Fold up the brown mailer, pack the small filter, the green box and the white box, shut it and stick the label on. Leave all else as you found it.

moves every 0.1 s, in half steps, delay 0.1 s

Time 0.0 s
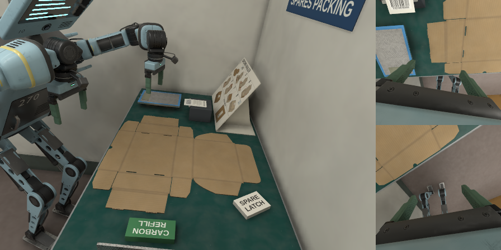C531 R408611430501600500467500406110e368570366 L469612507500600500466500406110e437569576

hold
B501499501
B502495504
B504489509
B506484513
B508480517
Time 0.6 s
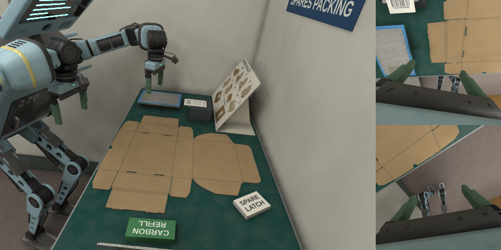C531 R409611429501600499468500405110e370570364 L469612507500600500467500405110e437569575

B509476520
B511472523
B512469525
B513466528
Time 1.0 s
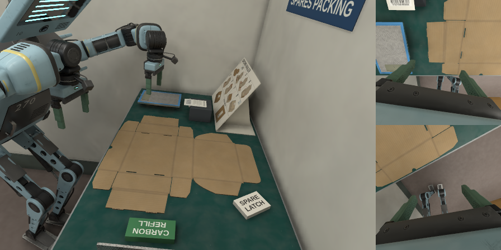C531 R413611423501600499474500403110e378570356 L469612504500600500473500404110e432569571

B514465529
B515464530
B515464530
B514465529
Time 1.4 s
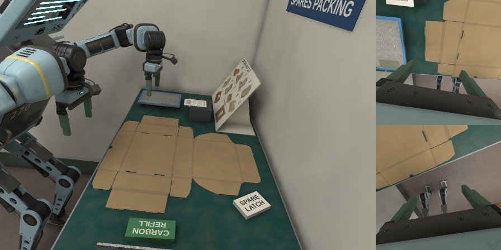C531 R421611415501600500483500402110e391570345 L469611501500600500482500402110e426569564

B513466528
B513468527
B512470525
B511474522
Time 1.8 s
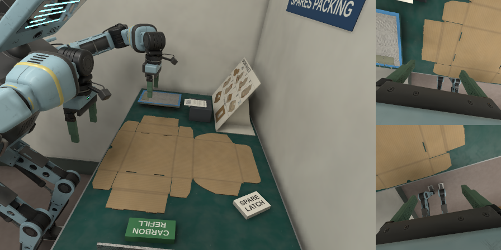C531 R428611407501600500491500400110e405570336 L469611497500600500490500400110e421569557

B509478519
B507482515
B505486511
B503491507
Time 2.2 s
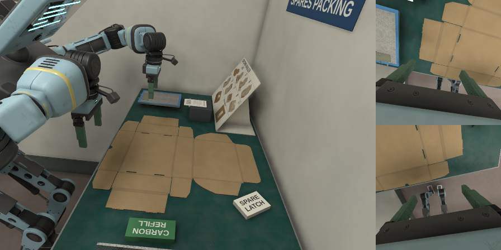C531 R434611403501600500497500400110e415570330 L469612495500600500496500400110e418569551

hold
hold
hold
L555488445466508472500
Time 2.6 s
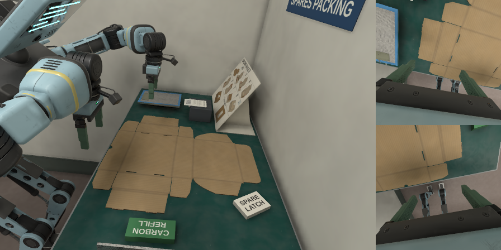C531 R435611402501600500498500400110e417570329 L469612494500600500497500400110e417569550

L609468391433514443500
L627434382421514429500e501538514
L622402400425512422500
L609366422428508416500
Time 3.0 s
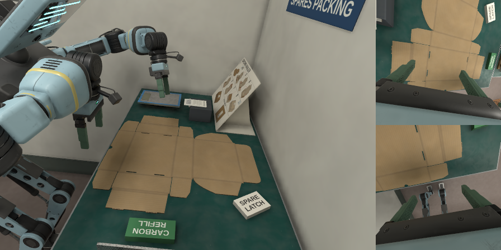C531 R435611402501600500498500400110e417570329 L487605477530587462484465408110e418574552

L593342444430504414497e500542512
L572322470433502411500e500536510
Re500500500 L548318490439498412500e504534503
Re500500500 L523342510448494426500e504528501
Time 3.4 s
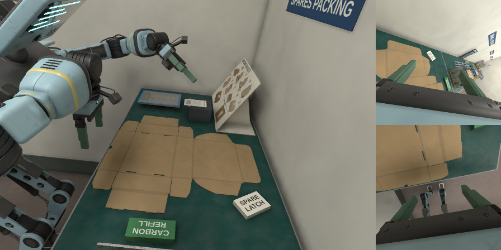C531 R435611402501600500498500400110e417570329 L507573463564527428450443435107e419582553

L501372518458494440500e512542492
L492390523465494447500
L483396529467492445500
L467398539470490438500
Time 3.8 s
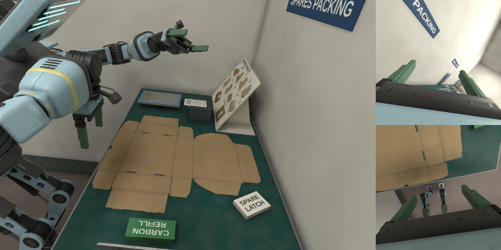C531 R435611402501600500498500400110e417570329 L509543466566471431427454449107e421592552

L455400547472488432497
L445428525497484426500
L442476484534476423500
L441512457555470418500
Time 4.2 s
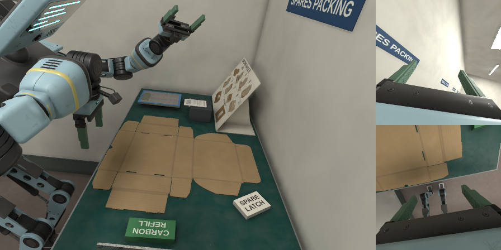C531 R435611402501600500498500400110e417570329 L500524473547433443416486447104e424605545

L444536449561472418500
L450554448563474418500
L456566451563474418497
L463580455562476416500
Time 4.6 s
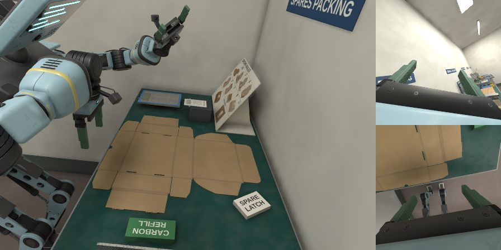C531 R435611402501600500498500400110e417570329 L487532462519444419450565443104e421594551

L473592461561482418500
L483604471564484416500
L491610480564488416500
L503618492566492416500
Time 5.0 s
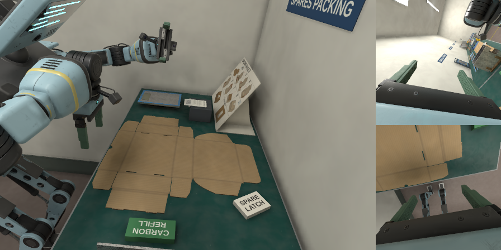C531 R435611402501600500498500400110e417570329 L481550455507473404504596474101e420591552

L515622505566494416500e493474507
L527622519567498419500
L536620529571502421497
R523508486500522500500 L542612538573506424500
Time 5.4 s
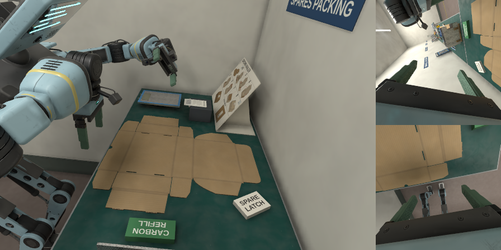C531 R435611402501600500498500400110e417571329 L485579456510523403568569524101e419585553

R557524464500556502495e491508482 L546612549576512426500
R580532449499578504500 L533614567582522439500
R585534446499582504493 L509618589590532461500
R582534448499584504500 L495614617597534479500
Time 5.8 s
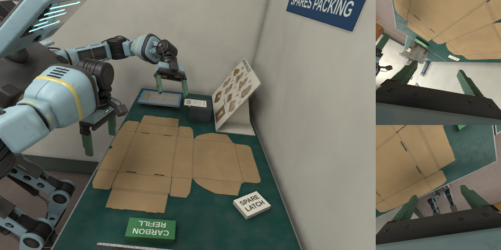C531 R445615395499600500464499407105e415573326 L493601466522560423592514537098e419582553

R582534448497584504500 L495594639600532487500e502460486
R582538448495582503500 L467572638592538510497e503460482
R581544454495582503495 L419548624580542541497e505470481
R576558463495584503500 L430552587555532544500e514494478
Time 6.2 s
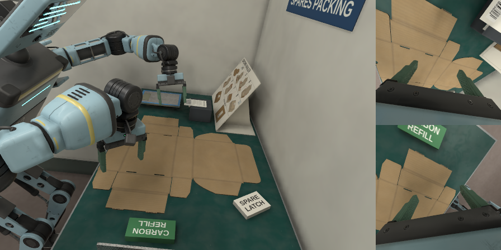C531 R465624382495600500412496453098e417578326 L488624497509598483600491504095e419573550

R565574477495582503500 L488574534524514523500e527522472
R555588487495564503500 L532596506e534540468
R549594497498534500500 L545598496
R535570500498510498500 L533572496
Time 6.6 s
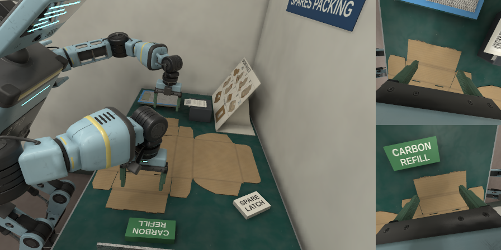C531 R477638377492600501400492501098e421583330 L485638505493600501600507494095e423578545

R514532500498502498497 L513532498500500500500
R502504500500500498497
R498498502
hold
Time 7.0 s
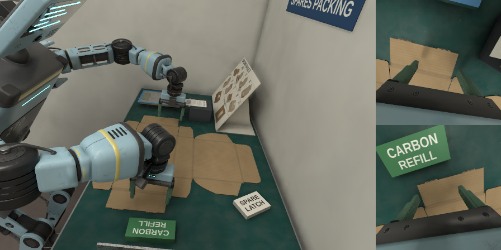C531 R482647377493600500400493507095e423588333 L490647505493600501600507494095e427583542

L502500498
hold
hold
R502500500 L500500502
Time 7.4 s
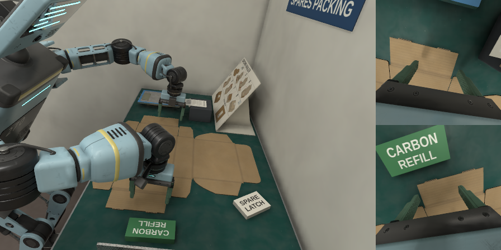C531 R482647377493600501400493506095e423588333 L490647505493600501600507494095e427583542

R511496504500498500500 L504496513500498500500
R519496505 L506498525500496500500
R513514504 L505516519
R502534502 L501534508
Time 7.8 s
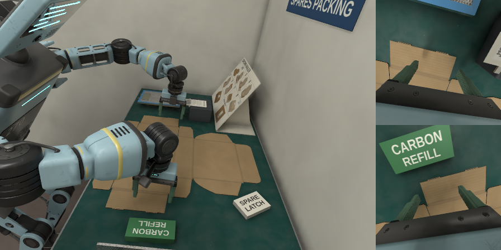C531 R485647378493600501400493505095e424588335 L491647508493600500600507496095e426583542

R496536499e502510500 L496536499
R490528498 L490526500
R465512502500500500500 L463514502
R439504501 L440504504
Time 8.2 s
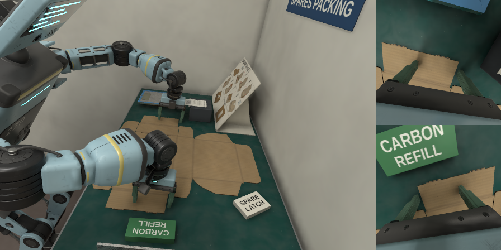C531 R483653378494600501400494505096e424590334 L489653508494600500600506496096e426585543

R453488502 L453490502
R484470507501500504490 L478472496
R496462546510500502500 L469466470498500498500
R486466589517500497483 L437472446499500492496e473468526
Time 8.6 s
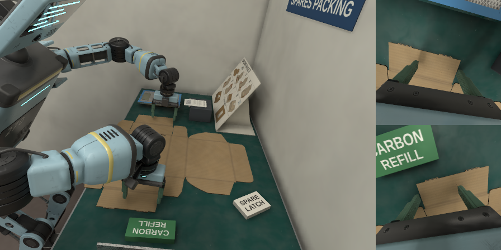C531 R476649380494600501400494505086e421588329 L481649508494600500600506496095e421583550

R478472612521500496500 L414474434500500488500
R480480614523502496490e517498529 L413474432500500488497
R488498614523502496500e520504536 L417480428498500487500
R494508615521500494490 L420486425498500487500
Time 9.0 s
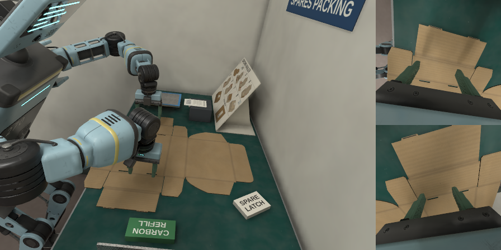C531 R473644407498598519400497505066e425587337 L461644491505600500600495496088e416577555

R495516617521500494500 L423492421498500487500
R495522607521502496500 L425498418500500488495
R499530565515502497500 L428504414500500488500e533480451
R500540520 L432510413498500487497e538478436
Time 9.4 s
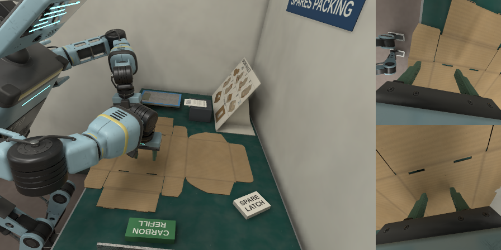C531 R472648427501595531400499505056e429591345 L446643477514599500599486496083e418574551

R502538498 L442528414498500487500
R500530498 L456540427498500489500
R500522498 L475528457499500494500
L494512487
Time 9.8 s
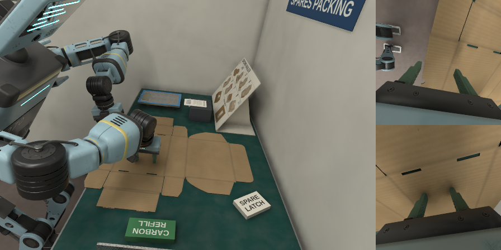C531 R472652428503594533400501505055e429595346 L434649459523597499597477496080e428573533

hold
hold
L502500500
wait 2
L506502499
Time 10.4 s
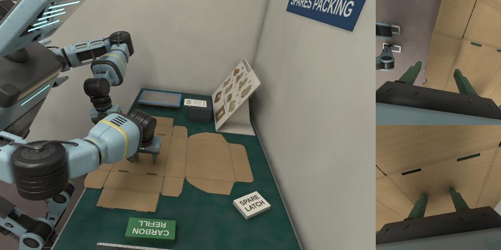C531 R472652428503594533400501505055e429595345 L433649459523597499597477496080e429573533

hold
hold
L502500500
hold
L502510502
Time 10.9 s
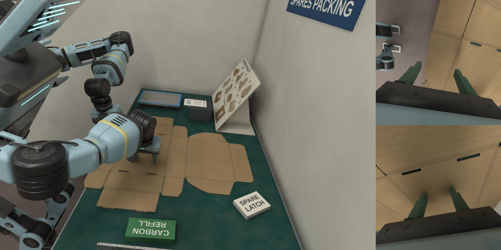C531 R472652428503594533400501505055e429595345 L434649459523597499597477496080e429573533

L501528506498502498500
L509534508499502496500
L526520505
L528500501e498492500
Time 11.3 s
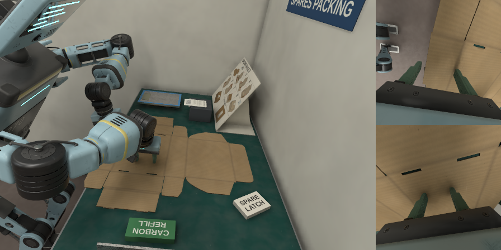C531 R472652428503594533400501505055e429595345 L435654460524597499597476495080e429576534

L516482501e494482497
L508470499
L508464499
L512462500
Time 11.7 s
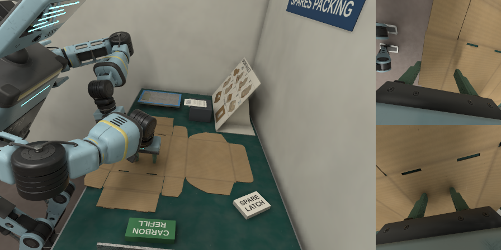C531 R472652428503594533400501506055e430595345 L437650460524597499597476495081e428574534

L516458499
L521458498500500502493
R498522498 L523462498499498506500
L529468499500498510481
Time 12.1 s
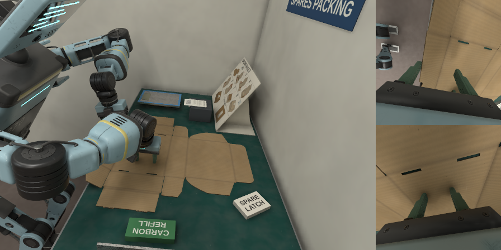C531 R473652428503594533400501506055e430595345 L440641460522598499597478495075e426569536

L535474498500500514500
L541486497501500516485
L541496499501498516500
L541506499500498512486
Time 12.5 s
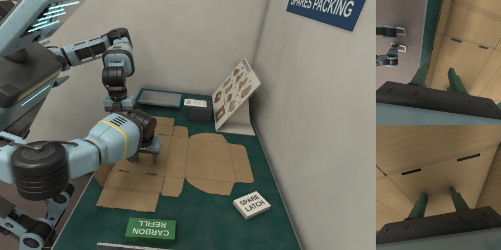C531 R473652428503594533400501506055e430595345 L446637460511599500599489494049e427569535

L541510499e508508487
L541516499500500500491e506502487
L541520499e508510487
L539524499e510518488
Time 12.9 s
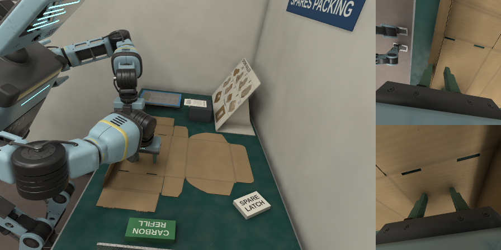C531 R473652428503594533400501506055e430595345 L454640459507600499600493495028e429572532

L535526500e508514491
L526526501
L518520499
L500498510502500500497
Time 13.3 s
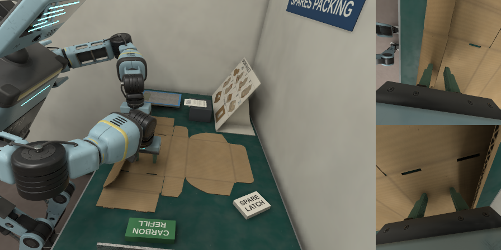C531 R473652428503594533400501506055e430595345 L459643459507600499600493495028e430574531

L479466529
L460446544500500502500
L442446551499500504500
L434460551501500504493
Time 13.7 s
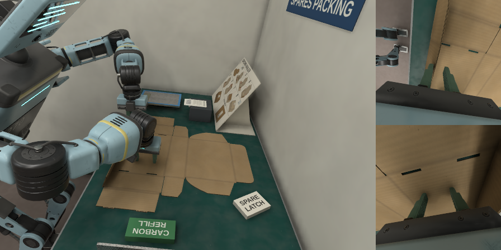C531 R473652428503594533400501506055e430595345 L451634467505600499600495495025e424570540

L426476552
L421488553501500504493e452490563
L421492555e449492560
L434512553501500504500
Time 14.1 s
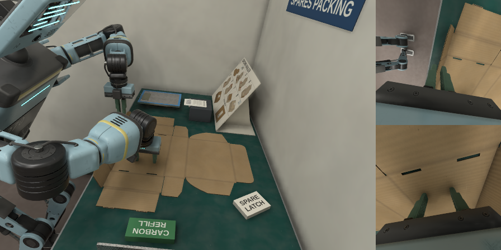C531 R473652428503594533400501506055e430595345 L437631477504600500600496495011e417568550

L456542555
L478566555501500506500
L495578552
L501564539499500504503
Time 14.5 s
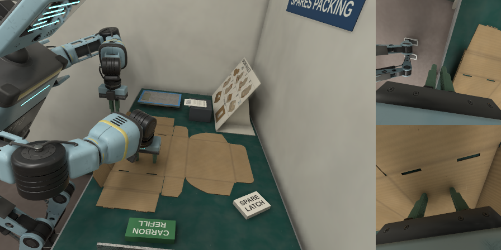C531 R473652428503594533400501506055e429595345 L428643490501600500600499495011e407577564

L501532518
hold
L502500498500500500496
hold
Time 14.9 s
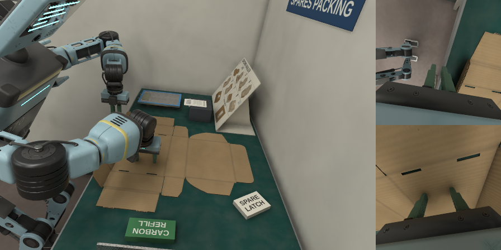C531 R473652428503594533400501506055e429595345 L428647493500600500600500495014e406580566

hold
hold
L515500505502500500520e503492496
L528500511502500500540
L539500511500500500540
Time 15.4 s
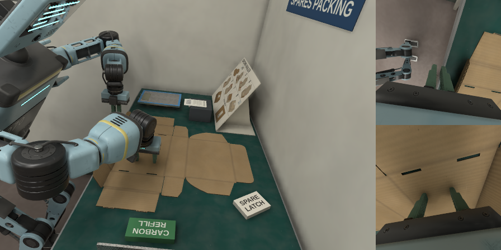C531 R473652428503594533400501506055e429595345 L429647493500600500600500495010e406579565

L543500508500500500540
L547500498500500500536
L545502488500500500540
L539502473500500500527
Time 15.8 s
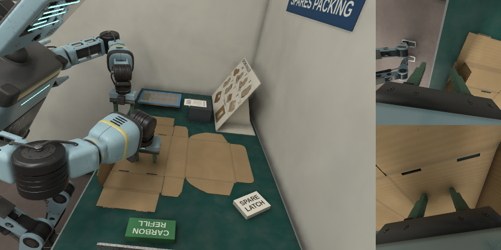C531 R473652428503594533400501506055e429595345 L438646494500600500600500495067e408579564

L532502459500500500517e537488462
L526502446
L519502438500500500494
L509502437
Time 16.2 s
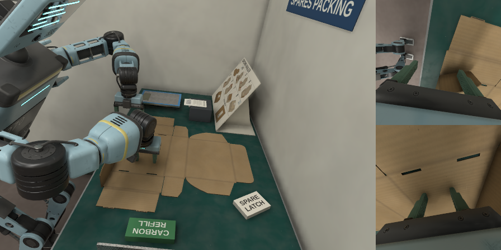C531 R473652428503594533400501506055e429595345 L445646486500600500600500495098e416577556

L499500437500500500484
L492500444
L488502451498500500478e520490465
L486502463
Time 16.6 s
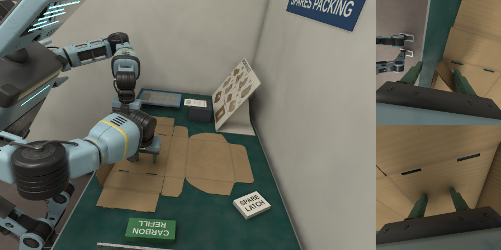C531 R473652428503594533400501506055e429595345 L445646473500600501600500495076e423577545

L489500472500500500478
L509500481
L529498487500500500460
L525500494500500500460
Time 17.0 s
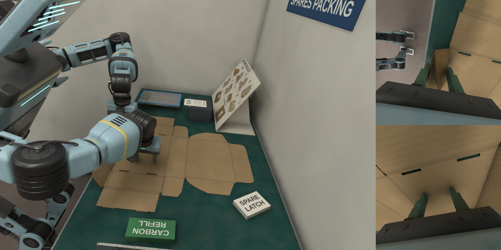C531 R473652428503594533400501506055e429595345 L444646466500600500600500495035e427575539

L513502498
L502502500
L496502501500502502514
hold
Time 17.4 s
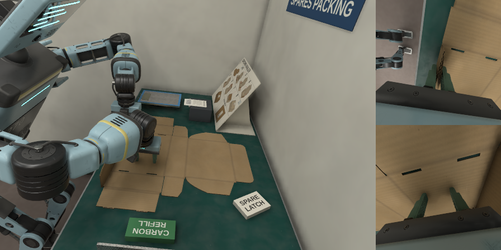C531 R472652428503594533400501506055e429595345 L447646465501600500600499495011e427575538

hold
hold
L504494501
L508456503
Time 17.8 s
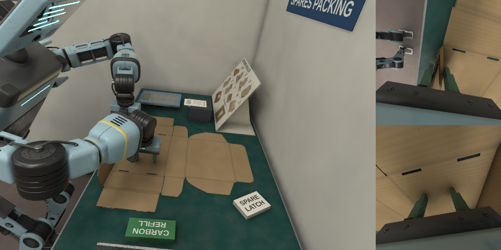C531 R472652428503594533400501506055e429595345 L446646465501600500600499495026e427575539

L513414506
L527402511500506500500
L544412518500518502511e485464505
L568442530498542502500
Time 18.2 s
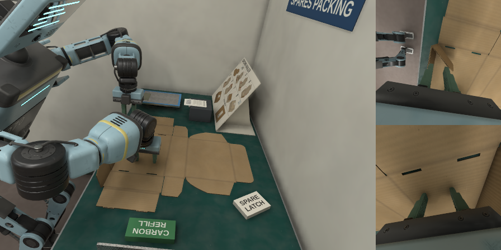C531 R473652428503594533400501506056e429595345 L451627468500600500599500488025e424568540

L589470538498566502521
L596492544498576500500
L600500542496578499532
L598506542496576497500
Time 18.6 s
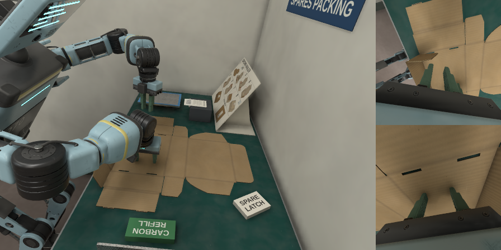C531 R473652428503594533400501506056e429595345 L468622475500600497584499446033e425571540

L597506540496574497527e519516473
L594512541499574496500
L590522541499574496510
L579548534497576495500
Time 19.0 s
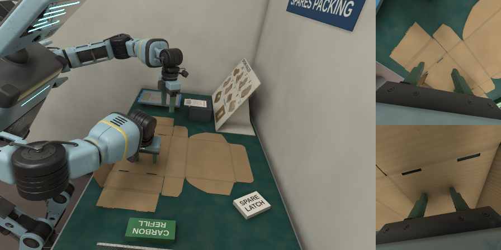C531 R473652428503594533400501506056e430595345 L489624484499600495543496410074e428575535

L566574530497576495500
L547592523499556496500
L531600518499532496500
L517572509500514498500
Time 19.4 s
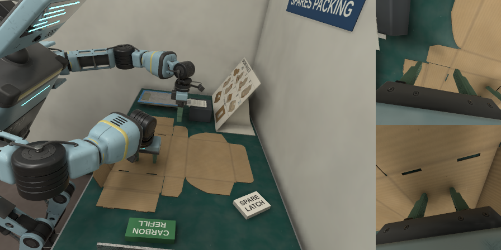C531 R473652428503594533400501506056e430595345 L501639490499600493498493400078e433585528

L506530503500504500503
hold
hold
hold
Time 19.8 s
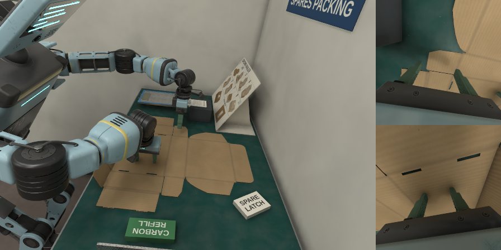C531 R473652428503594533400501506056e430595345 L502646490499600493494493400081e433590528

hold
L507522495
L512542492
L510544492
L505532493
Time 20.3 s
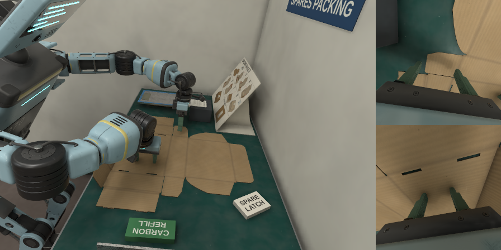C531 R473652428503594533400501506056e430595345 L503650489499600493494493400081e434592526

L501518484
L500510476
L499510473
hold
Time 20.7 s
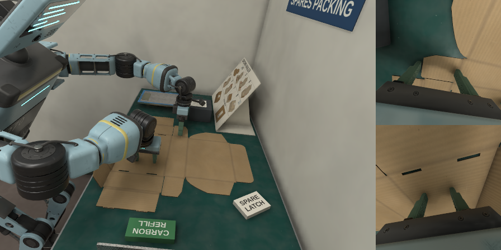C531 R473652428503594533400501506056e430595345 L504653487500600494495494400082e435594524

L499510486496502501497
hold
hold
hold
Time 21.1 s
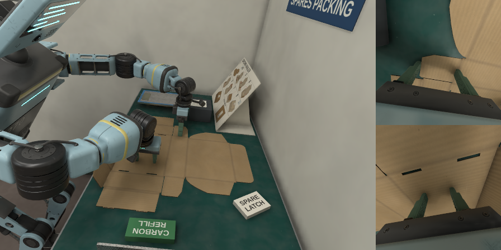C531 R473652428503594533400501506056e430595345 L504653487500600496494496400083e435594523

hold
L500506488
L499502492
L501500492
L501498492
L500492490
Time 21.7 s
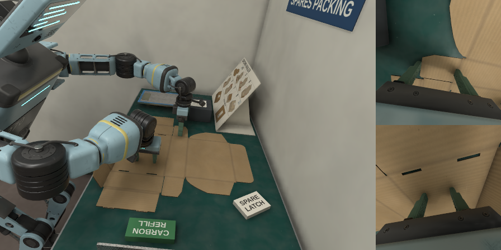C531 R473652428503594533400501506056e429595345 L504653487500600495494495400081e435594524

L500488490
L500482490
L500476488
L501470484
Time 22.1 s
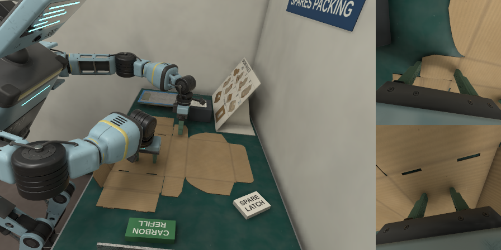C531 R473652428503594533400501506056e430595345 L504650487500600494494494400081e435592524

L501470482
L501480484
hold
hold
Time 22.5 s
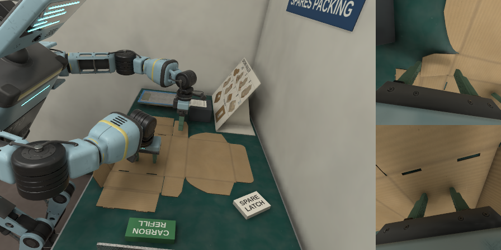C531 R473652428503594533400501506056e430595345 L504645486500600494494494400082e435590523

hold
L501498496
L502498502
L501514514
L504534525
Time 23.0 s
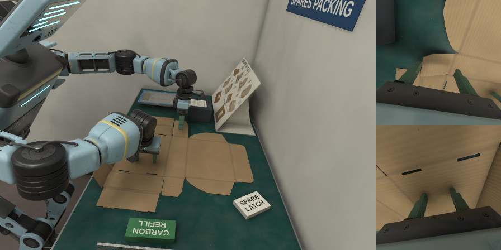C531 R473652428503594533400501506056e429595345 L504644486499600494494494400080e435589523

L502544521e496514511
L501538506
L502518490496500499500
L501500482492500501500
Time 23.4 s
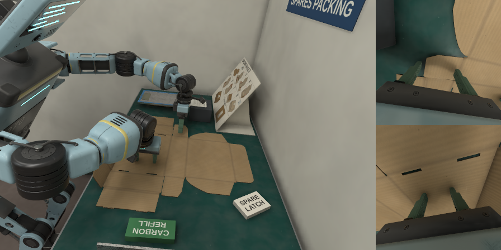C531 R473652428503594533400501506056e429595345 L504651489500600493494493400080e434592525

L501476484490500500500
L502460488492500501500
L502448480498500500500
L501446470506500501491
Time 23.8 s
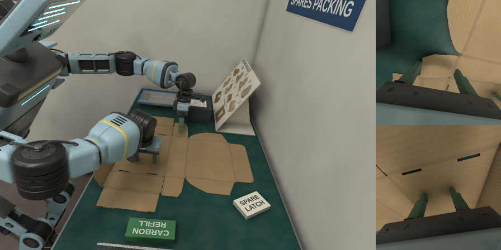C531 R473652428503594533400501506056e429595345 L504646486499599487494487401081e434590525

L501450460508500499500
L501458451506502499480
L499472447504502501500
L499482447502500500485
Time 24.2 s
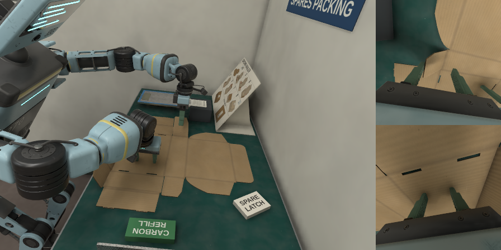C531 R473652428503594533400501506056e429595345 L503635478500600493494493400058e436584517

L501494451
L501506451498500500487
L500516455
L500524457500500500500
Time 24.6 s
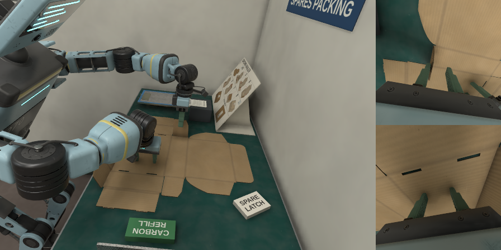C531 R473652428503594533400501506056e429595345 L502634469500600493494493400032e437584512

L499534459
L501540460
L502542466
L501544472500500500497
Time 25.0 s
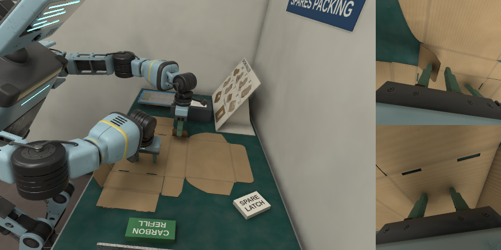C531 R473652428503594533400501506056e429595345 L502640460500600493494493400032e437587505

L502542480
L500536486500500500497
L501524494
R501516496498494502505 L500510498
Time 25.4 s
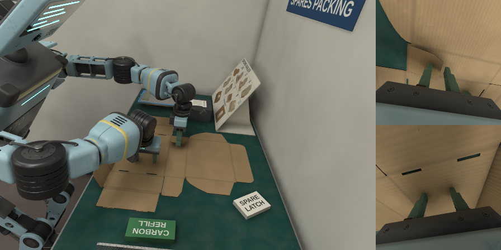C531 R473652428503594533400501506056e429595345 L502649455500600493494493400029e438592501

R508486489494480497500 L497480504
R518456477492462490509 L490452508498494502500
R533448463491442484500 L474448512493462505500
R542468447487430479505 L455462510488428508510e491470576
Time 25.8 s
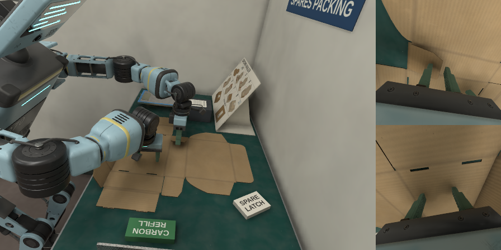C531 R474648426501595530400504491065e430593346 L501645456500600493496493400029e438590504

R548490435485424479500 L447478511486412512500e485474585
R551500432485420481500 L444490508485408514500e482478580
R553506430485416483505 L442502508485404518508e480492576
R553506432487414483500 L440518506484404522500e477500571
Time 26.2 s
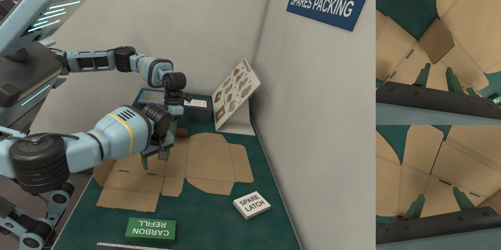C531 R485644411500598519427513433075e430591347 L488639458500598481561486422045e434584525

R555506431486412485505 L442528506485404526509
R555506431486414489500 L447538503485404528500
R545508439487426492500 L457538502487418526500
R524502468493460495500 L480520500493456515500
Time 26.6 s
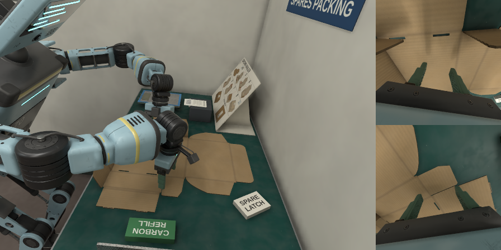C531 R497645395500600509482509402080e431591350 L476646459498595470598496482056e429586537

hold
R502500500498498500500
hold
hold
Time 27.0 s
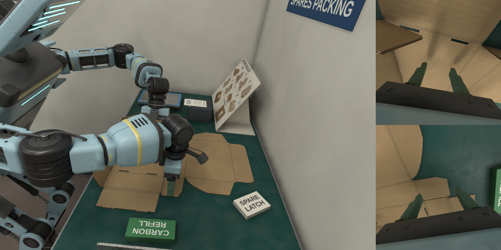C531 R498646393500600507493507400080e431591351 L475647459498595468600500494056e429587538

hold
hold
L498500502
hold
hold
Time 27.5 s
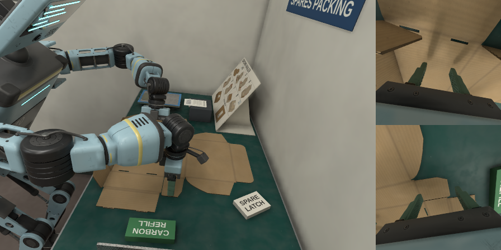C531 R498646393500600507493507400080e431591351 L475647459498595468600500494056e429587538

hold
R499522508 L500520500
R500540514500498500500 L500538500
R500542514 L500540500
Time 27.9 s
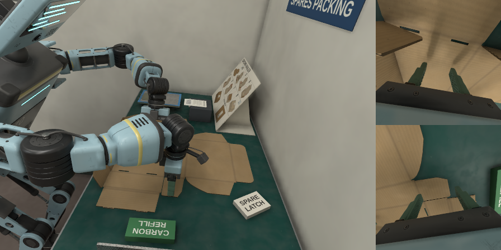C531 R498648394500600507493507400080e432593352 L474650459498595468600500494056e429589538

R500530510 L500528500
R501516516 L498524500
R502510525
R502510525
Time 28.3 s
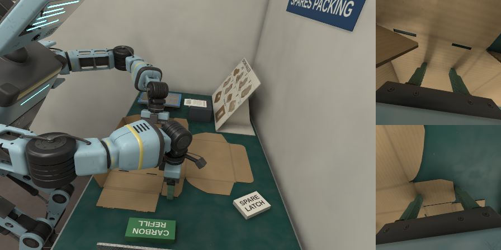C531 R498653396501600506494506400082e432595354 L475652459499595467600499494055e429590538

hold
R501508518
hold
R501506518506498499507
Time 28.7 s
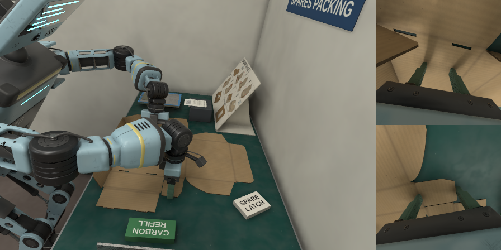C531 R498653397500600504493504400083e433595356 L475652459499595468600499494055e429589538

R501504514
R502500513
R502498513
R502496513
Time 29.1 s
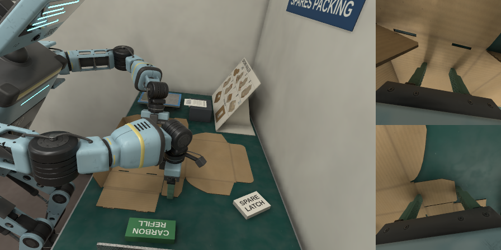C531 R498653397501600505494505400083e432595355 L475652459499595468600499494055e429589538

R500490512
R502486513
R501482514504500501500
R501476516
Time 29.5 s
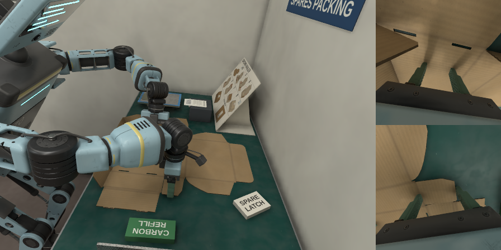C531 R498651397501600505494505400082e432594355 L475652459499595468600499494055e429589538

R501470518
R500470520
R501482518
hold
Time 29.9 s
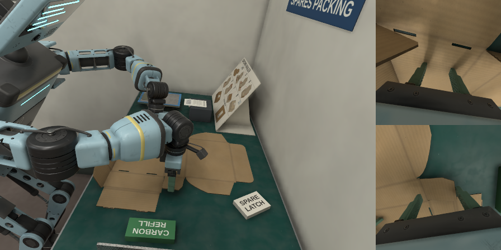C531 R498645398501600505494505400082e433591356 L475652459499595468600499494055e429589538

hold
hold
R501498508
R500496502
R500514488
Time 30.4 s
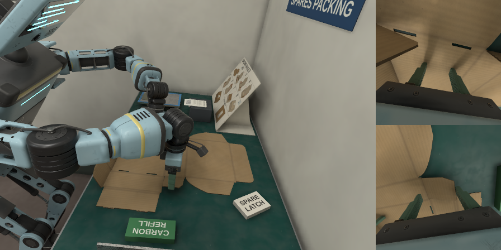C531 R498644398501600505494506400081e433590355 L475652459499595468600499494055e429589538

R500536476
R502544480
R501538494
R502518511504500501500
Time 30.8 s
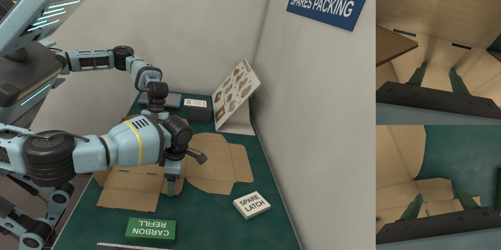C531 R498650395500600507494507400080e432594352 L475652459499595468600499494055e429589538

R503498517508500499500
R503476515510500500500
R501460514508500499500e499476496
R502448523502500500500
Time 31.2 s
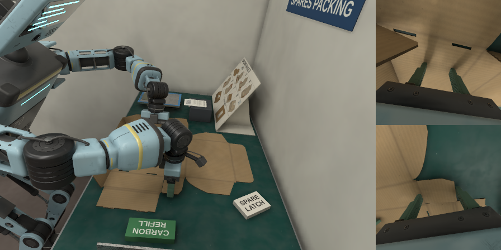C531 R498648397501599512494512401081e432592352 L475652459499595468600499494055e429590538

R502446533496500501491
R503452541492498501500
R503460549494498501482
R505472552
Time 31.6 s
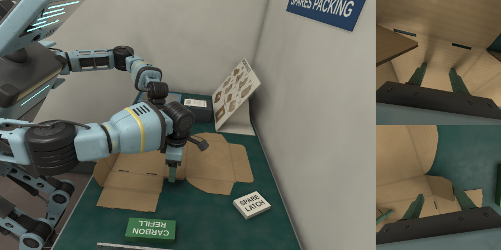C531 R498638402501600508494508400073e433587358 L475652459499595468600499494055e429590538

R505482552500500500485
R505494550
R503506549500500500487
R504518545
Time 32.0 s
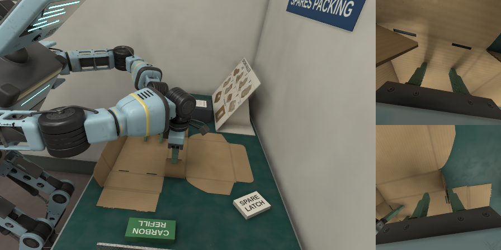C531 R499633413500600507495507400044e434585369 L475652459499595468600499494055e429590538

R505526541
R505532540
R503538539
R502544535
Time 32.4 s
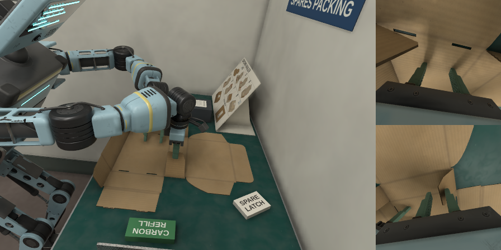C531 R500639423500600507495507400032e435589380 L475652459499595468600499494055e429590538

R503544529
R504540521
R504536513
R503526507
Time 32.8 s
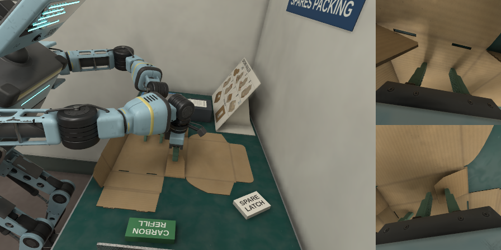C531 R500647429500600507495507400032e434593386 L475652459499595468600499494055e429590538

R500506500
R493456482
R482412464500502500497
R465408447500514500500
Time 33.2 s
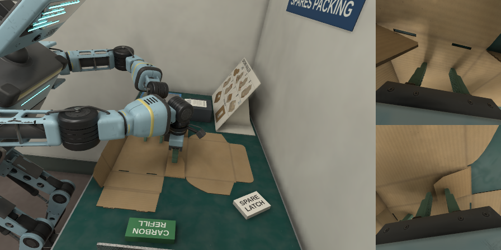C531 R499646428500600506495506400032e435592383 L475652459498595467600499494055e429590538

R450428440499524504492
R436448438499540506500
R418464445497560506500e474460396 Le503510496
R405478454497572506496e466448405
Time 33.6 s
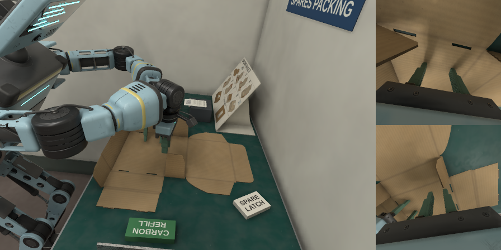C531 R486628415501600506471506404024e431579355 L475652459498595468600499494055e429590538

R395490465497578506500e464454418
R387498472497580506496e462460428
R383504473497582508500e462466438
R383504473497584506496e461466446
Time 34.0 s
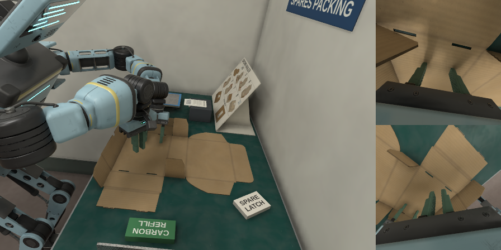C531 R466626409502600504429504430016e425572342 L475652459499595468600499494055e429589538

R381504473495584505500
R381504475495582503500
R387522476497566504500
R398546478497546504500e477498468
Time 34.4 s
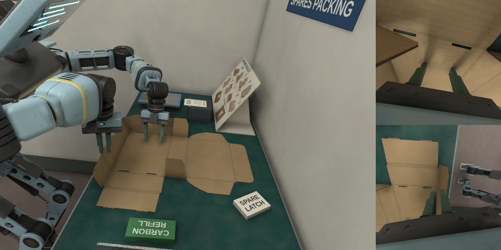C531 R440626404501600501401501484012e416566330 L475652459499595468600499494055e429589538

R434582484499526504500e497520485
R475606493500508502503
R496578499
R502530500500500500495
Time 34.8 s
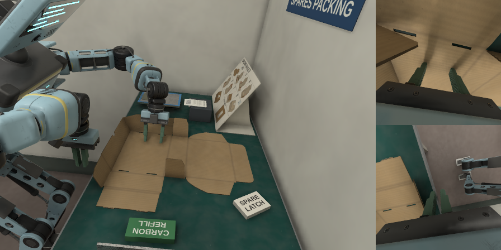C531 R425645400500600500400500506015e416572327 L475652459498595468600499494055e429589538

R502504500
hold
hold
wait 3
R506502499
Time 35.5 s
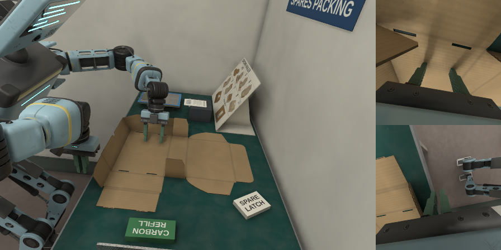C531 R425646400500600500400500506010e416572327 L475652459499595468600499494055e429590538

hold
hold
hold
R509500497500500500521
R519500493500500500540
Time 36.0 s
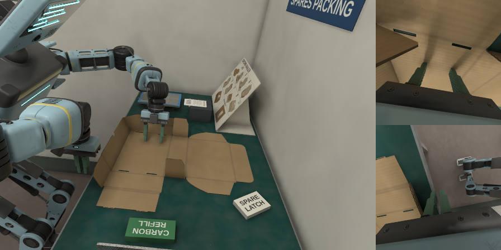C531 R425646400500600500400500506010e416572327 L475652459499595468600499494055e429590538

R532502490500500502540
R542502491500500502540
R547502498500500500535
R545502508500500500540e511498516
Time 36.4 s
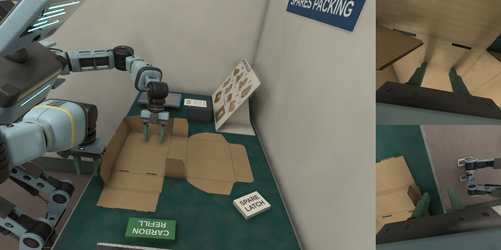C531 R432646398500600500400500506060e416574326 L475652459499595468600499494055e429590538

R540502525500500500526e519496528
R536500539500500500516e526496539
R529502552e530498548
R526502561500500498494e531498554
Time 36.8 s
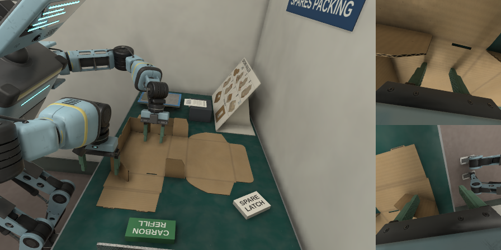C531 R439646403499600500400499506098e420573332 L475652459499595468600499494055e429589538

R515502564e528496558
R506502560500500500478
R496502556
R491502549502500500478
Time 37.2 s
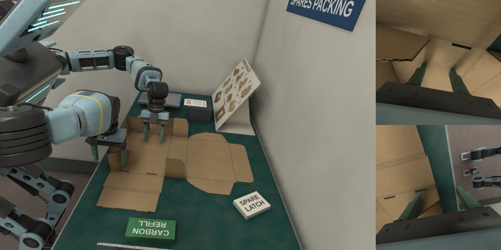C531 R443646418500600499400500506076e427573347 L475652459499595468600499494055e429589538

R489500539
R491500529500500500478
R511500518
R530498512
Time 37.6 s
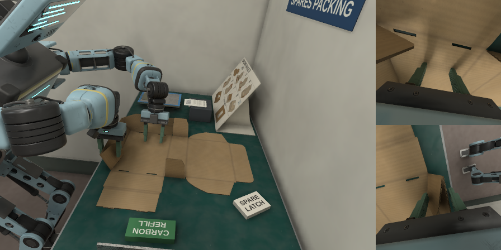C531 R440646425500600500400500506043e429573352 L475652459499595468600499494055e429589538

R526500505
R512502500
hold
R504502499500500500490
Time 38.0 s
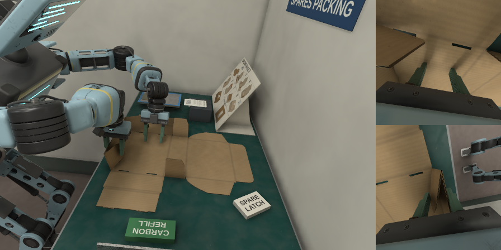C531 R444645426500600500400500506041e429573353 L475652459499595468600499494055e429589538

R502502500500500500490
R502502500500500500490
R502502500500500502490
R502502498500500502490
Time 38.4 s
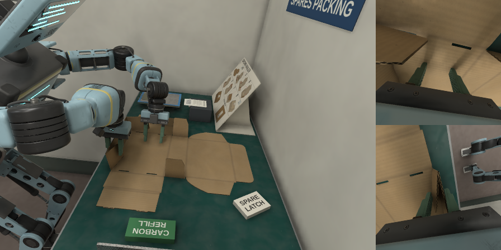C531 R444645426500600500400500506023e430573353 L475652459499595468600499494055e429589538

R502502498500500500490
R502502500500500500490
R498502500500500502492
R498500500502500502493
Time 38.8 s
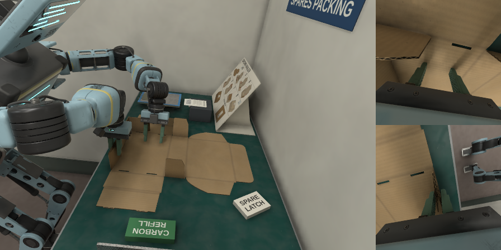C531 R445646426501600500400501506013e430573353 L475652459498595468600499494056e429589538

R494500499501498504494
R494500499501498504514
hold
hold
hold
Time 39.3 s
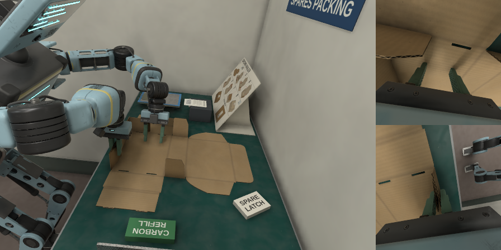C531 R445646426502600500400502506012e429573353 L475652459498595467600499494056e429589538

hold
hold
R504494501500500502497
R507456497
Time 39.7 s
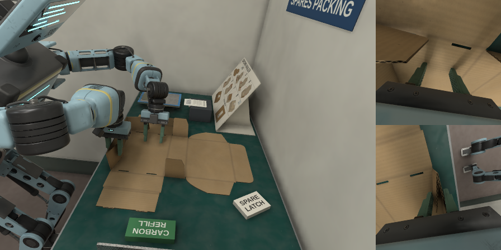C531 R444645426500600500400500506024e429573353 L475652459498595468600499494056e429589538

R513412494500500500507e483454491
R529398487e481452491
R550410482500500502521e485464493
R576444475500500502500e494488497
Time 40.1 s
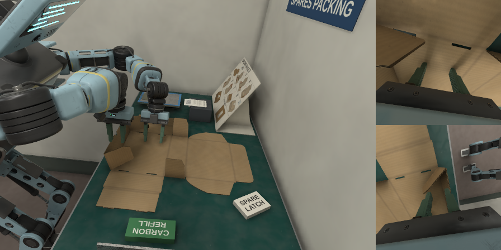C531 R448628424500600500400500506038e427566351 L475652459499595468600499494056e429590538

R599474471500500500526e505506507
R607496468e511516516
R609502469500500500526
R609504471
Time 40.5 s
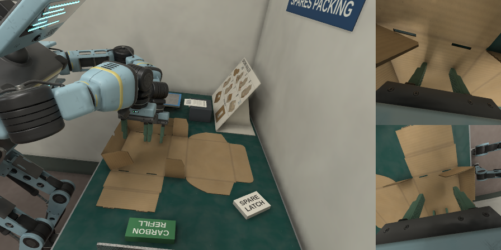C531 R472621416499600500400499506085e428567354 L475652459499595468600499494056e429590538

R609508471498500498525
R607522472
R594544474
R562576485
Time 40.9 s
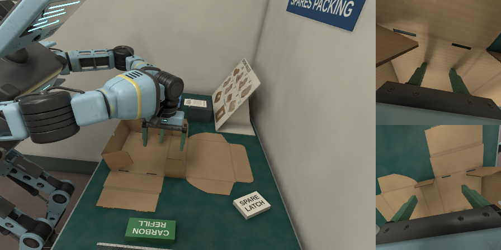C531 R491624411499600500400499506110e431572361 L475652459499595468600499494056e429589538

R531594495
R512568500
hold
R502504500
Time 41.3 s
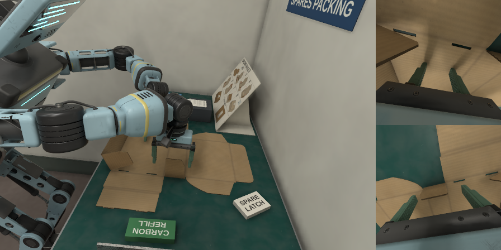C531 R497638409500600500400500506110e434582366 L475652459499595468600499494056e429589538

hold
hold
hold
R492502497
R483500495
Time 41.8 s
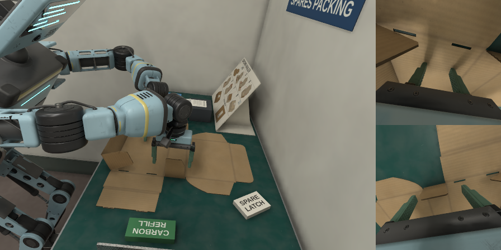C531 R497638409500600500400500506110e434582366 L475652459499595468600499494056e429589538

R476488496
R471476501502500502500e494474479
R463470504501500506500
R453468502500500510500
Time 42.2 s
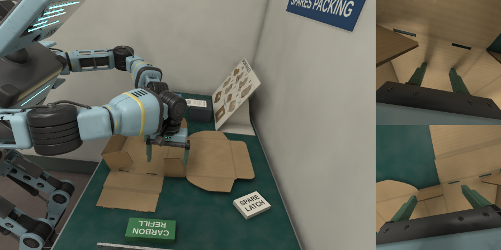C531 R491635409500600500400500506110e432577359 L475652459498595468600499494056e429589538

R445472502500500514500
R440476504501500518500
R440484504500500522500
R441494502502500525500
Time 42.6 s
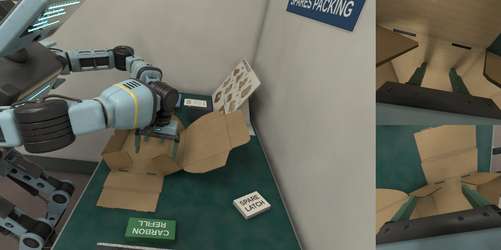C531 R481629409492600500401492506110e430574356 L475652459498595468600499494056e429589538

R441504502502500525500
R445512502500500522500
R455518502499500516500
R467522502501500508497
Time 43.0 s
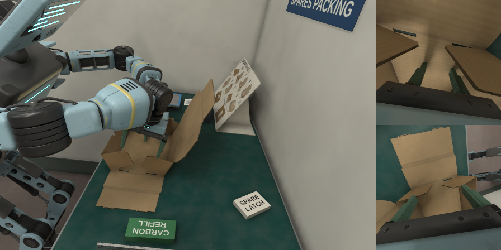C531 R467629410476597501403476506110e430575352 L475652459499595468600499494056e429589538

R480524500501500494500
R490524500499500482477e490490476
R504522499499500482500
R516516499500500486472
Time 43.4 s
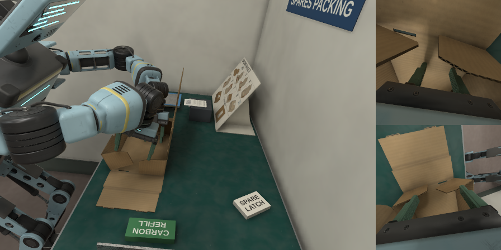C531 R463632410482598501402482506094e428575348 L475652459499595468600499494056e429589538

R520518500500500486500
R516518499499500484484
R513520498499500486500
R508518499500500490490
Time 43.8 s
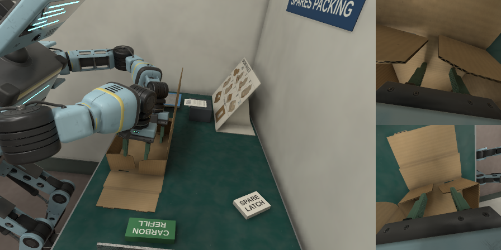C531 R466635410494600500400494506054e427574346 L475652459499595468600499494056e429589538

R506520499499500494500
R504514499
hold
L498518500
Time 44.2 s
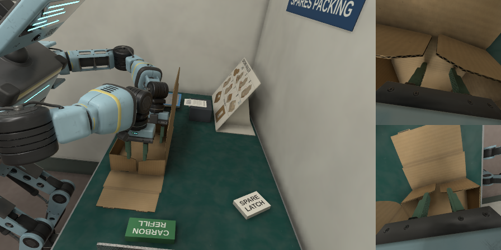C531 R467636410501600500400501506043e427574345 L475652459499595468600499494056e429589538

L498480500
L496434501e493460507
L499396504501508496500
L498394514503520494500
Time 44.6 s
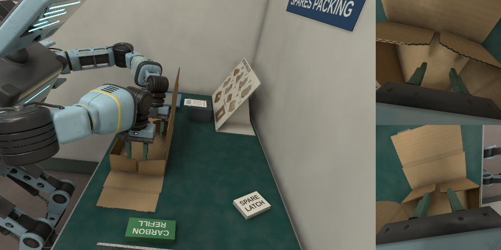C531 R467636410500600500400500506042e427574345 L474643460498595468600499493056e429586538

L497416542506542487500
L495442574509564481507
L495470597512574480500
L497492605511578482506e464500553
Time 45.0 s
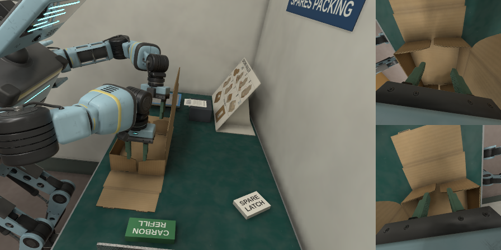C531 R467636410500600500400500506043e427574345 L473626474499597475586488451063e423578546

L497510607513578484500e462506552
L496522603513578484505e468514545
L497544595513578486500e470526541
L501564584512578488506e478532533
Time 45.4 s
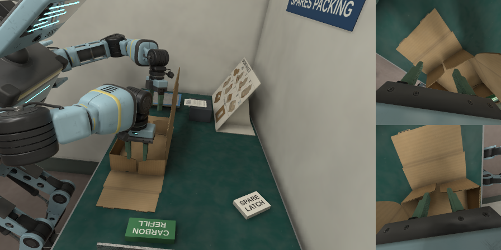C531 R467636410500600500400500506042e427574345 L472631496500599484543486411074e416581557

L503578574514580490500e481528525
L503580563513576494500
L504552537507546497500
L504516513502516498500
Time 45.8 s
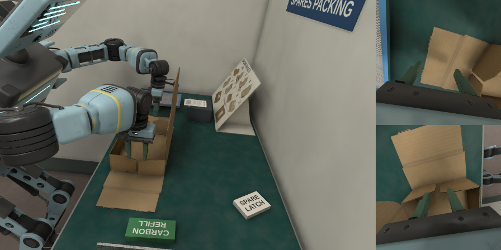C531 R467636410500600500400500506042e427574345 L473645509499600492495492400080e413587561

L502502500
L500500498
L500504498
L498522498
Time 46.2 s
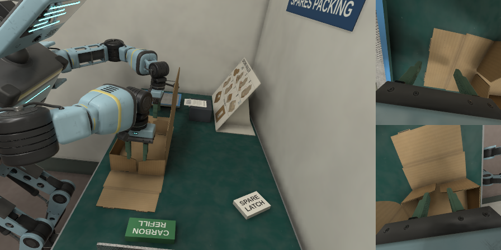C531 R467636410500600500400500506043e427574345 L473645509500600493494493400080e413587561

L497540495
L497540495
L499530494
L501518484
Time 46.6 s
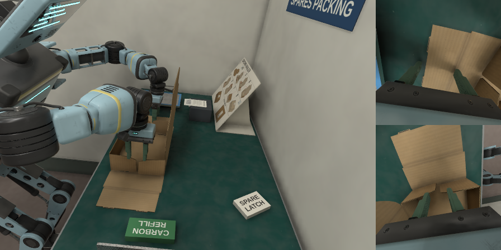C531 R467636410500600500400500506043e427574345 L472653509500600493494493400080e413590561

L501508474
L500506476
L501506484
hold
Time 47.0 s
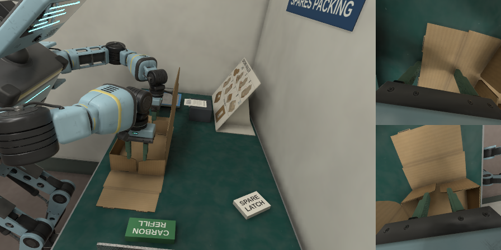C531 R467636410500600500400500506042e427574345 L472653506500600495494495400082e414590559

hold
L499504492
L499500492
L501498492
L501494492
L501488492
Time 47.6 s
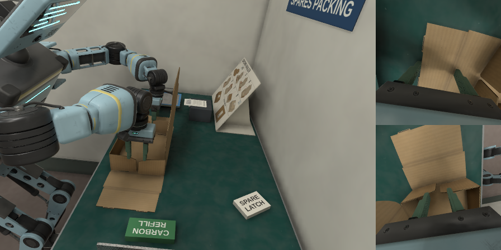C531 R467636410500600500400500506042e427574345 L472653506500600494494494400081e414590559

L501484492
L501480492
L501478492
L502478490
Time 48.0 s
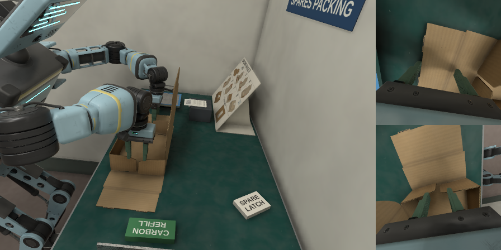C531 R467636410500600500400500506042e427574345 L472650506500600494494494400081e414589560

L502478490498500500489
L501478492
L501476494498500500472
R502514498 L501472492
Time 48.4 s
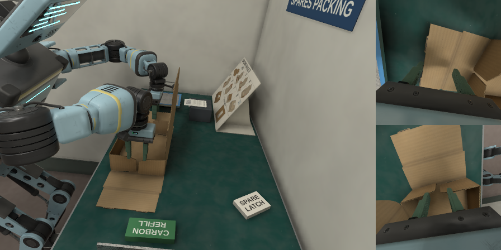C531 R467636410500600500400500506042e427574345 L472645506500600494495494400065e414588560

L502470488496502499477e500482498
L501472484
L501478484498502502486
L503496507
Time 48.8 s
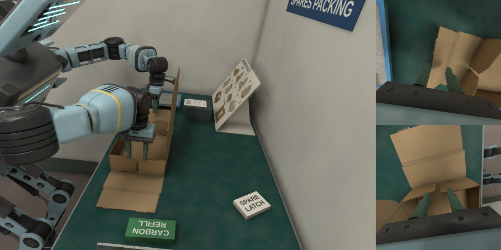C531 R467636410500600500400500506042e427574345 L472638505500600494494494400027e414584559

L504514533498500500483
L504520558
L504522566500500500487
L504530560506500499500
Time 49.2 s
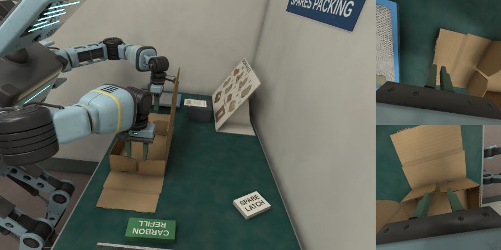C531 R467636410500600500400500506042e427574345 L472641514500600493494493400003e411586562

L502536543512500500500
L502524523510500500500
hold
hold
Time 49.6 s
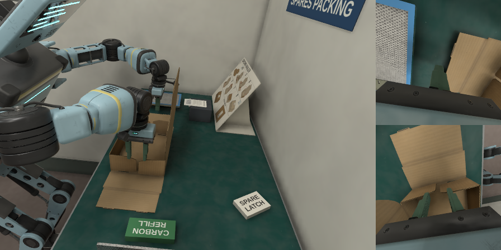C531 R467636410500600500400500506042e427574345 L473646521500600500494500400000e409588564

L502502500
L502506500
L499522494
L499536486
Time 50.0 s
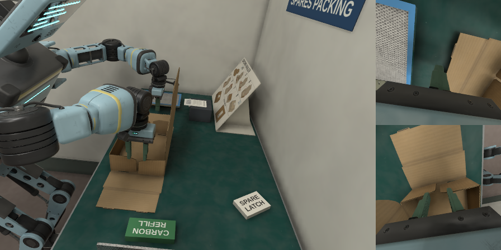C531 R467636410500600500400500506042e427574345 L473647522501600500494500400000e409588564

L500528480
L502506476e512496490
Re502502502 L502482476e510484490
L500466478
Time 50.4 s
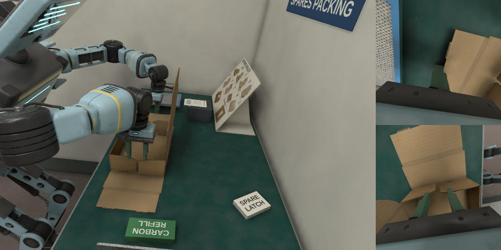C531 R467636410500600500400500506042e427574345 L472651517500600500494500400000e410589563

L500458467
L499462461
L500466453
L499474447
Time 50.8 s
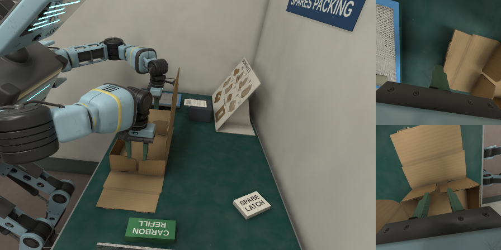C531 R467636410500600500400500506042e427573346 L472642512500600500494500400000e412586561

L500486445
L499498447
L500502455
L500502464
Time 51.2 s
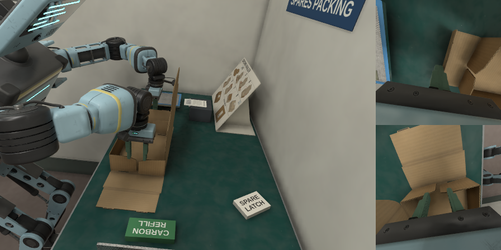C531 R467636410500600500400500506042e427573345 L472638501500600500494500400000e416584556

L501490470
L501476470
L501464462e514476476
L501462451500500500520e518470469
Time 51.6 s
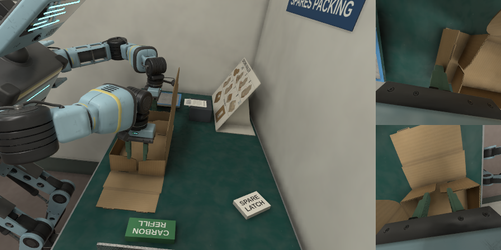C531 R467636410500600500400500506042e427573345 L471635495500600500494500400000e419583552

L501466449e518476469
L501476451500500500540
L501488451498500500531
L500504453498500500533
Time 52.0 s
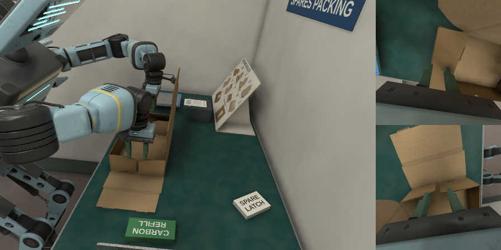C531 R467636410500600500400500506042e427573345 L471628484500600500494500400036e423577546

L501518462499500494500
L501530472499500484515
L502536478500500476500
L502538480499500471490
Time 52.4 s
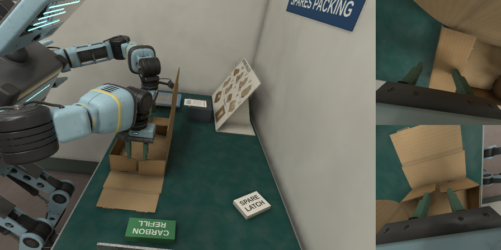C531 R467636410500600500400500506042e427573345 L470633476512599499494500400072e425579543

L503542482499500469500
L502544488499500469483
L503542494499500471500
L504540501499500471490
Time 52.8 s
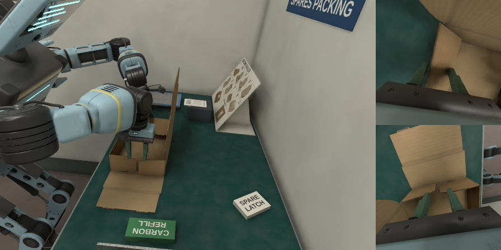C531 R467636410500600500400500506042e427573345 L471641473532595498495500400052e425581545

L504534503499500473500e494516513
Re502508500 L503528509498500475490e491512515
L503518519501502484484
L504510525
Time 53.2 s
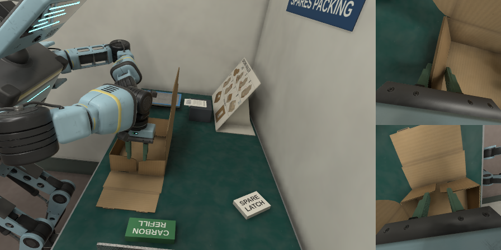C531 R467636410500600500400500506042e427574345 L471647474549587497494499400030e423585548

L504508523
L503506517502498502472
hold
hold
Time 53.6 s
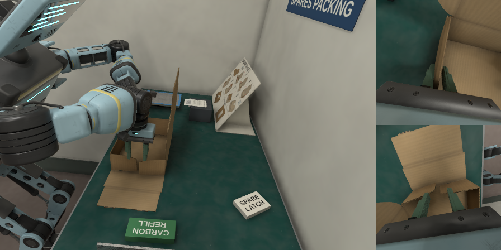C531 R467636410501600500400501506044e427573345 L471648477550586496494499400014e421586551

hold
hold
hold
L502500498
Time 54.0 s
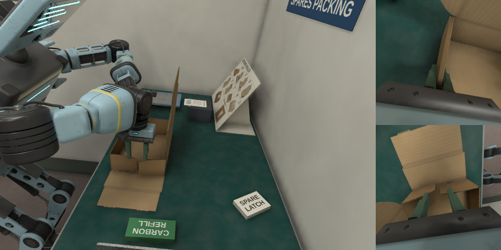C531 R467636410501600500400501506044e427573345 L471648478550587497494500400009e421586551

hold
hold
hold
hold
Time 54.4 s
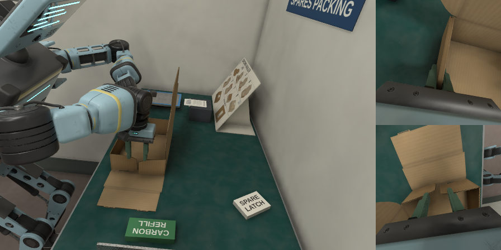C531 R467636410501600500400501506044e427573345 L471648478550587497494500400009e421586551

L502512500500500500508
L502522502
L501530504504500501508
L501534504506500501500
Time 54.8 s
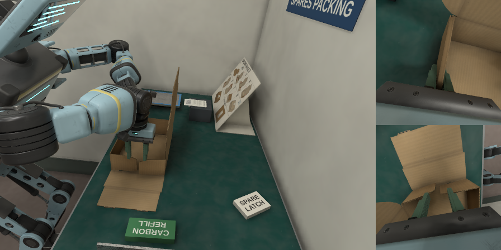C531 R467636410501600500400501506044e427573345 L471649478551586497494500400010e421587551

L503538507508500501500
L503542509510500500500
L504540511514500499500
L504538513517500497508
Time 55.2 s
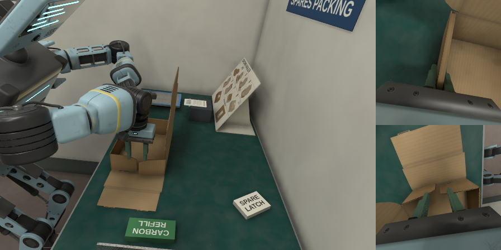C531 R467636410501600500400501506043e427573345 L471651478549587500494504400011e422587550

L505538515519498497500
L505536515519496497508
L505536517521494496500
L505536519519494495508
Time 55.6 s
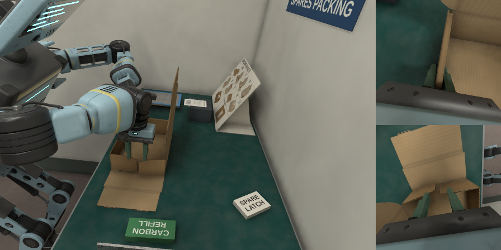C531 R467636410501600500400501506043e427574345 L471651478549587504491510401014e423586548

L505536519517492495508
L505536517515492497514
hold
L506534509505496495514
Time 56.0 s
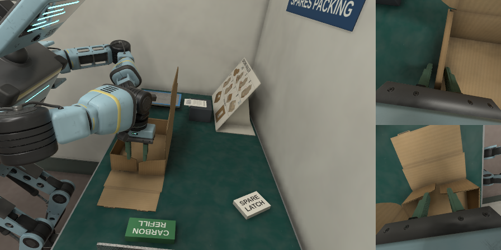C531 R467636410501600500400501506043e427574345 L471651479549587510492516402030e424586546

hold
hold
hold
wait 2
L506508499489500496500
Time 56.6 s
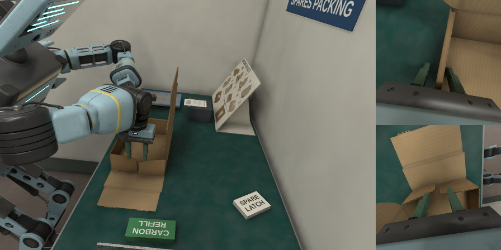C531 R467636410501600500400501506043e427574345 L471651480549587512494517402043e425585546

R502508500500500502528 L505478493478500496500
R502490500 L507436495479500502500
R503474494500494500519e502498502 L503404492483502515500e481452515
R503468472502464500500e489490480 L504398476480504531500
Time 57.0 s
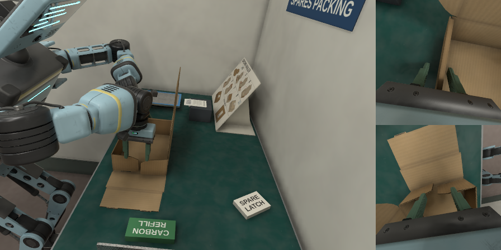C531 R467634410500600500400500506072e426573345 L471642479545589501494504400044e421581551

R499478447504434499500e478494453 L502414456474504542483
R498490433504420499500 L501450425473504546500
R500500433504418499504 L503490405474504544471
R499516437505416497500 L502538411479504539500
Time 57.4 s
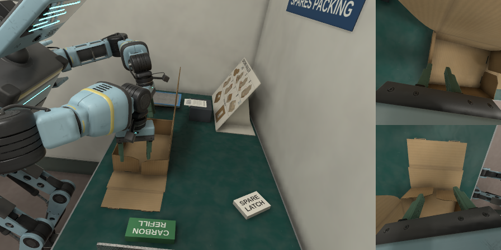C531 R467630401500600502406501466072e423573337 L472627470520597485492487401027e423577545

R498532441503416496500 L502574433485504528487
R497542449503416496500e476528455 L499596451491502515500
R498548453505416497504e478528464 L498600465497500504500e515542474
R498552455505416495500e480532466 L499580484e509530483
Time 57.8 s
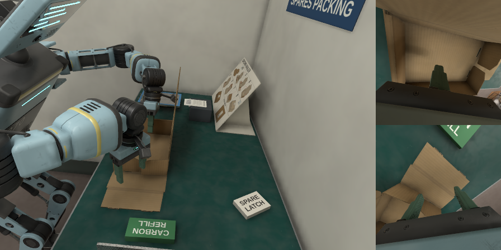C531 R466637387500600505450504413080e416581324 L472643453498596474494474404000e432589532

R497550459503422494500 L501556496
R498530475501452496500 L498538500
R499510494 L500526500
R502500500500498500500 L500520500
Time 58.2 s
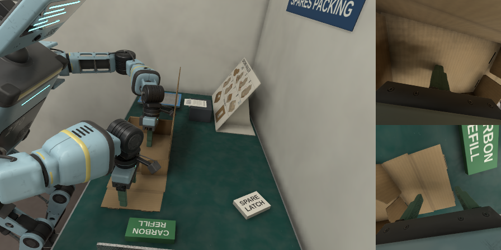C531 R466645379501600507493507400080e413585320 L472653452499596474494474404000e432592531

R502502500 L500520500
hold
hold
R514500499500496500500
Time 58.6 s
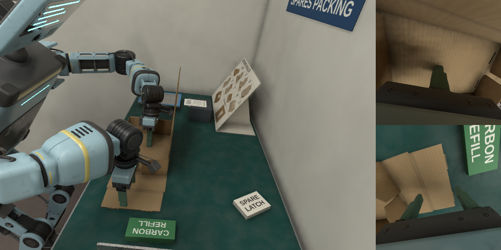C531 R465645380501600507493507400080e413585320 L472653452499596474494474404000e432593531

R525504496500492500500
R518524499
R508542503
R501542504
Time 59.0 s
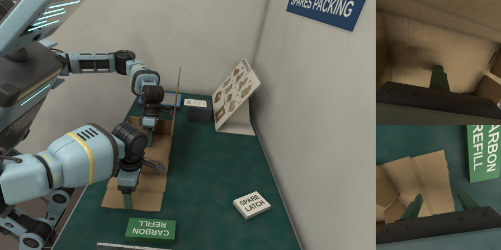C531 R469650379500600507497507400080e415587321 L472653452499596474494474404000e432593531

R501530504
R501516514
R504506525
R502506525 L500520500
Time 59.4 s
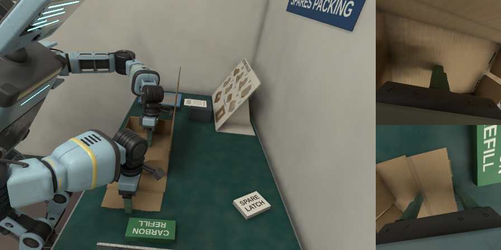C531 R469653381501600506496506400081e416589322 L472653452499597474494474404000e432593531

hold
hold
R502504513
R502502511
R502498511
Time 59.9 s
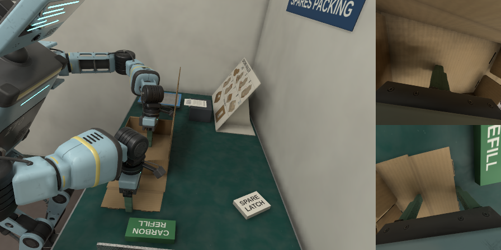C531 R469653382500600504497504400082e417589324 L472653452499597474494474404000e432593531

R502494511
R502488511
R502484513
R502480513e498486500
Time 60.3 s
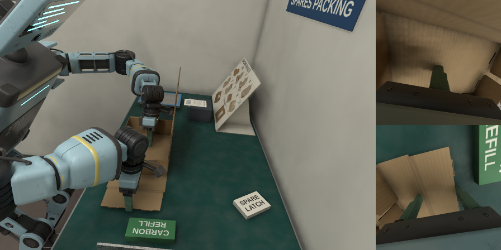C531 R469652382500600505497505400082e417589323 L472653452499597474494474404000e432593531

R502478511e498484500
R502478513
R502480513504498501488
R503478509
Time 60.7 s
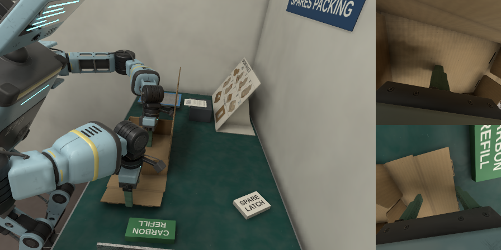C531 R469647382500600505497505400082e416586324 L472653452499597474494474404000e432592531

R503478509504500499476
R502474511
R503472517504498501477
R503474519
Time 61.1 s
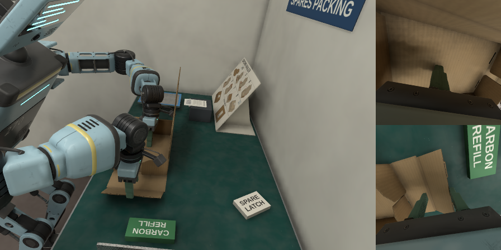C531 R468641382501600505496505400049e416584323 L472653452499597474494474404000e432592531

R503482519504498501485
R503500492504500499500
R504516466504500499483
R504522444
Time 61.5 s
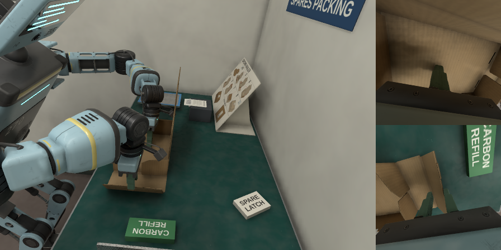C531 R468638381500600506497506400021e416582323 L472653452499596474494474404000e432592531

R503524436500500500487
R500530441494500501500e480506476
R500534455488500500500
R502524476490500500500
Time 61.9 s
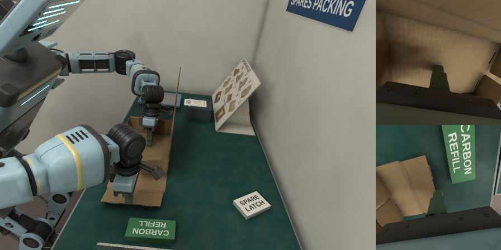C531 R468644369500600503497503400000e410585317 L472653452499596474494474404000e432593531

hold
hold
R502502500
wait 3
R502502502
hold
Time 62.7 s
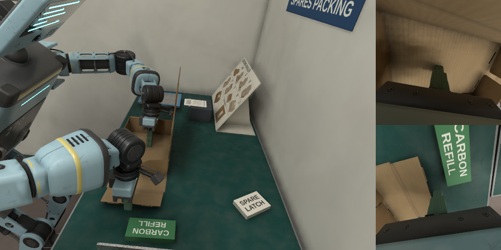C531 R468646367500600500497500400000e410585317 L472653452499596474494474404000e432593531

hold
hold
R501522504
R502540511
R503530519
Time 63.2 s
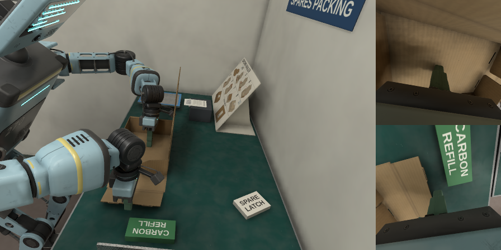C531 R468649367500600500497500400000e411587317 L472653452499596474494474404000e432593531

R502506523
R502484523
R501468527
R502460535
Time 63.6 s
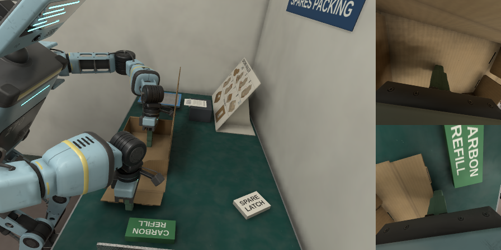C531 R468649371500600499497499400000e413586319 L472653452499597474494474404000e432593531

R503462541
R502470547e518478526 Le500508500
R503478551
R503488553
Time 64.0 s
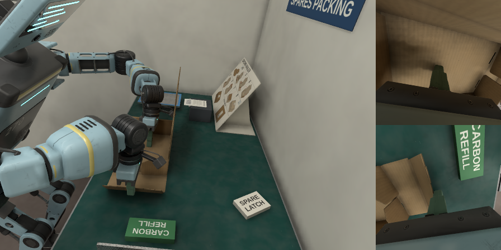C531 R468640379500600500497500400000e417582324 L472653452499597474494474404000e432593531

R501496549500500500500
R502500543
R502500537
R503488531
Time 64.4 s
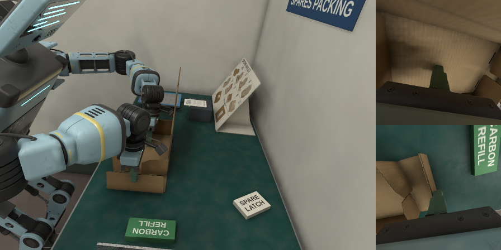C531 R469639388500600499497499400000e420581329 L472653452499596474494474404000e432593531

R503476527
R504466537
R504464547500500500520
R503466551
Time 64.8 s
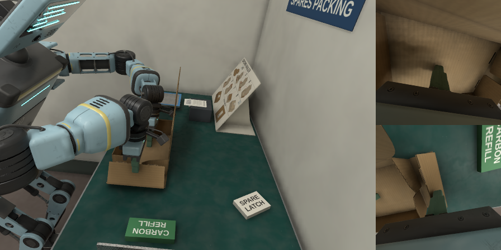C531 R469634395500600500497500400000e422579334 L472653452499596474494474404000e432593531

R503476549500500500540
R504490547502500500531e515486539
R502504545502500500533
R504518535501500492500
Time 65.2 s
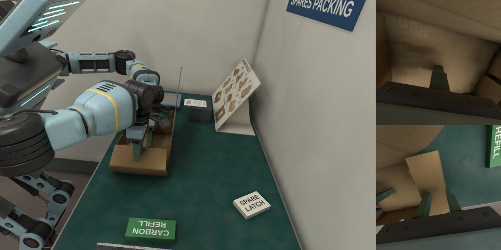C531 R469628405500600500497500400043e426575342 L472653452499596474494474404000e432593531

R503532529499500484515
R504538523498500477500
R504540521499500471490
R503542517500500467500
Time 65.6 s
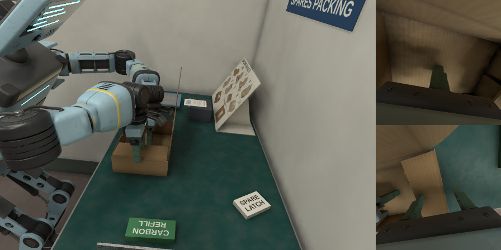C531 R470633412511599499497499400073e427576345 L472653452499596474494474404000e432592531

R504544511499500469483
R503542505501500472500
R504540499501500474490
R503536494499498473500
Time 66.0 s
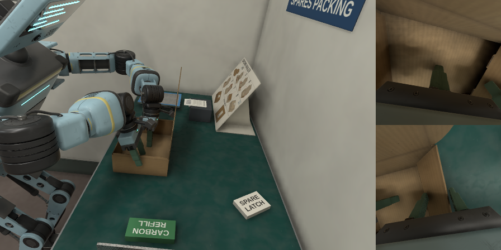C531 R470643415537593499496500400046e427579343 L472653452499596474494474404000e432592531

R503530492500498476490
R503520482500500486484
R502516476499500496465e493500484
R502512480
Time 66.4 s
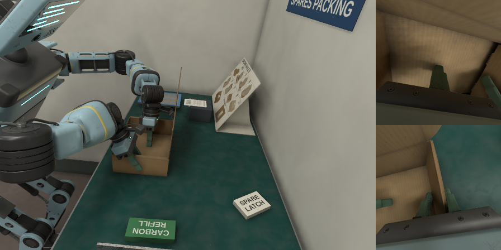C531 R470647413550586499497500400029e427581341 L472653452499596474494474404000e432593531

hold
R503502496
hold
hold
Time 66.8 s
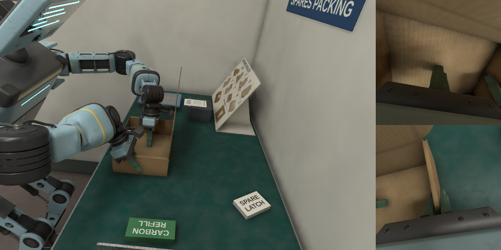C531 R470648411550586498498500400010e426580340 L472653452499596474494474404000e432593531

hold
hold
R502512502502502500508
R504522503
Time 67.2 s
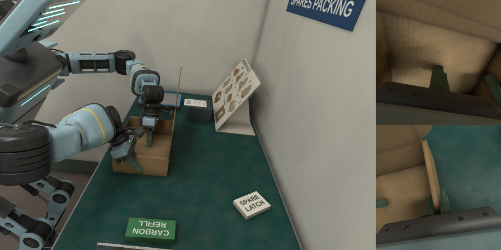C531 R470648411550586498497499400009e426581340 L472653451499596474494474404000e432593531

R502532500498500502508
R502536500493500503500
R502540498492500501500
R505542495490500498500
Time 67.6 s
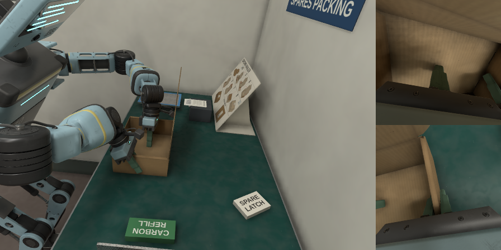C531 R470650411549587497497498400011e426581341 L472653451499596474494474404000e432593531

R505542493486500498500
R506540491482502497500
R506540489480502496508
R506540487478504496500
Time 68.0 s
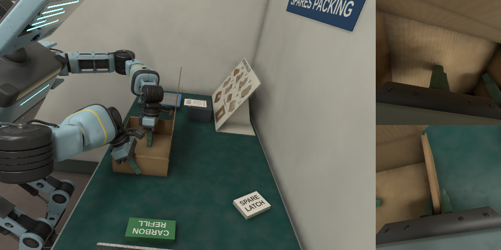C531 R470650411548587495499494400012e427581342 L472653451500596474494474404000e432593531

R505540485476506496508
R505540485478506496508
R505540485481506495508
R504540487483508495514
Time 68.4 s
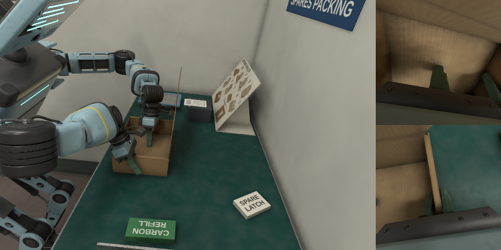C531 R470650410548587490501488401016e428580344 L472653452500596473494473404000e432593531

R506540487489508496500
R507538493495504493514
hold
R507538493495504493500
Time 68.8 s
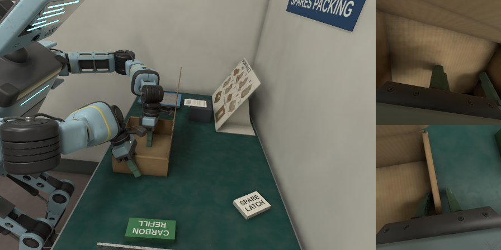C531 R470651409547587486499485401044e428580346 L472653451500596473494473404000e432593531

hold
hold
hold
R508510499507502493500 L500466500
R507482505518502493500 L500412502
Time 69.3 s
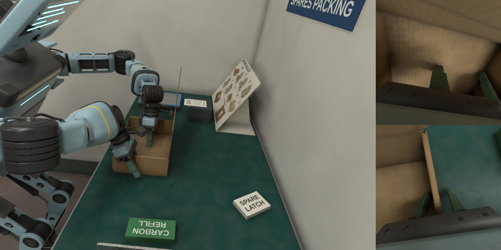C531 R470651409547587486499485401044e428580346 L472653451500596474494474404000e432593531

R509442504516502493500 L502376511
R504408501510502502500 L501380529
R500396498513500519497e476452473 L503410565e475456538
R496402491523496532503e470464462 L504444600500496500510e464472567
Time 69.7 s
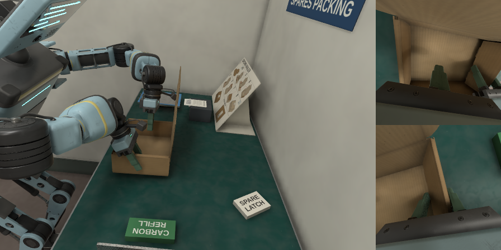C531 R470639410546589495498496400045e425576340 L472631454499597474494474404000e431583534

R477420468527496539500 L507474621501474492508e445490590
R458442440527496543504 L508492627501450482507e429500603
R447460423527496543500 L503500629498440477500e417504603
R448476426525496541500 L500502626494440477506e410510594
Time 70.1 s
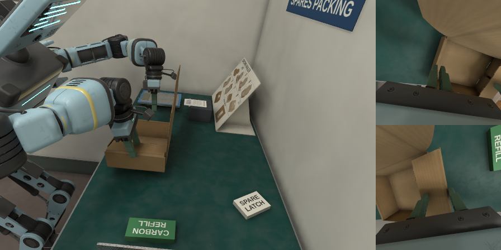C531 R465622403520597513499514401050e417572328 L474623479511596475511474404011e419579552

R466488453515496527500 L490506626490440476500e396518591
L476512624488442476506
R498502500500500502500 L459518619485442473500
L445522616481442472505
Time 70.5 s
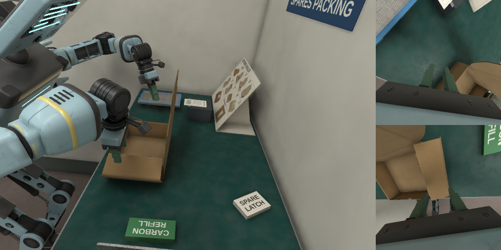C531 R458618393501597526498526403050e410576319 L470625509542589480549460423023e389586577

L438524611476446473500
L436524608474448473506
L436526608471450470500
L436526608469452470506
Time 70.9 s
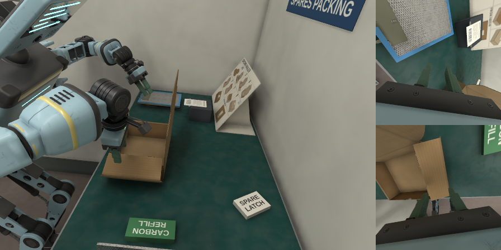C531 R458618393501597526497526403050e410576319 L458630533566574486563436456034e353595585

Re500498500 L436526610465454469500e330534472
L441522601467460470500e353538459
L462516564479476480500
L486508522493492495500
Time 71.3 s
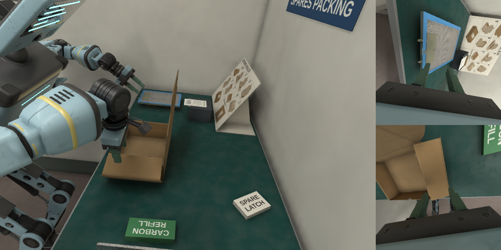C531 R458618393501597526497526403050e410575319 L446634554582557493556418491040e327601580

hold
L502500500
hold
hold
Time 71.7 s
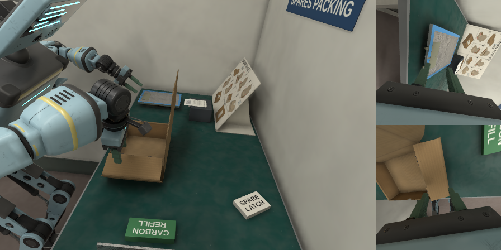C531 R458618393501597526497526403050e410576319 L444635557584554494554416496040e323602579

hold
R500500500
R498500500
hold
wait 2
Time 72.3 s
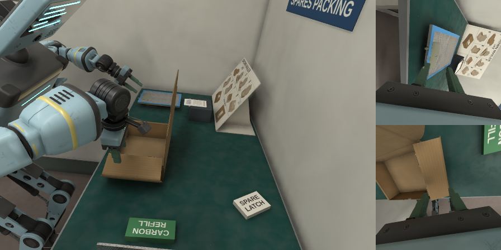C531 R457618393501597526497526403050e410576319 L444635557584554494554416496040e324602579

L509466463516516513500
L516436422532534528500e586470532
L523440392535544533500e624472536
L526462387533548532493
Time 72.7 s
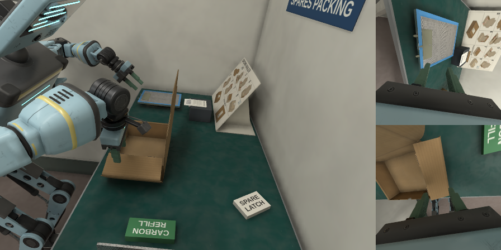C531 R457618393501597526497526403050e410576319 L446626546575566490562426475040e332598582

L529482381531550530500
L530494379527552529493
L530500379523552529500
L530500379521554528494e658468457
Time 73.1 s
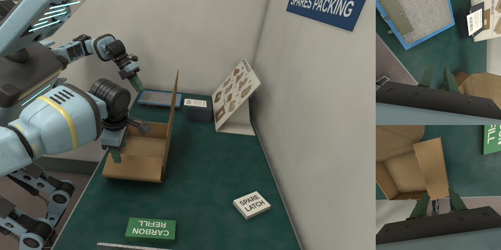C531 R458618393501597526497526403050e410576319 L453623517549585482557453433026e374590582

L530500379518558526500e648468443
L530500379514558525493e639468427
L530502379510558524500e629474415
L530500379506560523495e619480403
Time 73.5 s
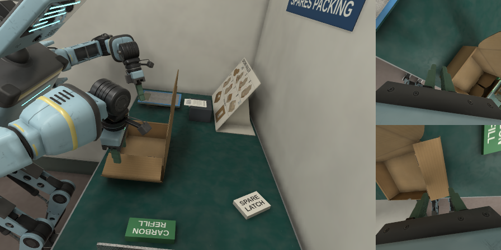C531 R458618393501597526497526403050e410575319 L459623490523595477529471409013e405583567

L530500379502562523500
R502502500500500500514 L529502381500556522493
R512504502506500499500 L529508381500534512500
R524510504514502500518 L529518383499512504500e561498399
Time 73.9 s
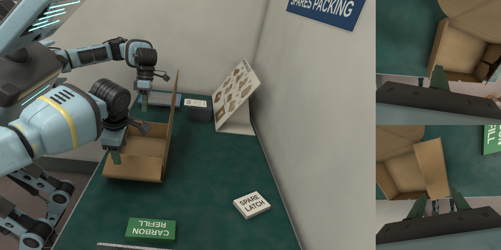C531 R458619393501597526498526404064e410575319 L464623468499597474498474403000e422583549

R524518504520502500500 L524550401
R520524504523502498513 L519582426
R515526505525502498500 L515604448
R513528504524502500503 L513610462
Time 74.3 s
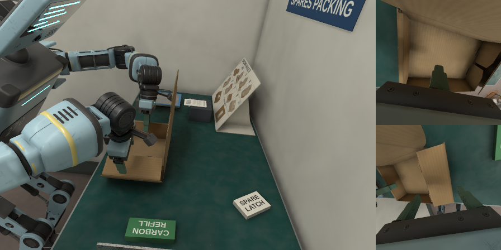C531 R463623394502591540496540409090e409581317 L469636448498597474496474403000e432586531

R514530502522502500500 L507588481
R512528502516502499500 L503558496
R506516503508502499500 L500534502
L500526502
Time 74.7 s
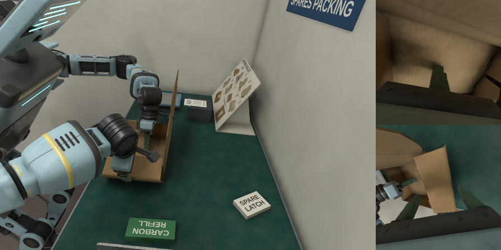C531 R465629394503585553496553415093e407588314 L470653444498597474496474404000e434596526

hold
L500520502
hold
R502502500
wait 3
R504502501502500500500
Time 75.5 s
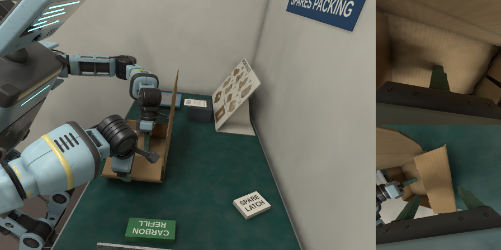C531 R465629394503585553496553416093e407589313 L470653444499596474496473404000e434597526

hold
hold
hold
R507522507512500500511
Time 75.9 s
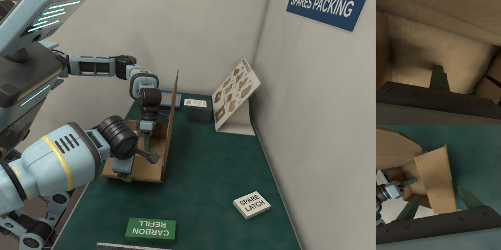C531 R465629395503584554496554416093e407589313 L470653444499596474496473404000e434597526

R509540518524498500507
R508532524520498500500 L500520500502500500500
R504508525508500499495
R503498527504500501500e510494510
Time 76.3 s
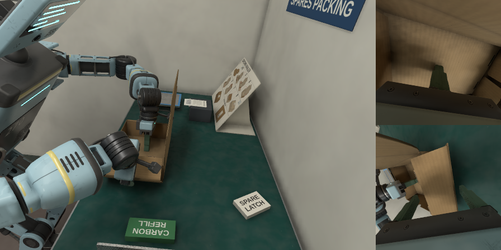C531 R467634398503577564497564423095e407595313 L470653444499597474496474404000e434597526

R503498529500500500487
R504502533488500500500
R504504537473500501485
R503508531459500501500
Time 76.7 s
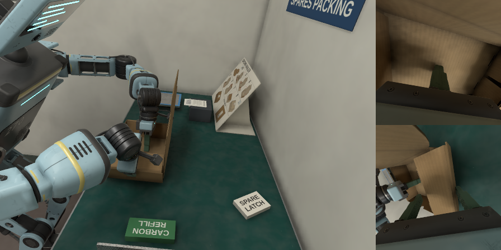C531 R467634406502582557496557418069e413591319 L470653444499597474496474404000e434596526

R502514521445500500491
R503520509438500503500
R502524500437502499500e543444587
R503530494449504479500
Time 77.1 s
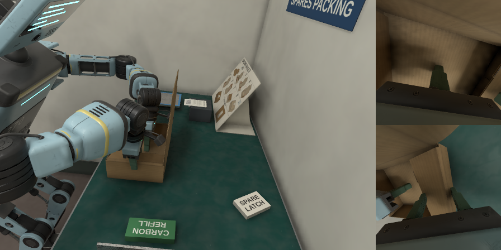C531 R467638409502598517495517402060e424580336 L470653444499597474496474404000e434597526

R505532495461504456492
R505532495478502451500
R505530497492500454490
R503530494500500457500
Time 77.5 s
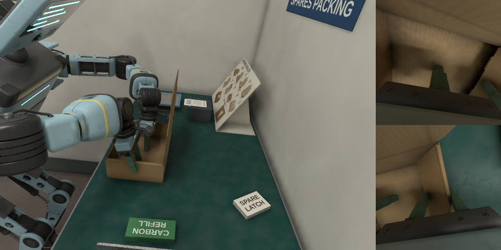C531 R468643408530595497495499400047e425575340 L470653444499597474496474404000e434597526

R501532496502500464490
R500524486502500480483
R499518482501500494490
R500514488502500500490
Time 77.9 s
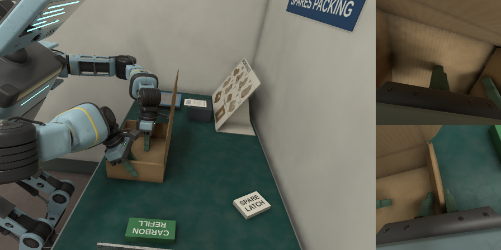C531 R468648405551586497495500400026e423577335 L470653444499597474496474404000e434597526

R503506492500500502474
R502504498500500502500
hold
hold
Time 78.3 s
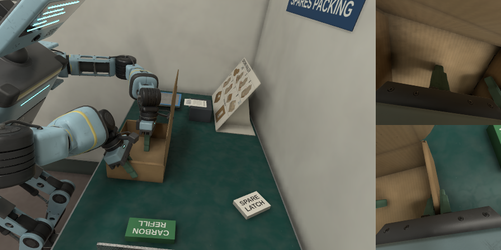C531 R468648403550586497495499400009e422577334 L470653444499597474496474404000e434597526

hold
hold
hold
hold
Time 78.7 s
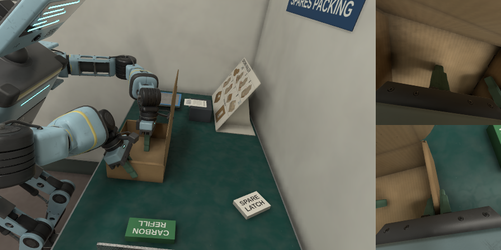C531 R468648403550586497495499400009e422577334 L470653444499597474496474404000e434597526

R502512502502500500507
R502522498
R503530496498500502500e505510505
R503536496495502503500e509504516
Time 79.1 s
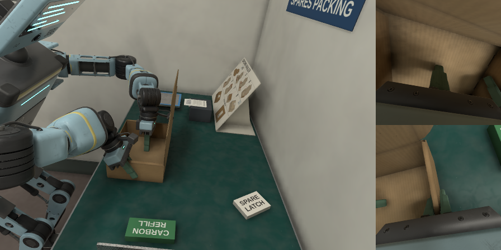C531 R468649403551586497496499400010e422578334 L470653444500597474496474404000e434597526

R503540494493502503500e510512514 Le500502500
R503544492489500502500
R504544489486502500507
R504544487482502499500
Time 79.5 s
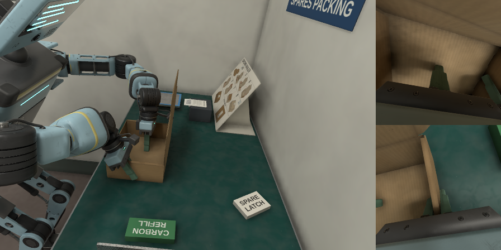C531 R467650403549587495497496400011e423577336 L470653444500597474496474404000e434596526

R505544485480504498500
R503542482478504498507
R503542482478506498500
R504542480478508498507
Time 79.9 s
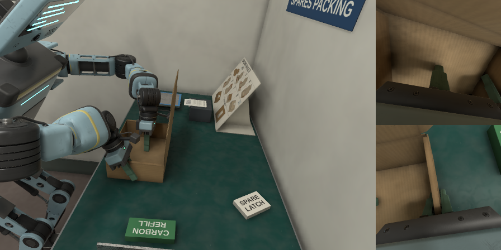C531 R467650402549587491499491400013e424577337 L470653444500596474496474404000e434596526

R504542480478508498500
R504542480482508499507
hold
R503542482486508498507
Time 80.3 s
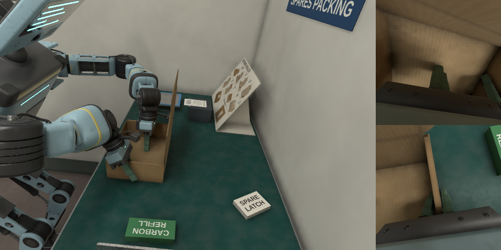C531 R467650402549586488499487401016e425576339 L470653444500596474496474404000e434596526

hold
hold
R504538487492508499513
R504532491496508497527
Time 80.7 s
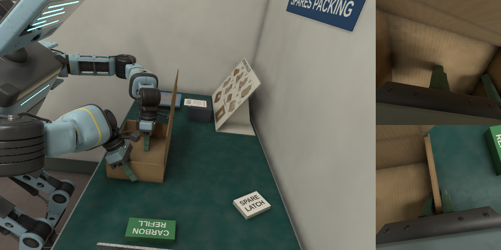C531 R467651402548587487498486401030e425576339 L470653444500596474496474404000e434596526

R507518497501506494500
R506506499505504493500
R508490501509502494500
R506480503511502494500
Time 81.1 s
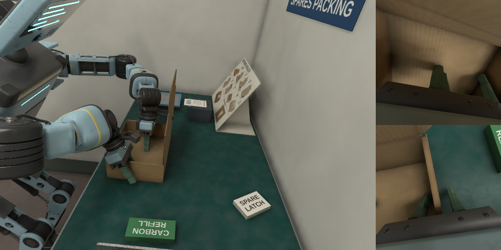C531 R467650402548587489496490401044e424576338 L470653444500597474496474404000e434596526

R506482503
R504492501502500498500
hold
hold
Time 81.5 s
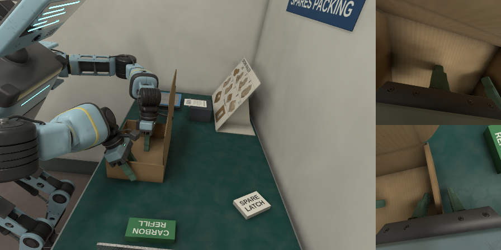C531 R468647403550587493495495400044e423576336 L470653444499597474496474404000e434596526

R502460500502500502500 L500468500
R502420498506500509500e478454486 L500416502
R499400496514498523500 L501380508
R490406488522496534503 L500384524
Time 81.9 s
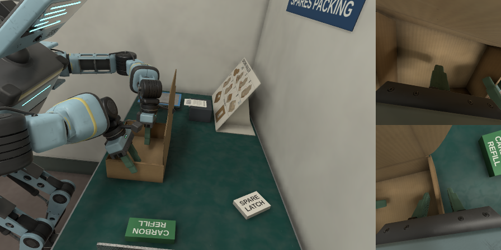C531 R468636402545589496496498400044e420571334 L470641444499597474496474403000e434592526

R475424467527496541500 L504410556
R459446444527496543506 L507440589500498500510
R448464430527496543500 L505468611501484496507e458486588
R447476432523496541500 L505488619500468488504e446492598
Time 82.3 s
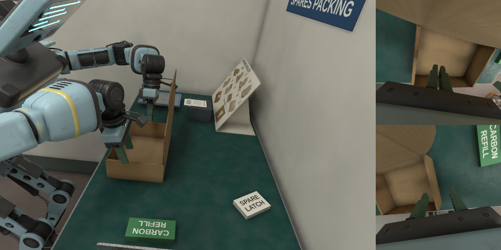C531 R461620394517597516497517402051e411569322 L471624459500597474498474403010e430583534

R465488455516496525500 L507498621499456484500e433498600
L504502623497448481507
R498506500499500504500 L501504622496446479500
R500502502 L493504621494446477505
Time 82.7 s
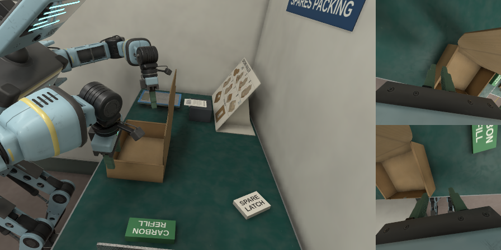C531 R455618386502596527496527404051e404573314 L472623485522595476527471408014e416583556

L479510618490446478500
L467514616486448477505
L456518612482450474500
L448522609480450474505
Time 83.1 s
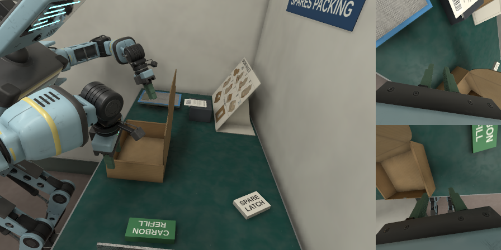C531 R455618386501597526495526404051e404573314 L466626514550585482556453432024e386590579

L445522606478452476500
L445522606476454475505
Re500500500 L445524606474456473500e337518505
L443524606470458472506e335520491
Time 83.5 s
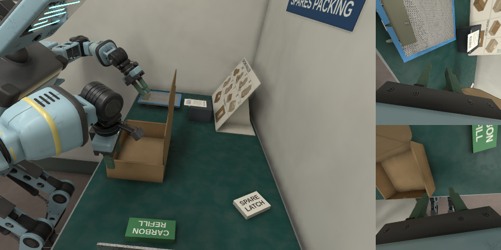C531 R455618386501597526495526404051e404573314 L456630534568573488564434460034e360593585

L443522606466460472500e344522474
L448522598470464472500
L467514561481478482500
L490504521
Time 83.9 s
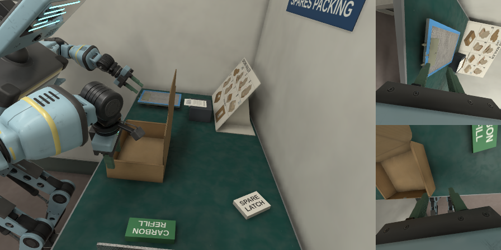C531 R455618386501597526495526404051e404573314 L444635556584554494554416496040e324598579

hold
L502500500
hold
hold
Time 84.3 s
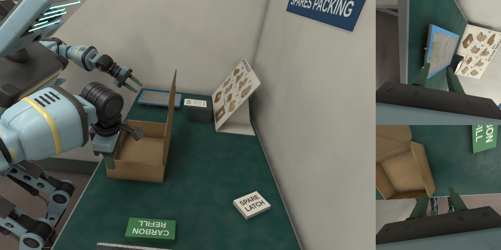C531 R455618386501597526495526404051e404573314 L445635557584554494554416496040e324598579

R498500500
hold
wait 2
L498532502500498500500
L497560504500496500500
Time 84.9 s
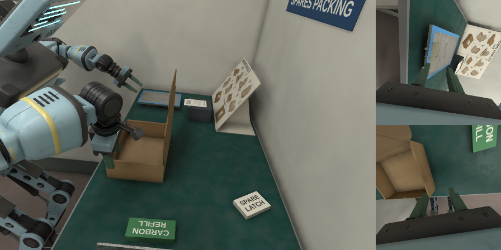C531 R455618386501597526495526404051e404573314 L444637557584555495554416497040e324598579

R500500500 L506558503500496500500
L516542501
L527524499
L531506497
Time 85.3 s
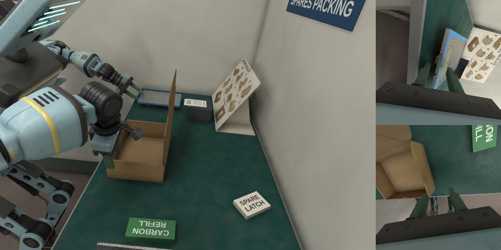C531 R455618386501597526495526404051e404573314 L448647557584554496554416498040e329601581

L529500499
L522500500
L512500500e512508502
hold
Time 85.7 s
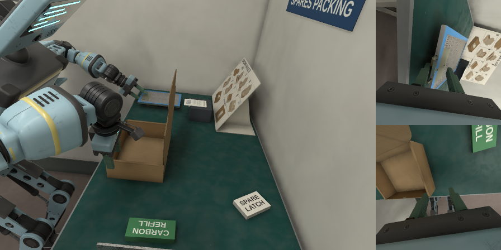C531 R455618386501597526495526404051e404573314 L452647557584555496555416498040e334601582

hold
L500500500500500500460
L500500500
hold
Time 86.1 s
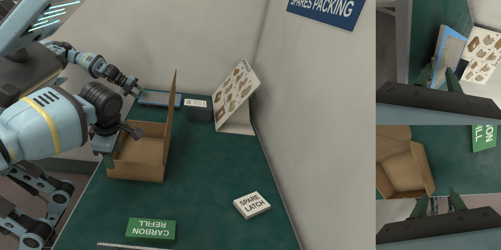C531 R455618386501597526495526404051e404573314 L452647557584554496554416498030e334602582

hold
hold
hold
L500492500
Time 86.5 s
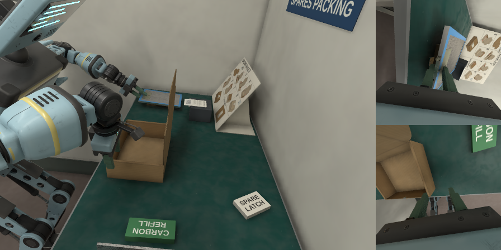C531 R455618386501597526495526404051e404573314 L452646557585553496553415497020e334602582

L500472500
L500446500
L500426500
L498414500e500490500
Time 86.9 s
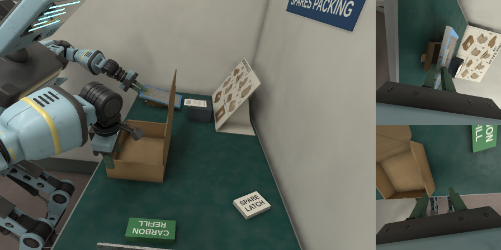C531 R455618386501597526495526404051e404573314 L453637557585553496553415498014e333601582

L498410500501502504500e506494501
L501410496503514509500e515492505
L500410488504528513500
L503410472505544515500
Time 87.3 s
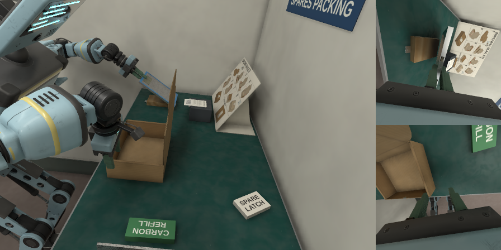C531 R455618386501597526495526404051e404573314 L452615556581558489557418490008e335598583

L502414454505556515500
L504434430504560513500
L506460410502562511500
L507480402501562506500
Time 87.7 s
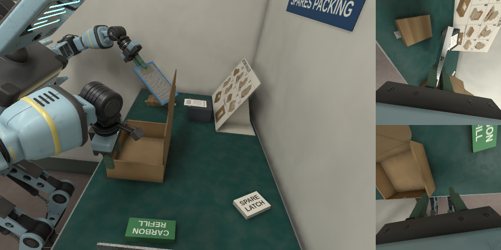C531 R455618386501597526495526404051e404573314 L453601542562566459554425462008e350594585

L506494399499562504500
L506500397495562503500
L508500398492562501500
L508500398488562498500
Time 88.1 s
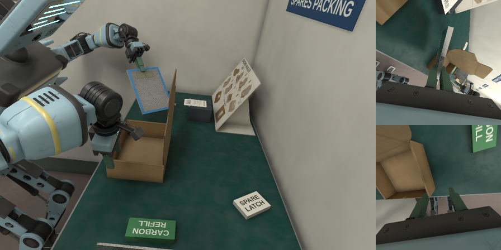C531 R455618386501597526495526404051e404573314 L453600522539567436536426444008e363591585

L508500398487562496500
Re500502500 L508500398485560493500e592490474
L510500400483556493500e591492468
L510500400487538494500e581494466
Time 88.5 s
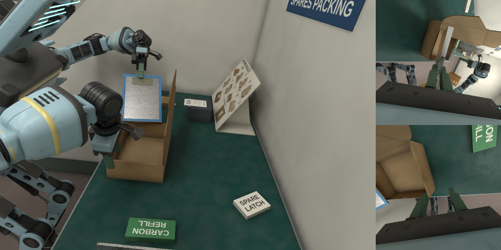C531 R455618386501597526495526404051e404573314 L455600500507558419507419442008e382588580

L512500401492516497500e564496469
L512500399e559492468
L514500401e557490464
L520500402e561488456
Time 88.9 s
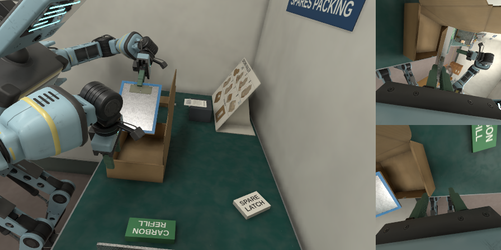C531 R455618386501597526495526404051e404573314 L458600475497555416498416445008e401586570

L525502403e564488450
L535504405e565488443
L542506412e562490438
L531506441
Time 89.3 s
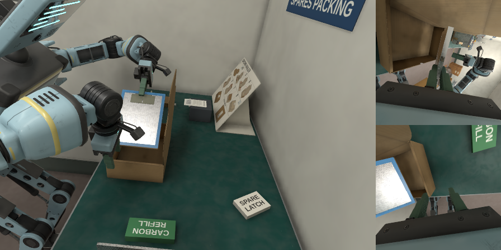C531 R455618386501597526495526404051e404573314 L463601457497555416498416445008e412584561

L512500478
hold
hold
hold
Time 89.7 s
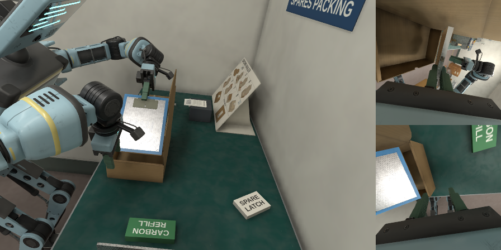C531 R455618386501597526495526404051e404573314 L466601451498554416498416446008e417583555

hold
R513514464 L502538500498502500500
R527526430498500500504 L504576501496502499500
R539530416496500499500 L502590498494500501500
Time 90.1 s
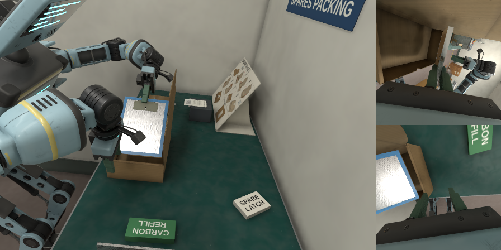C531 R456620381501597526495526403052e403574313 L466607452497554416498416446008e417585555

R547526419492500501509e493508493 L500582498e497540506
R557520431486500500500 L498568498496500499500e497530504
R570516439482498499509 L498552500496500499500
R576520449480498500500 L500530500496500501500
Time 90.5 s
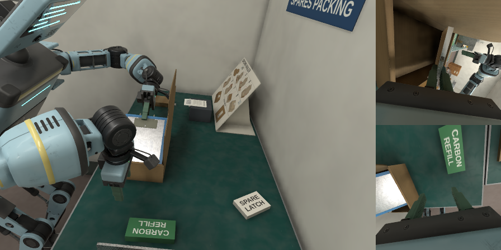C531 R467625364501598519496519402070e402577311 L466623451497551414498414449008e417595556

R577530455478498500509 L500516498500500500520
R565552465478498500500 L501502494508500499500
R549564474482498499500 L499492492516500501540
R527546487488500498500 L499498492524500500528
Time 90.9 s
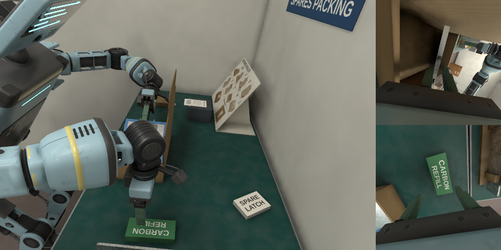C531 R483635354500600502497502400082e413580321 L466626450497555417498417445036e418594555

R509516496 L499506492533500500536
L499516494541500499500
R500500500500500500500e498498500 L501524494545500498530e527436450
Re502496502 L501530492547500498500
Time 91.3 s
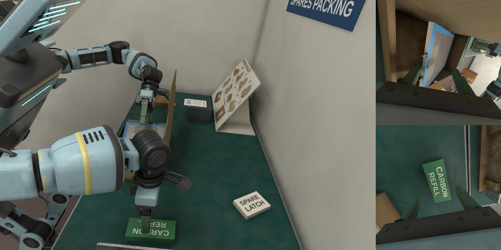C531 R484637353500600500497500400082e414580322 L466628449498574432498432426079e422586550

L499532492547500498524
L499536492547500498500
L501540494545500500500
L501544496541500499500
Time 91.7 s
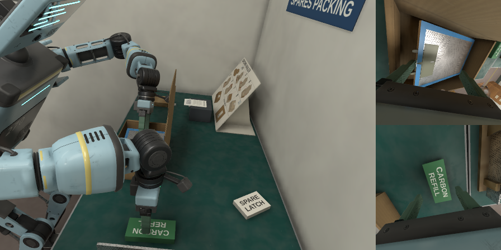C531 R484638353500600500497500400082e414580322 L466636447499592462497462408110e428574536

L500546502539500499500
L499544506531500499500
L499540508520500500500
L499532506510500500500
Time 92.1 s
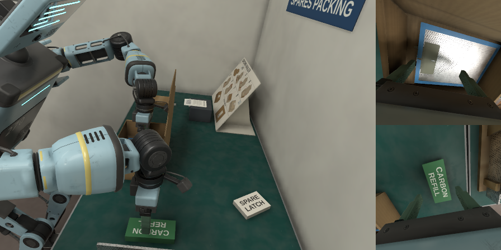C531 R484638353500600500497500400082e414580322 L466646447500599487497487401110e432571522

L499522504504500501500
L501508506510500500500e501490482
L501490506516500499490
L500448500513500498500
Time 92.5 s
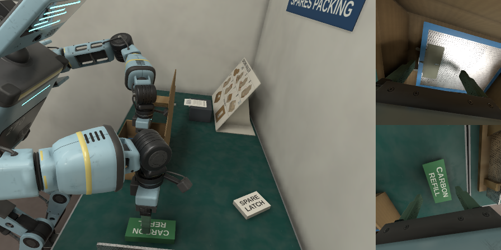C531 R484638354500600500497500400082e414580322 L466649449500600495497495400108e433572518

L500410498506500499489
L500392498504500501500
L497396504e480450500
R500500500 L492432535e476464534
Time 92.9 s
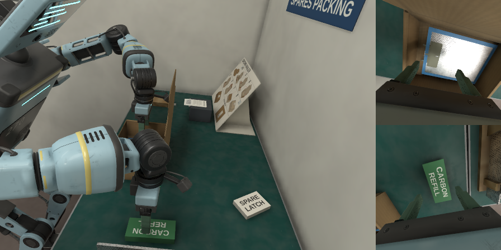C531 R484638354500600500497500400082e414580322 L466630449500600500497500400090e431563516

L485468572496500501500e473484574
L481484592487500502500e465500604
L481484594482500501480e455510614
L480486590480500500500e447518613
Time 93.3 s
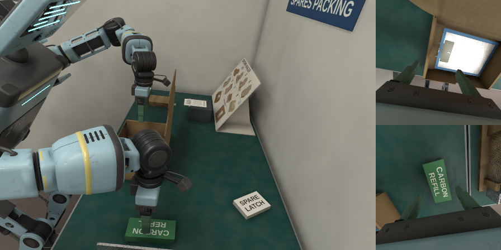C531 R484638354500600500497500400082e414580322 L463622467500600492497492400085e422559536

L480486590480500500465e443524606
L480484590478500500500
L481486584479500502500e443550589
L489494553487500502500e466540553
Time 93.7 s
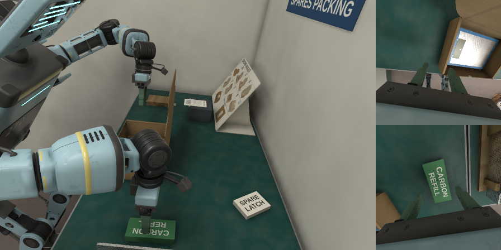C531 R484637354500600500497500400082e414580322 L459619484500597477496477403050e412564553

L497500518
hold
hold
R502524498
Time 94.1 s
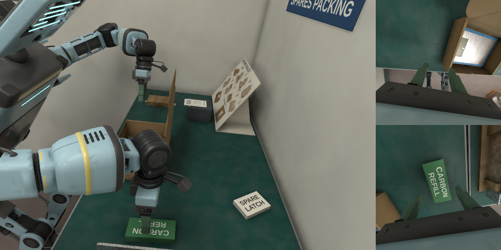C531 R484638353500600500497500400082e414580322 L458619488499597474496474404050e408569560

R504548499500498500500
R505560497
R505554495
R505544497
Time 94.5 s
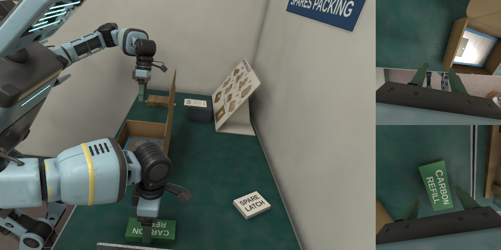C531 R485647353500600500498500400082e415584322 L458619488499597474497474404050e408569560

R504530499
R502516500
hold
hold
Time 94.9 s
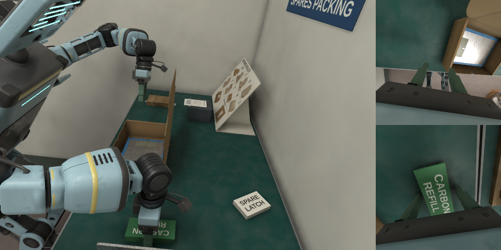C531 R486653352500600500498500400082e416587323 L458619488499597474497474404050e408569560

R500498500500498500497
R500498500500498500497
R500500500500500500497
R500500500
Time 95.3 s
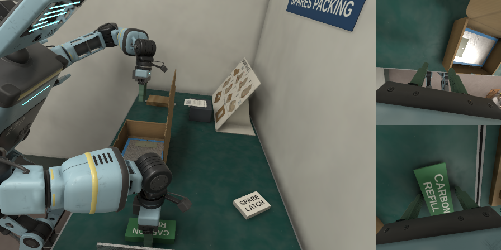C531 R486653352500600500499500400076e416587323 L458619488499597474497474404050e408569560

R500500500500500500497
hold
R500500500500500500497
hold
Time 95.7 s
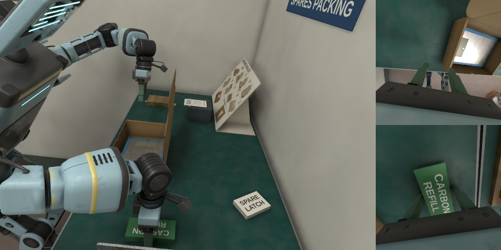C531 R486653352500600500499500400070e416587323 L458619488499597474497474404050e408569560

R500500500500500500497
hold
R500500500500500500497
hold
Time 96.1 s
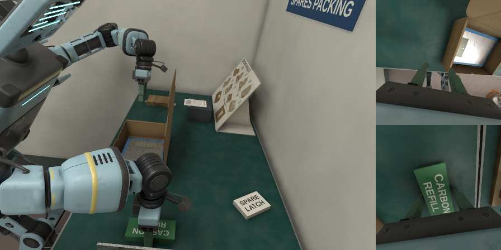C531 R486653352500600500499500400064e416587323 L458619488499597474497474404050e408569560

R500500500500500500497
hold
R500500500500500500497
hold
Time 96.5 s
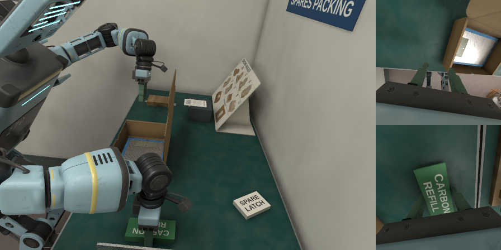C531 R486653352500600500499500400058e416587323 L458619488499597474497474404050e408569560

R500500500500500500497
hold
R500500500500500500497
R500500500500500500497
R500500500500500500497
R500492500500500500497e502490502
R500456500500500500497e496474499
R500416500500500500497e496462501
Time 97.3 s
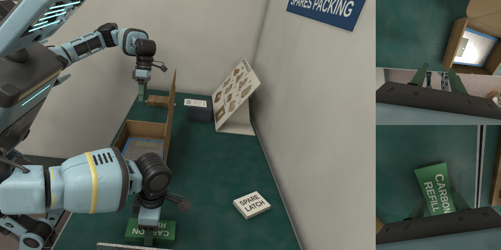C531 R486651352500600500499500400057e416585323 L458619488499597474497474404050e408569560

R495398503500502500497e492454501
R484402509500502500497 L500498500
R457424525500500500497
R430454540500500500497
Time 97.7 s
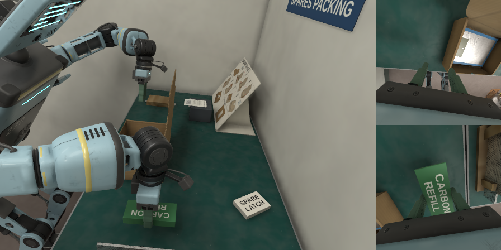C531 R483631354500600500498500400057e412576321 L458618488499597474497474404050e408569560

R418478548500502500497
R417490556500502502497
R434496574500502502497
R454500589500500500497e515484521
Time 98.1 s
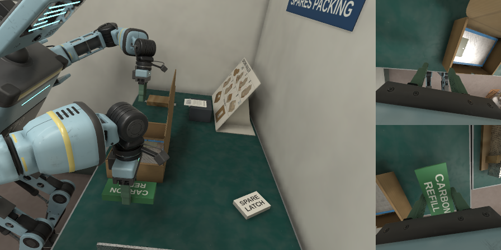C531 R466626366500600499497499400057e408573317 L458618488499597474497474404050e408569560

R478502600502500500497e535482545
R496500603502502502497e546484561
R506500605500502502497e550488572
R506500605500500500497e547490576
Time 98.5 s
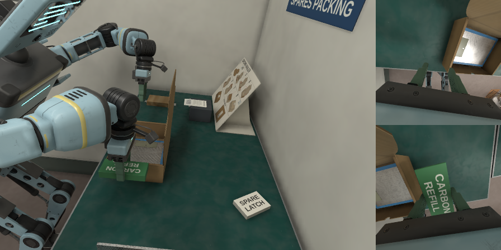C531 R463626384500600500496500400057e414570325 L458618488499597474497474404050e408569560

R506500603502500500497e541490576
R506500605502500500497
R506502603500500500497
R506500603
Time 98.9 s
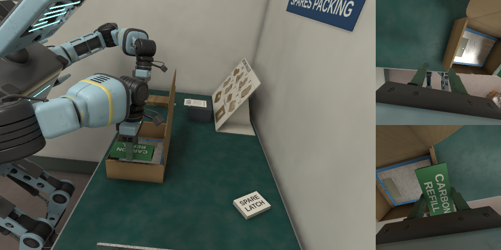C531 R464626407500600500496500400057e424568343 L458619488499597474497474403050e408569560

R506500605
R506500605e519496597
R506502605
R504508600
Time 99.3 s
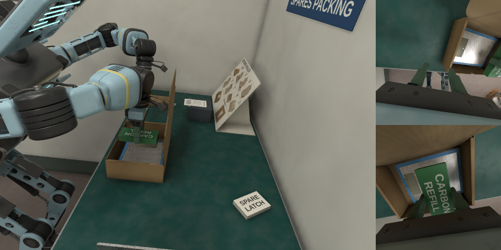C531 R466626430500600499496499400057e430569363 L458618488499597474497474403050e408569560

R504536582
R504564560
R502588533502500500497
R500592510502502498497
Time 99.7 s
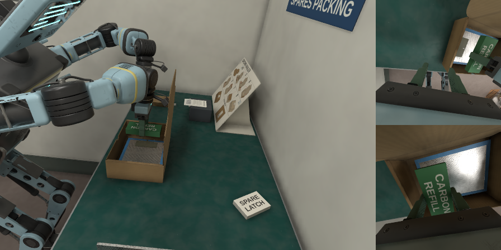C531 R467634448500600499496499400057e432574381 L458619488499597474497474403050e408569560

R500570500500500498497
R500540498500500500497
R500516502
hold
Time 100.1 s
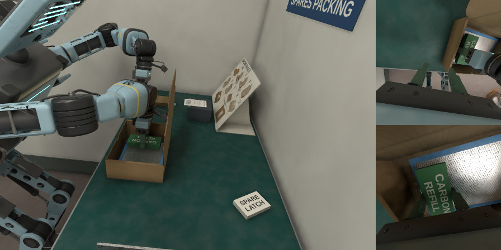C531 R468649450500600500496500400057e434582382 L458619488499597474497474404050e408569560

R500500498500500500497
R500498498500500500497
R500498500500500500497
R500498500500500500497
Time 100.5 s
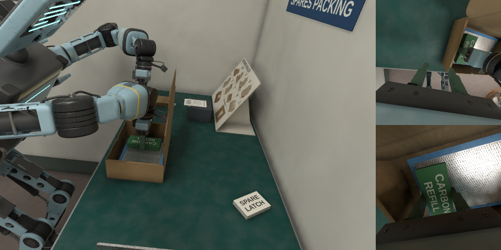C531 R468650450500600500495500400057e434582382 L458618488499597474497474404050e408569560

R500498500500500500497
R500498500500500500497
R500498500500500500497
R500500500500500500497
R500500500500500500497
R500500500500500500497
R500500500500500500519
hold
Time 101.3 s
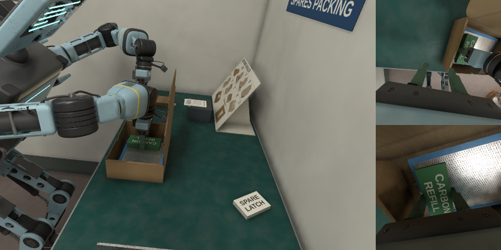C531 R468649450500600500495500400057e434582382 L458619488499597474497474404050e408569560

hold
hold
R500470500e496476501 Le500500500
R502418500
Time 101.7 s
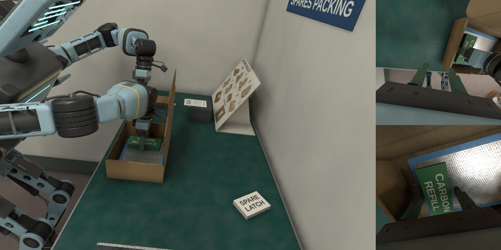C531 R468649450500600500495500400076e434582382 L458619488499597474497474404050e408569560

R500386486
R497388461
R495420428
R495462393
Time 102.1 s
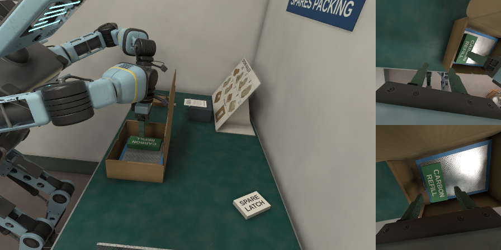C531 R467629446500600500495500400076e432571378 L458618488499597474497474404050e408569560

R492490375500500500503e484488383
R493498369e474490382
R491498370498500500504e465494386
R491498370e460504391
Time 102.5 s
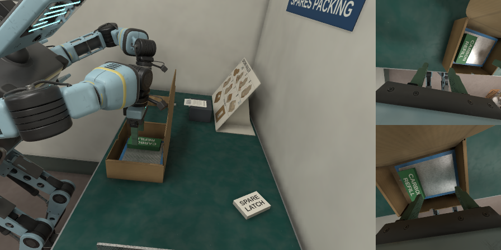C531 R465624421501600501495501400079e428567353 L458618488499597474497474404050e408569560

R493498369500500502503e454510394
R493498369e447508401
R493498371500500500504
R495500371498500500500
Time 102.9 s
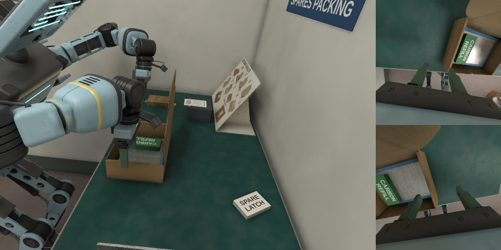C531 R463623389500600501495501400089e414569325 L458618488499597474497474404050e408569560

R497500369498500502503
R497500371e439518434
R498500400e452514453
R499500451e477506480
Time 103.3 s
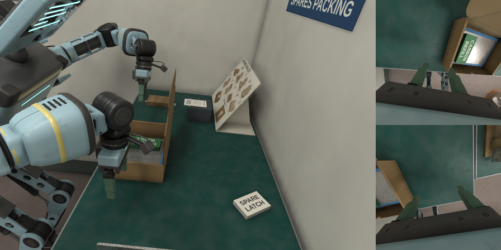C531 R461623364500600500495500400092e403573313 L458618488499597474497474404050e408569560

hold
hold
hold
hold
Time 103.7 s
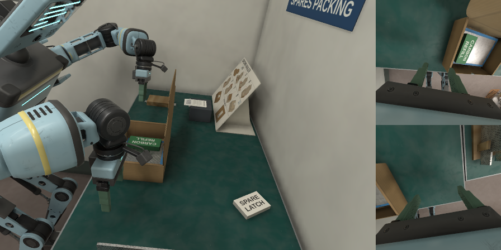C531 R461623358500600500495500400092e400574311 L458619488499597474497474404050e408569560

hold
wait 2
B501498502
B504493507
R502502498 B508487514
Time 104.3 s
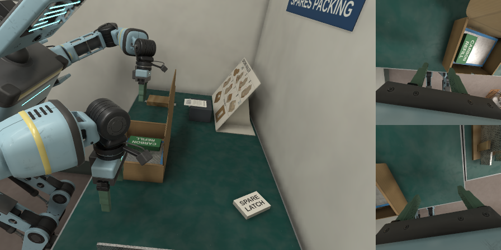C531 R461623358500600500496500400092e402574310 L458618488499597474497474404050e408569560

B512480521
B515475527
B518471532
B520468534
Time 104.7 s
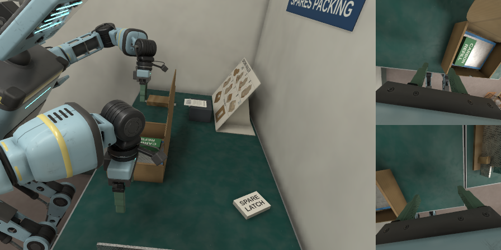C531 R472623358500600500503500400092e418574306 L460618487501597474504474404050e404569555

B522467536
B521467536
B520468535
B518471531
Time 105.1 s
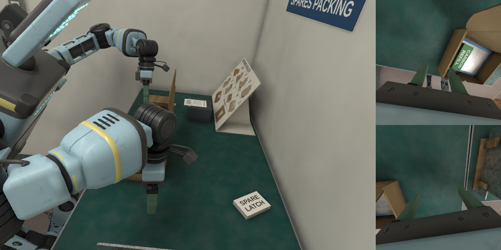C531 R488623358500600500512500401092e436574302 L463619486504597474513474404050e401569549

B515476526
B512482521
B508487515
B504494507
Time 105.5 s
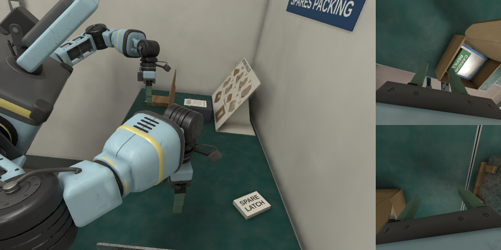C531 R502623361500600500521500402092e456574300 L466619486506597475521474406050e398569543

hold
hold
hold
hold
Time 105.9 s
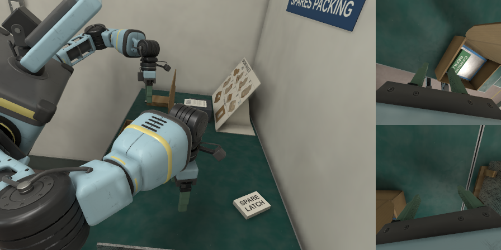C531 R502623361500600500521500402092e456574301 L466619487506597475522474406050e398569543

R544508514504496489500
R586514530510490477500
R604518535511488473500
R604518535511488473503e524508535
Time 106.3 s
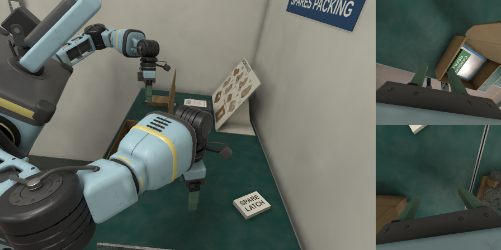C531 R511625364508600503525501403092e458575303 L466618486506597475522474406050e398569543

R602520534509488473500
R602524534509488471500
R602532534510488469500
R600540532509490471500
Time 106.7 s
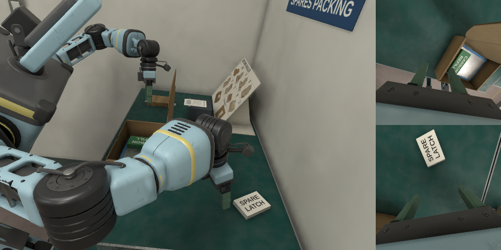C531 R536630372529595512534502406095e465580313 L466619486506597475522474406050e398569543

R592550531506492479500
R583554527502496488500
R552536517501498494500
R519514507
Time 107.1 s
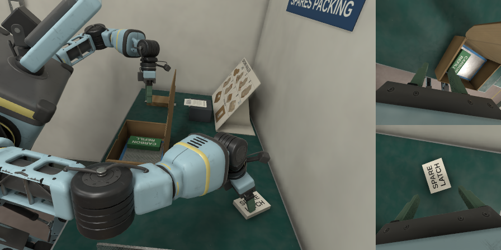C531 R555640377539591517539500408095e471587324 L466619486506597475522474406050e398569543

hold
hold
hold
hold
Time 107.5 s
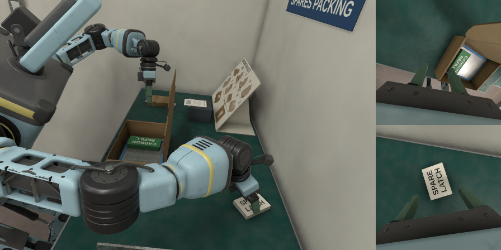C531 R556641378540590517539500408095e471587324 L466619486506597475522474406050e398569543

hold
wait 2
R511518506
R523536510500498500500
R526544513500496500500
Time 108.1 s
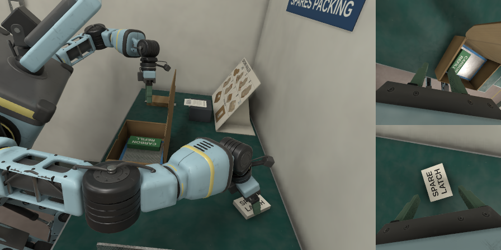C531 R558644379540590517540500408095e472589327 L466618486506597475522474406050e398569543

R524540512
R518532511
R515522507500498498500
R509510504
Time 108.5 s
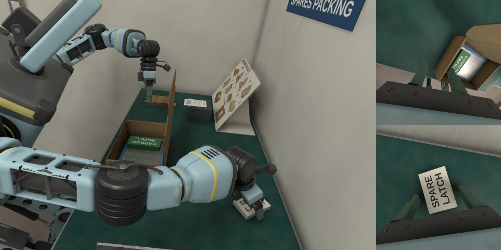C531 R562651381540590518541500409095e474593332 L466619486506597475522474406050e398569543

R502504500
R500500500
R500500498500500500497
R500500500
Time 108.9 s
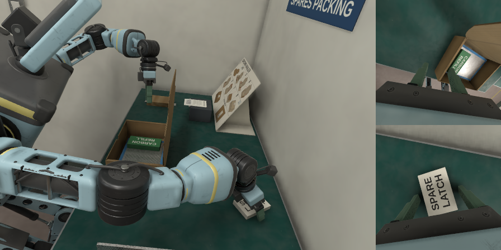C531 R563652381540590518542500409094e474594334 L466618486506597475522474406050e398569543

R500500500500500500497
hold
R500500500500500500497
hold
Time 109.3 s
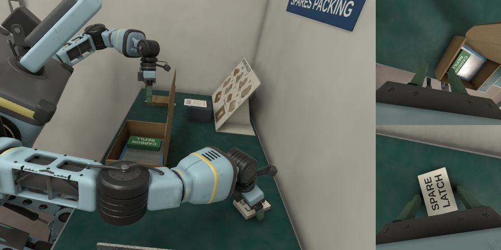C531 R563652381540590518542500409086e474595334 L466619486506597475522474406050e398569543

R500500500500500500497
hold
R500500500500500500497
hold
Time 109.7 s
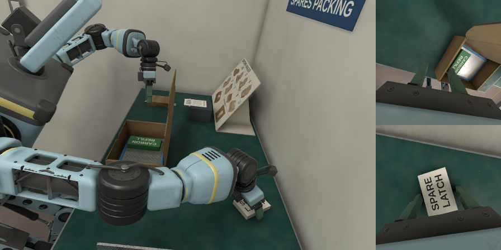C531 R563652381540590518542500409080e474595334 L466619486506597475522474406050e398569543

R500500500500500500497
hold
R500500500500500500497
hold
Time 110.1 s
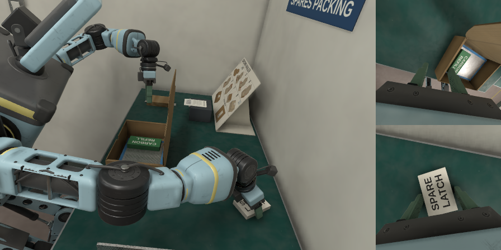C531 R563652381540590518542500409074e474595334 L466619486506597475522474406050e398569543

R500500500500500500497
hold
R500500500500500500497
hold
R500500500500500500497
hold
R500500500500500500497
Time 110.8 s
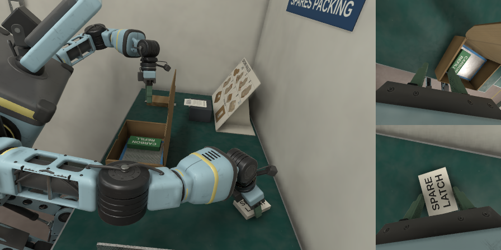C531 R563652381540590518542500409069e474595334 L466619486506597475522474406050e398569543

R500500500500500500497
R500500500500500500497
R500500500500500500497
R500500500500500500497
R500492500500500500497
R496452501500500500497e499468494
R488410500500502500497
R471396491500504500497
R453408479500508502497
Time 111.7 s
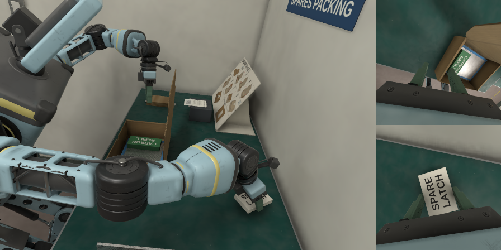C531 R562642381540590518541500409068e473588332 L466619486506597475522474406050e398569543

R431436467500512502497
R412464458500512502497
R403484450500512502497
R401490450500512500497e449486410
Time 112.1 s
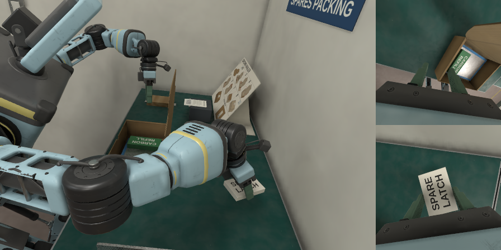C531 R545627374541590514533500406068e464579311 L466619486506597475522474406050e398569543

R401492450500512500497e446488417
R401492450500512502497
R399494450500512502497
R399490450500512502497
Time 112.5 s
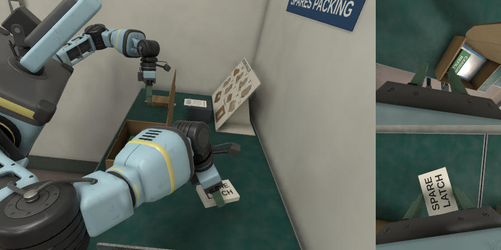C531 R523625363543590511524500403068e452578294 L466619486506597475522474406050e398569543

R399490450500512502497
R409492453500510500497
R444496472500506500497
R479500490
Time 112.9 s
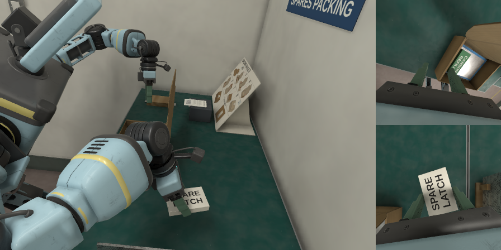C531 R503623353544589507517500401068e440581283 L466618486506597475522474406050e398569543

R498502500
R502502500500500502500
R500500500
hold
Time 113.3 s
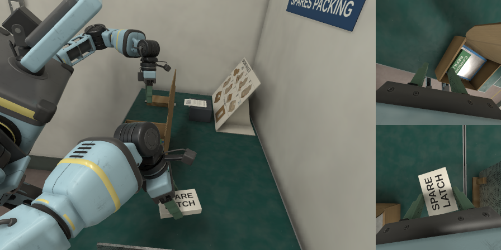C531 R502623353543590507516500401068e440581283 L466619486506597475522474406050e398569543

hold
R500500500500500500497
R500500500500500500497 B499502498
R500500500500500500497 B497507493
R500500502500500500497 B494513487
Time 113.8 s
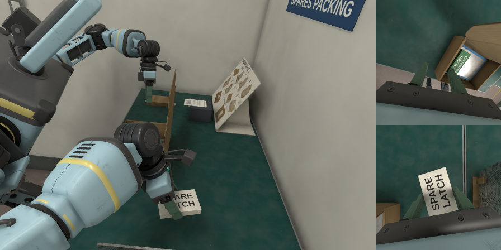C531 R501623353543590507516500401068e440581283 L466619486506597475521474406050e399569543

R498498502500500500497 B491520480
R498498502500500500497 B488526474
R498498502500500498497 B486530469
R500498502500500498497 B485533466
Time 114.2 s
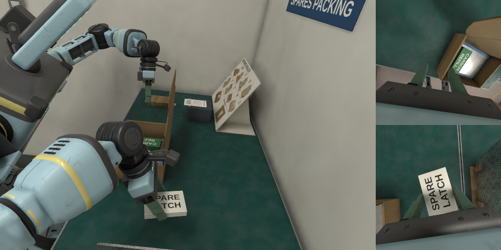C531 R489623351544590504508500400068e422582286 L464619487504597474514474404050e402569549

R500500500500500500497 B485534465
R502500500500500500497 B485534465
R500500502500500500497 B486532467
R500500500500500500497 B487529470
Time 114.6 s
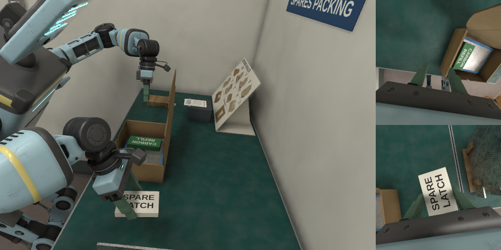C531 R475623351544590500498500400068e404582291 L463619488501597474505474404050e406569555

R500502498500500502497 B489525474
R500500500500500502497 B491520480
R502500498500500500497 B494513486
R502502498500500500497 B497506493
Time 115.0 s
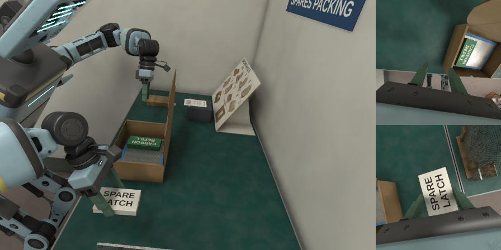C531 R464623352543590496491500400068e388581298 L462619490500597474498474403050e410569561

R500502498500500500497
R501502496500500500497
R500500498500500500497
R500500502500500500497
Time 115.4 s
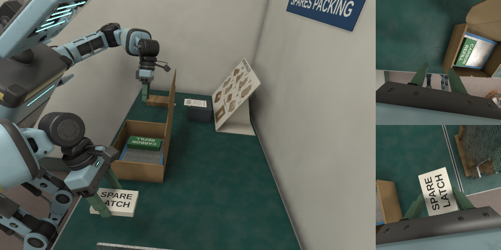C531 R463623351544590496491500400068e385582299 L462619489499597474497474403050e411569561

R500500502500500500497
R500500500500500500497
R500500500500500500497
R500500500500500500497
R500500500500500500497
R500500502500500500497
R501500531500500500497
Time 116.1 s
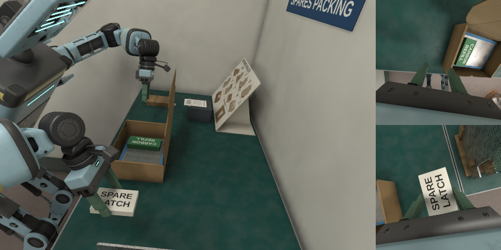C531 R463623351544590496491500400068e385582299 L462619489499597474497474403050e411569561

R501502573500498500497
R502504600500496500497
R504504604500496500497e574470550
R502502604500496500497e575468558
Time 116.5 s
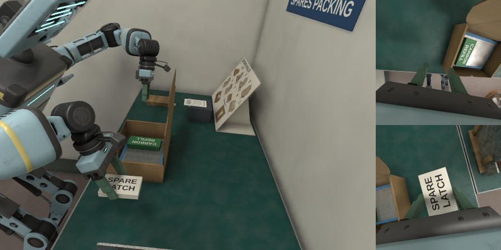C531 R464624367544590497492500400068e395579304 L462619489499597474497474403050e411569561

R502502604500496500497e574472564
R502504604500498500497e571474570
R502504602500498500497
R502502602502496500497
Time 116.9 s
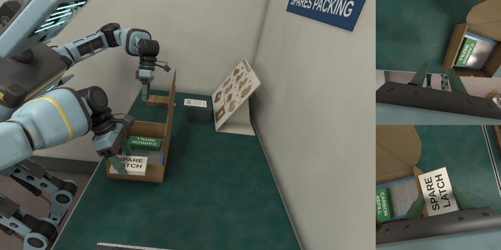C531 R464625390544590497494499400068e412572318 L462619489499597474497474403050e411569561

R502502602502496500500
R502504602
R502506604e547486592
R503530588500498498497
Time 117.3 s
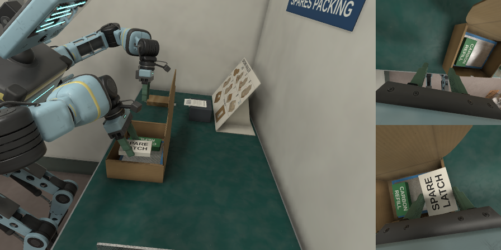C531 R465625412543590498496500400068e425570336 L462618489499597474497474403050e411569561

R501558563500498498497
R500586535
R500596512
R500580500
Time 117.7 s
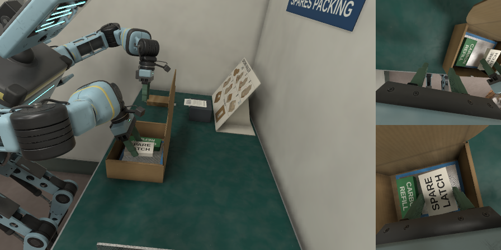C531 R466642425544590498497500400068e433577351 L462619489499597474497474403050e411569561

R498548498
R498522500
hold
hold
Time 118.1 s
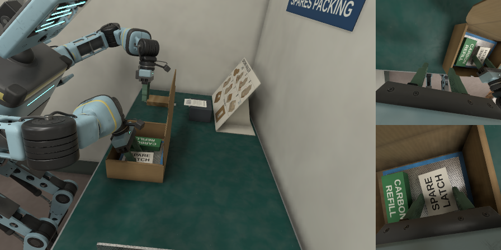C531 R466649424544590499497500400068e434581351 L462618489499597474497474403050e411569561

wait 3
R500498498500500500497
R500498498500500500497
R500498500500500500497
R500500500500500500497
R500500500500500500497
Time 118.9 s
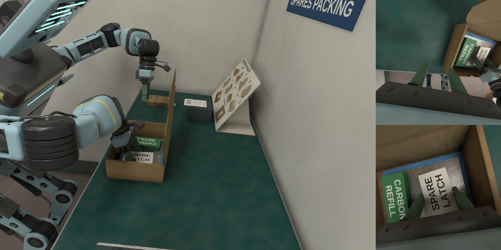C531 R466649424544590499497500400068e434581351 L462619489499597474497474403050e411569561

R500500500500500500497
R500500500500500500497
R500500500500500500497
R500500500500500500497
R500500500500500500497
R500500500500500500518 L502496500497488504500
L509482497489450516500
R500492500 L517468497481416527500e491496506
R500470500 L519462497478404535500e489492506
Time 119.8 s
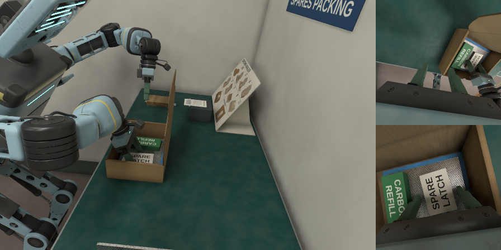C531 R466649424544590499497500400086e434581351 L463616489499595468523470408050e410569561

R500448500e492464499 L519462497477404541500e493502507
R500440500 L519462497476406544500e495506507
R502440498506508501500 L521464496475408548500
R501442492526532503500 L521466494476412553500
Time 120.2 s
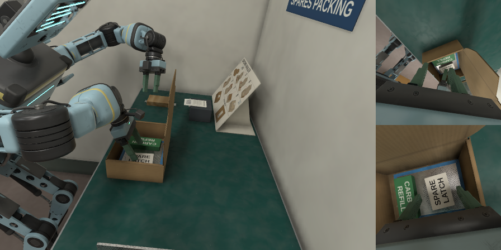C531 R466637424544590499497501400086e433574350 L467607488498587451585476454050e409569563

R503444484548556506500 L522466492478414557500
R502446476561572511500 L523466488479416561500e501488494
R504450468566580516496 L523468488478420565503e505494493
R503454462567582522500 L524466488477422569500e507498493
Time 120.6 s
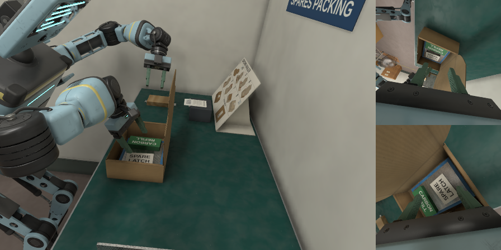C531 R466625420542590514454534418086e428574339 L472600486498577436597517517050e409568563

R503460458568580526497 L524470488477426573500e508496491
R504462454567580532500 L525470486478428575500
R503468452566578538497e447526432 L525470484478432579500
R505466450563576544500e444520437 L526468482477436581500
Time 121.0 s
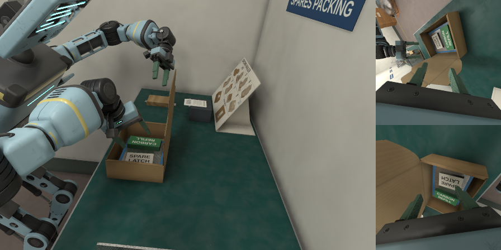C531 R467616411539585535413547483077e418580322 L477593483497564423552567553053e410567561

R505468450562574550500e445520443 L525472484479440586500e516508489
R505468450562572554500 L525474484478444588500e519508487
R507468450559570557497 L527474485478448590503
R507468450558566563497 L526472482478452591500
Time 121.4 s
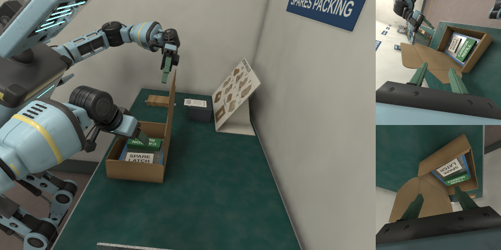C531 R467609400534577555412504548074e406584310 L483587480497548412476585547054e413567558

R508464453557564569497 L526470482479456596500
R513460460554560573500 L527472485478462598500
R520456469551556576497 L527472483478466598500e519494475
R528454481549552580500 L527472483478470598500
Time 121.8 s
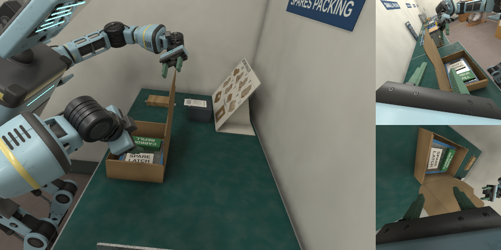C531 R470600389526563574465435568068e398588304 L490580475496529404409539515056e418566552

R532452491546548583496e514490511 L523474486481476586500e515510486
R536454504545544587500e525488517 L511488494489488551500e511516496
R538456515543542591497e532490524 Le504506499
R537460519540536593500e538494525 L500500500
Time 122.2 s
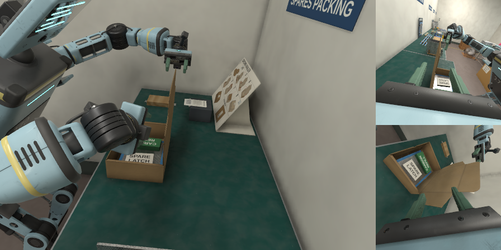C531 R477591389518549585528414544061e401586306 L492576474497519402400500503056e421568550

R537460521540532596500e539492529
R539460523537528600500
R541460523533524601497
R539460523530518603497
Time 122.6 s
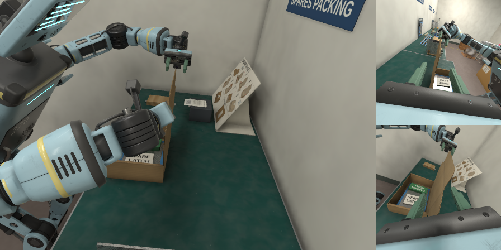C531 R485582393509532594587451508058e410584313 L492576473497519402400500504056e421567550

R533464520527514590500
R520480512515506551500
hold
hold
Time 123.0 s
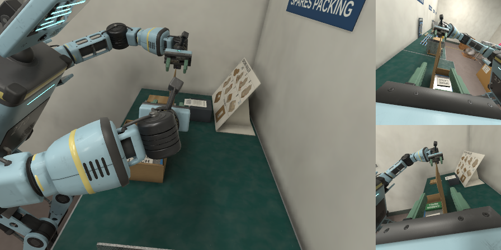C531 R491576396503519598600500497058e417583321 L493576474497519402400500504056e421567550

R498500500500502500497
hold
hold
R497506528498500498495 L497502471500500500494
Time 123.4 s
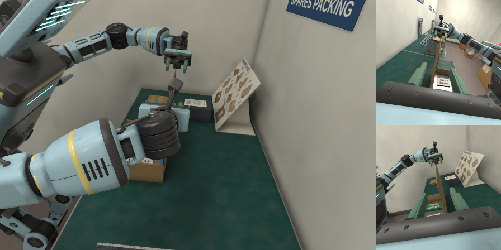C531 R490576396503519598600500496055e417583320 L492576474497519402400500504056e421567550

R494510556498502500485 L496504444500500500484
R495512562500502500500 L495508436
R499510549 L499510451
R499506530 L499506471
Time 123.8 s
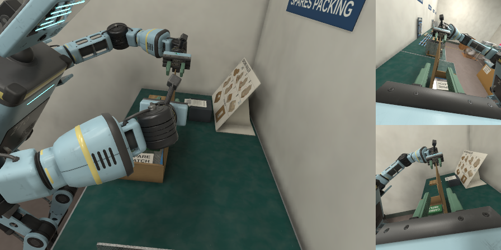C531 R490578408504519598600500495040e419584323 L491578462496519402400500504040e423567547

hold
hold
R500500498500500500460 L500500500500500500460
hold
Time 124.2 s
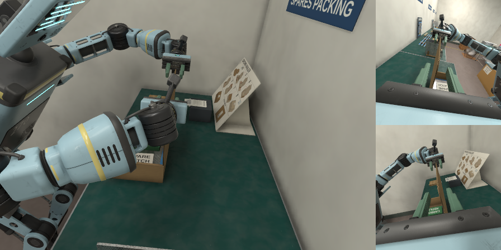C531 R490578409505519598600500495040e419584323 L491578461497519402400500504040e423567546

hold
hold
hold
hold
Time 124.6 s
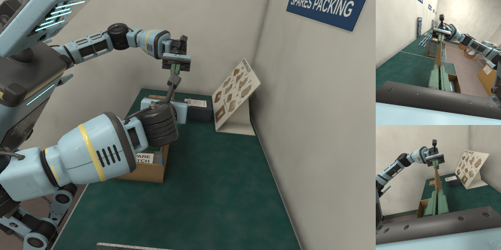C531 R490578409504519598600500496002e420584323 L492578461497519402400500504002e423567546

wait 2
R484500501499500469500 L484502501499500469500
R465504502499500437500e467510459 L465504502497500437500
R447510501498502410500 L447512501498502410500
R441518502498502396500 L441520502496502396500e451544570
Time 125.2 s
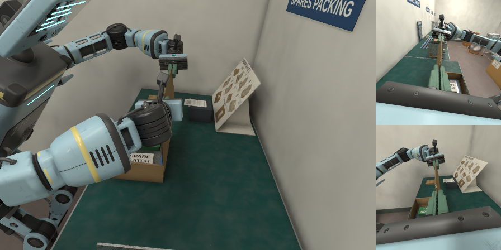C531 R487579409508518598597477496002e416585319 L488578461501519402403523503002e420568552

R443526502497500390500 L443528500495502389500e452556567
R449532501498498388500 L449534501498502388500
R465534502497498392500 L463536502497502390500
R484534501498500396500 L482536501496502396500
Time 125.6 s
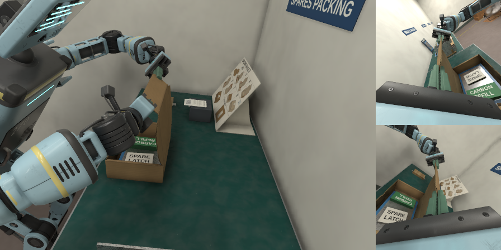C531 R473585410522509597542409498002e403599308 L475584461514509401458591502002e409584567

R496534501498500396500 L496536499496502398500
R504534501498498398500 L502534498498502398500
R508530499498498406500 L506530499498502406500e508570489
R510524500500500419500 L510526500498502418500
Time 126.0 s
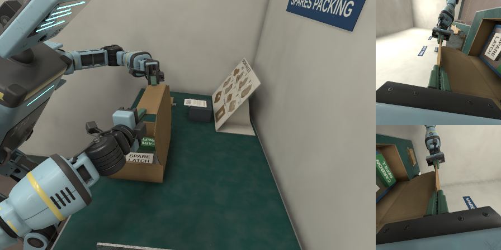C531 R472591410523496597477403502002e402612309 L474591461516495401523597499002e409599568

R512518500500500433500 L511520498500502431500
R512514500499500449500 L510514500499502447500
R508496501502500502500 L506496499502500502500
R504478501503500563510 L502478498503500565510
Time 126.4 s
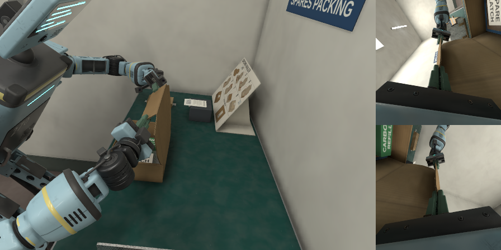C531 R475596410518488598433426504002e403625315 L476595461511487401567574497002e411610564

R504464501503500596500 L504464499503500596500
R512464500504500602500 L514464500504500602500e508410501
R520470491502500592518 L521470510504500592518e504416499
R521474475501500575500 L522474524503500574500e503436496
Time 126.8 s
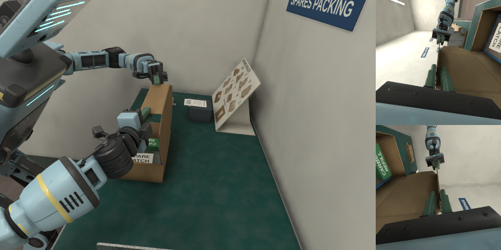C531 R476589410523497597486401500012e405611311 L478589461515497401514599499012e411596566

R511480459501500553514 L513480541501500551514e491458506
R498486445500500533500 L500486555500498533500
R496494444489496496500 L498494555511504496500
R506502456469488448500e498480498 L508502544530512446500
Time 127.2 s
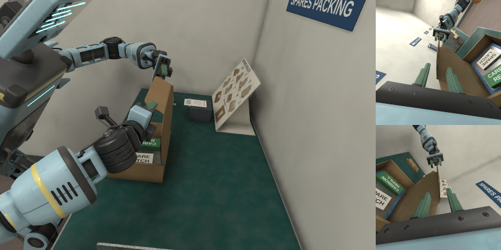C531 R479585402523505597528404499040e404602308 L481585469515505401472596501040e409586567

R516512468454478417504 L519512532541522416504
R520514469452472406500 L521514530543528406500
R520514469454466406500 L521516530541534406500
R517512471457460411500 L519514530541540410500
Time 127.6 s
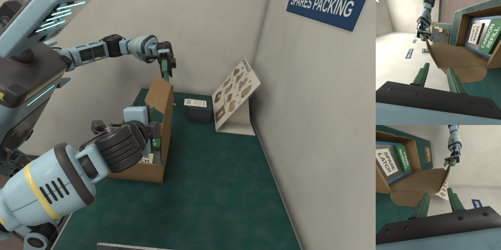C531 R481587393517525595475407528044e406599309 L484586478509524403527593526044e411583565

R519514471459454411504 L521514528538546411504e532486469
R523518472459448413500 L524514527536552411500e533480465
R525516484462444416500 L524516514534558415500
R524518502464438418500 L525518498533564419500
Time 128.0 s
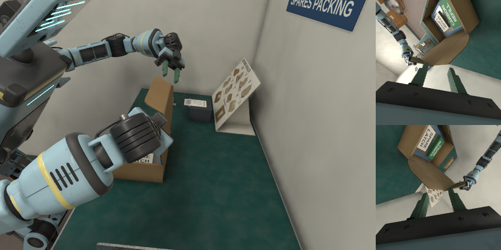C531 R486590386508550586412463529048e416595318 L489590484501550413591536522048e419580557

R520512512472448438500 L520514489525552439500
R511506508487474471500 L510506492511526472500
R502502500497494493503 L500502498501506492503
R498500500
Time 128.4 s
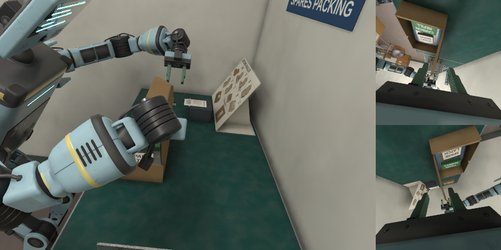C531 R489592387503562579400500504048e421593324 L493592483496562421600500496048e424579550

R498500500500502500500 L500500500500498500500
R500500500
L500498500500500500503
L500498500500500500503
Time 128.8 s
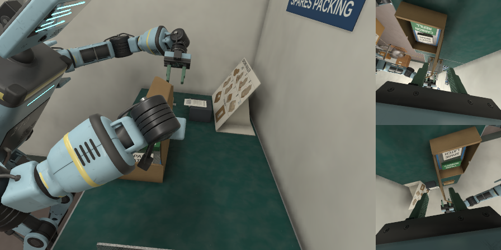C531 R489592387504562579400500505051e421593324 L492592483497561421600500496048e424579551

L500500500
hold
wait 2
R490502500499500494500e490498486 L487504502499500494500
R483506505500498488493e482502476 L476510498500500488493
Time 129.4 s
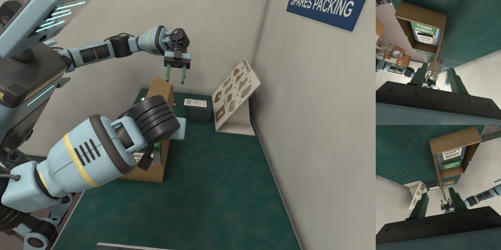C531 R489592387504562579400501505051e420593323 L492592483498561421600499496051e422579552

R486518524500498490500 L481522480500500490500
R497534542501500496492 L495534459501500496489
R506538548 L505540452500500500500
R505532540 L503534460
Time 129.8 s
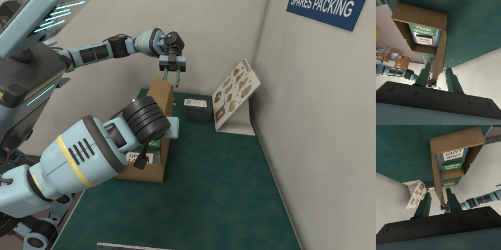C531 R487596392507562578400507504036e419595321 L489596479501562421600493496036e421582555

R500516522 L500518478
R499504508e502504502 Le500494498
hold
R500502500500500500464 L500500500500500500464
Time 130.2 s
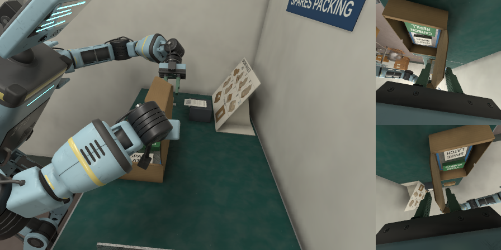C531 R487600398507561579400507504036e420597323 L489601473501561421600494496036e422583553

hold
hold
hold
hold
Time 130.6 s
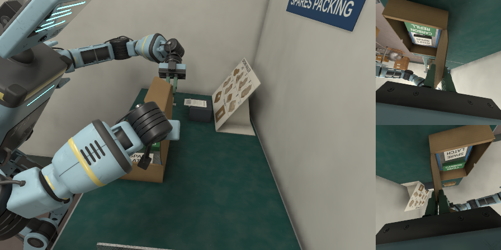C531 R487601398507561579400507504003e420597323 L489601473501561421600494496008e422582553

hold
hold
hold
R496500499500528500500 L494500499498472500500
R490500500502554500500 L488500500498446500500
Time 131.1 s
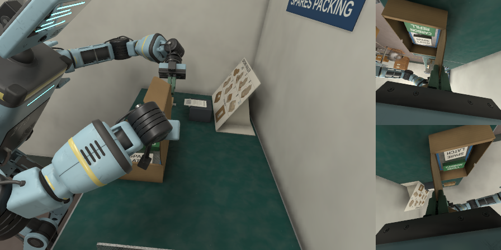C531 R487601398509561579400506507002e420597323 L489601473503561421600494499002e422582553

R483500503502558500500e447484444 L484500497498442500500e444474553
R487500504502554502500e456474460 L489500496498446500500e451462534
R489502504502552502500 L491500496498448500500e460452521
R489502506502548502500 L491500496498450500500
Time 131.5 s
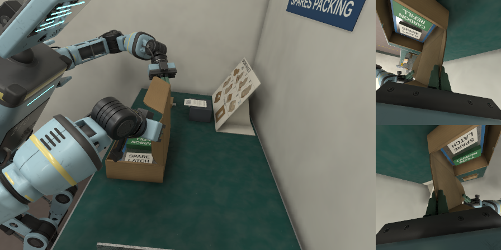C531 R485601398541559569412506547002e409595312 L487601472536559428591494541002e411578564

R491502506502544502500 L493500495498456502500
R495502507502542502500e498476500 L493500495500460502500e491464494
R495502507502540502500e505474505 L493500493500460502500e501480492
R495502507501540504500 L493502493498458502500e512496488
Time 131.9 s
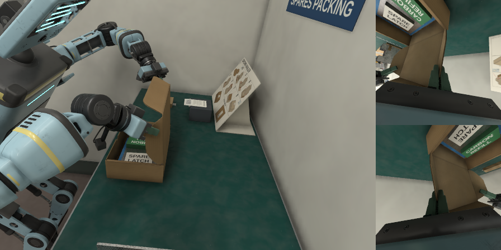C531 R483601400564557551435505576002e406590310 L484601471560558444571496571002e406568565

R494502509501546504500 L496502491498452502500e528508481
R496504511502552502500 L498500489498448502500e542514471
R496504511502556502500 L498500487498444502500e553506455
R497504516503568505500 L499500484496432501500e565480422
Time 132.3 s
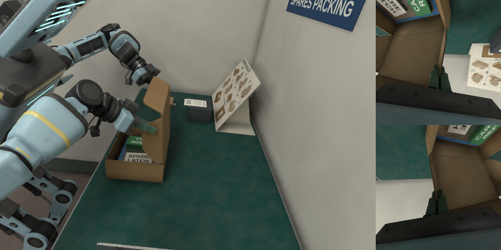C531 R482601402578556529463503593003e411587314 L483602470575557465544498590002e411569561

R499504516506568503510 L499498484496430499510e565468410
R499504504502516502500 L501500494500484500500e516492477
R500502490497458504511 L501500508504544501514
R492494478495436503500 L494494523504564503500e434530588
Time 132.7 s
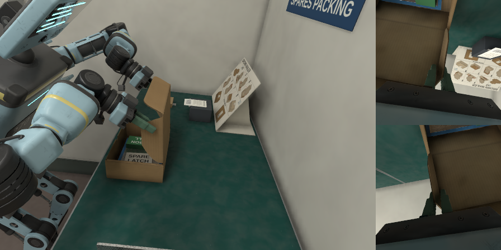C531 R481601403582556510487501599019e422584326 L483602468581557484520499598019e420566549

R484484477496436499500 L485484526504562501500e427514576
R482478474496442499510e428492436 L483478527504558501510e435510559
R482474466498448500500 L484474534502552500500
R482468462498454500500 L485472540502546500500
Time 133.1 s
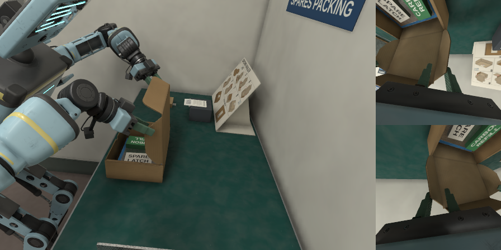C531 R477597396568558546441504581032e403586307 L480597475564558449564496577032e403571568

R490474464498456502512e462500475 L489476537504544501512e477540526
R507486473498454502500 L506486525504548501500e504550511
R520496481498452500500e515522507 L520498516504550501500e527550495
R525500484496450499500e535534520 L526500513502552500500e542546481
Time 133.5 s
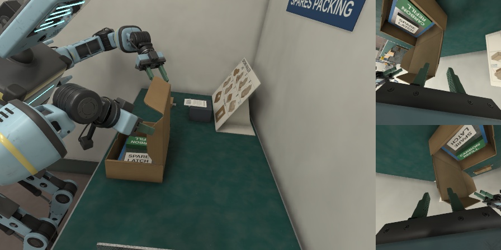C531 R478593390548559565418505557044e399588305 L480593481543559432586495550044e403581571

R526502488498448498512e551542533 L527504509500552500512e554546473
R532514504507444497500e563552548 L531516495494556497500e567554455
R538530517511442496500e570550561 L538530482491558496500e574550438
R542532518511446496500 L538532480488554498500
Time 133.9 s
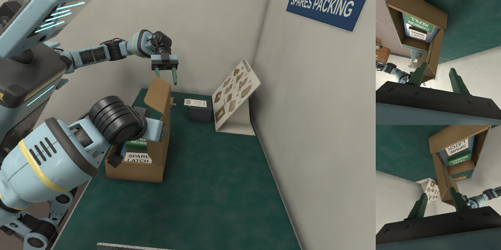C531 R483595390523557579403505524056e408595311 L486595481517557420598495517056e413589565

R527520511509466497500 L524526488492534499500
R511516506502488498500
L500500498
hold
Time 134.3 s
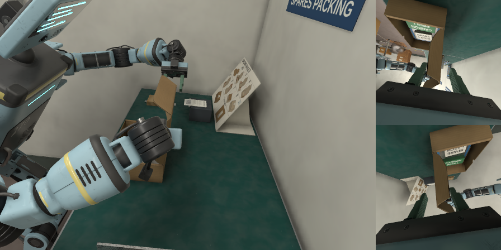C531 R488599392506553585400506503056e418600321 L490599479500552415600495496056e423594554

hold
hold
R502502500 L502502500
L502500502
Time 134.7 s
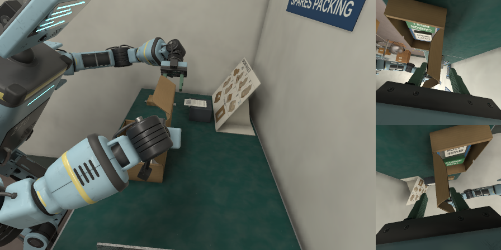C531 R488598391507553585400506504056e418600320 L490599479500553415600494497056e422593554

hold
hold
hold
hold
R514502499500500512500 L514500500500500512500
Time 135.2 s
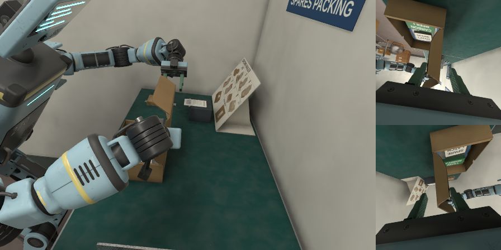C531 R488599391507553585400506504056e418600321 L491599479500553415600494497056e422593554

R526504503502500523505 L525502498498498522505
R518514522513500517500 L516514478487498516500
R502522543526500505507 L499522459477498506507
R491518553524500500500 L489518447476500500500
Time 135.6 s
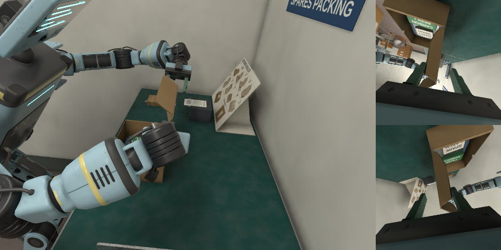C531 R491601396501545589400495504068e421603325 L493601475496545411600505498068e426597550

R488508557516502499489 L488508443482500499489
R488502557508502499500 L486504443
R488500555504500501474 L486502445498500500469
R491500549 L490498452
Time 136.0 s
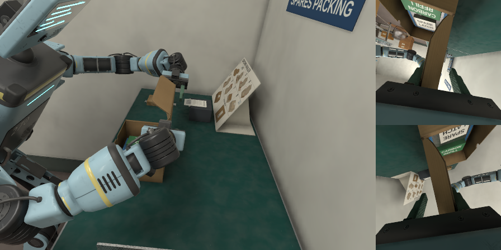C531 R489603407502538593400495504051e421608326 L491603464496538407600504497051e426601549

R497500542500500500472 L496500457500500500472
R503502531 L502502468
R504502537500496500490 L503502462500502500490
R499500538500494498490 L499502461500504500490
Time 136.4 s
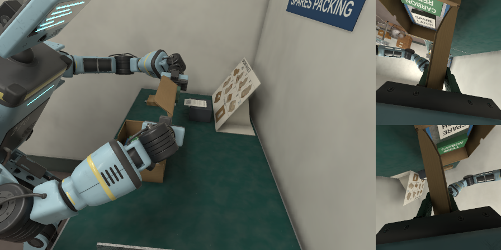C531 R490602411504537593400495506028e422608328 L491602460498538407600505500027e427601548

R493500537500494498490 L493502462500508500490
R491502537500492500490 L488502463500508500490
R491502537500492500490 L488502463500508500490
hold
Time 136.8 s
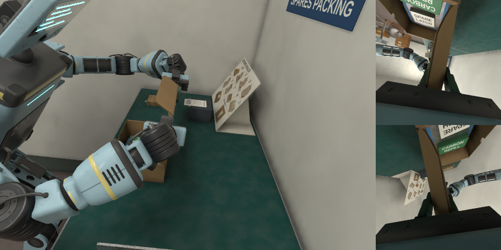C531 R491602411505537593400495507026e423608329 L492602460499537407600505501026e427602547

hold
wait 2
R486502512500492500511 L486502487502508500510e503494496
R481500482500492500529e492496486 L481502515502508500529e494494511
R486502443 L486502554e483496525
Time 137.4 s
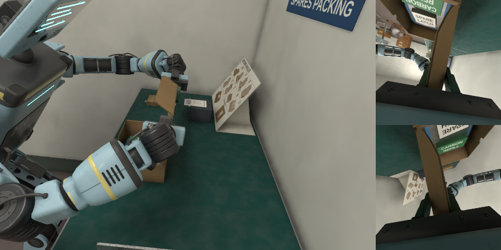C531 R489602410502537593400495504048e422608327 L490602461497537407600505499042e426601549

R491500411498498500512 L494500588500502500518
R496496398494498499500 L498494603506502499500
R502490399490498500482 L504490602510502500482
R522494435492500501500 L523492565508502499500
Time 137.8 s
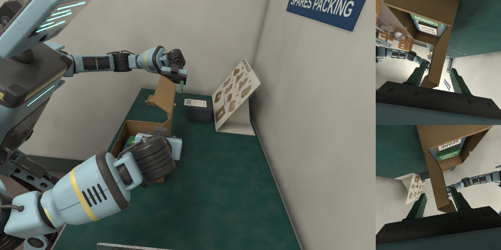C531 R488602392502540592400496504058e418607321 L490602479496540408600504498060e422600554

R539500474 L541500523
R531504497 L532504502
R512502500
hold
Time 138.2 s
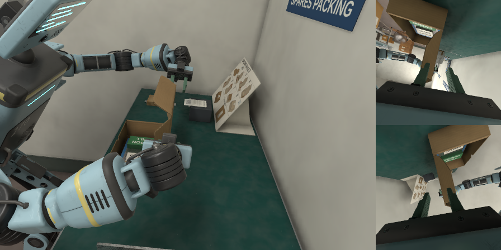C531 R493602386501542591400495504042e420603324 L496602485495542409600504497042e425598551

hold
hold
hold
hold
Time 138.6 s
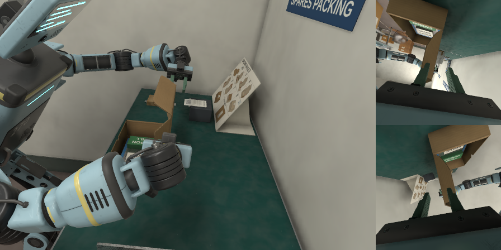C531 R493601386502542591400496504042e420603324 L496601485496542409600504497042e425598551

hold
R498498502 L498498500
hold
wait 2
R496502522500498498512 L494502477500500500512
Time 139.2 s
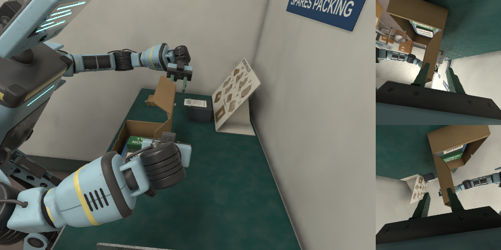C531 R493601386502542591400496504042e420603324 L495601485496542409600504497042e425597551

R494504544500496498526 L490504455498500498526
R490506547504498499500 L486504453496500497500
R487504540506500499510 L484504463494500499514
R487506536506502499500 L486504465492500501500
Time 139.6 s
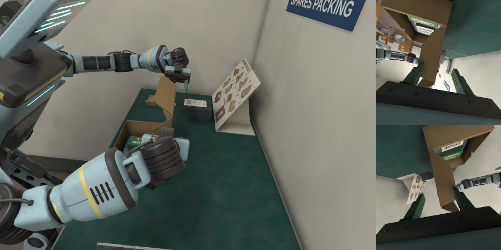C531 R491602394501540591400497502075e421605325 L493602477496541409600503497074e425599551

R491504537506502499500 L490504466494500501500e498504502
R495504540 L493504462
R497502540 L497502461
R497502526500500500500 L499502473
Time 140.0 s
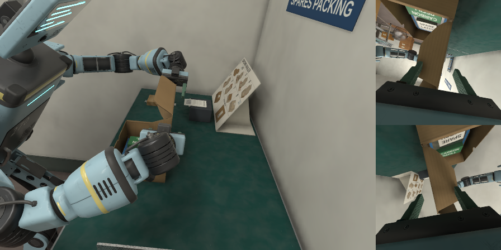C531 R489602402501537593400497502076e420608325 L491602469496538407600503497076e424600551

L500500490
hold
hold
R498498524500500500485 L496500477500498500485
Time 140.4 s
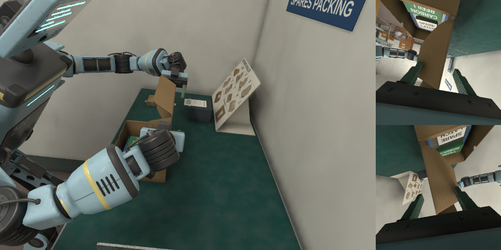C531 R489603404501537593400497502076e421608326 L490602467496538407600503497076e425601550

R496500546500500500460e506494509 L494500454500498500460
R495500550500500500460e512494514 L495500450500500500467
R499500542500500500490 L500500457500500500461
R506502534500500500468 L506500468
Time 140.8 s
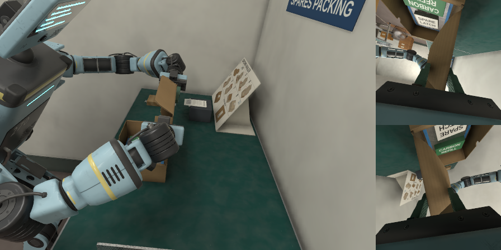C531 R488602412501537593400497502041e423607328 L489602459496538407600503497033e427601548

R511502520 L508502479
R508500510 L506502487
hold
hold
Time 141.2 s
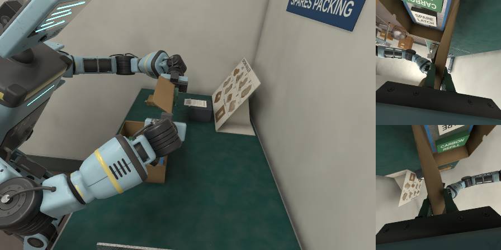C531 R490603416501537593400497502018e425607331 L490602455496538407600503497015e429601545

R500500500500502500492 L502502500500500500485
R500500500500500500492
R500500500500500500495
R500500500500500500495
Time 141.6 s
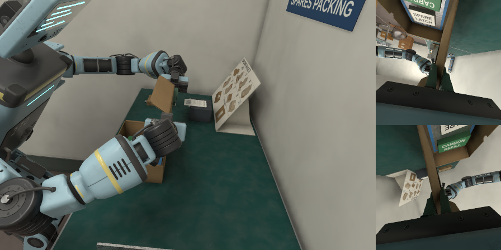C531 R490603416501537593400497502010e425607331 L491602455496538407600503497009e429601545

R500500500500502502495 L500500500
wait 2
R476502500500502480500 L475504502500498478500
R451506499500502457500 L451506501500498457500
R441512500499502447500 L441514502499498447500
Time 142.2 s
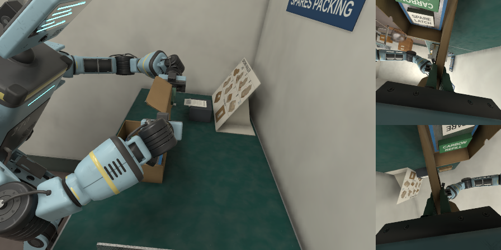C531 R485603416507537592401513502009e421610326 L486603455501537407599487496009e425602550

R443518500499502447500 L443520502499498447500
R447524501501500447500 L447526501499500447500
R449530499501500449500 L449532501499500449500
R453536500501502449500 L453538502499500449500e448524541
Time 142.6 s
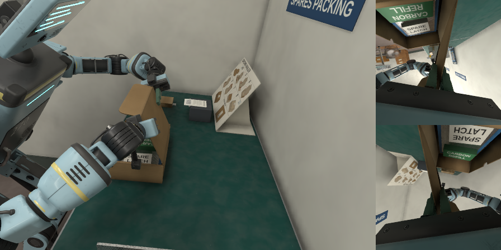C531 R474607416519534592412547502009e412614318 L475606455514534407589454497009e417606559

R455540500501502449500 L455542502497500449500e449526536
R460544499501500449500 L459546501499500449500
R466542498502500454500 L465546502498500453500
R480528498503500474500 L480530500499500473500
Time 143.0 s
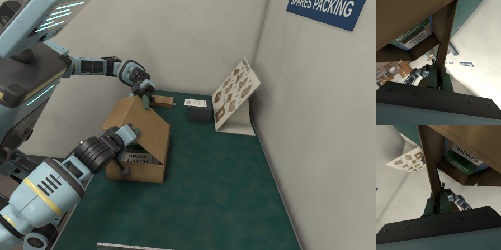C531 R465615417531525592437577501009e400620310 L465615456526524407563423498009e406612567

R494510499501502492500 L492514501
hold
hold
L497508504498500500518
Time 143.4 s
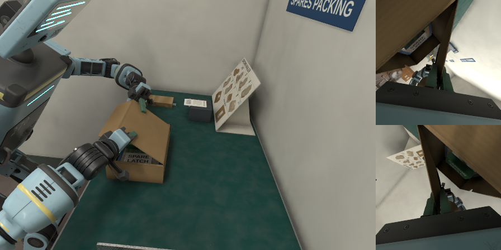C531 R463617417533522592443582500009e396623309 L464617456528522407557418498009e403615569

L494512509500500498533
L490510535508504503500
L486504558514510515524
L483496562509508540500
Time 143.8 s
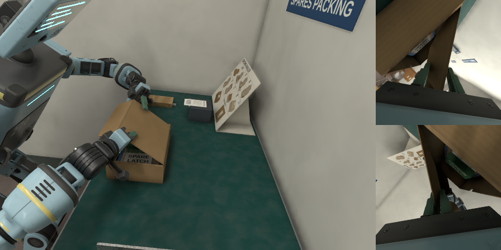C531 R463617417533522592443582501009e396623309 L462619461526526407558419493048e400615571

L479488549500500567511
L479480527498494591500
L480472511499494608519e528470491
L480464496500496614500e542472481
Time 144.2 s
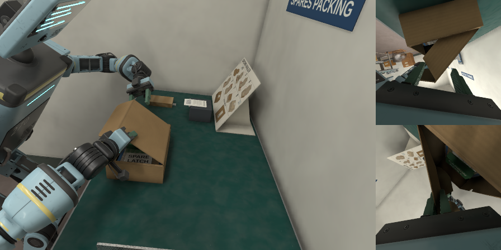C531 R463617417533522592443582500009e396623309 L457615470504537407596472492078e399608573

L482462489501494608504e543478477
L488476463500494567500e539486476
L496494444501492527500
L494508456503494509500
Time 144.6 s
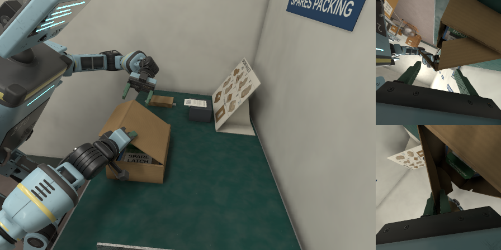C531 R463617417533522592443582500009e396623309 L454610465487536408597523496082e406605569

L493516482501498504488
L496522497499500482500
R504496501504500503500 L496528499500502457487
L502528500501502451500
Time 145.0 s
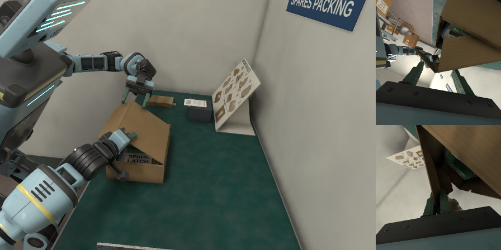C531 R463618417533523592444583500010e396623309 L454612461493536407599515498066e407605568

R502494500 L504524499502502454488
R500496500504502499500 L508524499501500458500
R498502500505502495500e493498495 L502526500502502464495
R494508499504502491500 L500530500504500468500
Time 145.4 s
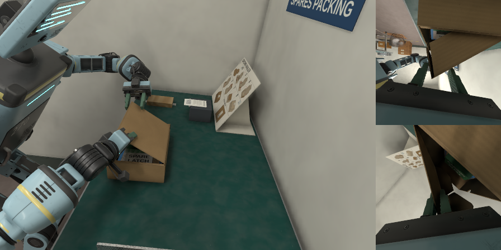C531 R463619417533522592445584499010e396623309 L455615461505536407598481498047e403608570

R492512499504502487500 L496534499503500472500
R490516498503502482500 L494538499502500476500
R490518500504502480500 L494540501502500478500
R492518501504502480500 L494540501502500480500
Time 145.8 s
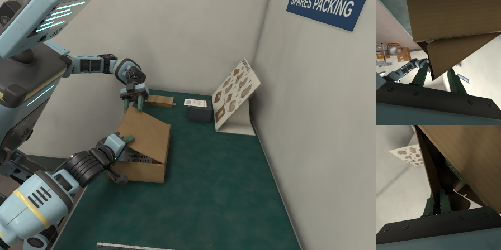C531 R461622416536518592457590499010e393625308 L453620461512534407592462498047e400610572

R494518501503500484500 L496536501503500482503e487504506
R496516499504500487500 L496534501504500487500
R496514499504500489500 L496532501504498491497
R498508502503500492500 L498526502
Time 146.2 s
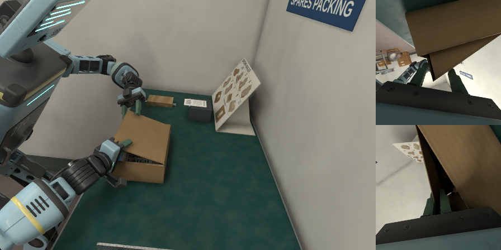C531 R459627416538512592471596499010e388630308 L452626461516532407586450498052e396612574

hold
R500498500 L502512502502500500500
hold
hold
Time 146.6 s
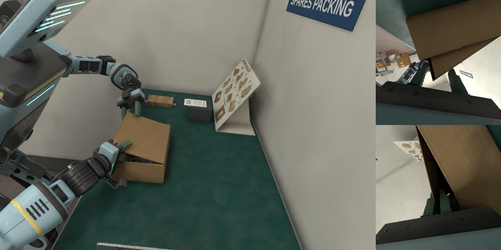C531 R459627416538512592473596499010e388631308 L451627461517531406586448499051e396613574

hold
R500498500504500501511
R497500491504500499515
R489500461
R482496432
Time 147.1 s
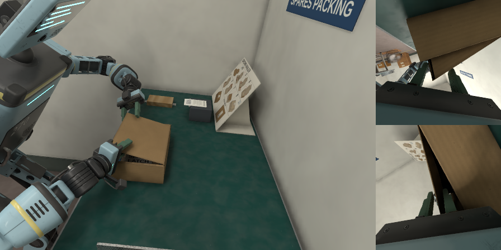C531 R458627415538510592474597500025e384631307 L451627460517531406586449498050e396613574

R476490419
R473486426 L502504502503500505507
R481490456 L498502500505498527500
L496500497507496550512
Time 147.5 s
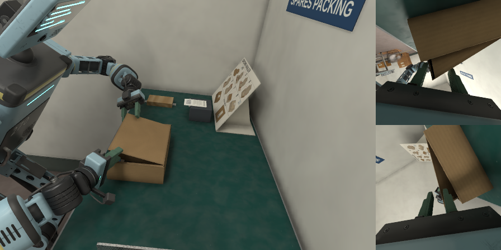C531 R453625399539510592474596500025e371627301 L451628461515533407588453498057e397612573

L494496497508498560500
L493496495508498560503
L493502495512498559500
L494510497513500555503e536484480
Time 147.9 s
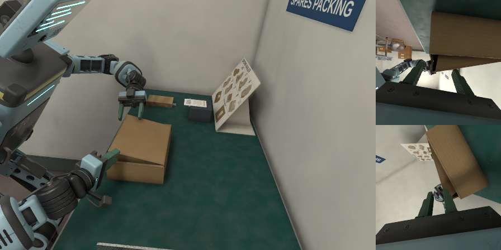C531 R453625399538510592474596501025e371627301 L450627460503541409599489498069e402610571

L498512500514502549500
L500510500513502543503
L500510498510502534500
L500510498508502526500
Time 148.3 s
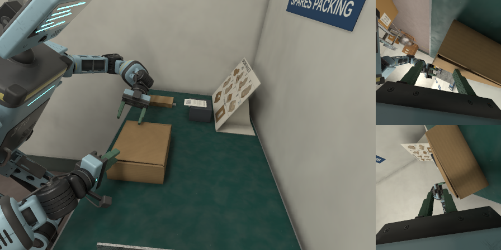C531 R453625398538510592474596501025e371627301 L450629459483548414596529498075e410607565

L498512500505502515500
hold
hold
hold
hold
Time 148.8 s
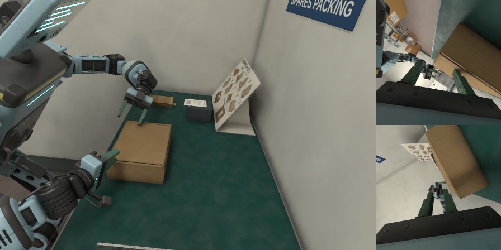C531 R453625398538510592474596501025e371627301 L450628459479549415593536498074e411607564

hold
R502502500
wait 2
R502500500
hold
R503494496 L499506504
R501480492 L499494508
R505474493499502516497 L501478531507498495495
R511478498500504547500 L503462562511492482500
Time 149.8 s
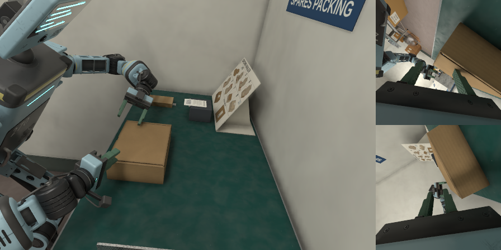C531 R453623397538510592474596501025e371626301 L450628460478549415593537498075e411607565

R516484503501506565500 L504454580515490470490
R520488504498510571500 L505470586519488463500
R522490504498512571500 L506490590524488458500
R520492504498514571495 L507500595528488454495
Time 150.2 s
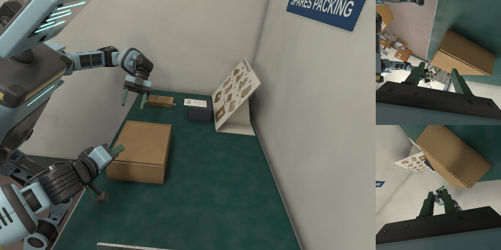C531 R456619398535526590437577503022e379616299 L451620475495560420598518507064e400600574

R521496506497520573500 L513506600533488453500
R525498507494526578496 L520512603537488450495
R527500509492532580500 L541518603544488449500
R529502509490538581497e566472530 L564520599550486450495
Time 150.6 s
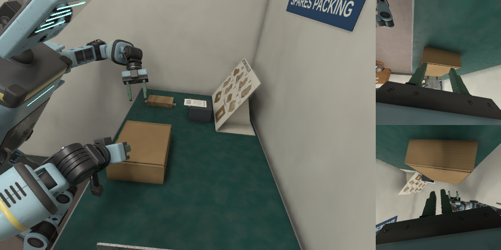C531 R461618398529545585407533514013e390612302 L454621497527573437596478516054e382595582

R531506510487544583500e567468534 L586522586553486453500
R529508509486548581500 L599520573555486455495e530500493
R528510511484554578500 L608520564558486458500
R528508511483558574500 L613518559557486464496
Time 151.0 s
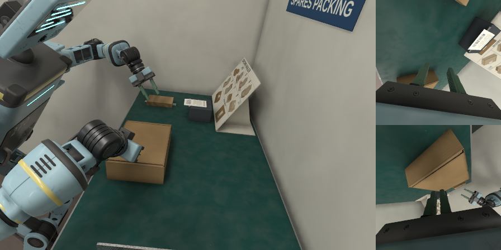C531 R468619400519566572413478544009e405606309 L471626516560575471580440509044e381595582

R529508509479560569500 L612520555536490478500
R529510509476562565491 L607518552514496490500
R528510511473568560500 L571514535
R527508511472568554500 L528506511
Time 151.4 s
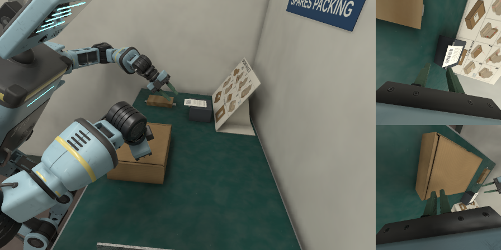C531 R475621403507585553470452582003e421597323 L497630529574567495567426495040e394598577

R515504505482544533500
R504502501494516513500
hold
R500500500
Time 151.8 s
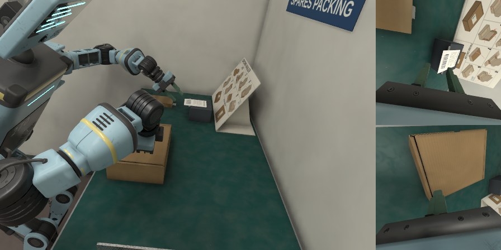C531 R478622404501591542503458591000e425594329 L499630529574567495567426495040e395598577

R500500502500500498500 L500502500
hold
hold
hold
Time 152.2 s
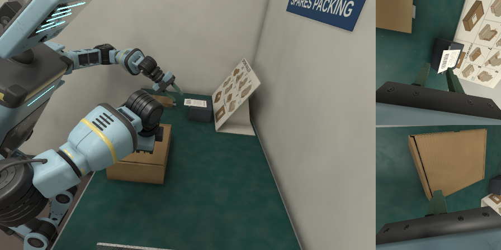C531 R478622404501591542502458591000e424594329 L499630529574567495567426495040e395599577

L518508503500498500500
L536516504500496500500
L544514502
L541506499
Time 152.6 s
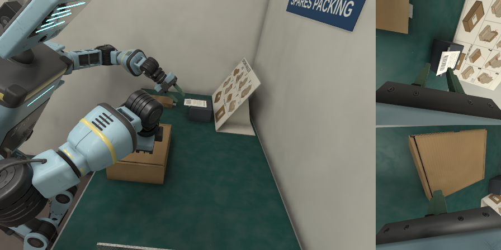C531 R477622404501591542502458591000e424594328 L502632530574567496567426497040e398599575

L529498499
L518494499
L510494500
hold
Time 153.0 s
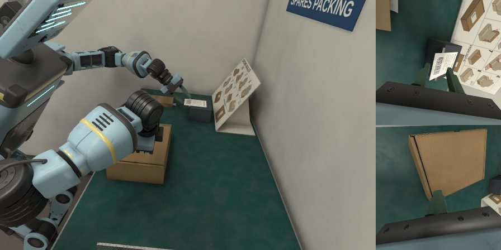C531 R478622404501591542502458591000e424594328 L509632530574567496567426497040e403600572

hold
L498500502500498500460
hold
L500500500500500500500
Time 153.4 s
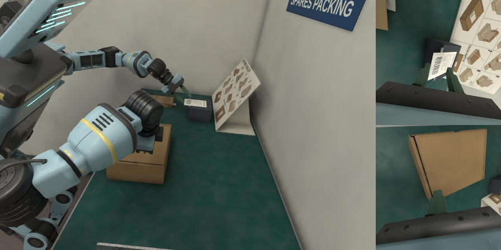C531 R478622404501591542502458590000e424594329 L509632530574567497567426497027e403600572

hold
hold
hold
hold
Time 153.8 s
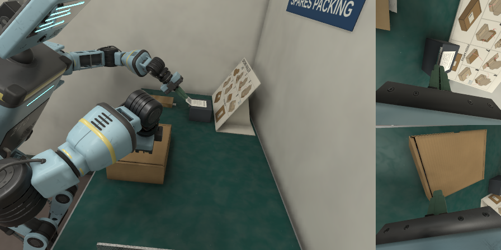C531 R477622404501591543502457590000e424594329 L508630530575566497566425497001e402600572

hold
L508504499
L508490499e505490497
L506470501e509482496
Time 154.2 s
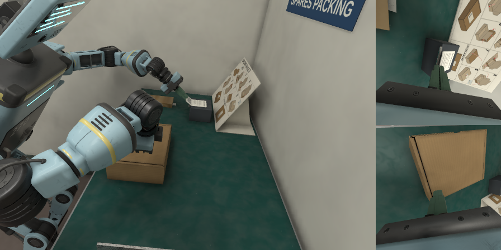C531 R477622404501591542502457590000e424594328 L509630530575566497566425497000e402600572

L504448501e507478497
L498434500
L493422495
R500500500 L471426466
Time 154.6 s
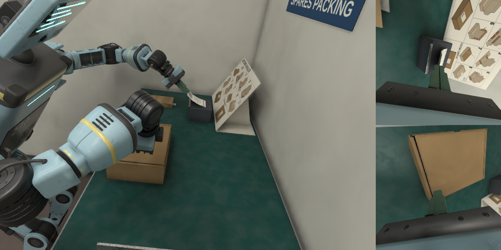C531 R478622404501591542502457590000e424594328 L509618529574567497567426497000e404594571

L450434436
L441456412
L439474398500500502500
L442488390499498504500e537480472
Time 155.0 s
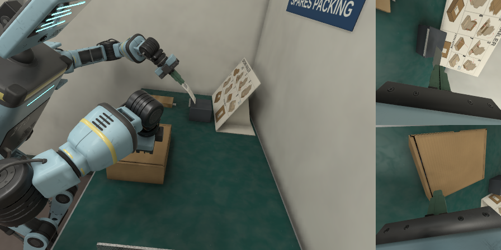C531 R478622404501591542502458590000e424594328 L498606515574567497567426497000e407590569

L442494390
L441496388499500504500
L442498390499500504500
L445502389
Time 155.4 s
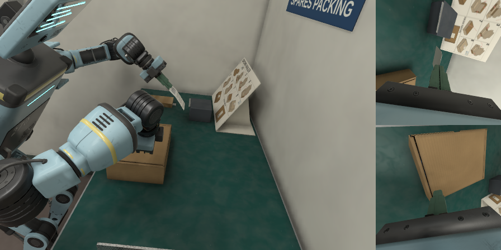C531 R478622404501591542502458591000e424594329 L486604494573569497568427498000e414587563

L447504389501498504500e562476424
L449504385e565472410
L458506385499500504500
L469512381499500504500
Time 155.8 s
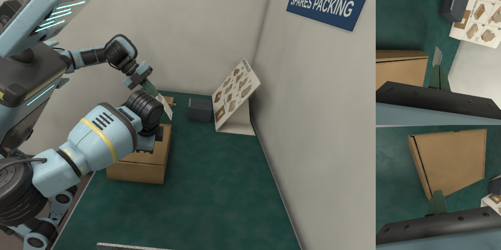C531 R478622404501591542502458591000e424594329 L473605467571570498570429498000e431582540

Re500496500 L481512379e543472384
L490516376500500502500e531462382
L496516386
L498512431
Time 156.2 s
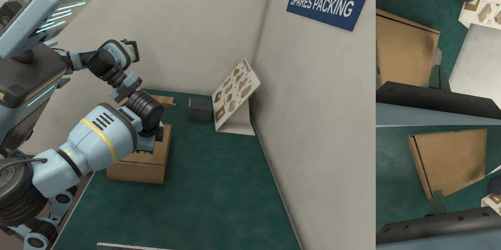C531 R478622404501591542502458591000e424594328 L469608443570572499572430498000e437577521

L500506478
hold
hold
L500500500500500500500
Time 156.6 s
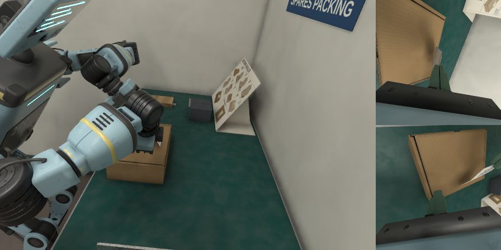C531 R478622404501591542502458591000e424593328 L469609435569572499572431498000e439577512

hold
L494500501
L484502501e497488504
L482508501e496482501
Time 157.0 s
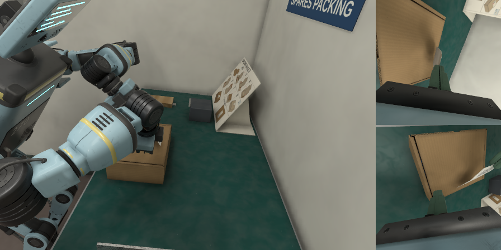C531 R478622404501591542502458590000e424593328 L468609434569572499572431498000e439577512

L490516500e497488504
L488524500e500496502
L478530500
R500506514 L470536499
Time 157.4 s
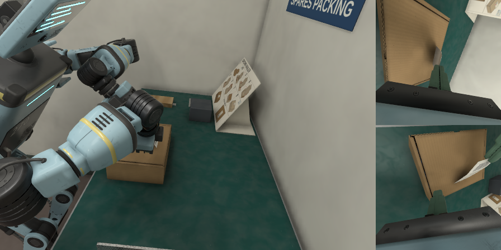C531 R478622404501591542502457590000e424593328 L464613435570572499572430499000e438575512

R501514539 L467542500
R502518559 L469546501
R503520565 L476548500
R501520565 L480546500
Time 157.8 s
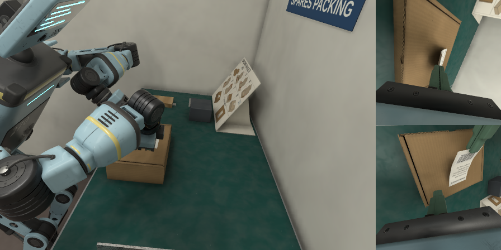C531 R478624413501591542502458591000e428595335 L458623435570572499572430499000e439580510

R501520563 L484538499
R501520563 L488526500
R501518563500500500500 L494512501
R502518557
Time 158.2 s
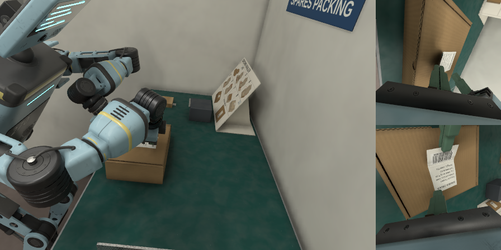C531 R479628425501591542502458591000e432596342 L455629435570572499572430499001e440583509

R502520545
R501520527
R500522510
R500518502
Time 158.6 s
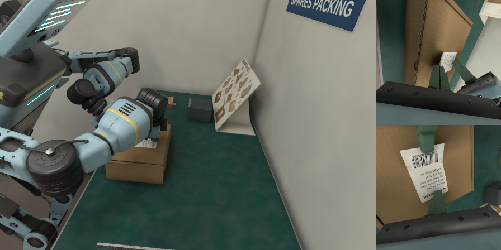C531 R479633435501591542502458591000e435598350 L454630435570572499572430498001e440583508

hold
hold
L502500500500500502511
hold
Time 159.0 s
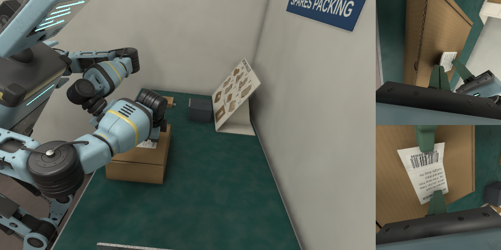C531 R479633435502590543502457590000e435598350 L454630435570572499572430498001e440583509

L500500500
hold
L492494501500500500504e498482498
Re500506500 L478484500e495462493
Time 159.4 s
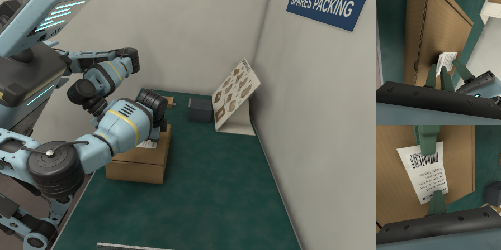C531 R479633435502590543502457590000e435598350 L455630435569572499572431498011e440583509

R500504500 L465476512499500508500e491458504
R500490500 L461472536500500520500
R488484500 L476474567501504527511
R465488500 L502482594503514527500
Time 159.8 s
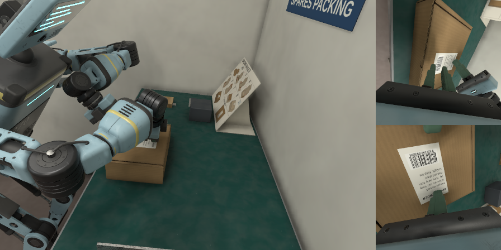C531 R479632435501591542502458591000e435597350 L447625440562578499578438498022e438576517

R463506502 L524488606506520525511
R479524502 L538490608506522523500
R496518499 L549492602506522521511
R502492498 L558492596504522521500
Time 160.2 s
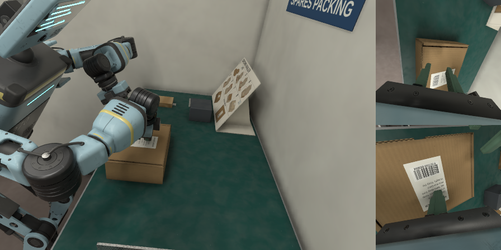C531 R473633435502590543502457590000e434599347 L453622462547588494587453484044e427579545

R490484498e500484498 L564492595504522523511
R467488500e496488487 L567494593502524523500
R462506499e495502485 L550496570501520516500
R480524500e496510489 L524498535
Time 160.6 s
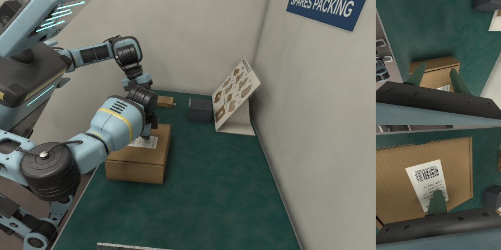C531 R469632435501591542502458591000e433597345 L467620482530595489589468468060e419583558

R496516499e500506500
R500490498
R488484498
R467488500 L500500500
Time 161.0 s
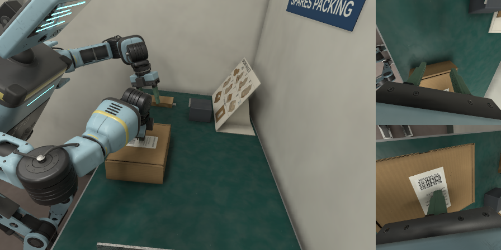C531 R467633435501591542502458591000e433597344 L469620485529595489589469466060e418583558

R463506502
R480522500
hold
R502492500
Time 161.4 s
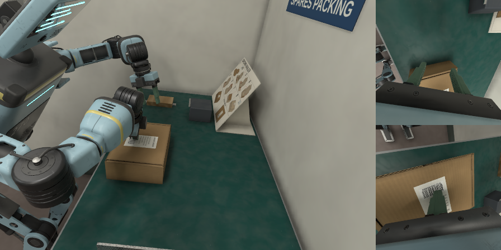C531 R462633436502590543502457590000e432598342 L469620484529595489589469466060e418583558

R490484500
R467488500
R464504500
R480522500
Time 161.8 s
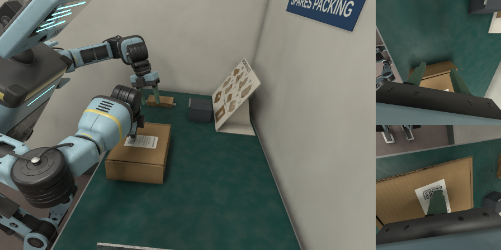C531 R459631436501591542502458591000e432597342 L469620485529595489589469466060e418583558

R496526501
R500516500
R500496500
R500474500
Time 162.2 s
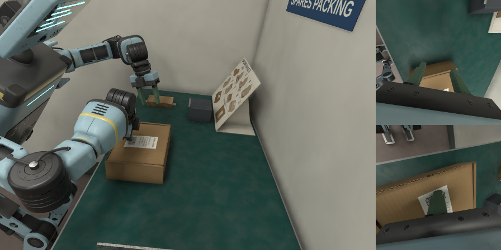C531 R456634436502590543502457590000e431599341 L469620484529595489589469466060e418583558

R503450484500500500510
R504434456500500500507
R502436431500500500518
R501448415e466474441
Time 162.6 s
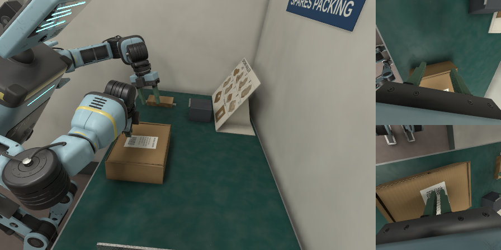C531 R456625432501591542502458591010e430594338 L469620485529595489589469466060e418583558

R502460407500500500535e459478436
R503464405
R501466405500500502525
R500466407
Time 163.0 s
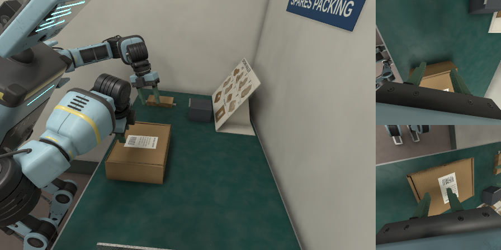C531 R456615412502590543503457590041e421590324 L469620484529595489589469466060e418583558

R501474427
R500486465
hold
hold
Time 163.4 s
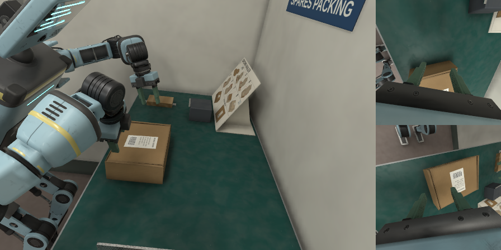C531 R456610397501590543503457590060e414589316 L469620484529595489589469466060e418583558

hold
hold
hold
hold
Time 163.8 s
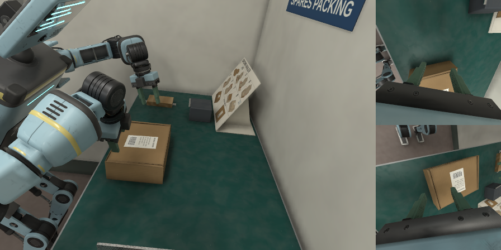C531 R456610397501591542503458591060e414589316 L469620484529595489589469466060e418583558

hold
hold
hold
hold
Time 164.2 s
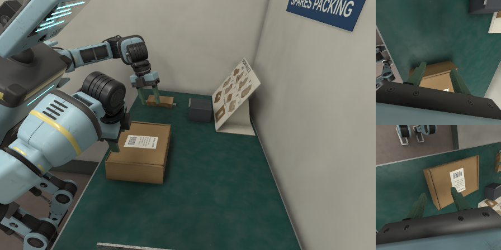C531 R456610397501591542503458591060e414589316 L469620484529595489589469466060e418583558

hold
hold
hold
hold
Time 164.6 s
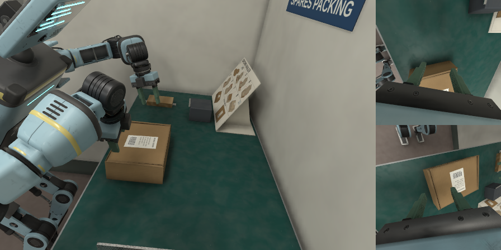C531 R456610397501591542503458591060e414589316 L469620484529595489589469466060e418583558

done
